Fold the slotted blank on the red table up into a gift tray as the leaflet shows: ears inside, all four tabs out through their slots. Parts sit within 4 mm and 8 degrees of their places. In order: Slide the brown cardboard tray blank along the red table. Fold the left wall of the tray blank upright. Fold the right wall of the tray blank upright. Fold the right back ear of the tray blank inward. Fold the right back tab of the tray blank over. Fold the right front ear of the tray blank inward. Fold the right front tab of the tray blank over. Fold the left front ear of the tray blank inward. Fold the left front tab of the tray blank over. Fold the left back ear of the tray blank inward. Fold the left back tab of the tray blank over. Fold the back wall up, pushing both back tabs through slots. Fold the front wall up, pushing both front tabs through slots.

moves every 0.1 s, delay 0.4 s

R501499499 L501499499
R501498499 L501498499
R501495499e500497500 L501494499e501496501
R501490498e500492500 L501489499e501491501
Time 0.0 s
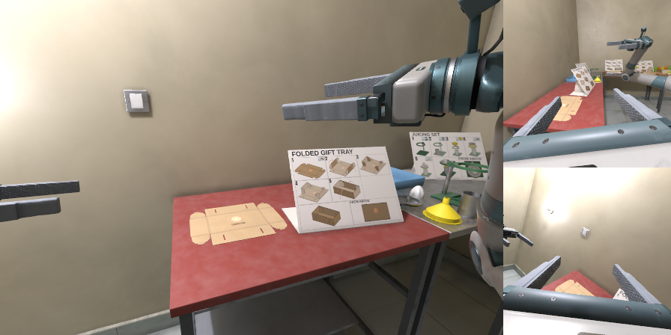C516 R525497351431507572568472568128e613561326 L416539342588507547548489413128e362613282 E498516

R501484498e500487500 L501483499e501484500
R501478498e500481500 L501478498e501479500
R501472499e499475500 L501472498e500474500
R501467499e499470501 L500467499e499469502
R501465499e498468501 L500464499e499466503
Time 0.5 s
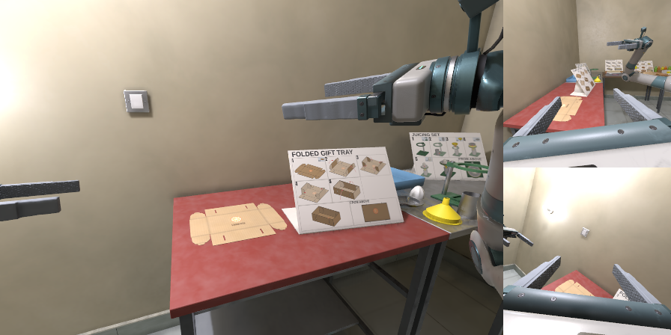C516 R525496351431507572568472568128e613560326 L416538342588507547548489413128e362612282 E498516

R501465499e499468501 L500465499e499466502
R501467499e499470500 L501467499e500468501
R501468499e500471500 L501469499e501470501
R501469498e500472500 L501469499e501470501
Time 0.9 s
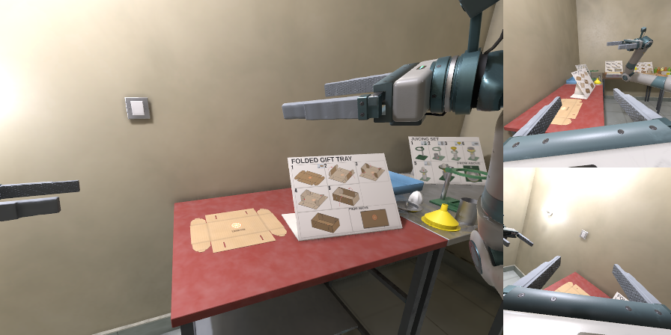C516 R525496351431507572568472568128e613559326 L416538341588507547548489413128e362611282 E498516

R501469498e500472500 L501468499e501470501
R501468498e500471500 L501468499e500469501
R501469499e500472500 L501469499e500471501
R501472499e500475500 L501472499e501473500
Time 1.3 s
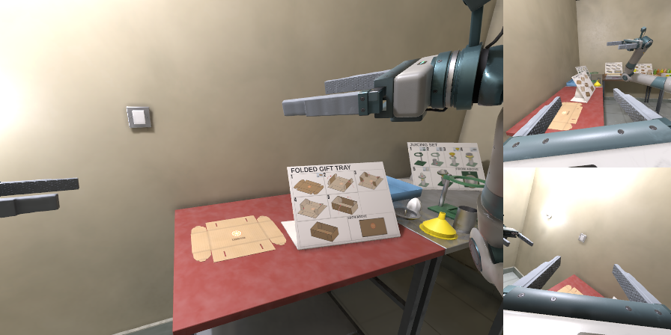C516 R525495351431507572568472568128e613559326 L416537341588507547548489413128e362611282 E498516

R501472499e500475500 L501471499e501473500
R501470499e499473501 L501470499e501471501
R501470498e499473500 L501470498e501471501
R501469498e499472501 L501469498e501471501
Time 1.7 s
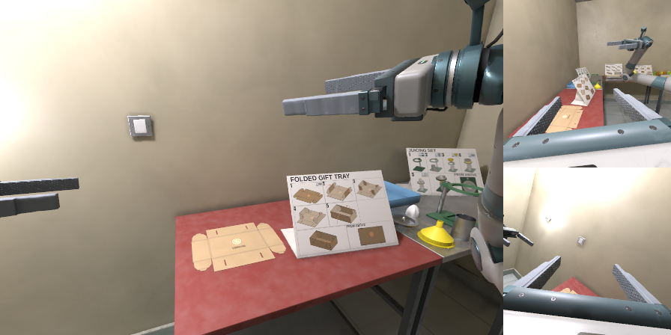C516 R525495351431507572568472568128e613558326 L416537342588507547548489413128e361611282 E498516

R501469498e500472500 L501469498e501470501
R501469499e500472500 L501468499e501470501
R501469499e500472500 L501469499e501470501
R501470499e500473500 L501470499e501471501
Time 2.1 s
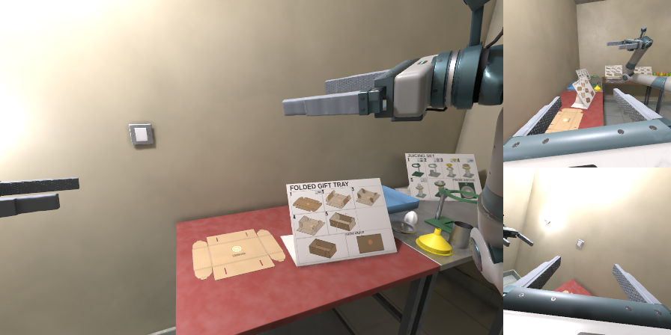C516 R525495351431507572568472568128e613560326 L416537341588507547548489413128e362612282 E498516

R501471499e500474500 L501471499e501472500
R501469498e499473500 L500469499e501471501
R501470498e499473500 L501469498e501471501
R501470498e499473500 L501470498e501471501
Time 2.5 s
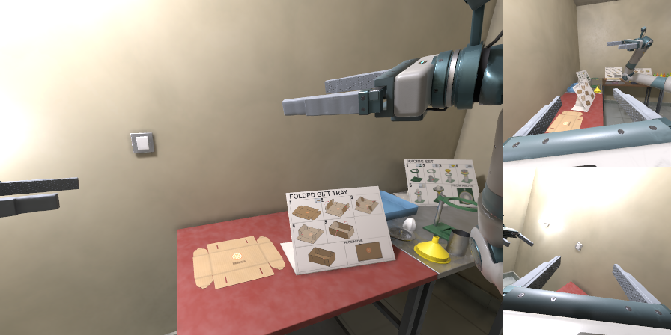C516 R525495351431507572568472568128e613559326 L416537341588507547548489413128e362611282 E498516

R501470498e500473500 L501470498e501471501
R501472499e500474500 L501471499e501472500
R501475499e501477500 L501474499e502475499
R501480499e501483500 L501480499e503480499
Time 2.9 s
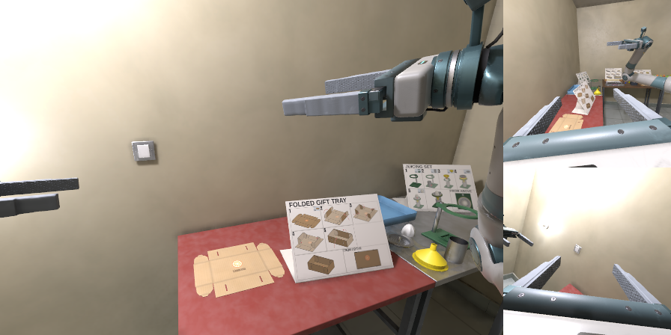C516 R525495351431507572568472568128e613559326 L416537341588507547548489413128e362611282 E498516

R501486498e501489500 L501486499e502487499
hold
hold
hold
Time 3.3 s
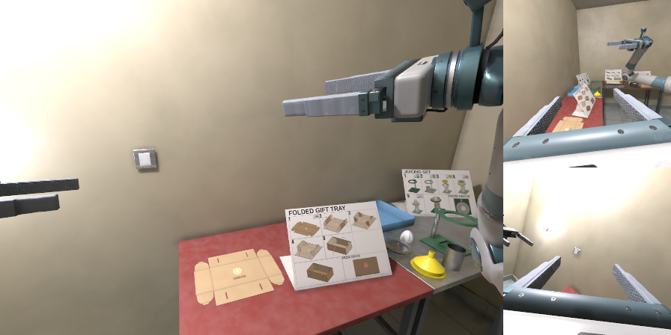C516 R525496351431507572568472568128e613560326 L416538341588507547548489413128e362612282 E498516

hold
hold
B501500501
B508498504
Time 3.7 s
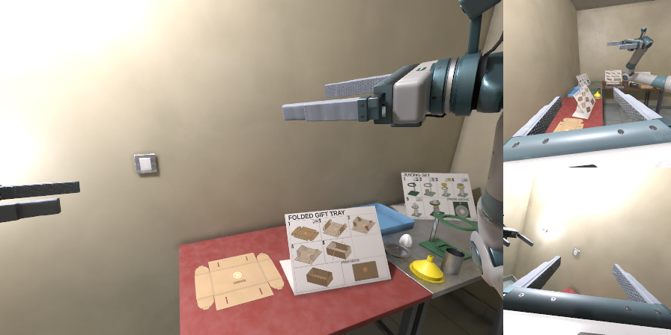C516 R525497351431507572568472568128e613561326 L416539341588507547548489413128e362613281 E498516

B519496509
R501500503 B532493514
B541491518
B548489521
B551489523
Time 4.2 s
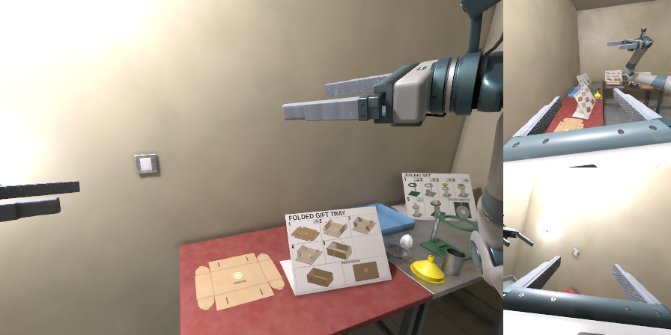C516 R525496351431507572568472568128e613561329 L416538342588507547548489413128e362613284 E498516

B551489524
B548490522
B541492519
B532494514
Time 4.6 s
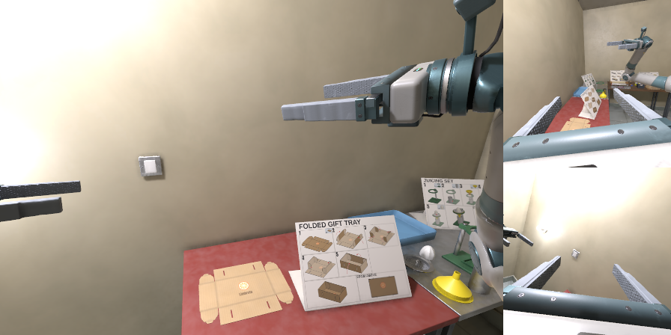C516 R525497352431507572568473568128e612561330 L416539342588507547548489413128e362613283 E498516

L500498496 B520496509
hold
hold
hold
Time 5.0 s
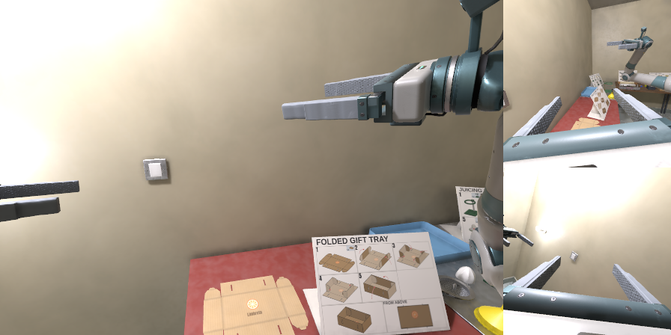C516 R525497351431507572568473568128e612561326 L416539341588507547548489413128e362613281 E498516

hold
hold
hold
hold
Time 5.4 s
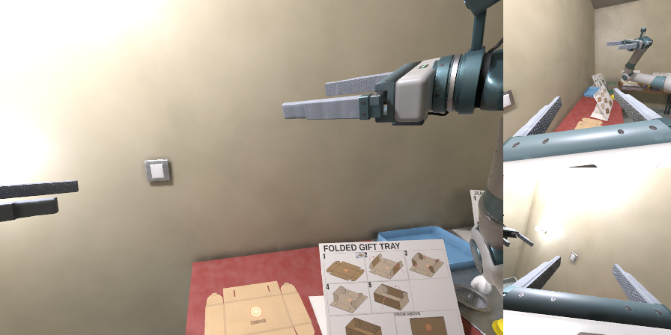C516 R525496350431507572568472568128e613561326 L416538341588507547548489413128e362613281 E498516

hold
hold
hold
hold
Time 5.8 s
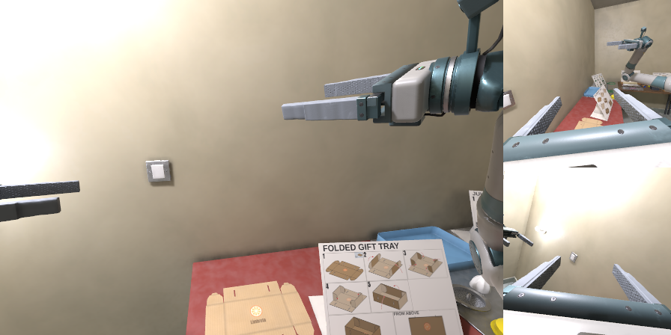C516 R525497352431507572568473568128e613561325 L416539341588507547548489413128e362613281 E498516

hold
E501510
E504535
E507568
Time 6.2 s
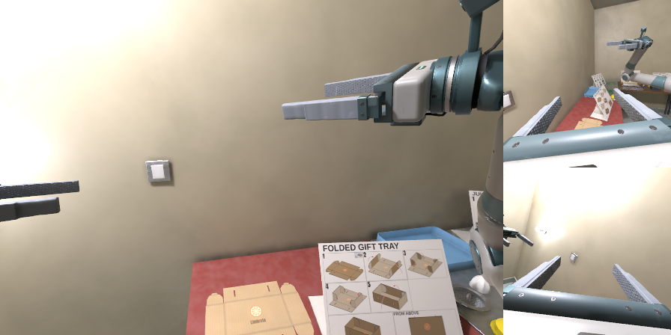C516 R525496351431507572568472568128e613561326 L416538341588507547548489413128e362613282 E498516

E510595
E510605
E509594
E506565
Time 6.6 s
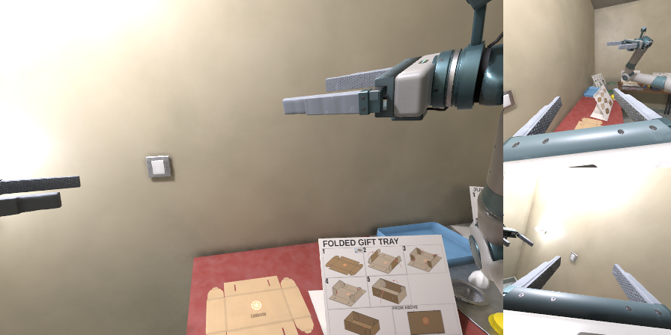C520 R526495351431507572568472567128e614559325 L417537342588507546547489412128e362612283 E498520

R501499498
hold
hold
hold
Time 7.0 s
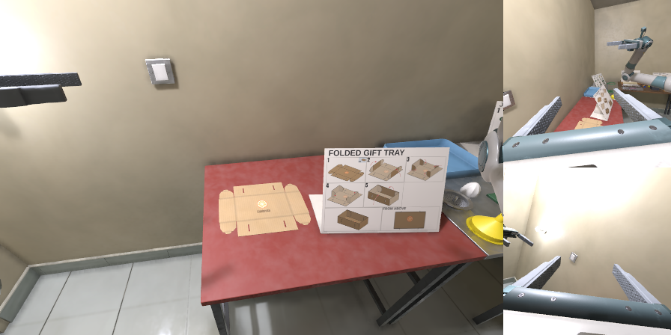C544 R531486353434507575571472565128e617550324 L421528349590507543544489411128e365602291 E501544

hold
hold
R499512504498500499500
R498527511495501499494
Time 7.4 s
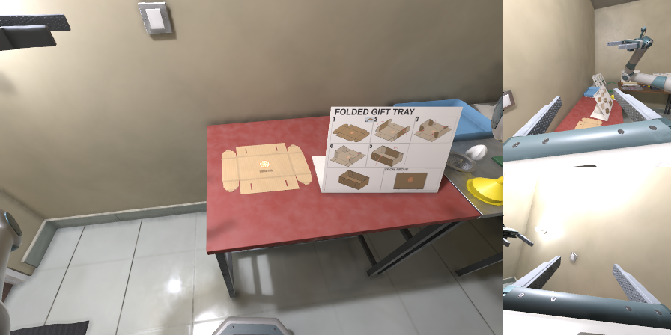C548 R532484354435507576572472564128e618549324 L422526350590507542543489410128e365601293 E501548

R495550521491502498500
R493567528489502497496
R491580532487502496500
R490586533486502495495
R490587532485502495500
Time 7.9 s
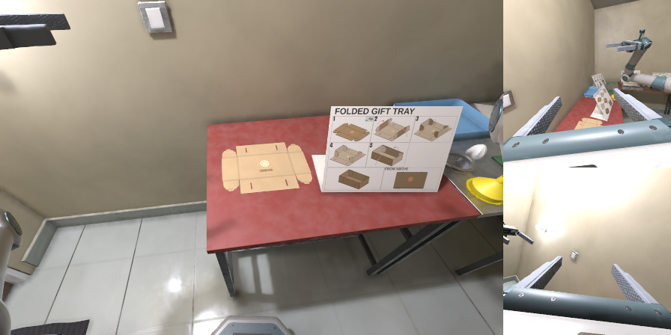C548 R531491357436511576572474565122e618553324 L422526350590507542543489410128e365601293 E501548

R490588531485501495495
R490589531485501494500
R489590530485501494495
R489590529485501494500
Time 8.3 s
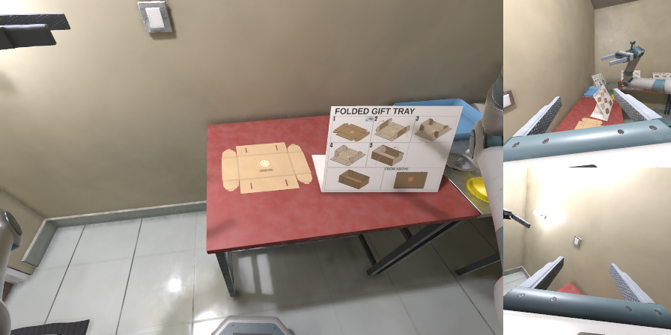C548 R528516368438524575572480566113e618568322 L422526350590507542543489410128e365601293 E501548

R489590527485501494495
R489590526486500494500e487541491
R489590524486500493494e486539491
R489591523487500493500
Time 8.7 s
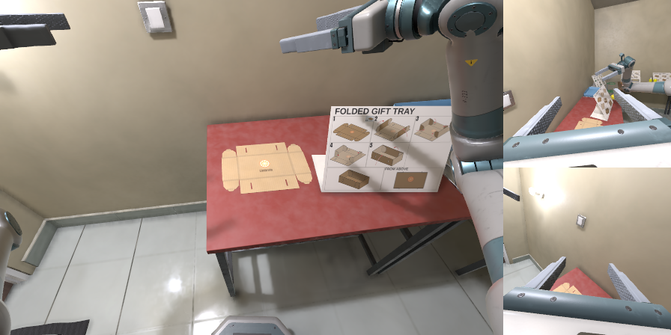C548 R524543377441540570572487568103e616582320 L422526350590507542543489410128e365601293 E501548

R489591521487500493495
R489592520487500493500
R488591518488499493494
R488591516488499493500
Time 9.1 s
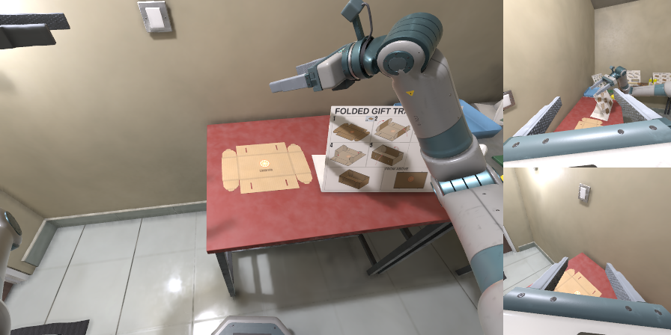C548 R520571386444554563571492570092e613594317 L422526350590507542543489410128e365601293 E501548

R489591514489499493494
R489592512490499493500
R490592510491499493496
R491592507492499494500
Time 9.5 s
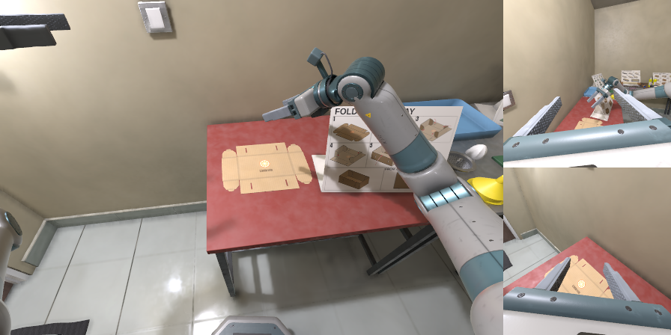C548 R516599392448566554570497571081e608603314 L422526350590507542543489410128e365601293 E501548

R492590504493499494500
R495579502
R496563500497500497500
R499540499
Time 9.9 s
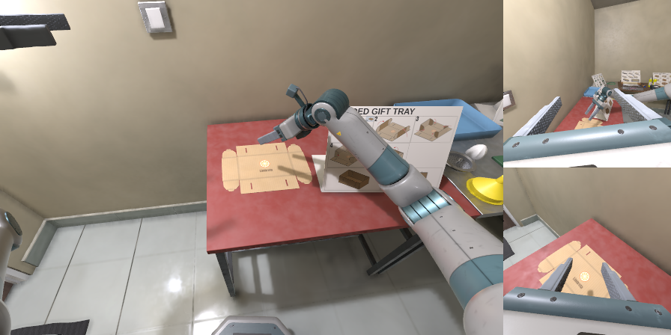C548 R513628396452575546569499573071e602611312 L422526350590507542543489410128e365601293 E501548

hold
hold
hold
hold
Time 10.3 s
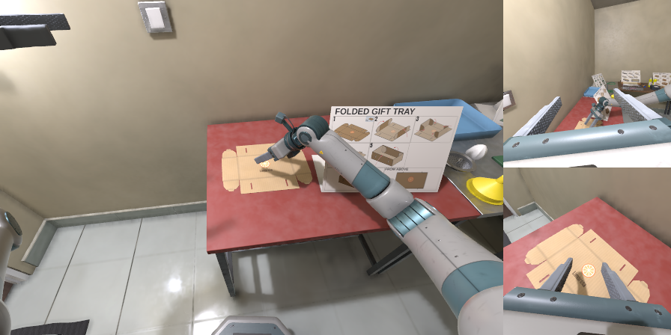C548 R511650397455579542568500573071e599617308 L422526350590507542543489410128e365601293 E501548

hold
hold
hold
R501498499
hold
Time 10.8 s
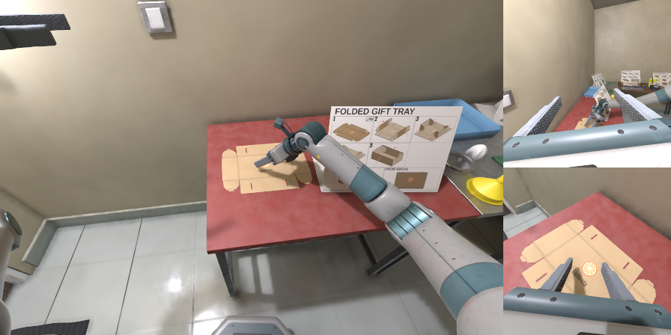C548 R511652397455579542569500573071e598618308 L422526350590507542543489410128e365601293 E501548

R502498498
hold
hold
R501499499
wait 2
R500509501 L503507502499497503497
R500518503 L505517506498493507491
R500523502500499500500 L509531512495488513500
R500521501 L512543515493484517495
R501515500 L514551516491482519500e486496484
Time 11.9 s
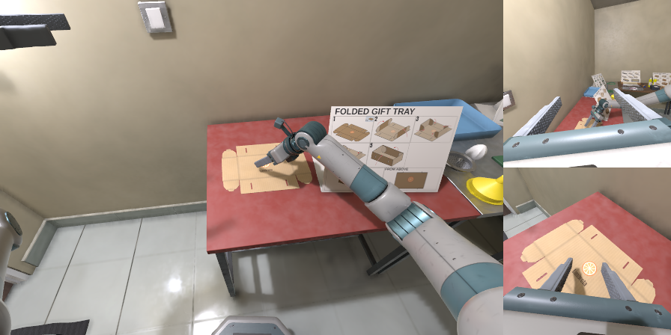C548 R511652397455579542569500573071e598618308 L422526350590507542543489410128e365601293 E501548

R501510499 L515554515490481520495e487495486
L516555513488481519500e489491491
L516556512486481518495e491488497
R500507493 L517556510485481517500
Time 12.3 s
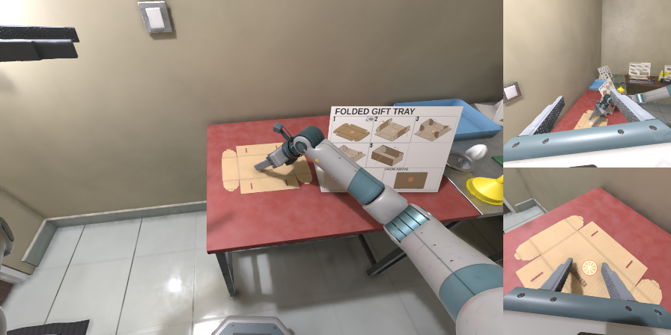C548 R511658398455579542568500573071e597620307 L425536354583521552555490417114e361600288 E501548

R497507485 L517556508485482516496
R492507470e500514486 L517554506484482515500
R486507456 L518553503484483514495
R483507447 L519553501483483513500e509484526
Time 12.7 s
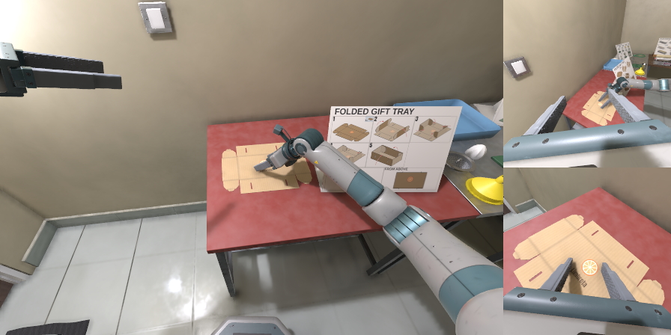C548 R511658398454578543568500573071e597621307 L429553359565543563572493431104e358598287 E501548

R482508443 L519553500482484512496e508479526
R482508442 L519553499482484511500e507475526
R481508441 L519553498482484510497e509475527
R481508441 L520553496482485508500e512477527
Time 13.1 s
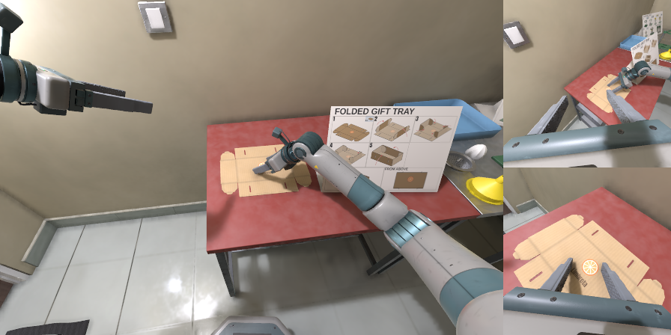C548 R508658390454578543568500573070e598625302 L434571361544563564585495447095e360594292 E501548

R481508443 L520552496481485507496e515480528
R484508451498500498500 L520552494481485506500e518482528
R488508461 L520552494481486505497e519484527
R493508474 L521552494482486505500e519487526
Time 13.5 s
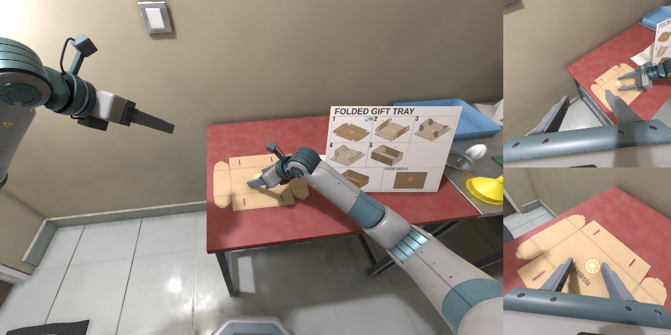C548 R503658374454577543568500573070e599630295 L440587361526578557593496463088e362586300 E501548

R496507484 L521552493482487504496e519487524
R498504491 L522551492482487503500e520488523
R499498494498498499496 L522551492482488502500e520496520
R499487495499494499500 L521551492483488501500
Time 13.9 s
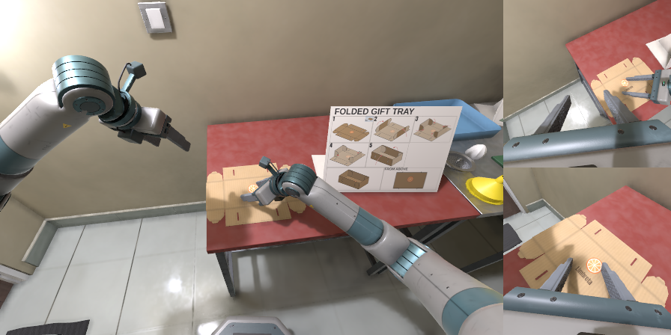C548 R498658361455578544569500573070e597634291 L446604360512590542598496479081e367581309 E501548

R498476497499487499466 L521551492484489500495
R495471499500472500500 L521551491485489500500
R493477499500457501471 L520551491486490499500
R493487499500447502500 L519551491487491499500
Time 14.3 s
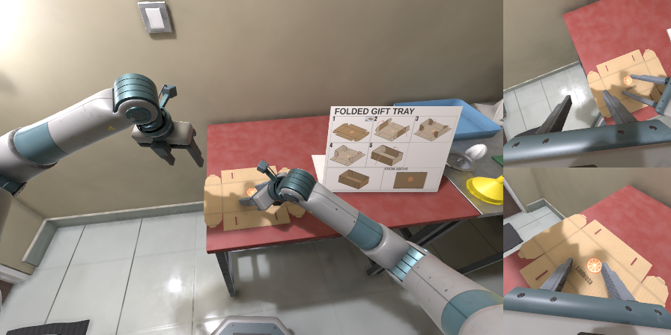C548 R497658358455578543568500573067e597634290 L453620358505597526600497493077e374579315 E501548

R493495499500444503493 L517550493489493499500
R495504499500451504500 L512544494492495499500
R496512499500462504500 L508537495495496499500
R498512499500476503500 L504524497
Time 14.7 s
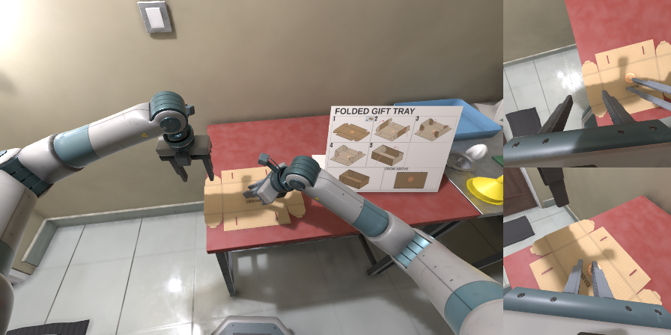C548 R495651358445579527544499590006e603624300 L459636356503599510600496505072e381587317 E501548

hold
hold
hold
R500500499
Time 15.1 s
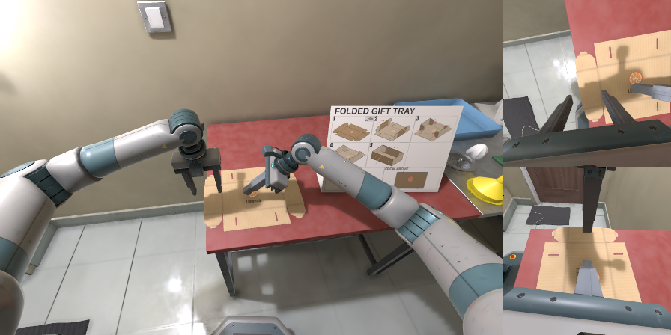C548 R494653357436577497495500600000e601616307 L463649354504600501599496512072e385594316 E501548

hold
hold
hold
L500499498
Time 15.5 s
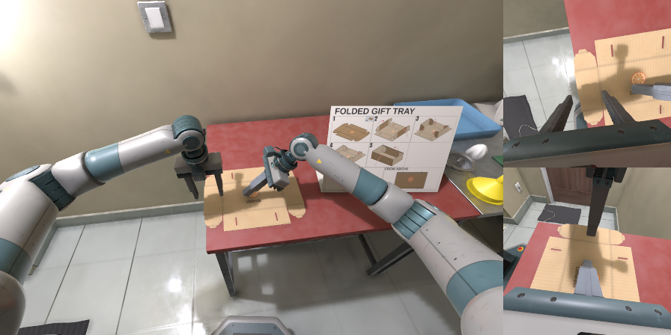C548 R494655358436577492488500599000e601616308 L463652354504600501599496512072e385594316 E501548

R500500499
L500498498
hold
R500500499
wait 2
R502503502500499500500 L502509502
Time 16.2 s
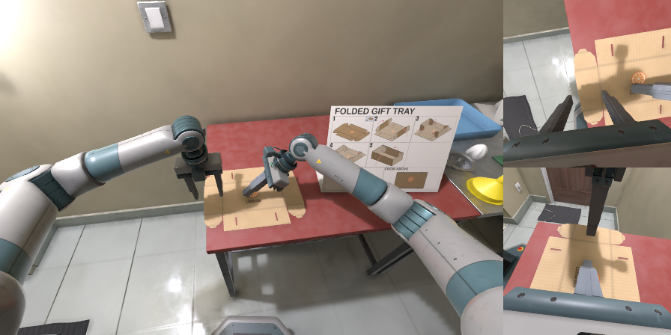C548 R494655358436577492488500599000e601616308 L463651354504600501599496512072e385595316 E501548

R503506505 L504518503500499500500
R503510505500498500500 L504523503
R502512503 L503521502
R501512501 L502516501
R501511499 L501511499
R501512499 L503506500
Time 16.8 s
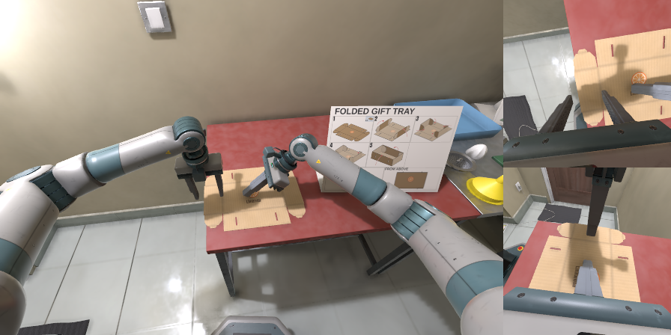C548 R494656359436577492487500599000e600616308 L464654354504600500599496513072e386596316 E501548

L506503501
L508501502
L508500501
L507499501
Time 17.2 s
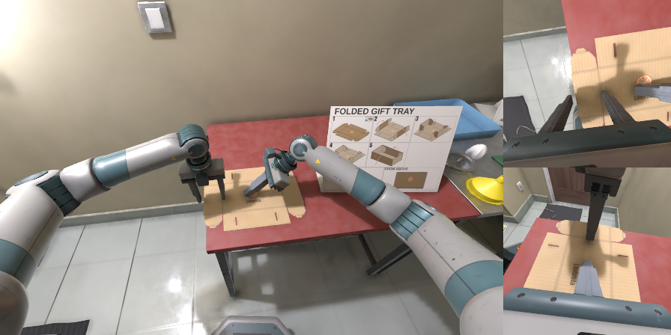C548 R494658360435576491486500599000e600617309 L464660355504600500599496513072e387599316 E501548

L506499501501500500497
L506497501506500500500
L506495501512499500500
R500512499 L506493501518499500500
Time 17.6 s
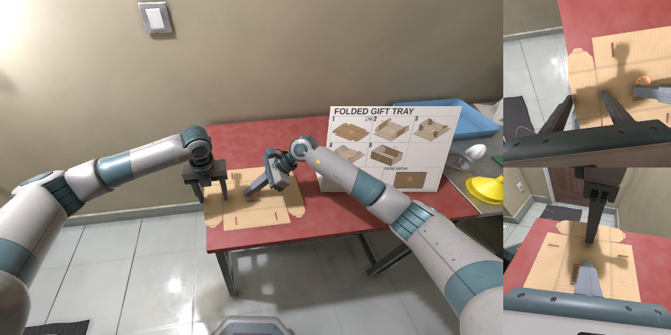C548 R494658360435575491486500599000e600617309 L466660356504600500599496513072e389599317 E501548

L506492500521499499500
L507490500521499495500
L507488500519499490500
L507485500514499483500e467503473
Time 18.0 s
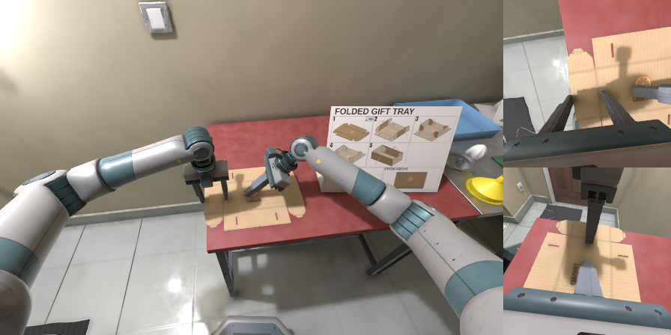C548 R495658360435576491486500599000e600617309 L466660356502600507599497514071e388599316 E501548

L507483500509499477500e461499468
L507482499504500473500e457495465
L508482499501501473500
L510483500497503477500
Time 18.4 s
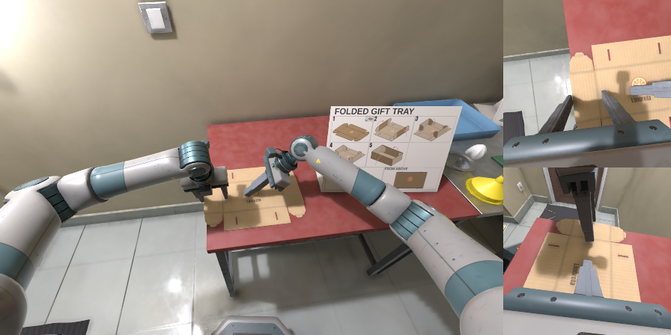C548 R495658360435576491486500599000e600617309 L467657356504596528599491514071e382601311 E501548

L512484500493504482500
L514486501489506487500
L514487502486507492492
L514489502484508495500
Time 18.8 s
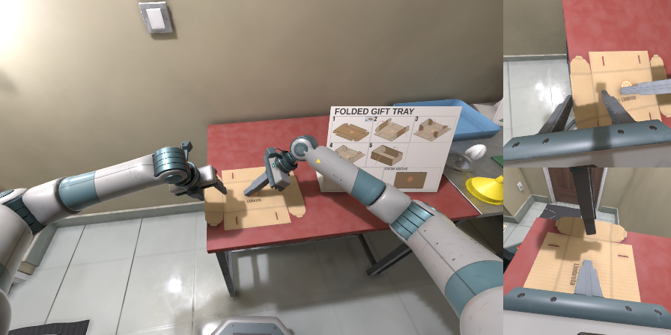C548 R495658360435576491486500599000e600617309 L467652356527591533594468513071e370599302 E501548

L514491502483508498490
L514495501487506500500
L513498501492504501490
L511499501
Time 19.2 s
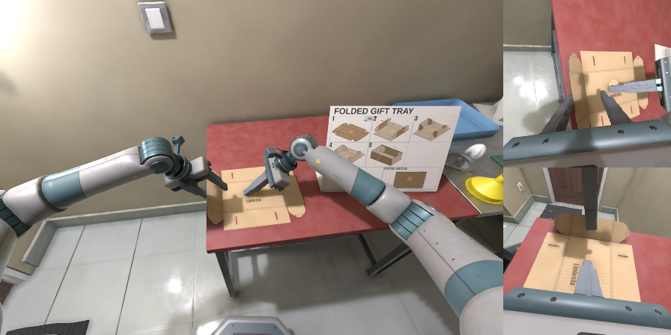C548 R494658360435575491486500599000e600617309 L470648357540589521590457512062e370596304 E501548

L510500501499500501492
L511501501500500501500
L514502502
L517503502
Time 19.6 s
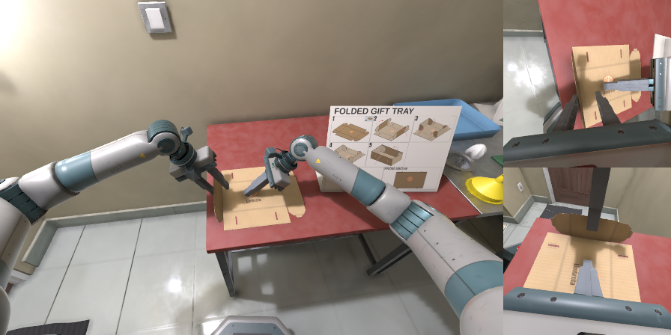C548 R494658360435575491486500599000e600617309 L474647357541591506590458512042e375595309 E501548

L519505503
L519507503
L518510502
L516511502
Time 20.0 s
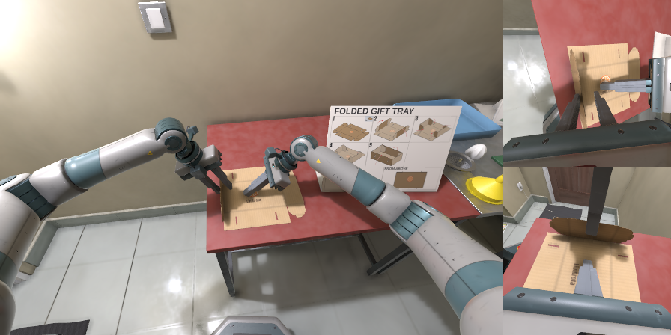C548 R494658360435576491486500599000e600617309 L478647357540591506591459512034e379596312 E501548

L513512501
L510512501
L506512501
L504510501
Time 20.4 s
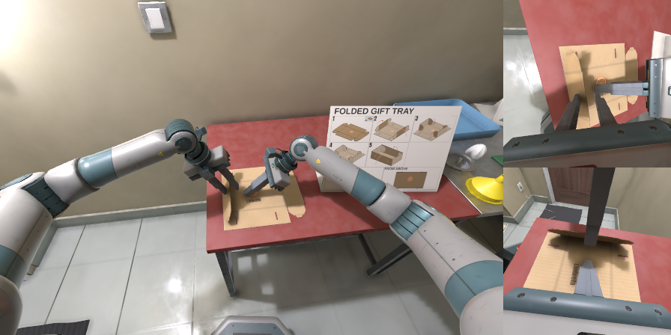C548 R494658360435575491486500599000e600617309 L484649358540591506591460512034e383598314 E501548

L502507500
hold
hold
L500504500
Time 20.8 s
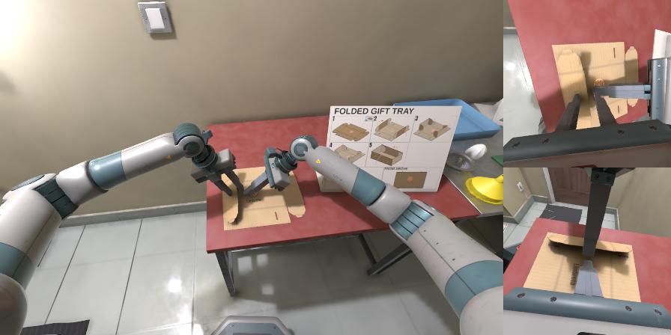C548 R494658360435576491486500599000e600617309 L487652359540591506591459512034e386600315 E501548

hold
hold
hold
hold
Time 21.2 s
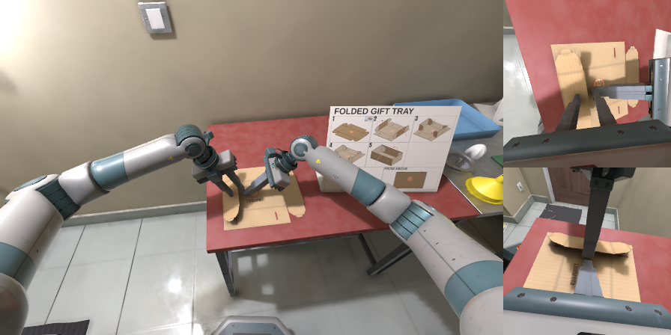C548 R494658361435576491486500599000e600617309 L487653359540591506591459512034e386600315 E501548

hold
hold
hold
hold
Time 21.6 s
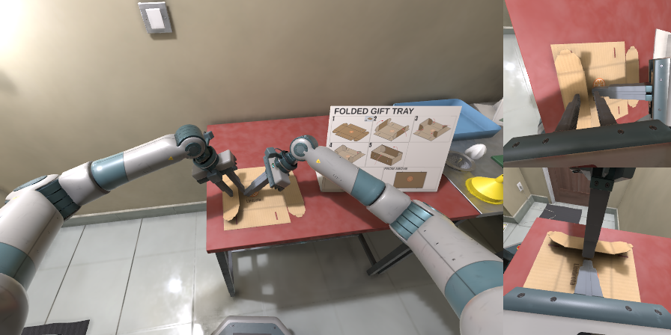C548 R494658361435575491486500599000e600617309 L487653359540591506591459512034e386600315 E501548

hold
hold
hold
hold
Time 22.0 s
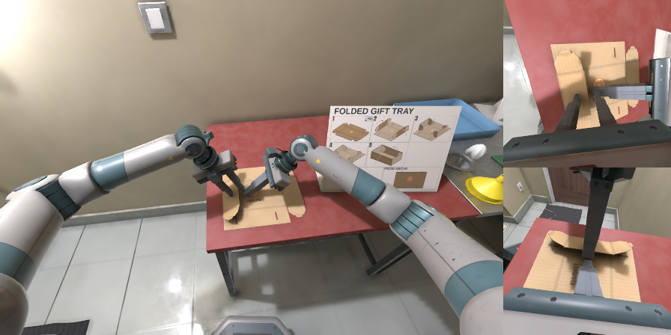C548 R494658360435575491486500599000e600617309 L487653359540591506591459512034e386600315 E501548

hold
hold
hold
hold
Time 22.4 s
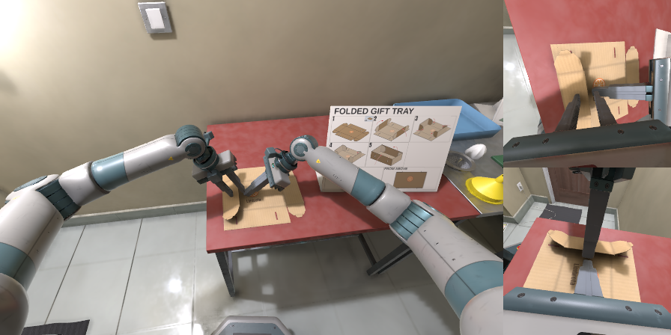C548 R494658360435575491486500599000e600617309 L487653359540591506591459512034e386600315 E501548

hold
hold
hold
hold
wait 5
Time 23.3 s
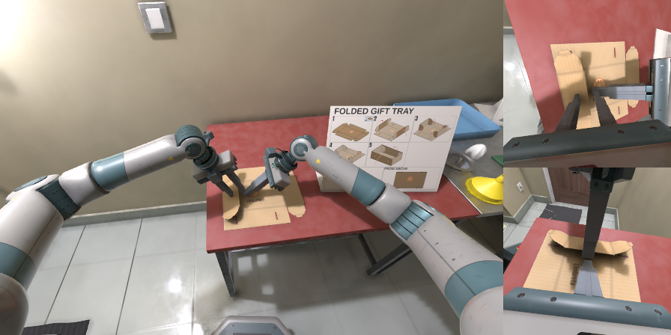C548 R494658360435575491486500599000e600617309 L487653359540591506591459512034e386600314 E501548

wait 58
L499501500
L496496500
R500511498 L493489500
R500508498 L486484499
R500502498500501498500 L480482498
R500486498500505496500e500497503 L475485497
R502470499500511494514e502493505 L473489496
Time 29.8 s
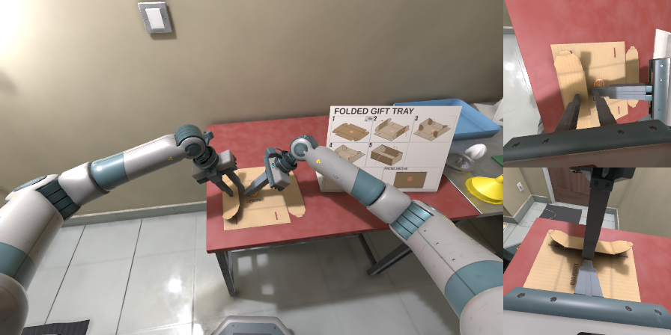C548 R494658360435575491486500599000e600617309 L487653359540591506591459512034e386600314 E501548

R515460502499524488500e504496501 L476493496
R532461506498538482518e507493501 L481495496
R550474509494550478500e508493501 L489487496502504501500
R563486512491558476518e506490504 L497476498504510503492
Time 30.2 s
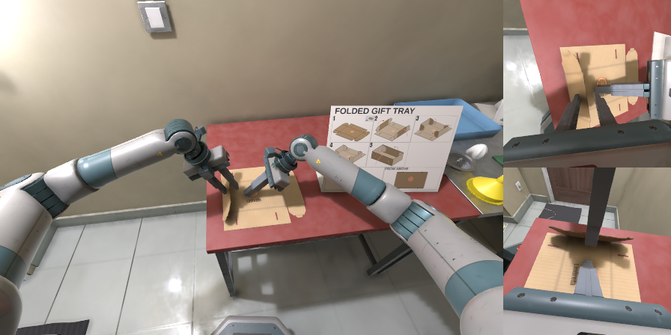C548 R494655359437577493490501600014e600616308 L480648357540591506591459512034e380596311 E501548

R570494512487561476500 L510470501511523507500
R573497510483563477518e501482513 L524473504519535510490
R573499507479563480500e509465521 L537482505525545509500
R570502505477563483500e518449525 L544491506529550507493
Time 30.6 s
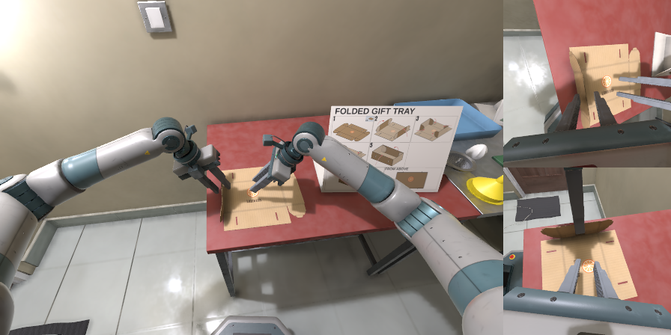C548 R506646362456589513534503594050e603614309 L475644357540592506591460509027e376594310 E501548

R555509502478555488500e519448523 L548496507530553502500
R538517501482544492500e511464516 L550498507531553498490
R520517500488529496500e503482509 L550500505530554492500e511505505
L549503504528553488500
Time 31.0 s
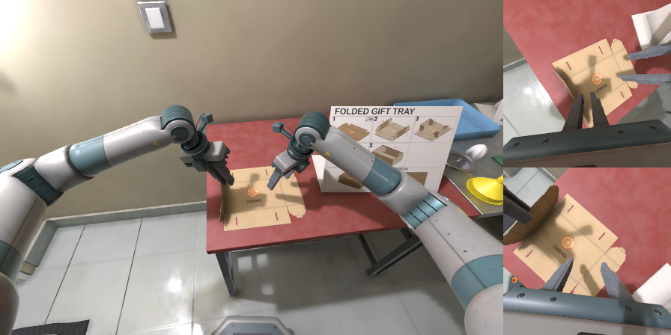C548 R527646365486598513585505552068e605606313 L484638358535593511588471463010e383589318 E501548

L540519502523547487500
L528537501518539487500
L516547500512527489500
L507545500508518492500
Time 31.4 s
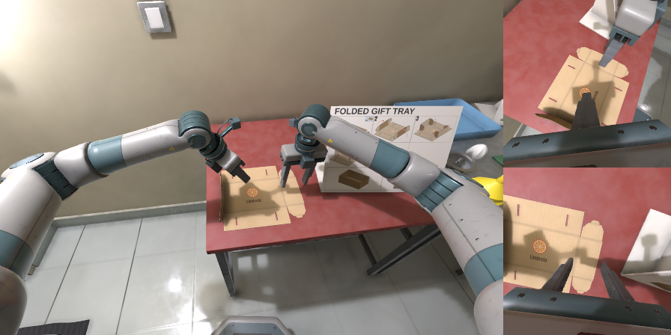C548 R537651365496600500599504515068e609597317 L499638360547587516551488415000e388590320 E501548

L502532500
L500518499
hold
hold
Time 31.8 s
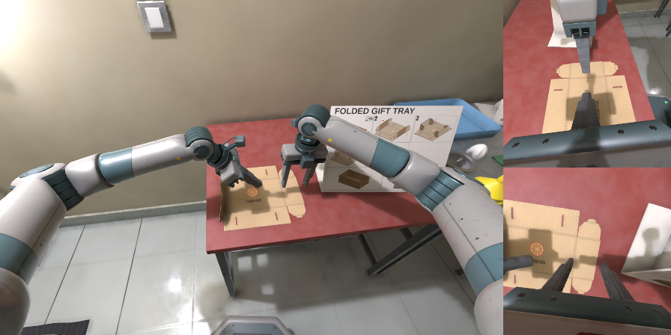C548 R537651365496600500599504513068e609597317 L507650361562578510517499402000e389598317 E501548

hold
hold
R499510499 L499505499
R499519499 L498510500500501500500
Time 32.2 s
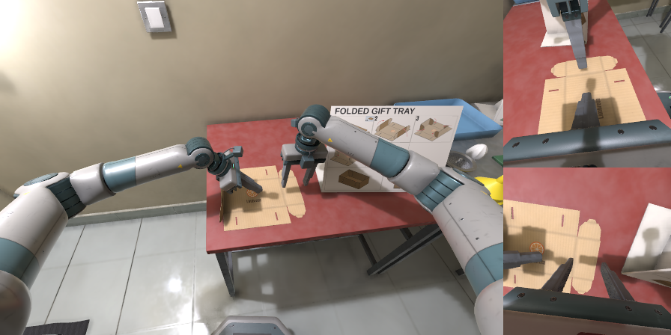C548 R537651365496600500599504513068e609597317 L507654361563577509514500401000e389600315 E501548

R499524498 L498514500
R500522499 L499515500
R500516499500500500500 L500514499
R499511499 L500512498
R497506499
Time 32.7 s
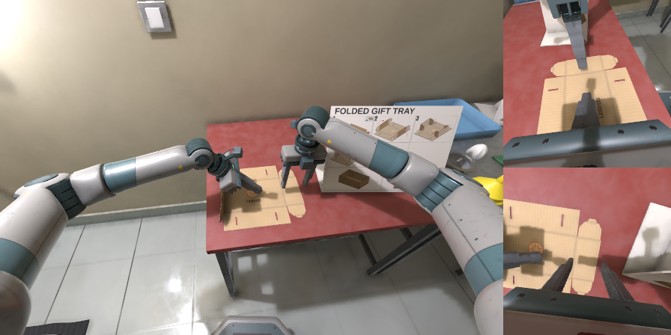C548 R537654365496600500599504513068e608599316 L506656361563577509513500401000e389601315 E501548

R495503499
R493501499
R491501499
R491501499
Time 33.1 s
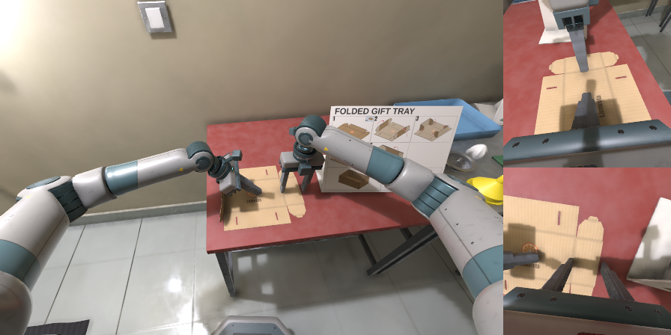C548 R537660365496600500599504513068e608601316 L506658362564576509513501401000e389602315 E501548

R492500499501500501500
R493499499505500502500
R493497499511500503500
R493495499517500505500
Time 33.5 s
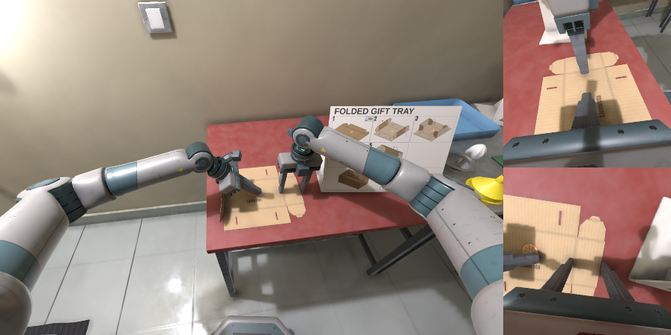C548 R535660366497600500599503513069e606601317 L506658362565576509513501401000e389602315 E501548

R493492499520500507500
R493489498519501511500
R492487498516501516500
R492485498510501521500
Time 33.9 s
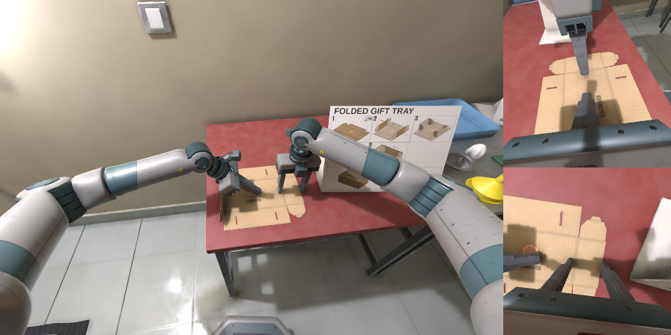C548 R535660365497600506599502513070e608602315 L506658362564576509513501401000e388602315 E501548

R492484498504501524500
R492482498498500527500
R491481498493499527500
R489482498490497522500
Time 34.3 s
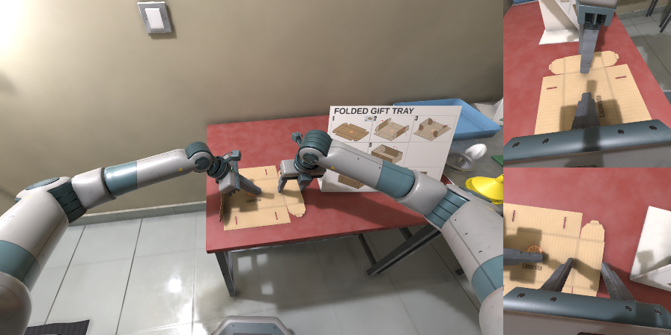C548 R534657366488596526599509513070e617604307 L506658362564576509513501401000e388602315 E501548

R487484498488496516500
R486486498486495509500
R487487499485493504494
R487489498484492500500
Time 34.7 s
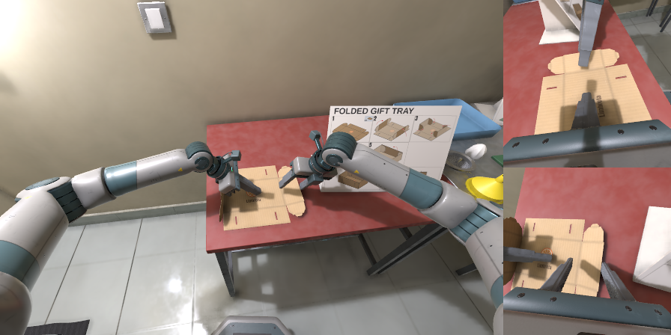C548 R534652366465591524594533512070e626604300 L505658362564576509513501401000e388602315 E501548

R486491498484492497490
R486495498488494496500
R487498498493496496489
R489500498
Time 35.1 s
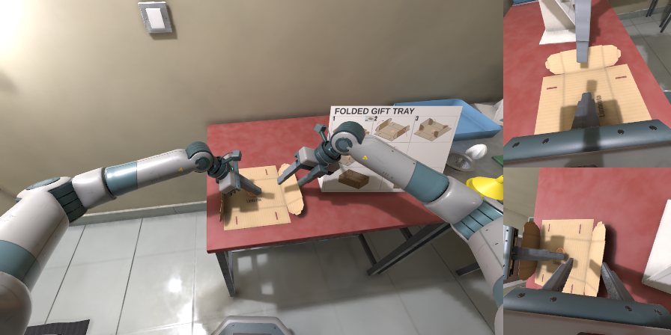C548 R531648365456589509589543511063e622602305 L506658362565576509513501401000e389602315 E501548

R491500498499500499492
R489500498
R486501498500500500500
R483503498
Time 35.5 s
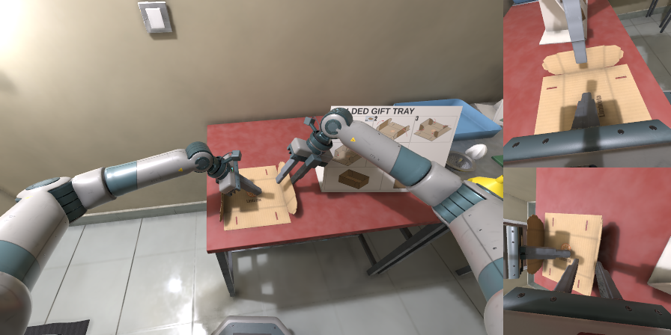C548 R527647364459591495590541512042e616600312 L506658362565576509513501401000e389602315 E501548

R481505497
R481508497
R482510497
R485511498
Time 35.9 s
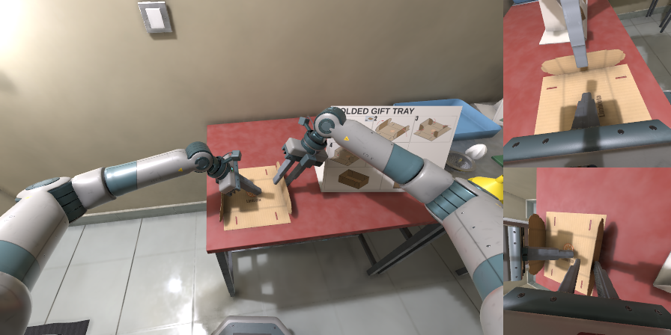C548 R523647364460591495591541512034e613601313 L506658362565576509513501401000e389602315 E501548

R488512498
R491512499
R494512499
R496510500
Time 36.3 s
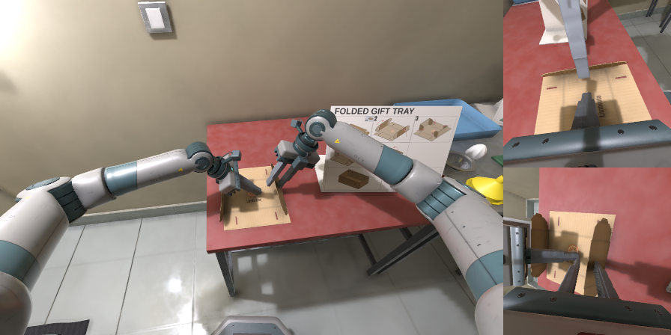C548 R517649363460591495591541512034e609602314 L506658362565576509513501401000e389602315 E501548

R498508500
hold
L501512498499500501500
hold
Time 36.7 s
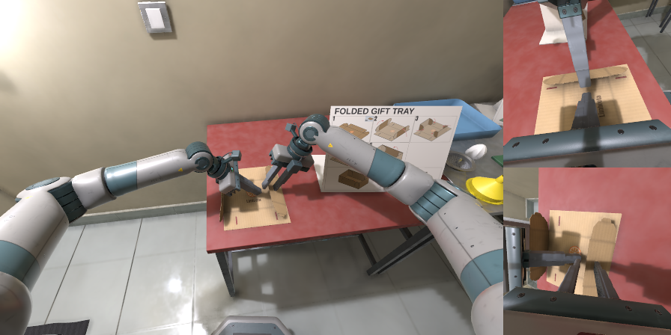C548 R514652363460591495591541512033e607604315 L506658362565576509513501401000e389602315 E501548

hold
hold
hold
hold
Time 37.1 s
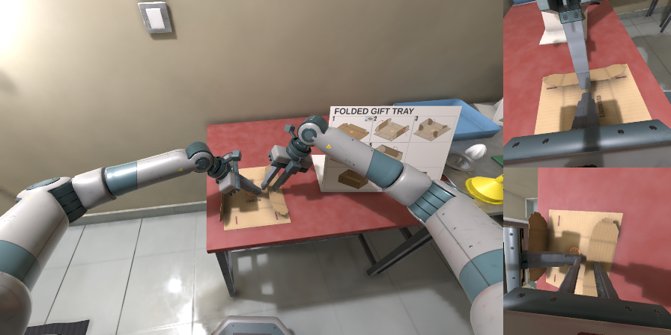C548 R514653363460591495591541512033e607604315 L506658362565576509513501401000e389603315 E501548

hold
hold
R500503500
hold
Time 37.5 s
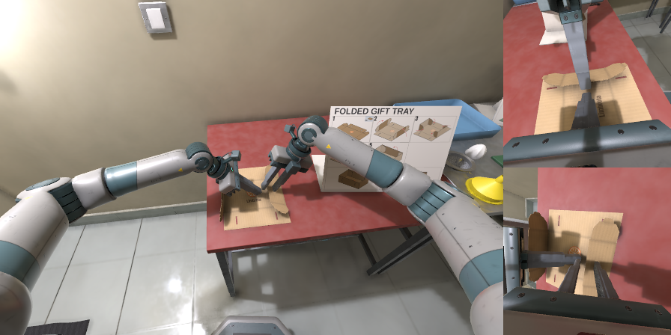C548 R514653363460591495591541512033e607604315 L506658362565575509513501401000e389603315 E501548

hold
hold
hold
hold
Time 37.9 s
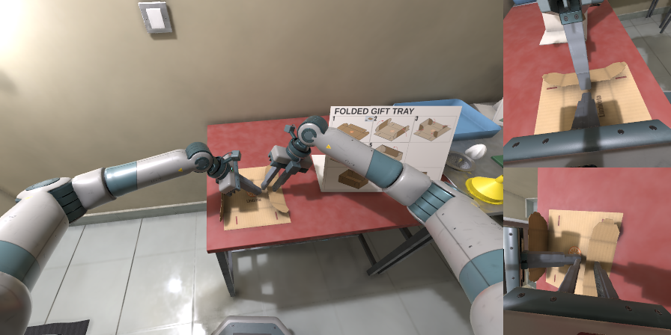C548 R514653363460591495591541512033e607604315 L506658362565575509513501401000e389603315 E501548

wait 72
R503496500
R507489501
R514484502
R520482503
R526485503
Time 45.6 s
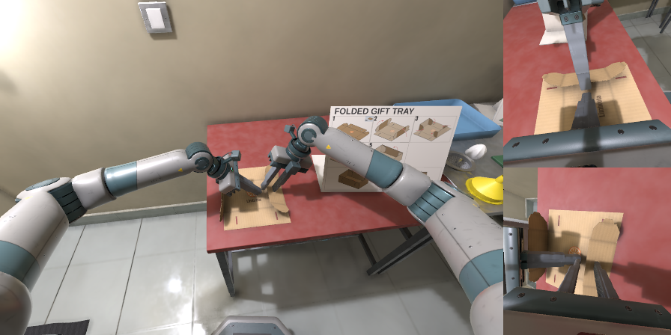C548 R514653363460591495591541512033e607604315 L506658362565575509513501401000e389603315 E501548

R527489503
R525494503
R519496503501501499500 L500511498
R512491506507506492500 L500509498
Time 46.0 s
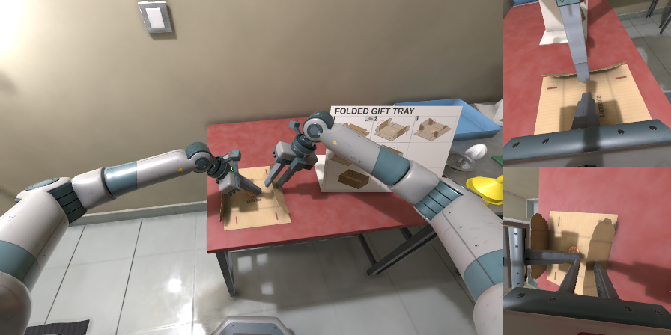C548 R519648363460591495591541512034e611602314 L506658362565575509513501401000e389602315 E501548

R506484513514512485497 L500507498
R502483535521517476500 L500504498
R499485556525519472500 L500502498
R499490564524517473500
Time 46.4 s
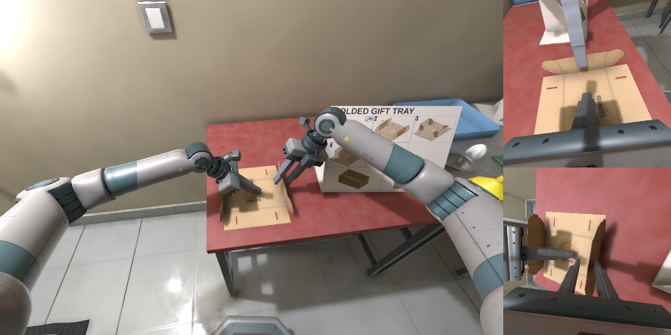C548 R525647365461592497591539511034e615600312 L506658362565576509513501401000e388602314 E501548

R499492557520513477500
R500494538513508485500
hold
R501498508
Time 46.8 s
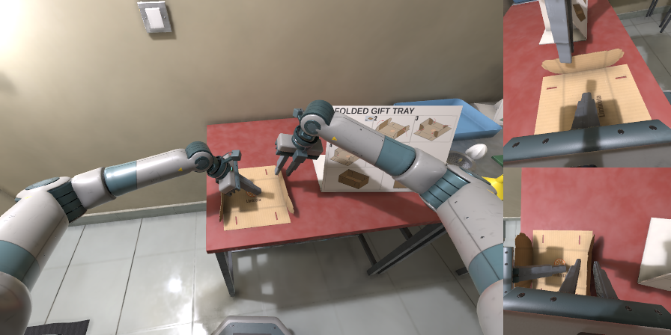C548 R526642377487597523599513500031e606594320 L506658362564576509513500401000e389602314 E501548

hold
hold
L500502498
R500501499
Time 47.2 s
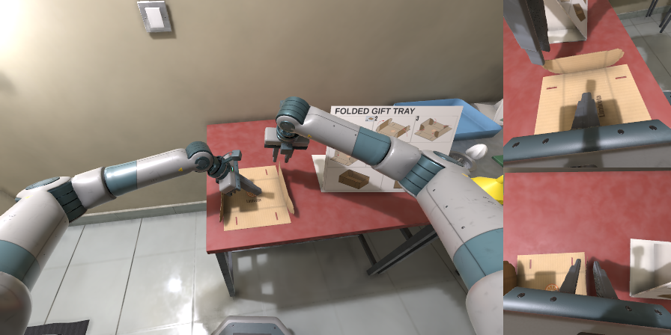C548 R526641387501594534600501494031e599591325 L506658361564576509513500401000e389602314 E501548

R499507500500499500500
R498514501500497500500
R499517501
R499517500500498500483
R501512499
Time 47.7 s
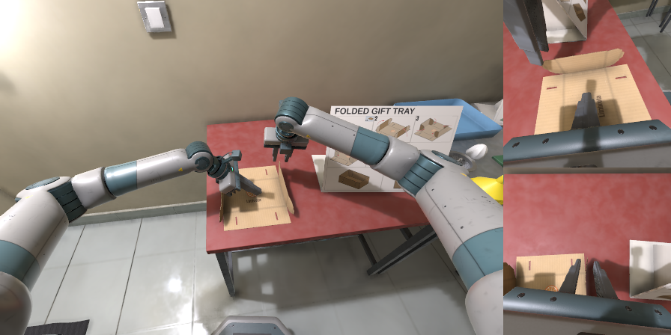C548 R526642387502594534600500494031e599591325 L506658361564576509513500401000e389602314 E501548

R502508499500500500483
hold
R502503499
hold
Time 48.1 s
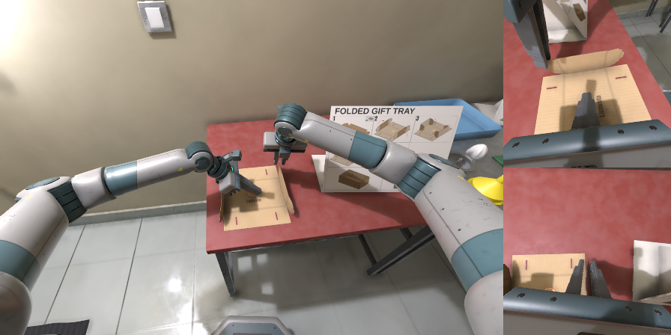C548 R525647387501594534600500496014e599593324 L506658361564576509513500401000e389602314 E501548

R501503499501499500500
R499503499501493500500
R496503499501484500500
R492503498501471500500
R489503497501459500500
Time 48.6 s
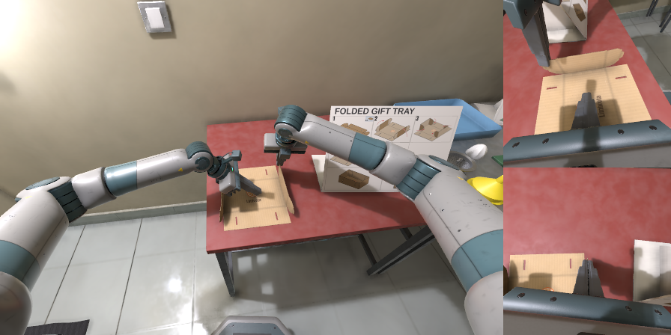C548 R526647388501594534600500496000e599594324 L506658362564576509513501401000e389602314 E501548

R487503495501449500500
R487503492500442500500
R487503489500438500500
R489503487500436500500
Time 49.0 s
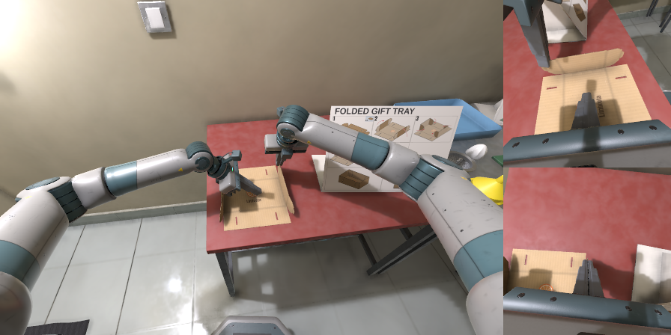C548 R524647388495594533599500514000e602592323 L506658362564576509513501401000e389602314 E501548

R491504485500436500500
R494504483500436500500
R497504483500436500500
R500504482500435500500
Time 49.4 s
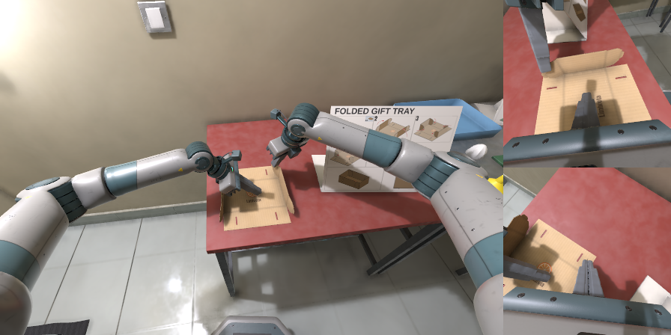C548 R520647386477594525574500568000e607588323 L506658362564576509513501401000e389602314 E501548

R503504482500435500500
R506504483500435499500
R508504484500438499500
R510505487500441499500
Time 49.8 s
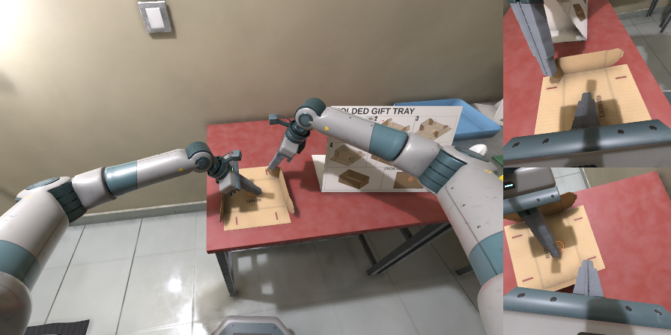C548 R517647381466594505516500599000e606585325 L506658362564576509513501401000e389602314 E501548

R511505489500448500500
R511505492500455500500 L501501499
R509505495500468500500 L508493503500500497500
L518486507501500493500
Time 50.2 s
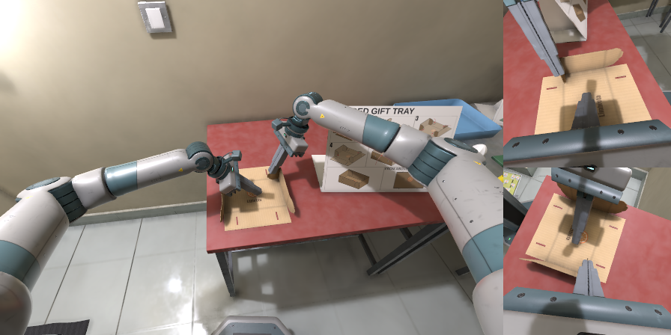C548 R518647376470594483451500587000e599582329 L506658362564576509513501401000e389602315 E501548

L527484509501500492500
L530488507
L524493503
hold
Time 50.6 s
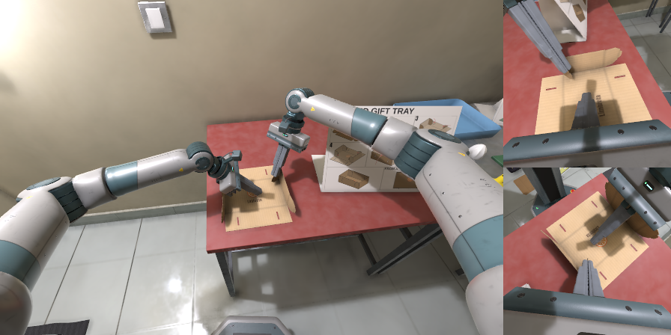C548 R521647373480594472418500558000e594580332 L507658362565575509513500401000e390603315 E501548

L506498501
L502499500
hold
hold
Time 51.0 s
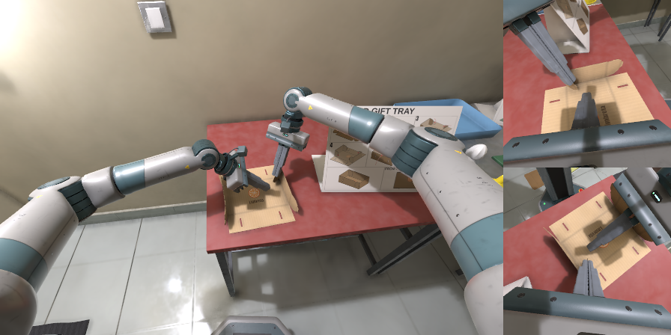C548 R521647373481594471416500554000e593580332 L515654364570571509513500401000e394604317 E501548

hold
hold
L501500500
hold
hold
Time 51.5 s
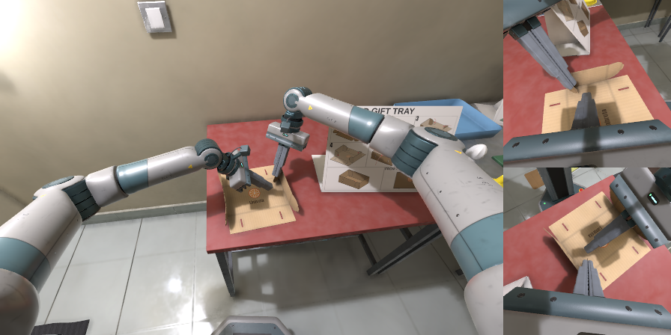C548 R521647373481594471416500554000e593580332 L516654364570571509513500401000e395604317 E501548

hold
L504500502500494500500
L508499504500489500500e504503500
R501504498500500500500 L510499504
L508499503500493500500
L505499504
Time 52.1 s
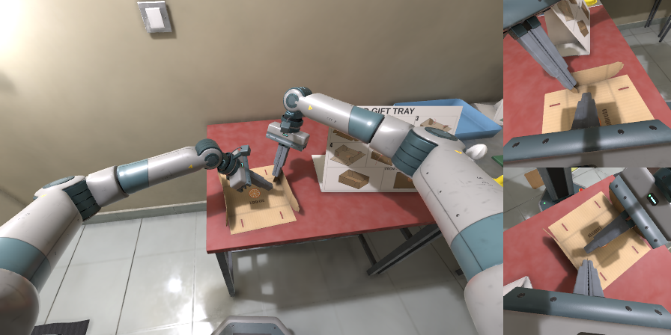C548 R521647373481594471416500554000e593580332 L516654364570571509513500401000e395604317 E501548

L502499505
L499499505
L497499505
L496499506
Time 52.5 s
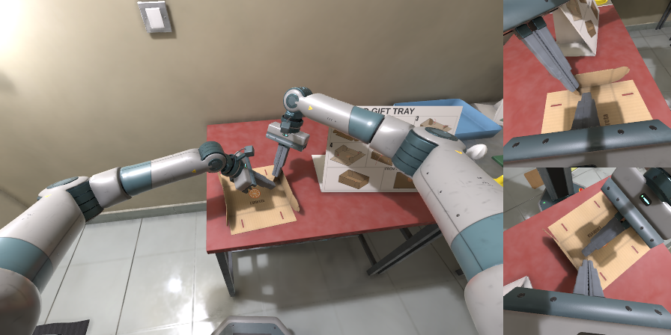C548 R521647373481594471416500554000e593580331 L519654366569571516523500403000e397605317 E501548

L496499507
L496499508
L497499509
L499499509
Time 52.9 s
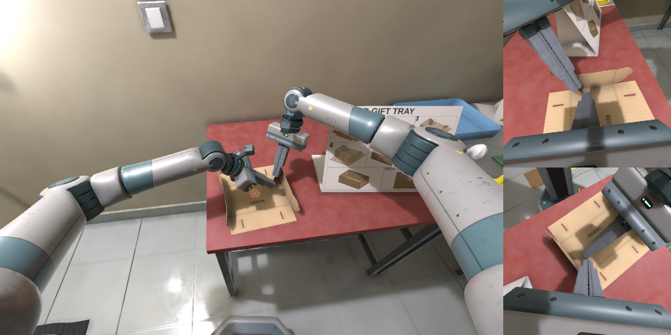C548 R521647373481594471416500554000e593580331 L518654367569571516523500403000e397605317 E501548

L499499508
L502499506
L503500504
L505500502
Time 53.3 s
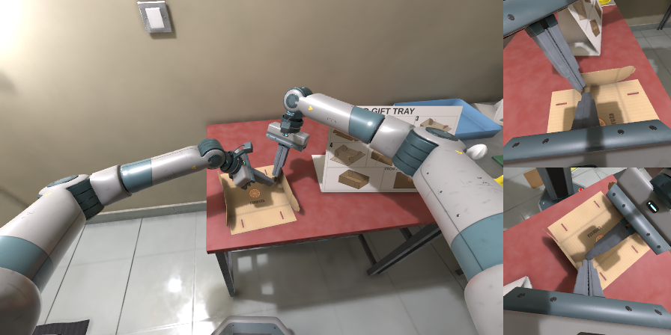C548 R521647373481594471416499554000e593580331 L517654370569571516523500403000e397604318 E501548

L505500501
hold
hold
hold
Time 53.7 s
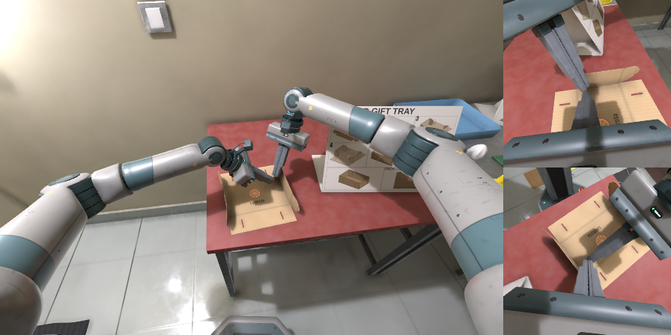C548 R521647373481594471416500554000e593580331 L518654372569571516523500403000e398604318 E501548

hold
hold
L503499499500500499500
hold
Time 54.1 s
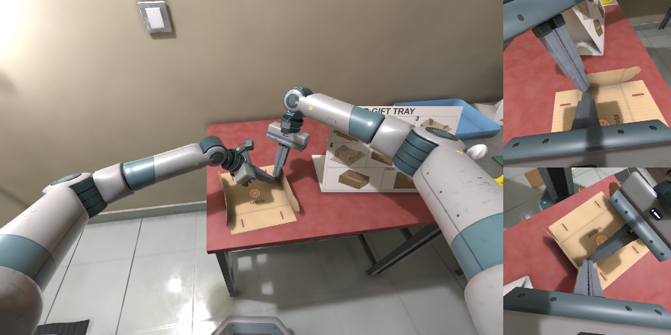C548 R521647373482594471416500554000e594580331 L518654372568571516523500403000e398604319 E501548

hold
hold
hold
hold
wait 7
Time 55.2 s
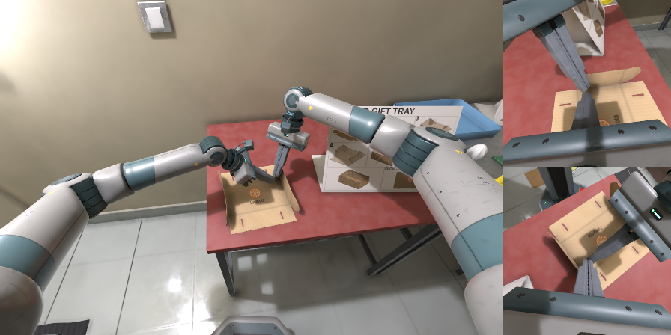C548 R522647373482594471416500554000e593580331 L518654372569571516523500403000e398604319 E501548

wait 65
R498504498500503500500 L497500498
R497504499500507500500 L491499497
R494504502500521501500 L483500495
R491503505500536501500 L477500493
R489503510500551501500 L480500490500500501500
R489503513499559501500 L486501487500500503500
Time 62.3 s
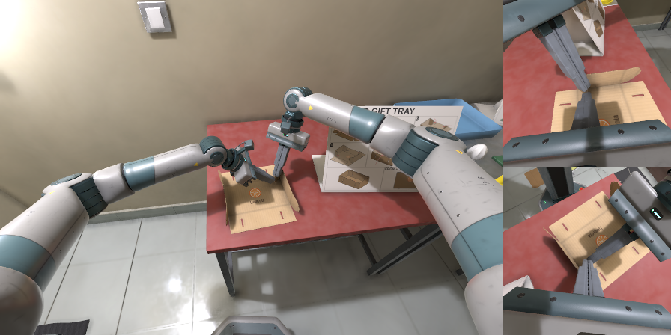C548 R521647373482594472416500555000e594580331 L518654372569571516523500403000e397604318 E501548

R491503514499557502500 L492502481499501505500
R493502513499550502524 L495504478498501506500
R495502509500535502500 L496503478498501506500
R497498505 L496502481499500505500
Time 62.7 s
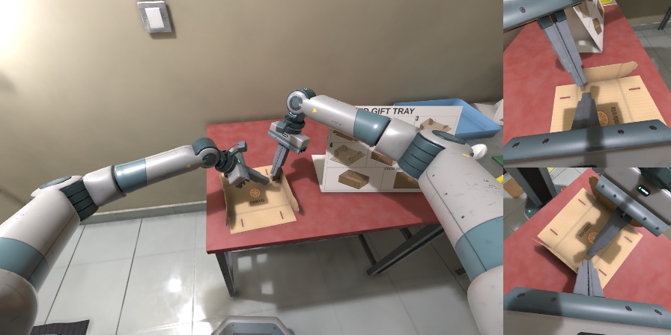C548 R519647375473595481442500581000e599582329 L512654370569571517523500403000e392603315 E501548

R499484500500500501500
R503473493500482501500 L499500492500500502500
R509471479500462500500
R516479464500446500503
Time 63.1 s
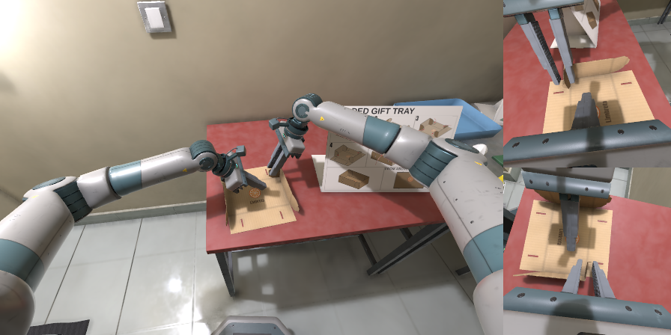C548 R517648379467594496488500599024e604584326 L510655363565575515522500403000e391603315 E501548

R522488450500435500500
R527494444499430500500
R529497442499429500500
R531498442499428500500
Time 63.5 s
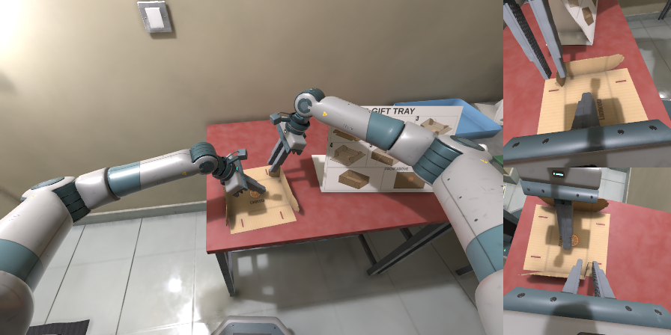C548 R518642376468594490469500595024e604580327 L510655361563576515523500403000e391603315 E501548

R531499444499428500500
R530500448499429499503e499483505
R523503460499438499500e495482507
R516505473499450499500e491485508
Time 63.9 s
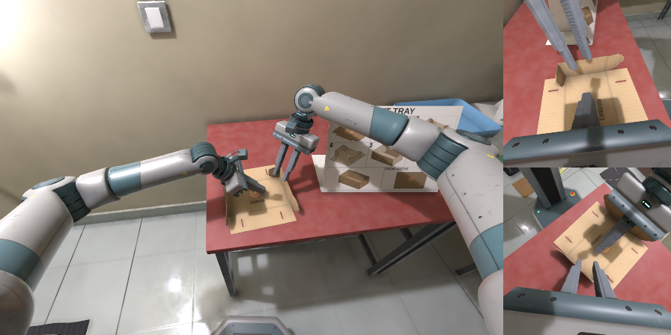C548 R526640360482594472414499551027e605578327 L510655361563577515523500403000e391603315 E501548

R509504486499467499500
R504503493
hold
hold
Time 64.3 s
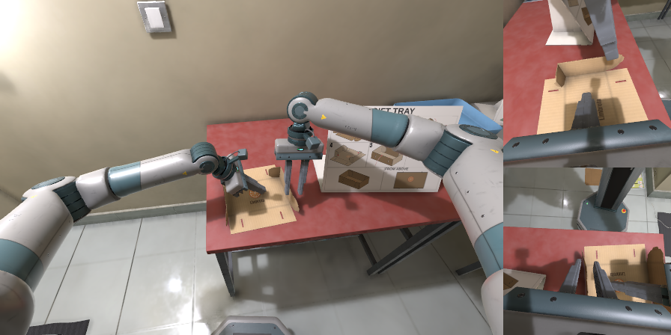C548 R534640346506594467402500482030e605573328 L510655361563576515523500403000e391603315 E501548

hold
hold
hold
hold
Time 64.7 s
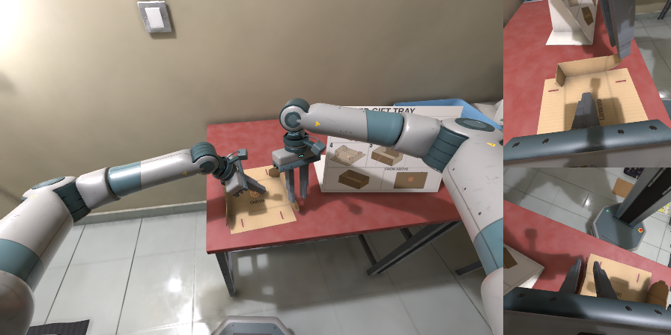C548 R536642344513594469408500461030e604572329 L510656361563576515523500403000e391603315 E501548

R500506498500499500500 L500503498
R501512498500498500500 L500506498
R501516498 L500509498
R501516499500498500484 L500508498
R501512499 L500506498
R501508499500500500477
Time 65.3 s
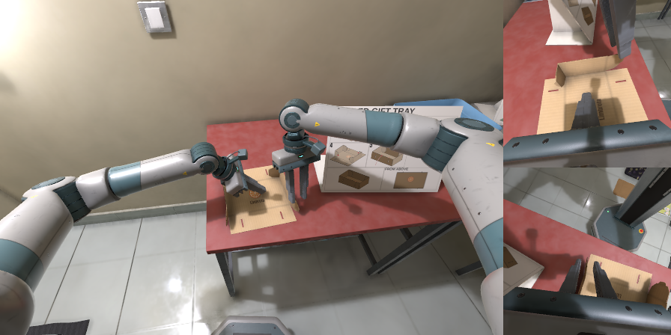C548 R536642343513594469408500461030e604573329 L510656361563576515523500403000e391603315 E501548

hold
hold
hold
R500502499500501500500
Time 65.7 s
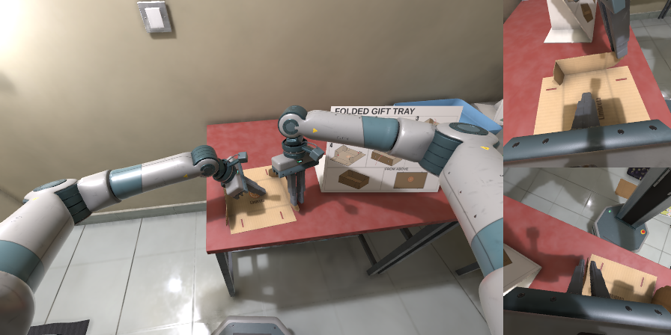C548 R536647343514594469409500459002e603575328 L510658361563576515523500403000e391604314 E501548

R499502498500507500500
R496502498500516500500
R493503497500529500500
R489503497500541500500
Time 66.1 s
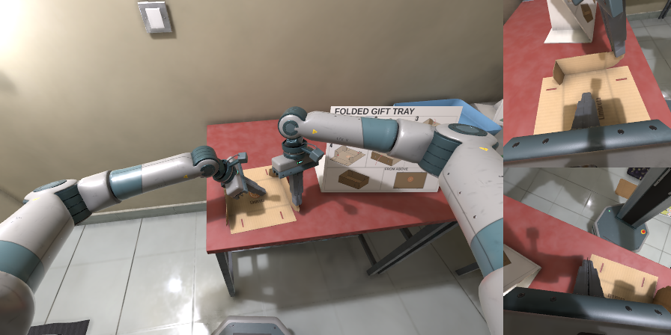C548 R536647344514594469409500460000e603576329 L510658361563576515523501403000e391604314 E501548

R486503499500552500500
R484503501500559500500
R484503503500563500500
R484503506500565500500
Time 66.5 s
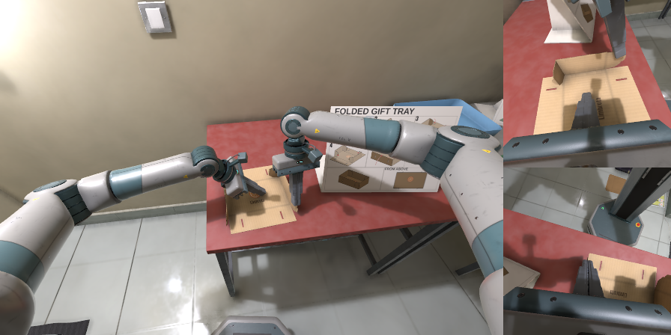C548 R534647343506594466402500482000e606577327 L510658361563576515523501403000e391604314 E501548

R486503509500565500500
R488503511500565500500
R490504514500565500500
R492504515500566501500e523507481
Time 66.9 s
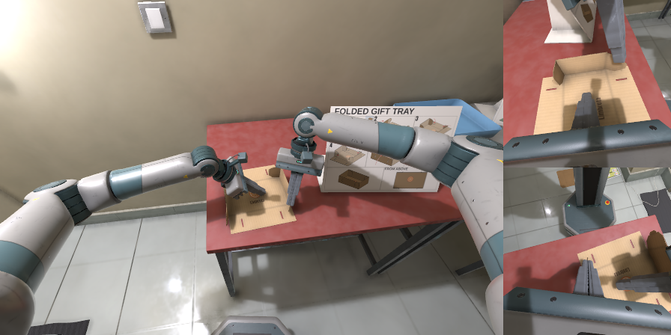C548 R529647344485594469410500543000e613580323 L510658361563576515523501403000e391604314 E501548

R495504517500566501500e520507482
R498504517500565501500
R501504516500562500500
R504504515500559500500
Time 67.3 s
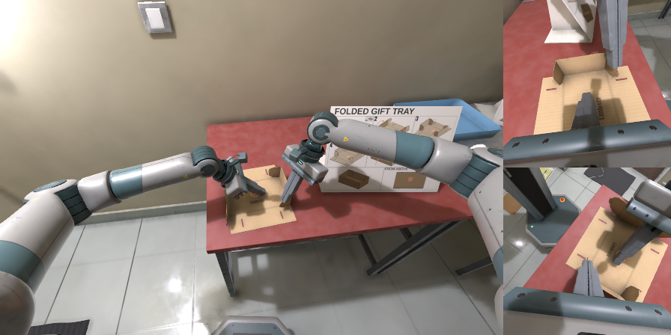C548 R526647348470594486457500590000e620583317 L510658362563576515523501403000e391604314 E501548

R505504513500553500500
R506504511500546501500 L501500499
R505504507500532501500 L508493498500500496500
L516485497501500492500
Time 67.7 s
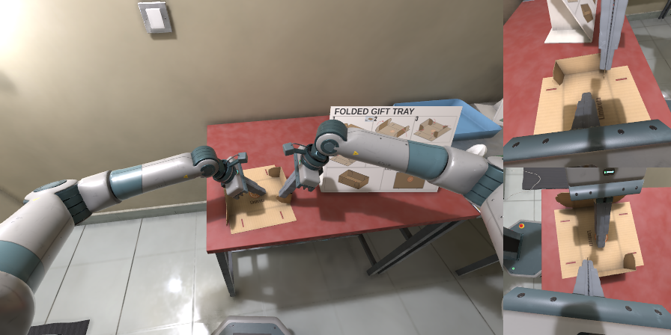C548 R525647353467594508522499598000e624585313 L510658362563576515523501403000e391605314 E501548

L525484499502500492500
L527487501502500494500
L522493502501500497500
hold
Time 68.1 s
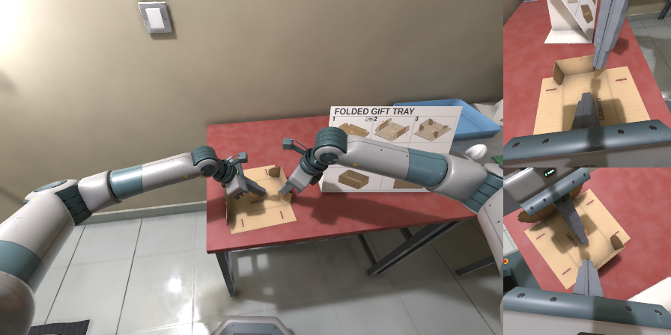C548 R526647356472594520558500582000e624588312 L511657361565574515523500403000e391605314 E501548

hold
hold
L500499500
hold
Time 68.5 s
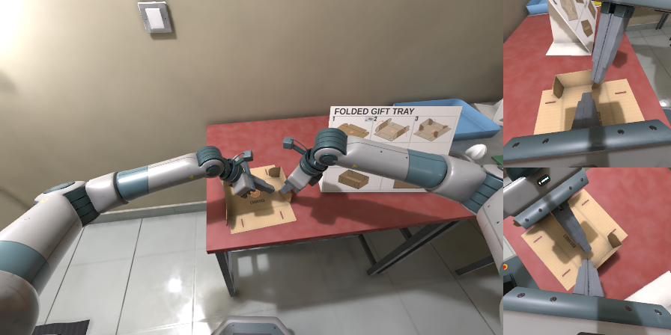C548 R526647356472594521560500580000e624588312 L518654361569571516523500403000e395607315 E501548

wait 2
L502499500e502497504
L505499501
L506499501
L506500500
L505500498
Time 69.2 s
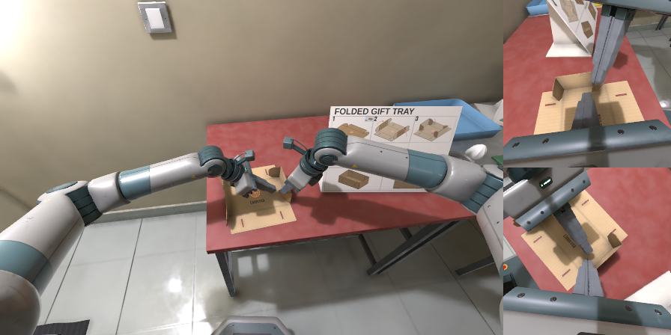C548 R526647356472594521560500580000e624588312 L519654362569571516523500403000e395607315 E501548

L504500495
L501500493
L499500492
L498499492
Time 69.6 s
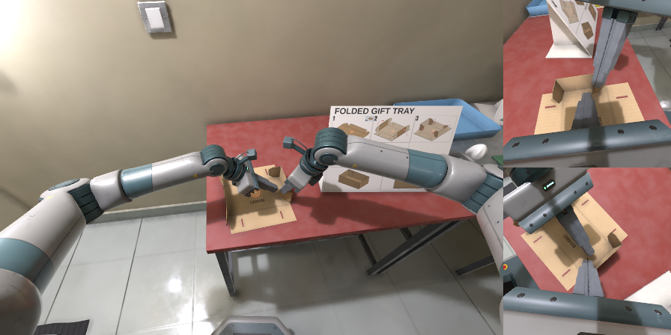C548 R526647356472594521560500580000e624588312 L521654362569571516523500403000e397606317 E501548

L499499491
L501499490
L502499490
L503499490
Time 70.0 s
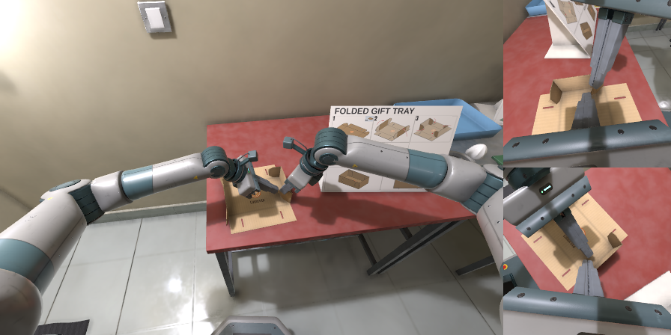C548 R526647356472594521560500580000e624588312 L521654360569571516523500403000e396607316 E501548

L503499491
L504500494
L505500496
L505500498
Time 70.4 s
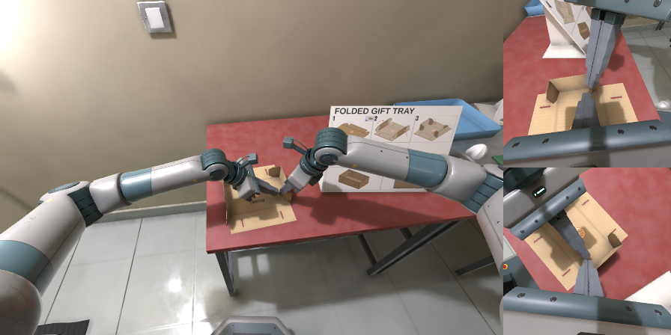C548 R526647356472594521560500580000e624588312 L521654358569571516523500403000e396608315 E501548

L505500499
hold
L503499500
hold
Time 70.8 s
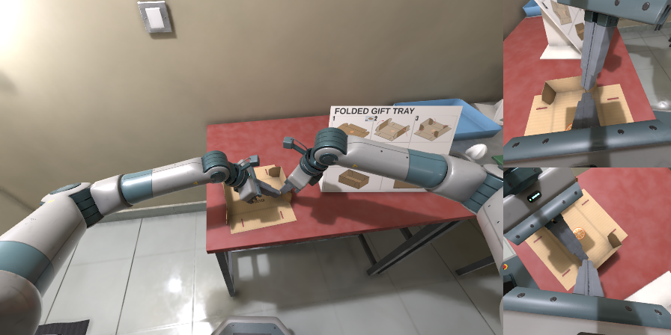C548 R526647356472594521560500580000e624588312 L522654356569571516523500403000e397608315 E501548

hold
hold
hold
hold
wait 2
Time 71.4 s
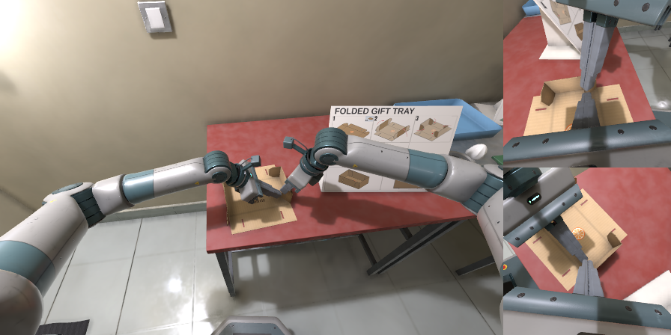C548 R527647356473594521560499580000e624588312 L523654356569571516523500403000e397608315 E501548

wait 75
R499504497499497501500 L497499499
R498504496499492501500 L491499498
R496504492499478501500 L483499496
R495504488499463500500e503488503 L477497494
R496503484500449500500e502481506 L480487494500503501500
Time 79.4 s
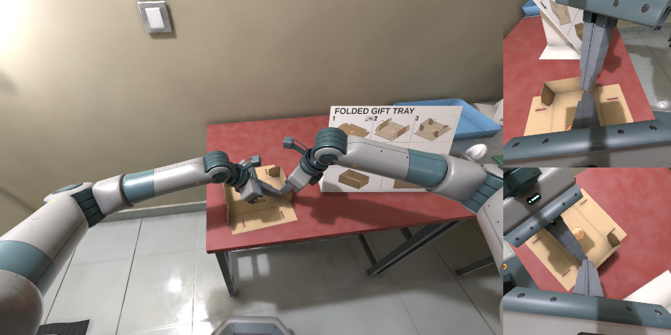C548 R527647356473594521560499580000e624588312 L523654356569571516523500403000e397608315 E501548

R498503481500441500500e499480509 L486475496500507502510
R500503481499442501500 L489464493500518505507
R502503483499448501524 L484459487499530508510
R503503487499462501500 L475466477500542511500
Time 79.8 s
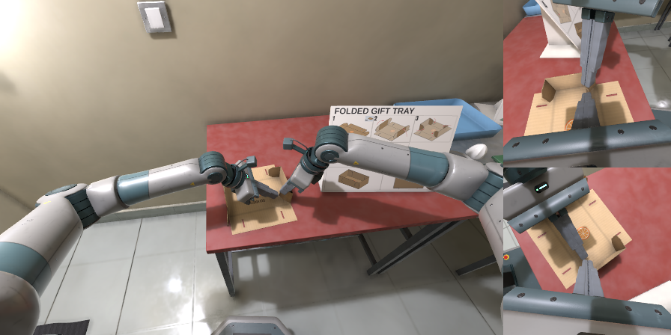C548 R526647354469594514539500592000e625585312 L518653355569571516523500403000e392607313 E501548

R501499492500476501500 L464477469501552512507
R499485495500488501500 L456487463503557513500
R496472498499496503489 L451493461505560513512
R478468505497500508500 L449496462507561512500
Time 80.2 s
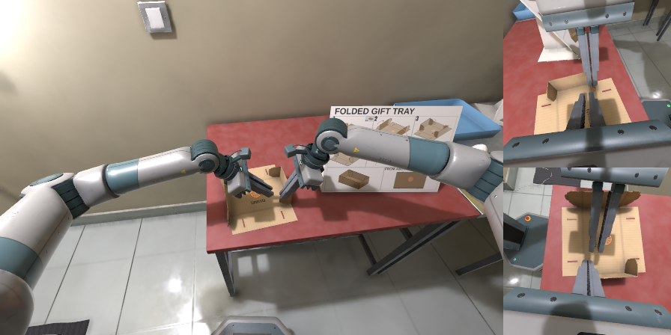C548 R526648349467594494481500598024e623581315 L514644353566575503504501400010e390595319 E501548

R456473514495503514494 L448497464509561512506
R435483521494505519500 L448499467511561510500
R424493525494506521495 L450500470512561509500
R432513521495506520500 L460502478511554507500
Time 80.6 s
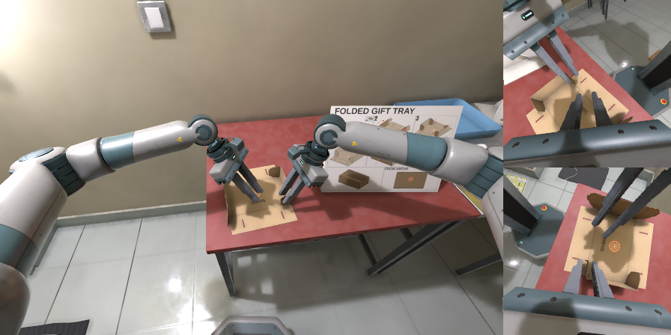C548 R525644348466593489467500595013e623578316 L501640342548583473448502414023e392585325 E501548

R448534516496505516500 L473504485510545505500
R469547509497504512500 L485505492507531503500
R485548504
R494536501
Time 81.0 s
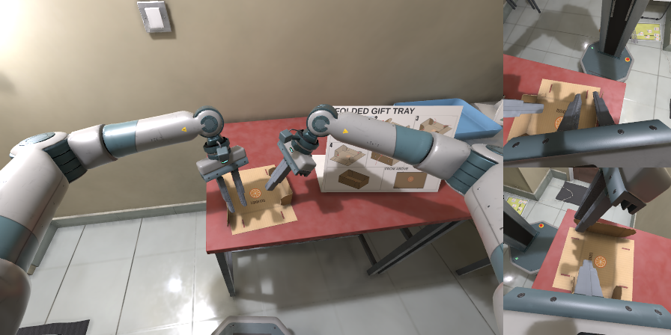C548 R507639354449585484472500596000e612585320 L486640332517591462407502462029e395579328 E501548

hold
R500509499
hold
hold
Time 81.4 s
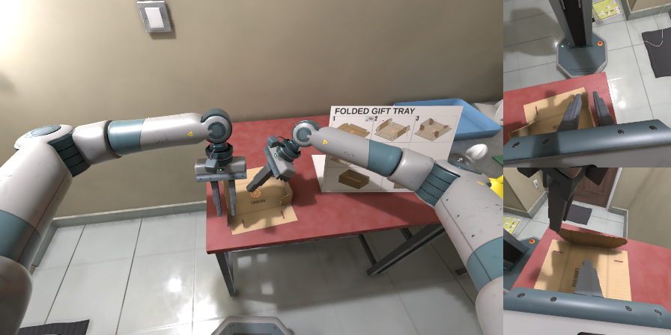C548 R497652357439577483475501597000e607596318 L481641330503594466400501494029e398578330 E501548

hold
R500503500 L500506499500502500500
R500506500500501500500 L501512499500504500500
R500509500 L501516499500505500500
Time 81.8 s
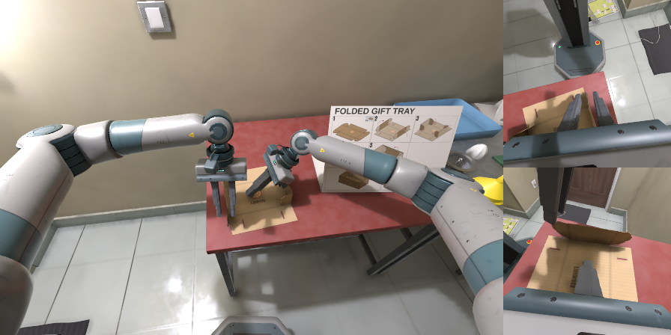C548 R496655357438577484475500597000e607598318 L481641330502594466400500495029e398578330 E501548

R500508499 L501516499500503500485
R500506499 L500512499
L499508499500501500478
hold
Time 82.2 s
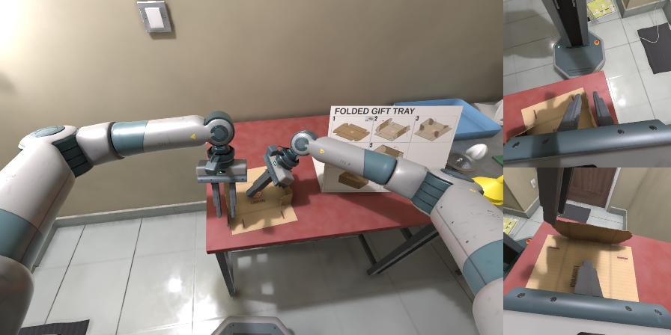C548 R497657357438577484476500597000e607598317 L481644330501594466400500498029e399579330 E501548

L499503499
hold
L500503499500498500500
L502503499500492500500
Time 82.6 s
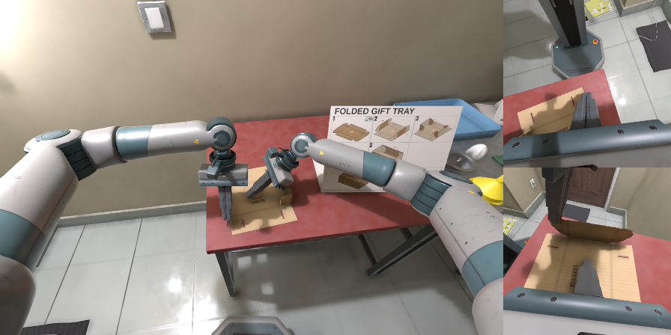C548 R497658358437577485476500597000e607599317 L481647330500594466400500500000e399581330 E501548

L504503500500484500500
L508503501500471500500e487504493
Re499498501 L511503502500458500500
L513503505500447499500
L514503507500440499500
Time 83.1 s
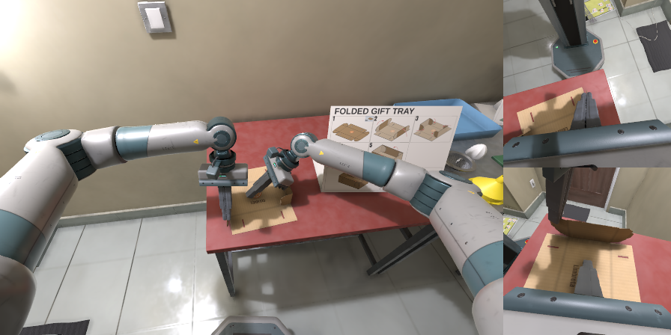C548 R496658358437576485476500597000e606599318 L481647330501594466400500496000e398581330 E501548

L513504510500436499500
L512504513500435499500
L509504515500434500500
L506504516499433500500
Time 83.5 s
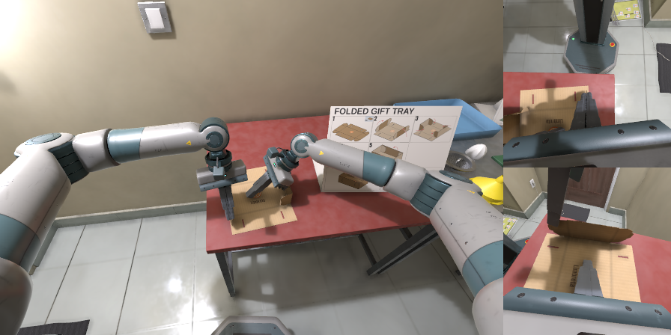C548 R496658358437576485476500597000e606599318 L484647331515594470411500455000e392583326 E501548

L503504517499433499500
L500504517500433499500
L497504516500433499500
L494505515500434500500
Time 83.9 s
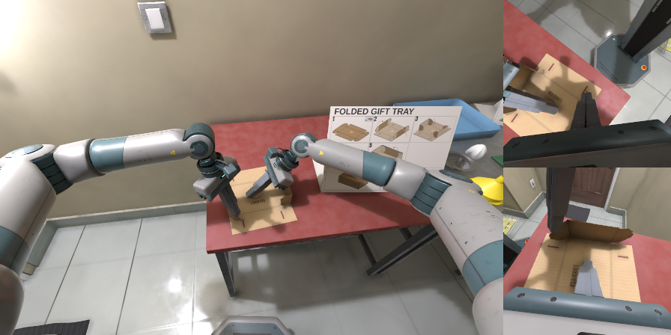C548 R496658358437576485476500597000e607599318 L488647335531594487458500409000e385586321 E501548

L491505513499436499500
L490505511499440499500
L489505508499446499500e518521500
R499501498500500500500 L489505505500453500500e519520501
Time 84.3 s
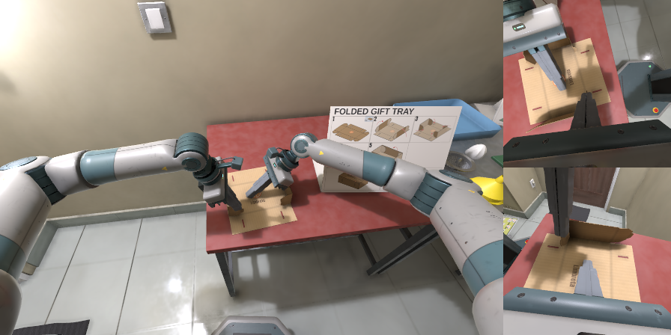C548 R496658358437576484476500597000e607599318 L489647341533594510527501404000e384592317 E501548

R493493494499500504500 L492505502500467500500
R486486490498500508500
R478484488498500508500
R474487490
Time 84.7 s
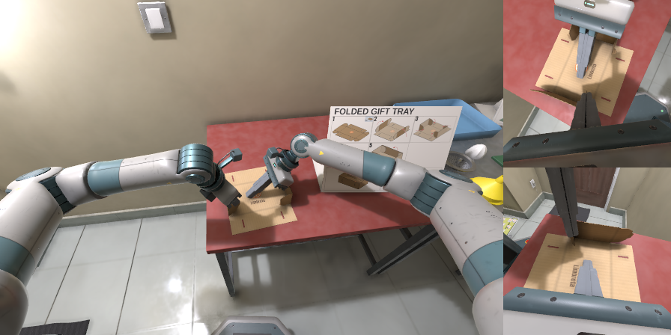C548 R496658358437576484476500597000e607599318 L486647345522594527577500437000e389598317 E501548

R479493492500500503500
hold
hold
R498499499
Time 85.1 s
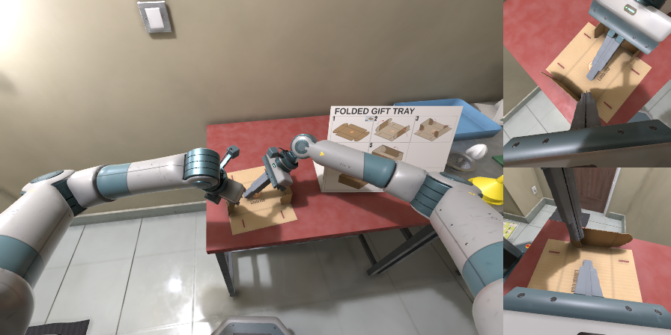C548 R492655355433572483476500597000e606600317 L484647346515594531589501455000e391600317 E501548

hold
hold
hold
R497500498500499500500
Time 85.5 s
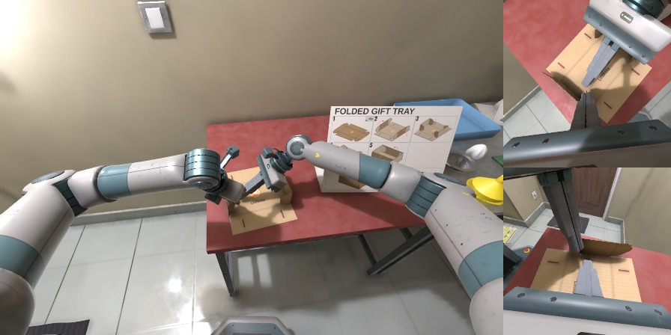C548 R488654354431571483476500597000e605601317 L484647346515594532590501455000e392600317 E501548

R495500496500498500500
R493500496
R493500496500498500500
R496500496
R499499494
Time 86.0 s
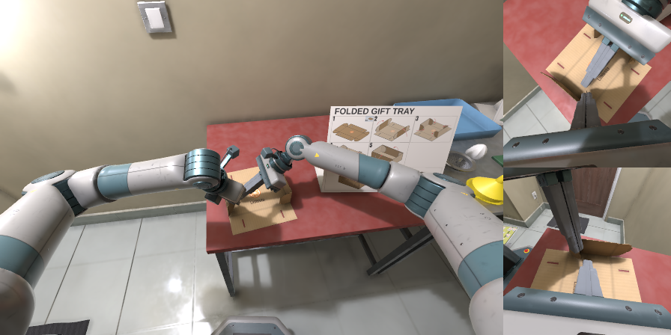C548 R487654354431571483475500597000e604601318 L484647346515594531590501455000e392600317 E501548

R502499493
R504499493
R504500493
R504500492
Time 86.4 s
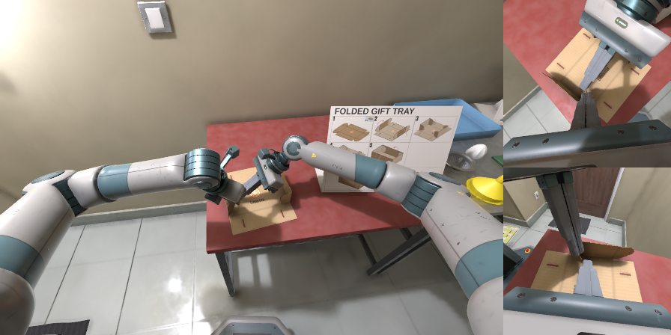C548 R486654353432571482474500597000e603601318 L484647346515594531590500455000e392600317 E501548

R503499490
R503499489
R502499489
R501499490
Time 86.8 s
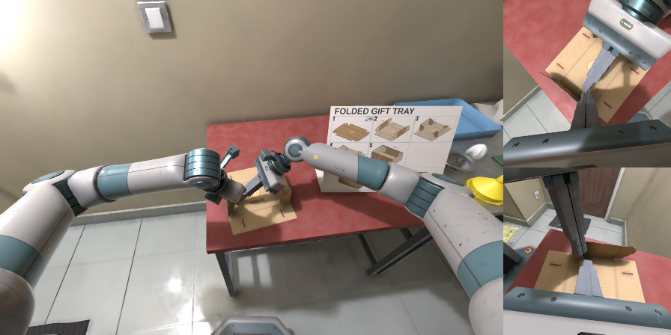C548 R487654351432571482474500597000e605601317 L484647345515594531589501455000e392600317 E501548

R499500493
R497500495
R496500496
R495499497
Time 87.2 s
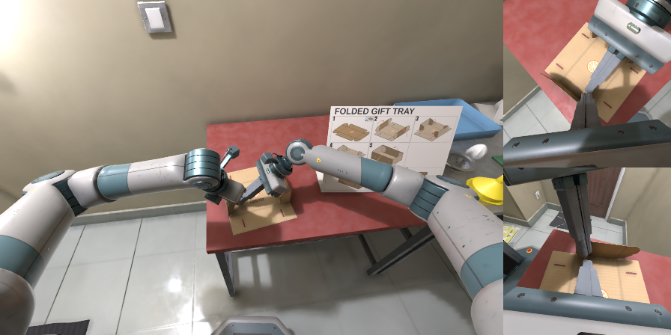C548 R488654348432571482474500597000e606602316 L484647345515594531589500455000e392600317 E501548

hold
hold
R496499498
hold
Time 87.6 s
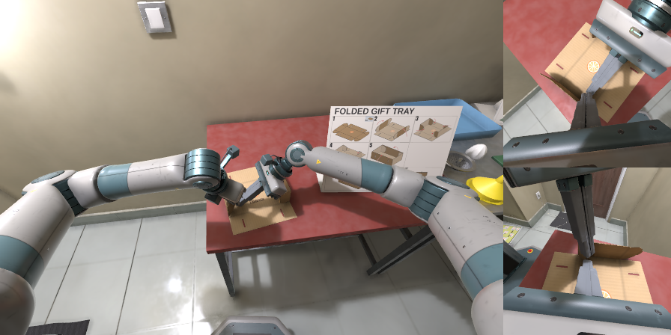C548 R487654347432571482474500597000e606602316 L484647346515594531590501456000e391600317 E501548

hold
hold
hold
hold
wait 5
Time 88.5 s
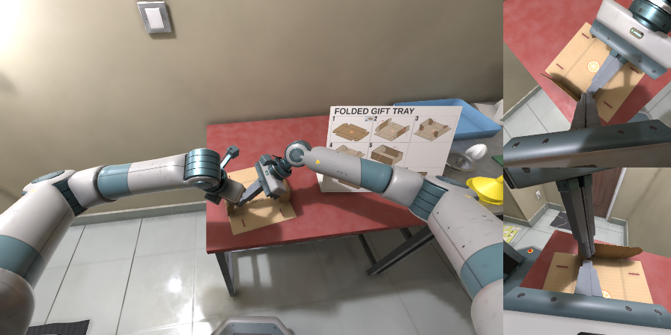C548 R487654347432571482474500597000e606602316 L484647345514594531590501456000e391600318 E501548

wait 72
R502499500 L502504499500503499500
R508499502 L503504498500508499500
R516499504 L506504495500521499500
R522499507 L510504492500536499500
R520500511500500499500 L512504487500551499500
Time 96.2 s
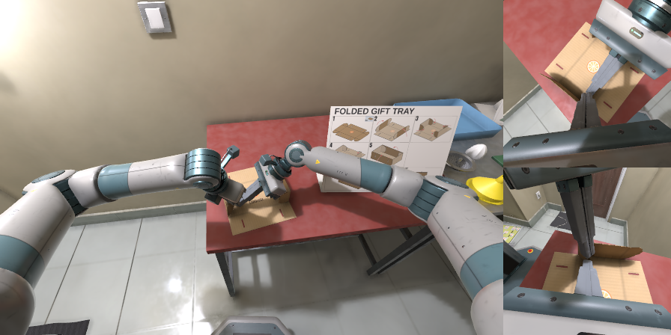C548 R487654347432571482474500597000e606602316 L484647345514594531590501456000e392600318 E501548

R513501513501499497500 L512503484500560499500
R507502518501498495500 L509503483500558499500
R503503521502497494500 L507502484500551498524
R502503520502497494500 L504502488500536498500
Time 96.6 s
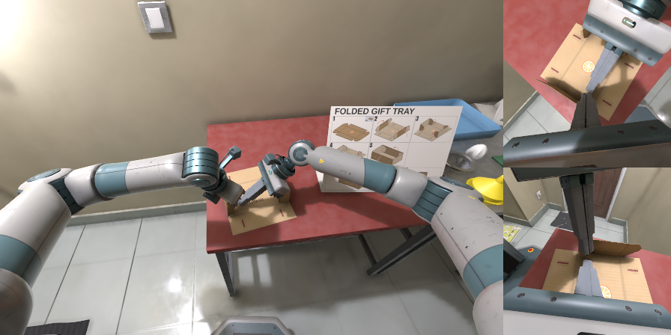C548 R492654348432571482474500596000e609601315 L486647344521594526577501436000e388597317 E501548

R502502517502498495500 L502500492500520499500e496491502
R502501511 L500485498500500499500
R501500505 L497473504500482500500
L490472518500462500500
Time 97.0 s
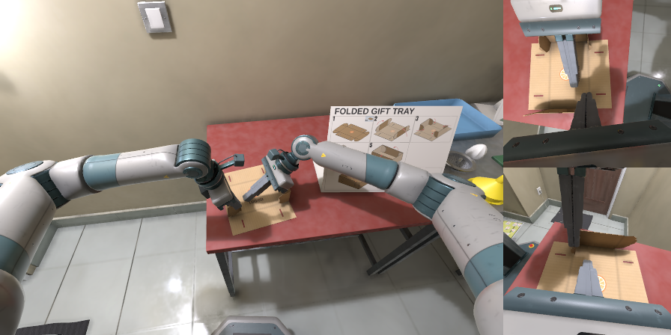C548 R494655354435574481472500596000e606599318 L489648340532594510529500404017e384591317 E501548

L481479533500446500503
L474488546500436500500
L469494552500431500500
L467497554501429500500
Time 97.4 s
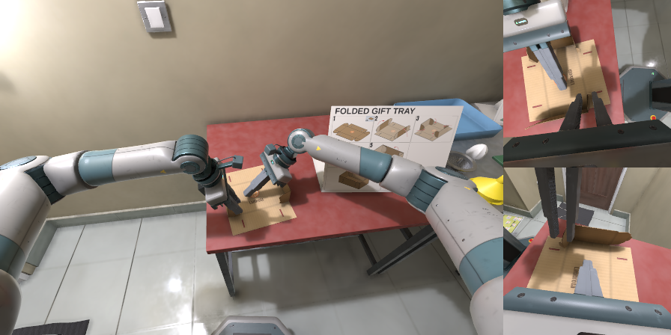C548 R495655357438576481470500596000e604598319 L489643339533594510528500404024e384588318 E501548

L466499554501428500500e524509510
L466500551501427500500e529508513
L468500547501429500503e530494519
L474502536501438501500e527484521
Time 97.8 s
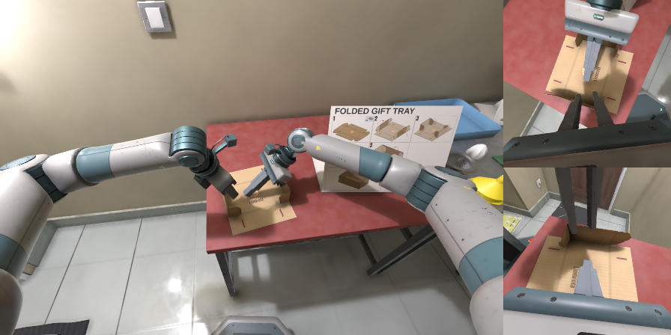C548 R495655358438576481471500596000e604598319 L481640353520594527581500441027e386590319 E501548

L483504523501450501500e523477521
L491504511501468501500e516482515
L496502504501482501500
L498500501
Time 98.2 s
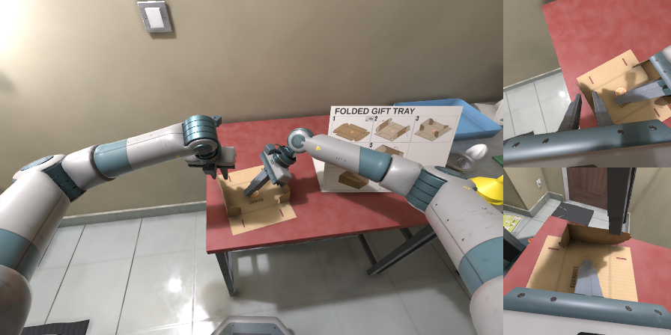C548 R495655357438576481471500596000e604597319 L471640368497594533599499513030e394590323 E501548

hold
hold
hold
hold
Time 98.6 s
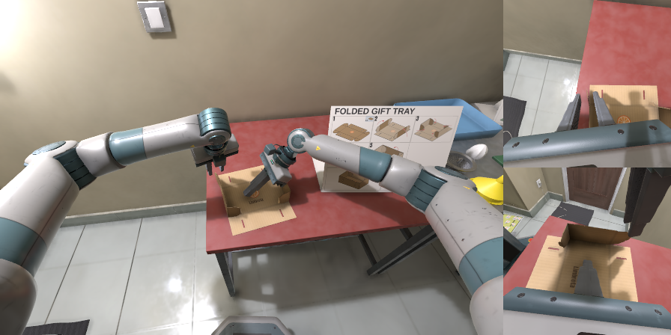C548 R494656357438576481471500596000e604598319 L467641373484594530589500546030e398586327 E501548

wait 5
R500502499 L500505499
R500505499 L501512500500499500500
R500508499 L501516500
R500508499 L501516500500499500484
L500512499
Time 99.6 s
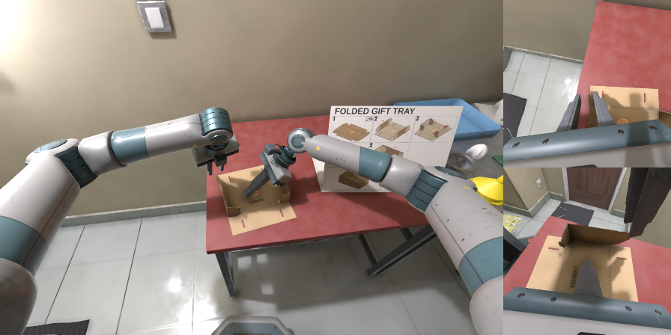C548 R495656357438576481471500596000e604598319 L467642373484594530588500548030e398586327 E501548

L499508498500499500471
L498504498
hold
hold
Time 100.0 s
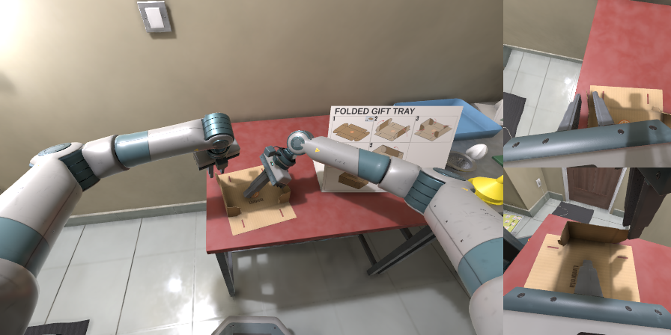C548 R494658357438576481470500596000e604599319 L467646373483594530587500549014e398588326 E501548

L500503499501502500500
L502503500501508500500
L504503501501516500500
L507503502500529500500
L511503502500541500500
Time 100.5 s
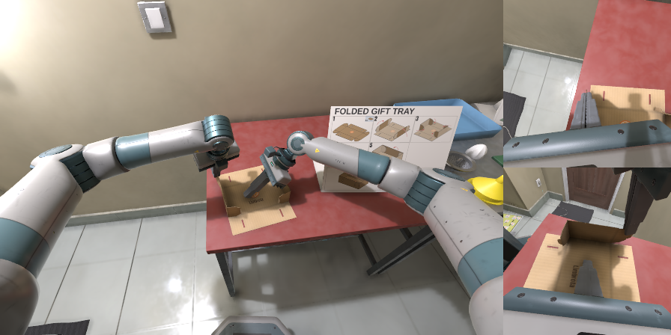C548 R494658358438576481471499596000e604599319 L467647373483594529587500549000e398589327 E501548

L514503501500552500500
L516503499501559500500e473485491
L517503496501563500500e471483490
L517503493501565499500
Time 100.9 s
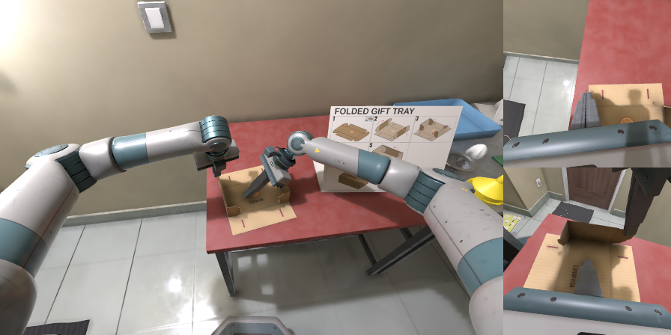C548 R494658358438576481471499596000e604599319 L468647374489594532595500532000e395587326 E501548

L516503490500566499500
L514503488500566499500
L512503485500565500500
L510503484500564500500
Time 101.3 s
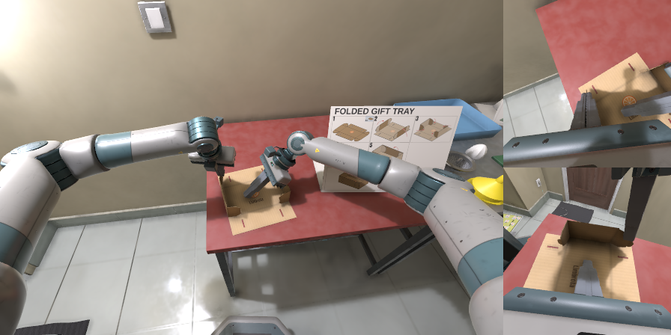C548 R495658358438576481471499596000e604599319 L473647374509594533596501473000e387582323 E501548

L507503483500563500500
L504503482500563500500
L501504482500561499500
L499504482500559499500
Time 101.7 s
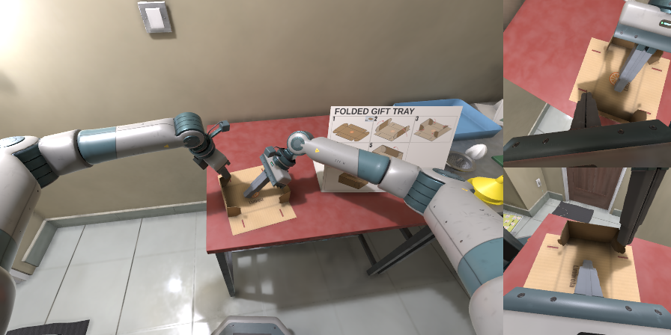C548 R495658358438576481471500596000e604599319 L478647371528594520557500418000e382577322 E501548

L497504484500554499500
R500501499 L496504486500548500500
R494494500499500503500 L496504489500535500500
R485486500497500507500
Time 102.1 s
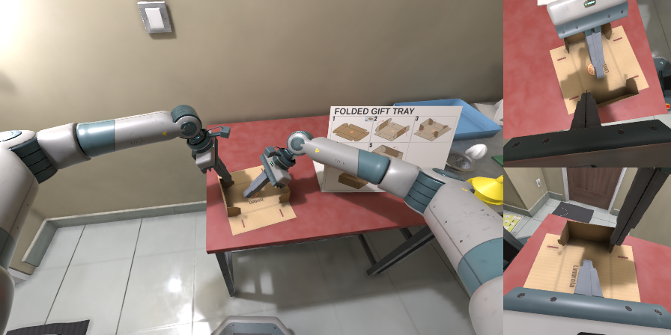C548 R494658358438576481471499596000e604599319 L479647366534594499495500400000e384576324 E501548

R476484498497500508500
R472487495
R477493494
R486496496
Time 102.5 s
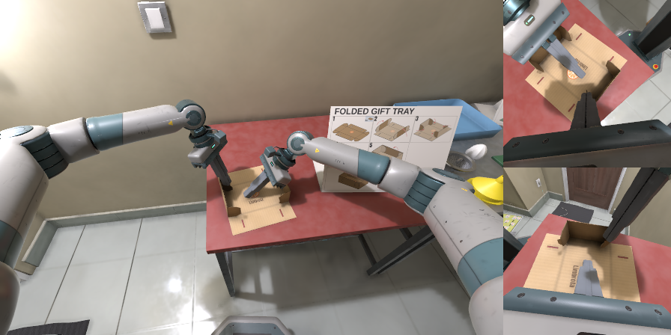C548 R494657358437575481471500596000e603599319 L478647363530594483450500413000e388575326 E501548

hold
hold
R499499499
hold
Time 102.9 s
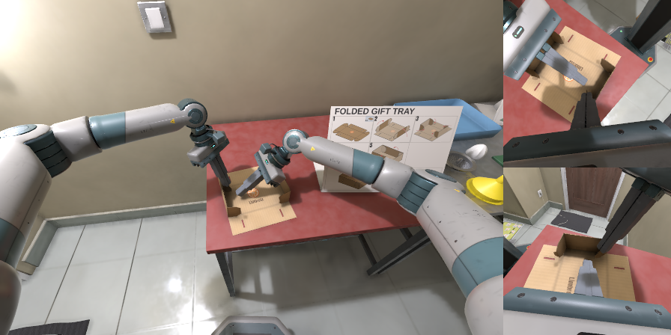C548 R487654357433571479470500596000e600601320 L478647362529594482446500416000e389575326 E501548

hold
R498500499
R495500498
R493500498
R493500498
R494500500
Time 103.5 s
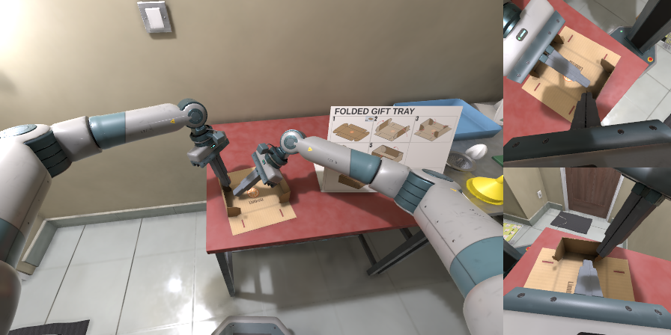C548 R485654357433571479471500596000e599601320 L478647362529594482446500416000e389575326 E501548

R496500503
R498500505
R500499506
R501499507
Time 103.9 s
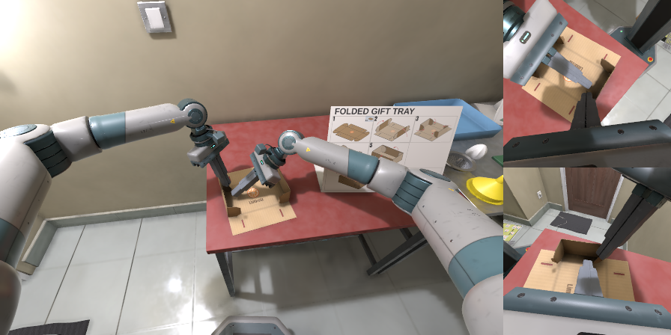C548 R484654356433571479471500596000e598601321 L478647362529594482446500416000e389575326 E501548

R500499508
R499499509
R498499509
R497499509
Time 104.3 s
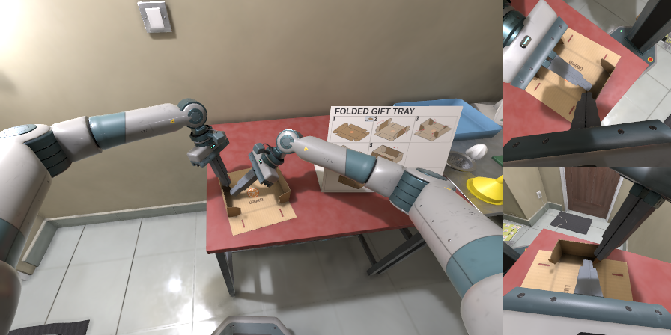C548 R483654358433571479470500596000e596601321 L478647362529594482446500416000e389575326 E501548

R496499508
R495499505
R495499502
R495499500
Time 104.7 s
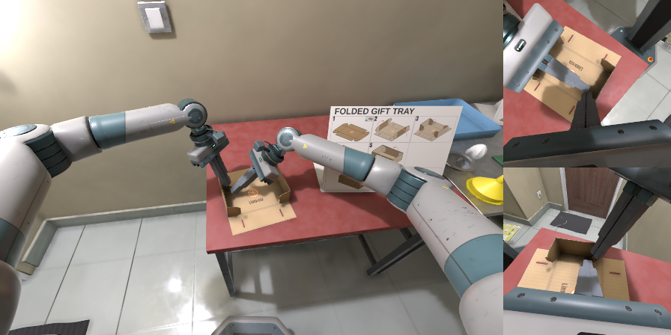C548 R483654360433571478470501595000e595601322 L478647362529594482446500416000e389575326 E501548

R494499498
hold
hold
hold
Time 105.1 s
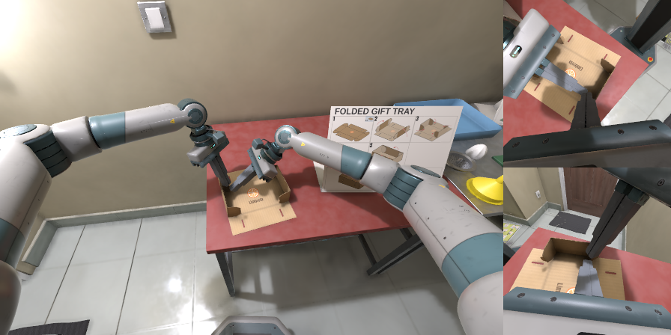C548 R482654362433571479471500596000e593600323 L478647362529594482446500416000e389575326 E501548

hold
hold
hold
hold
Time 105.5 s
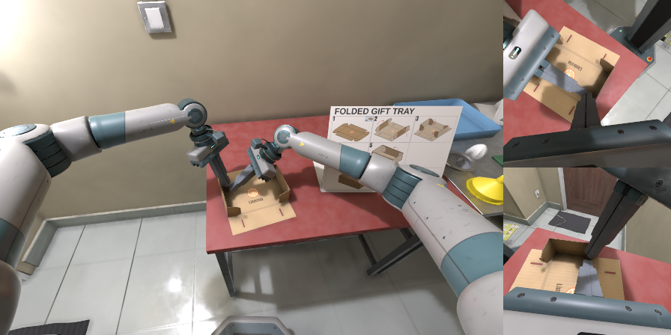C548 R481654362433571479471500596000e593600323 L477647362528594481446500416000e389575326 E501548

hold
hold
hold
hold
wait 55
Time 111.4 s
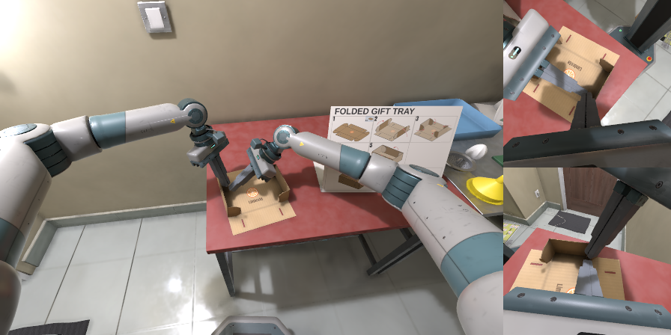C548 R481654362433571479471500596000e593600323 L477647362528594481446499416000e389575326 E501548

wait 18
R501499499 L502503499500497499500
R507499501 L503503501500492499500
R515500504 L505503505501478499500e492502495
R523500506 L505503510501463499500e487502492
R524501503500499499500 L505503514501450499500e484502490
R522501498501499498500 L503502517500443499500
R522502493501499496500 L501502517500443498500
R524503489502498495500 L499502515501448498524
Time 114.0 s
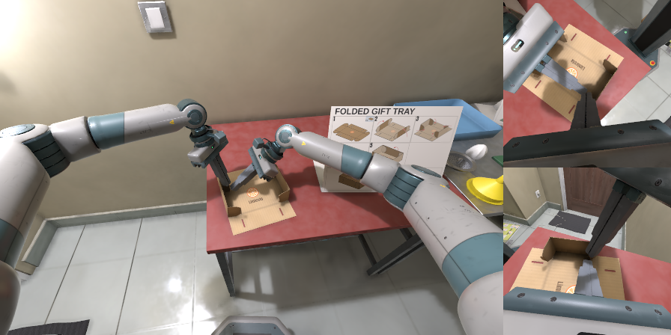C548 R484654363433571479471500596000e594600323 L478647363530594485456499410000e389575326 E501548

R525503488502498494500 L498502511501461498500
R522502488 L499501507501475499518
R516501491501499496500 L500488504500487500500
L503474503499495503525
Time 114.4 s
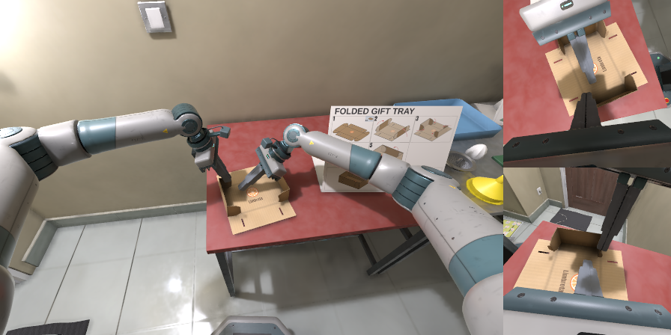C548 R492655362435573479470500595000e600599321 L478647368532594506519500402008e383575323 E501548

L514469513496501509500
L529475526492504516518
L539491536489506521500
L543509539488507523500
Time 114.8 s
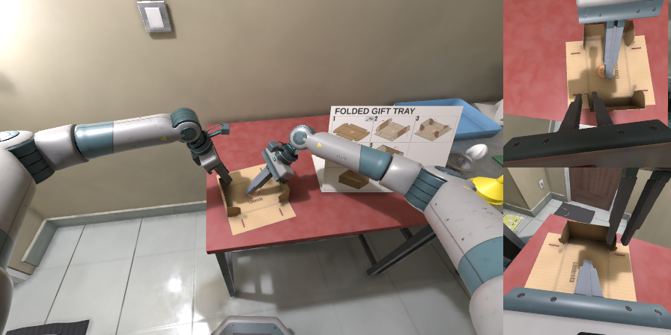C548 R497655359439576480468500595000e604597319 L478645370530594513539500408052e383575322 E501548

L534523529491506520500
L521533516494504514500
L508528506
L501519501
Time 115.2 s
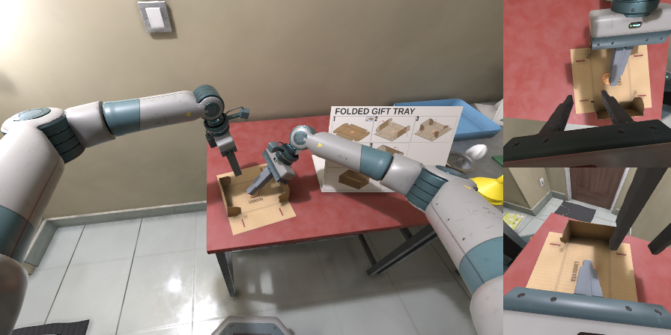C548 R497656359439577479468500595000e604597319 L487641380514599502535497406070e405568335 E501548

L499509500
hold
hold
hold
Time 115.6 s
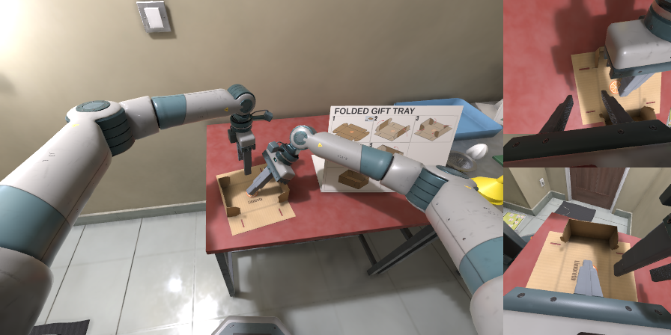C548 R497655359439577479468500595000e604597319 L493650384502600496532496405070e422570339 E501548

R500502498 L499510498
R500505498 L499519497
R500509498 L499524496
R500512499 L500522497
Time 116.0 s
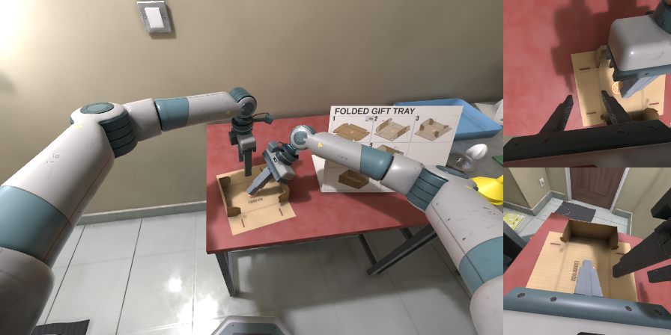C548 R497656359439577479468500595000e604597319 L493651384501600496532496405070e422571339 E501548

R499512499e496504500 L500516498
R500511499 L500511498
R500512499 L500506497
L501503495
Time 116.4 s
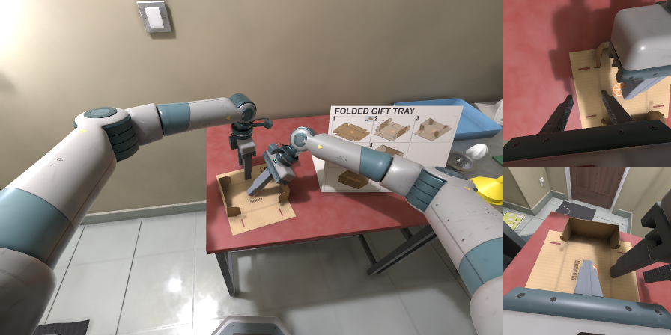C548 R497658359439577479468500595000e604598319 L493657384501600496532496405070e423574338 E501548

L501501494
L502500493
L501500493
L502500493500500499500
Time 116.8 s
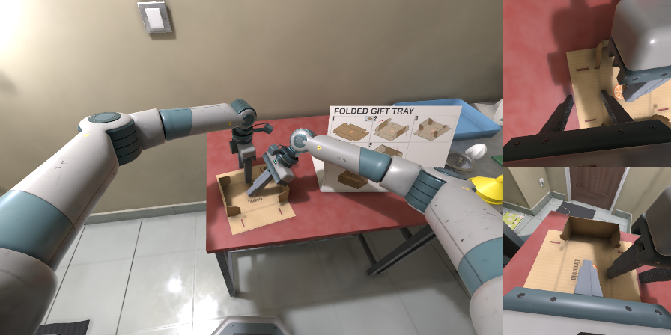C548 R497658360438576479468500595000e604598320 L493660384501600497532496405070e423576339 E501548

L502498493501500494500
L501496493502500489500
L501494493503500483500
L501493493502499480500
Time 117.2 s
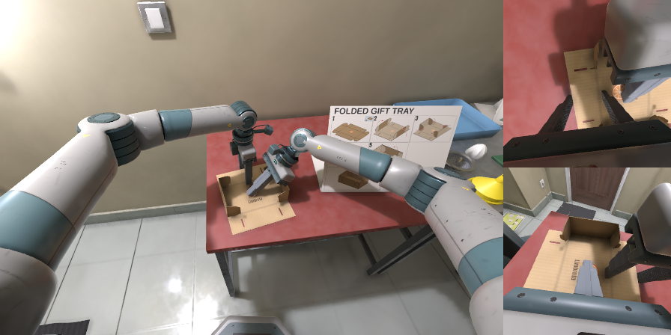C548 R497658359438576479468500595000e604598320 L493660382501600498532497405071e422576338 E501548

L501492493498498478500
L502489493493498479500
L502487493486498482500
L502485493480499487500
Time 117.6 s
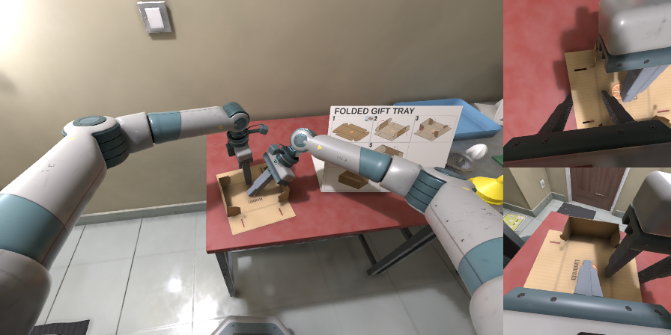C548 R497658359438576479468500595000e604598319 L493658382515599502532498405072e412578336 E501548

L502484493475500491500
L502484493473501495500
L503484491476503499500
L504486488481504504500
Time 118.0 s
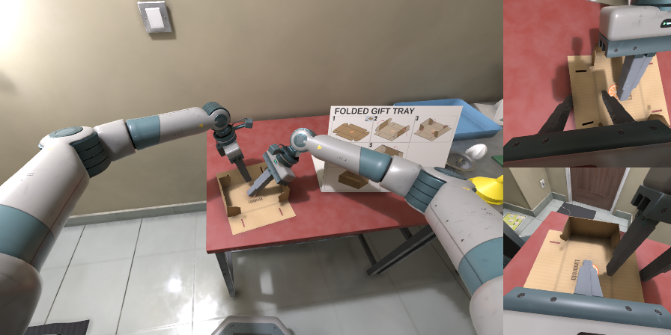C548 R497658359438576479468500595000e604598320 L493655382534594495532483407072e405581332 E501548

L505487486486506509500
L505488486490507513492
L505489486493508515500
L505492486495508516489
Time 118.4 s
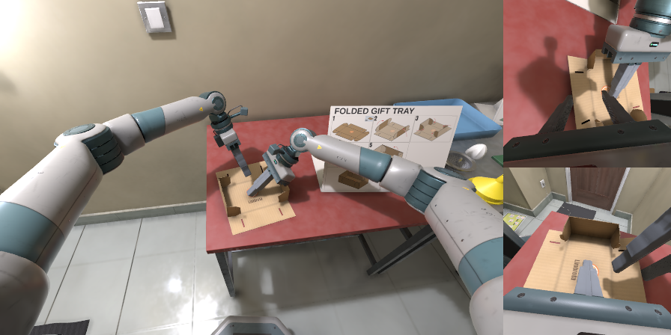C548 R497658359438576479468500595000e604598320 L493650381536589472530461413070e414580335 E501548

L504495486498506512500
L504499487500504508500
L502500490
hold
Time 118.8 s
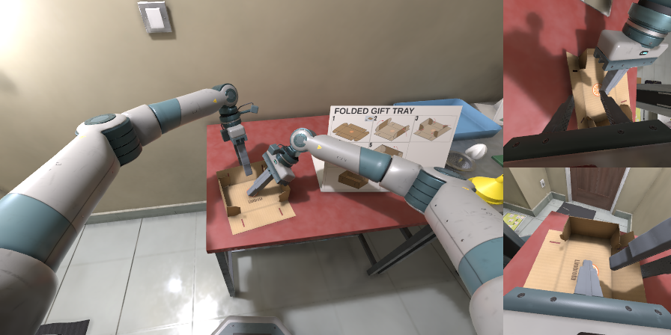C548 R497658360438576479468500595000e604598320 L495647377521590462529457414052e425575339 E501548

hold
hold
hold
L500501500500500500489
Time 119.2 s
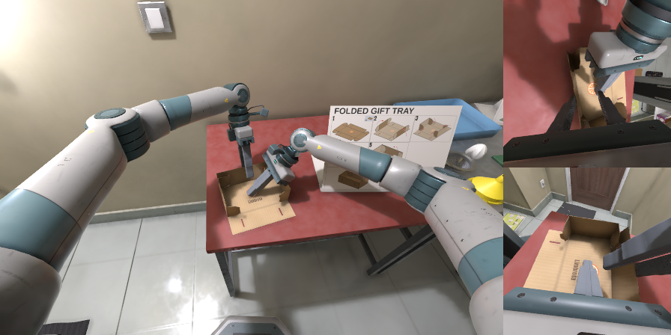C548 R497658360438576479468500595000e604598320 L496646374513592462529460413052e428574340 E501548

L500501500500500500482
hold
L501500498
L501500496
L502500493
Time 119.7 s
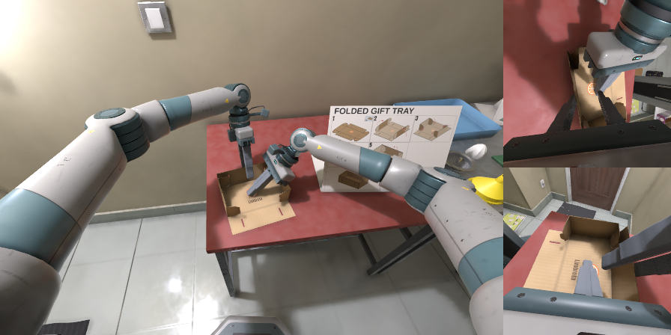C548 R497658360438576479468500595000e604598320 L496647374513592462529460413035e428574340 E501548

L502500492
L502500493
L502500494
L502500493
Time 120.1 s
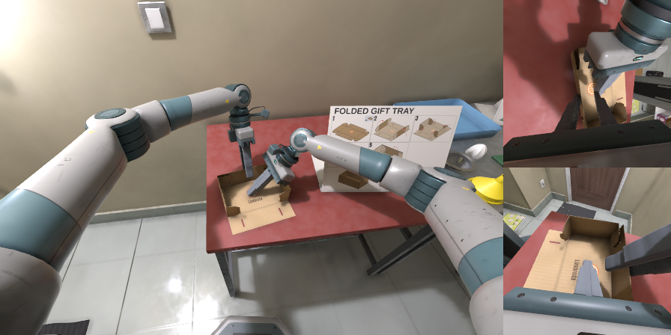C548 R497658360438576479468500595000e604598320 L496647373513592462529460413035e427574340 E501548

hold
hold
hold
hold
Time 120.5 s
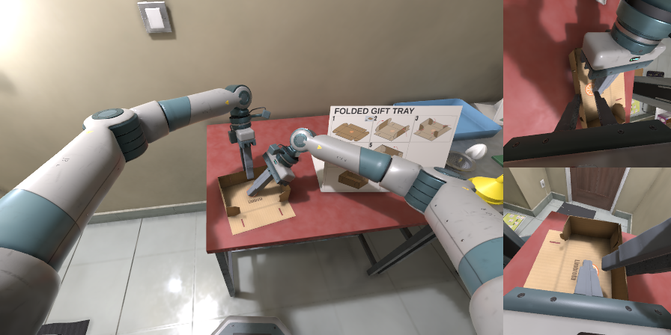C548 R497658359438576479468500595000e604598320 L497647372513592463529461413036e426574339 E501548

L499497500
L498493504
L498482503500500500500
L500472498504500501509
L505474481509500503500e483478502
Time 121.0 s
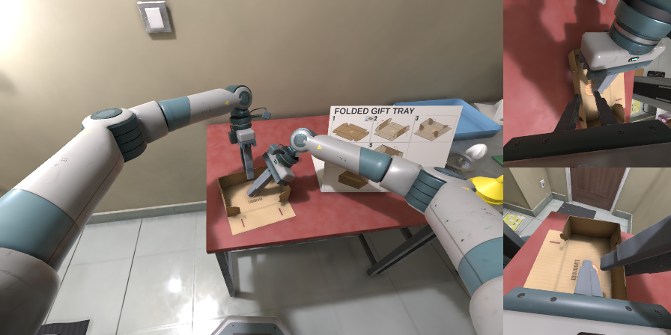C548 R497658359438576479468500595000e604598319 L497647372513592463529461413036e426574339 E501548

L512482463513500504516e478481500
L516491447516500506500e480485499
L519496438517500506510
L520498435518500506500
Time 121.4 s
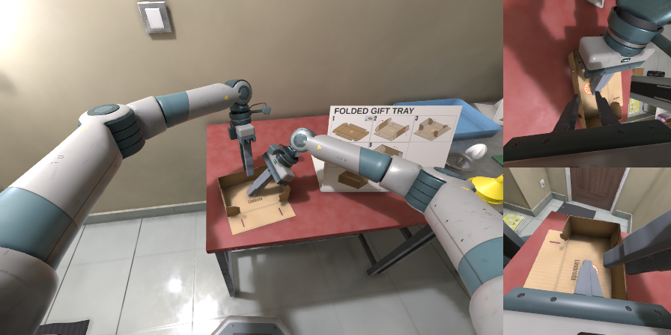C548 R497658360438576479468500595000e604598320 L497640371512593466530464411044e424570340 E501548

L521501435517500505505
L519512442516500505500
L515525452515500504500
L510535468511500503500
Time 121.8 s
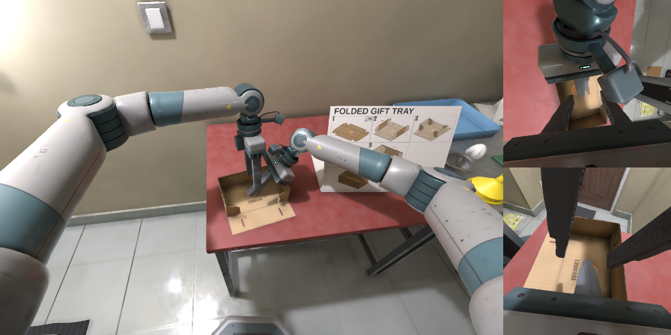C548 R497658360438576479468500595000e604598320 L503638355505599484531483407065e419566340 E501548

L505537482507500502500
L502528492
hold
hold
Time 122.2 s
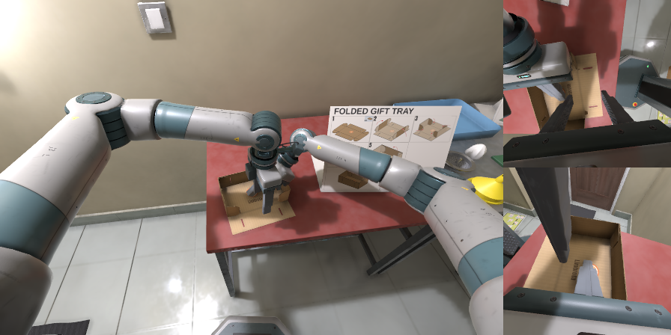C548 R497658360438576479468500595000e603598320 L508644339500600501532501405070e424567341 E501548

L499502500
hold
hold
hold
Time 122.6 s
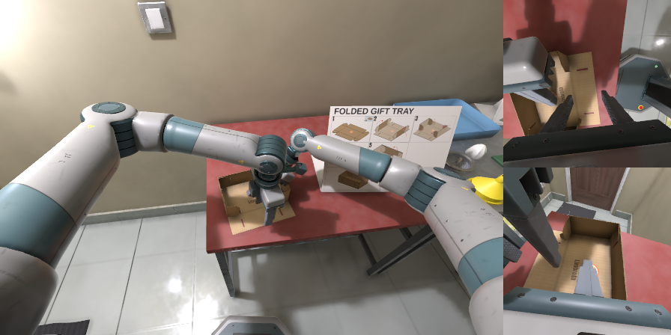C548 R497658360438576479468500595000e604598320 L509651337499600504532504405070e426571340 E501548

hold
L499500501
L499501501
hold
hold
L499500500
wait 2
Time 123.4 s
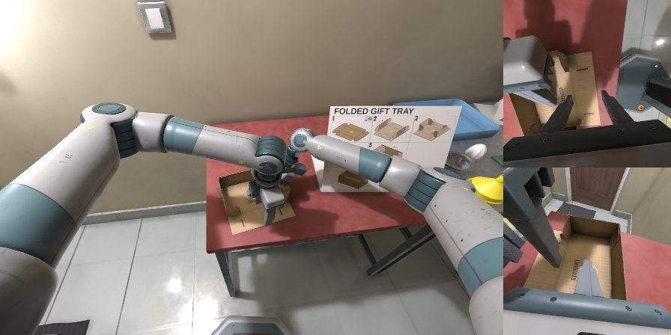C548 R497658360438576479468500595000e604598320 L509651337499600504532504405070e426571340 E501548

L498509500
L497518501
L497524501
L497522501
L498516500
L499511500
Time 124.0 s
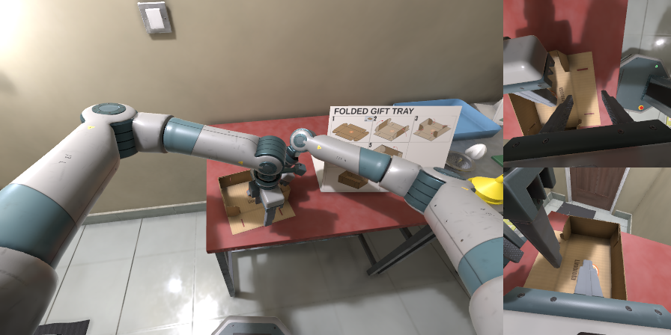C548 R497658360438576479468500595000e604598320 L508652337499600504532504405070e426572340 E501548

L498506502
L498503505
L497501508
L497501508
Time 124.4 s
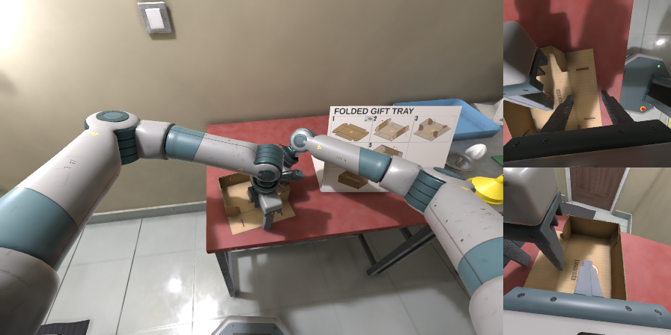C548 R497658360438576479468500595000e604598320 L508659337499600503532504405070e426576339 E501548

L497500508
L498500506501500499500
L498498506503500495500
L497496505505500489500
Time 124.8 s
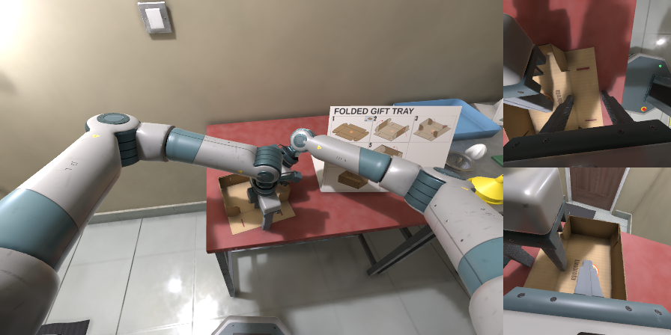C548 R497658360438576479468500595000e604598320 L507660339499600503532504405070e425576339 E501548

L497494505507501484500
L497493505510501481500
L497491504513501483500
L497488504517501487500e468504490
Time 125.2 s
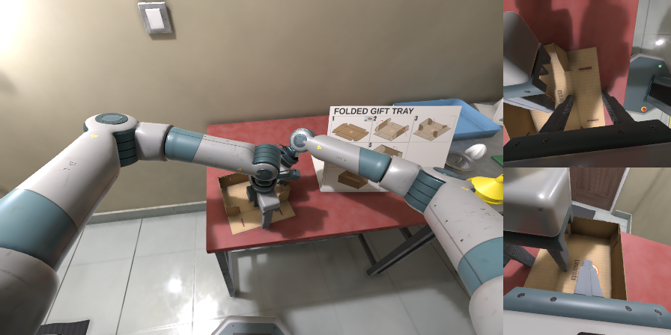C548 R497658360438576479468499595000e603598320 L507660340501600504532503405071e422577339 E501548

L497486504521502494500
L497484504523501501500
L498482504525500507500
L498482505524499511500
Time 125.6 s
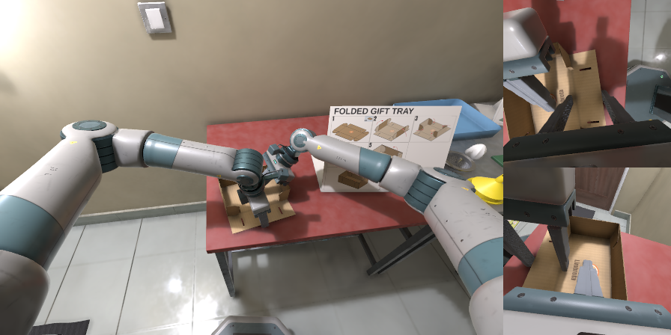C548 R497658361438576480468499595000e604598320 L507658340520597513532506405071e409580335 E501548

L497482506519497513500
L496484509512496514500
L495485512505494515500
L495488514500493516491
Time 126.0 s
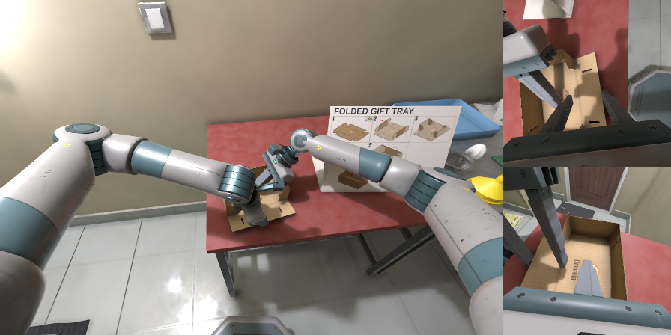C548 R497658361438576480468499595000e604598320 L507654340521592532531524408071e410580335 E501548

L495490514497492517500
L495492514495492516486
L495496513495494511500
L496498512496496506500
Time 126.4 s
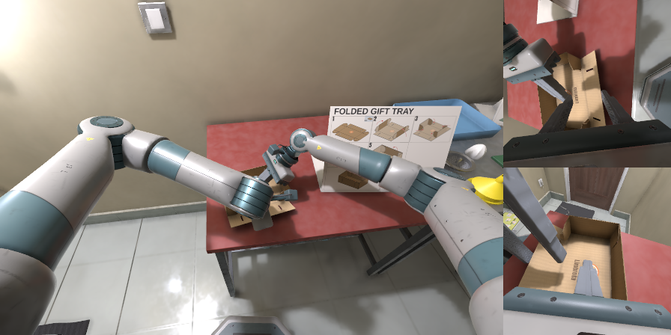C548 R497658361438576480468499595000e604598320 L506649342506589545529542414070e425576339 E501548

L496500509497498502500
hold
hold
hold
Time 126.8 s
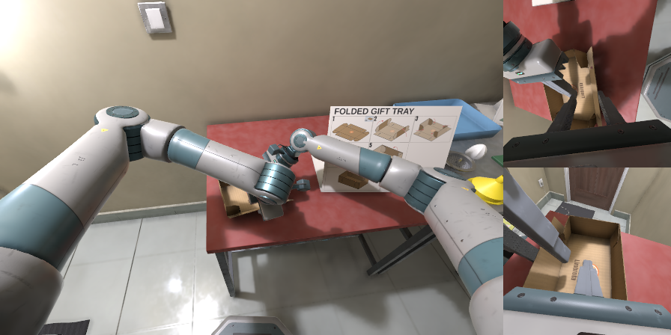C548 R497658360438575480468499595000e603598320 L505647346489591541528542414052e432572341 E501548

hold
L499500501501500500490
L499501501501500500482
L499501502
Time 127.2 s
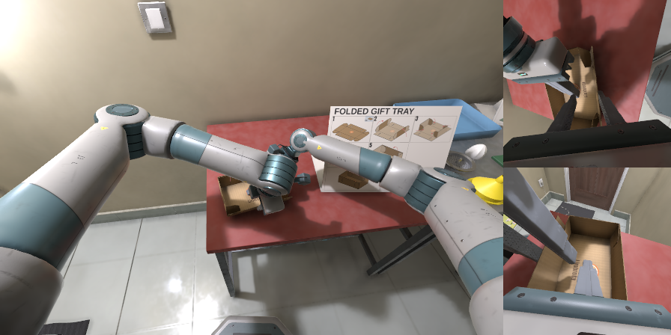C548 R497658360438576480468499595000e604598320 L504647348487591538529540413052e431572341 E501548

L498500503500500500500
L498500505
L497499507
L497500507
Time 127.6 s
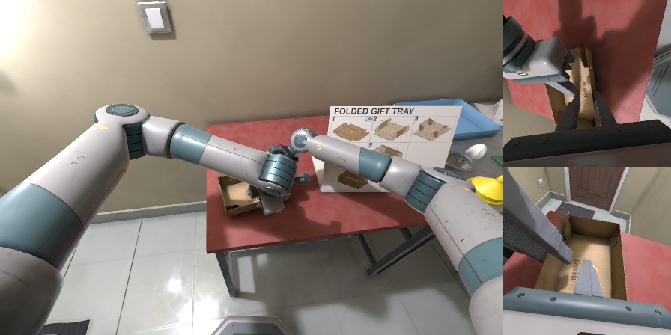C548 R497658360438576480468499595000e604598320 L504647348487591539529541413035e431572341 E501548

L497500507
L497500506
hold
L498500505
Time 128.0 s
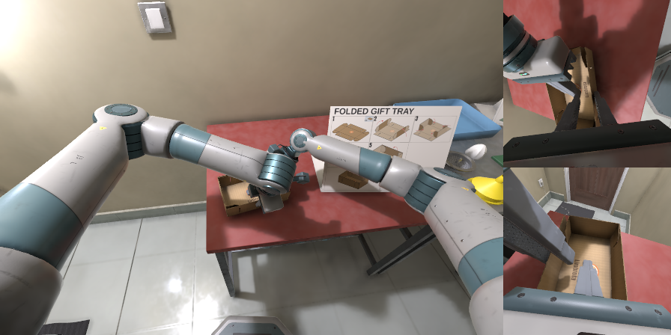C548 R497658360438576480468499595000e604598320 L504647349487591539529541413035e430572341 E501548

hold
hold
hold
L500497498
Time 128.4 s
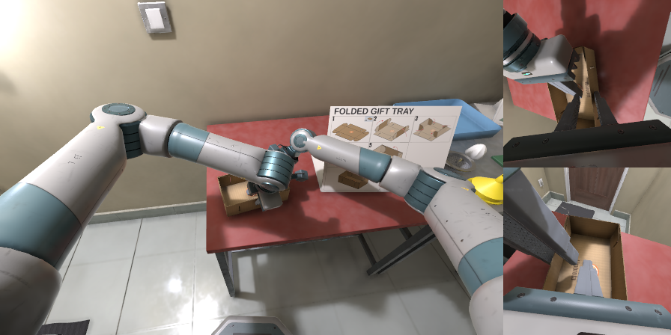C548 R497658361438576480468499595000e604598320 L503647351488592538529540413035e430572341 E501548

R501511495 L501492494
R501505495 L500480492501500499500
R501497495 L495468493500501497521e488476503
R501485496 L481463493499503489500e455470498
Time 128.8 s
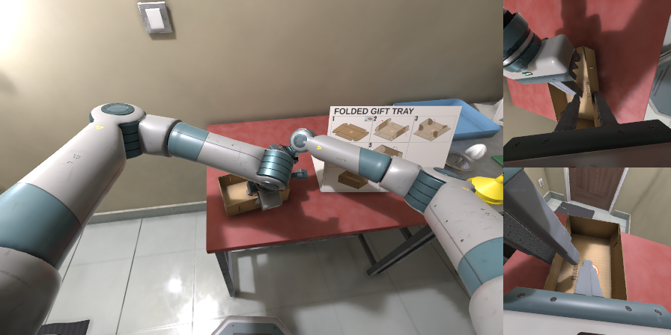C548 R497658361438576480468499595000e604598320 L503647351488592538529540413035e430571341 E501548

R500472496 L466462493498505481540
R500456498 L454466491497506474500e387480472
R500445498500500500500 L448469490497506471500e375486457
R503440498500501500527 L447471490497506470521
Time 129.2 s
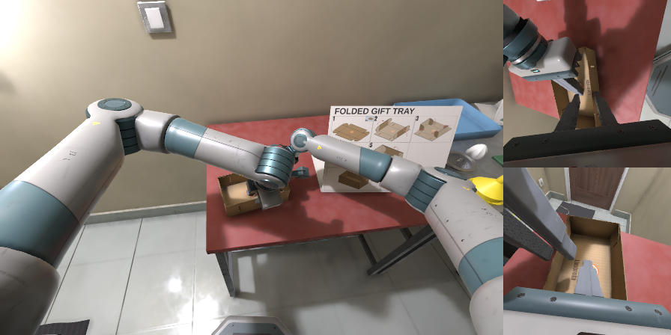C548 R497657359439576479468500595000e604597319 L502639348491592538529539413055e426566340 E501548

R517444498499506502500 L448473490497505469500
R533452497499511504500 L449472490497504469500
R547461496498515506540 L448472490498503468521
R556467495499518507540 L446470490498502467500e405497391
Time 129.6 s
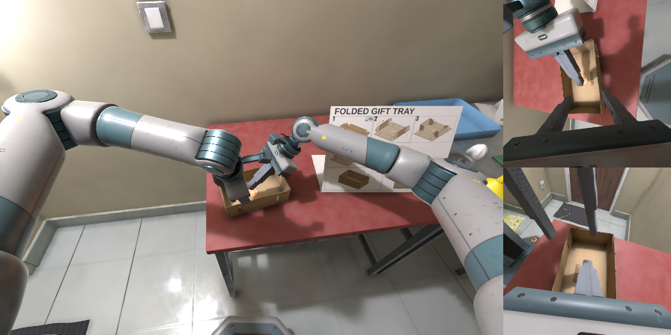C548 R498643359439577480469500595000e607590321 L488630346519592535534528410097e392560330 E501548

R563470495499520507540 L445468491499501467510e419493388
R569471495499522508540 L449470493499499470500e438491399
R574470496499523509540 L457473496500498474500e457490418
R578470496500524509538 L471481499501498482500e476493447
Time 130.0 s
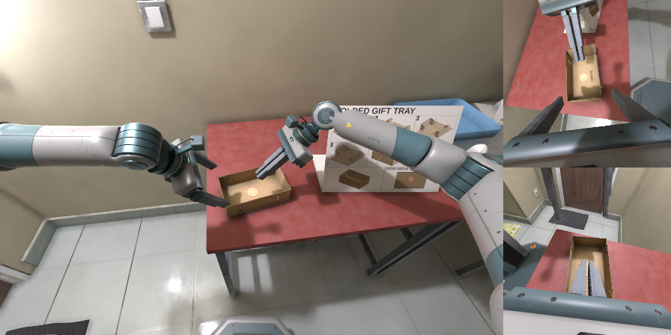C548 R510629358433574488482500598036e622585314 L472622343549581531536513408118e357561302 E501548

R578470496501524509540 Le488496472
R569473496501522508515
R556478497501517506500
R535485498500511504500
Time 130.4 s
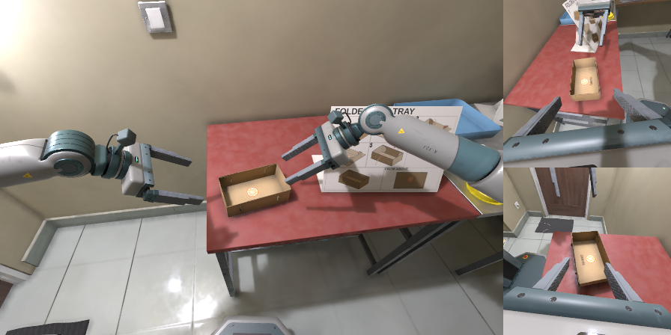C548 R531620358426568505506500600113e643581296 L458614341570564531539501408128e341558274 E501548

R518492499
hold
hold
hold
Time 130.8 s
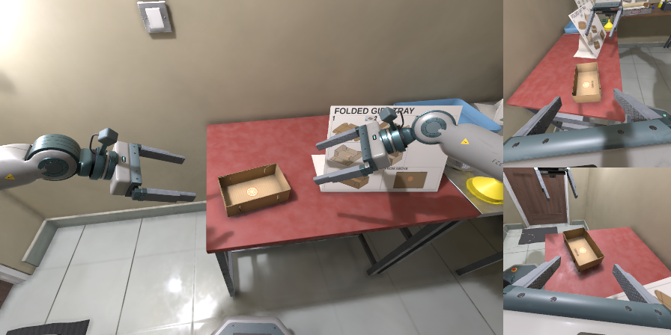C548 R550613357424562521527500596128e655574278 L456612342572561531540500408128e339558272 E501548

hold
hold
hold
L500499498
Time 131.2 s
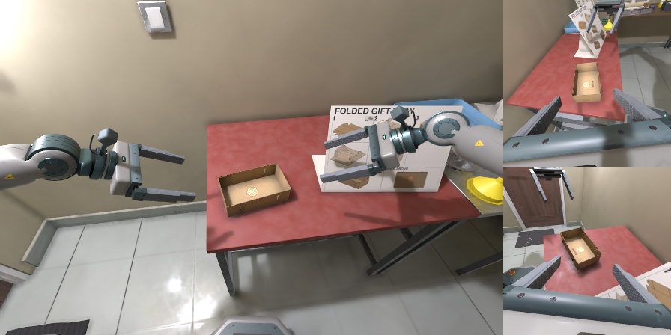C548 R552612357424562522528500596128e656574276 L456613342572561531540500408128e339558271 E501548

L501499498
hold
hold
hold
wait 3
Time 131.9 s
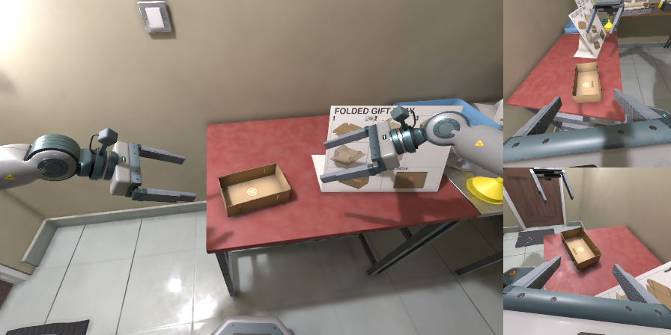C548 R552612357424562522528500596128e656574276 L457612341572561531540500408128e339558271 E501548

hold
hold
hold
hold
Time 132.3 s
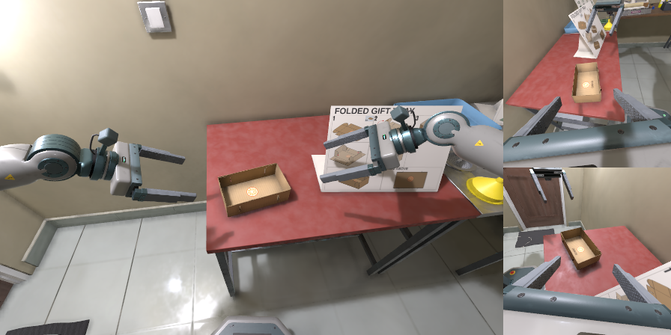C548 R552612357424562522528500596128e656574276 L457612341572561531540500408128e339558271 E501548

hold
hold
hold
hold
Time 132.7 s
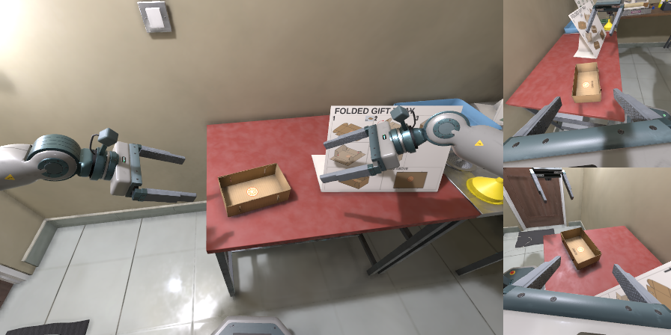C548 R552612357424562522528500596128e656574276 L457612341572561531540500408128e339558272 E501548

done
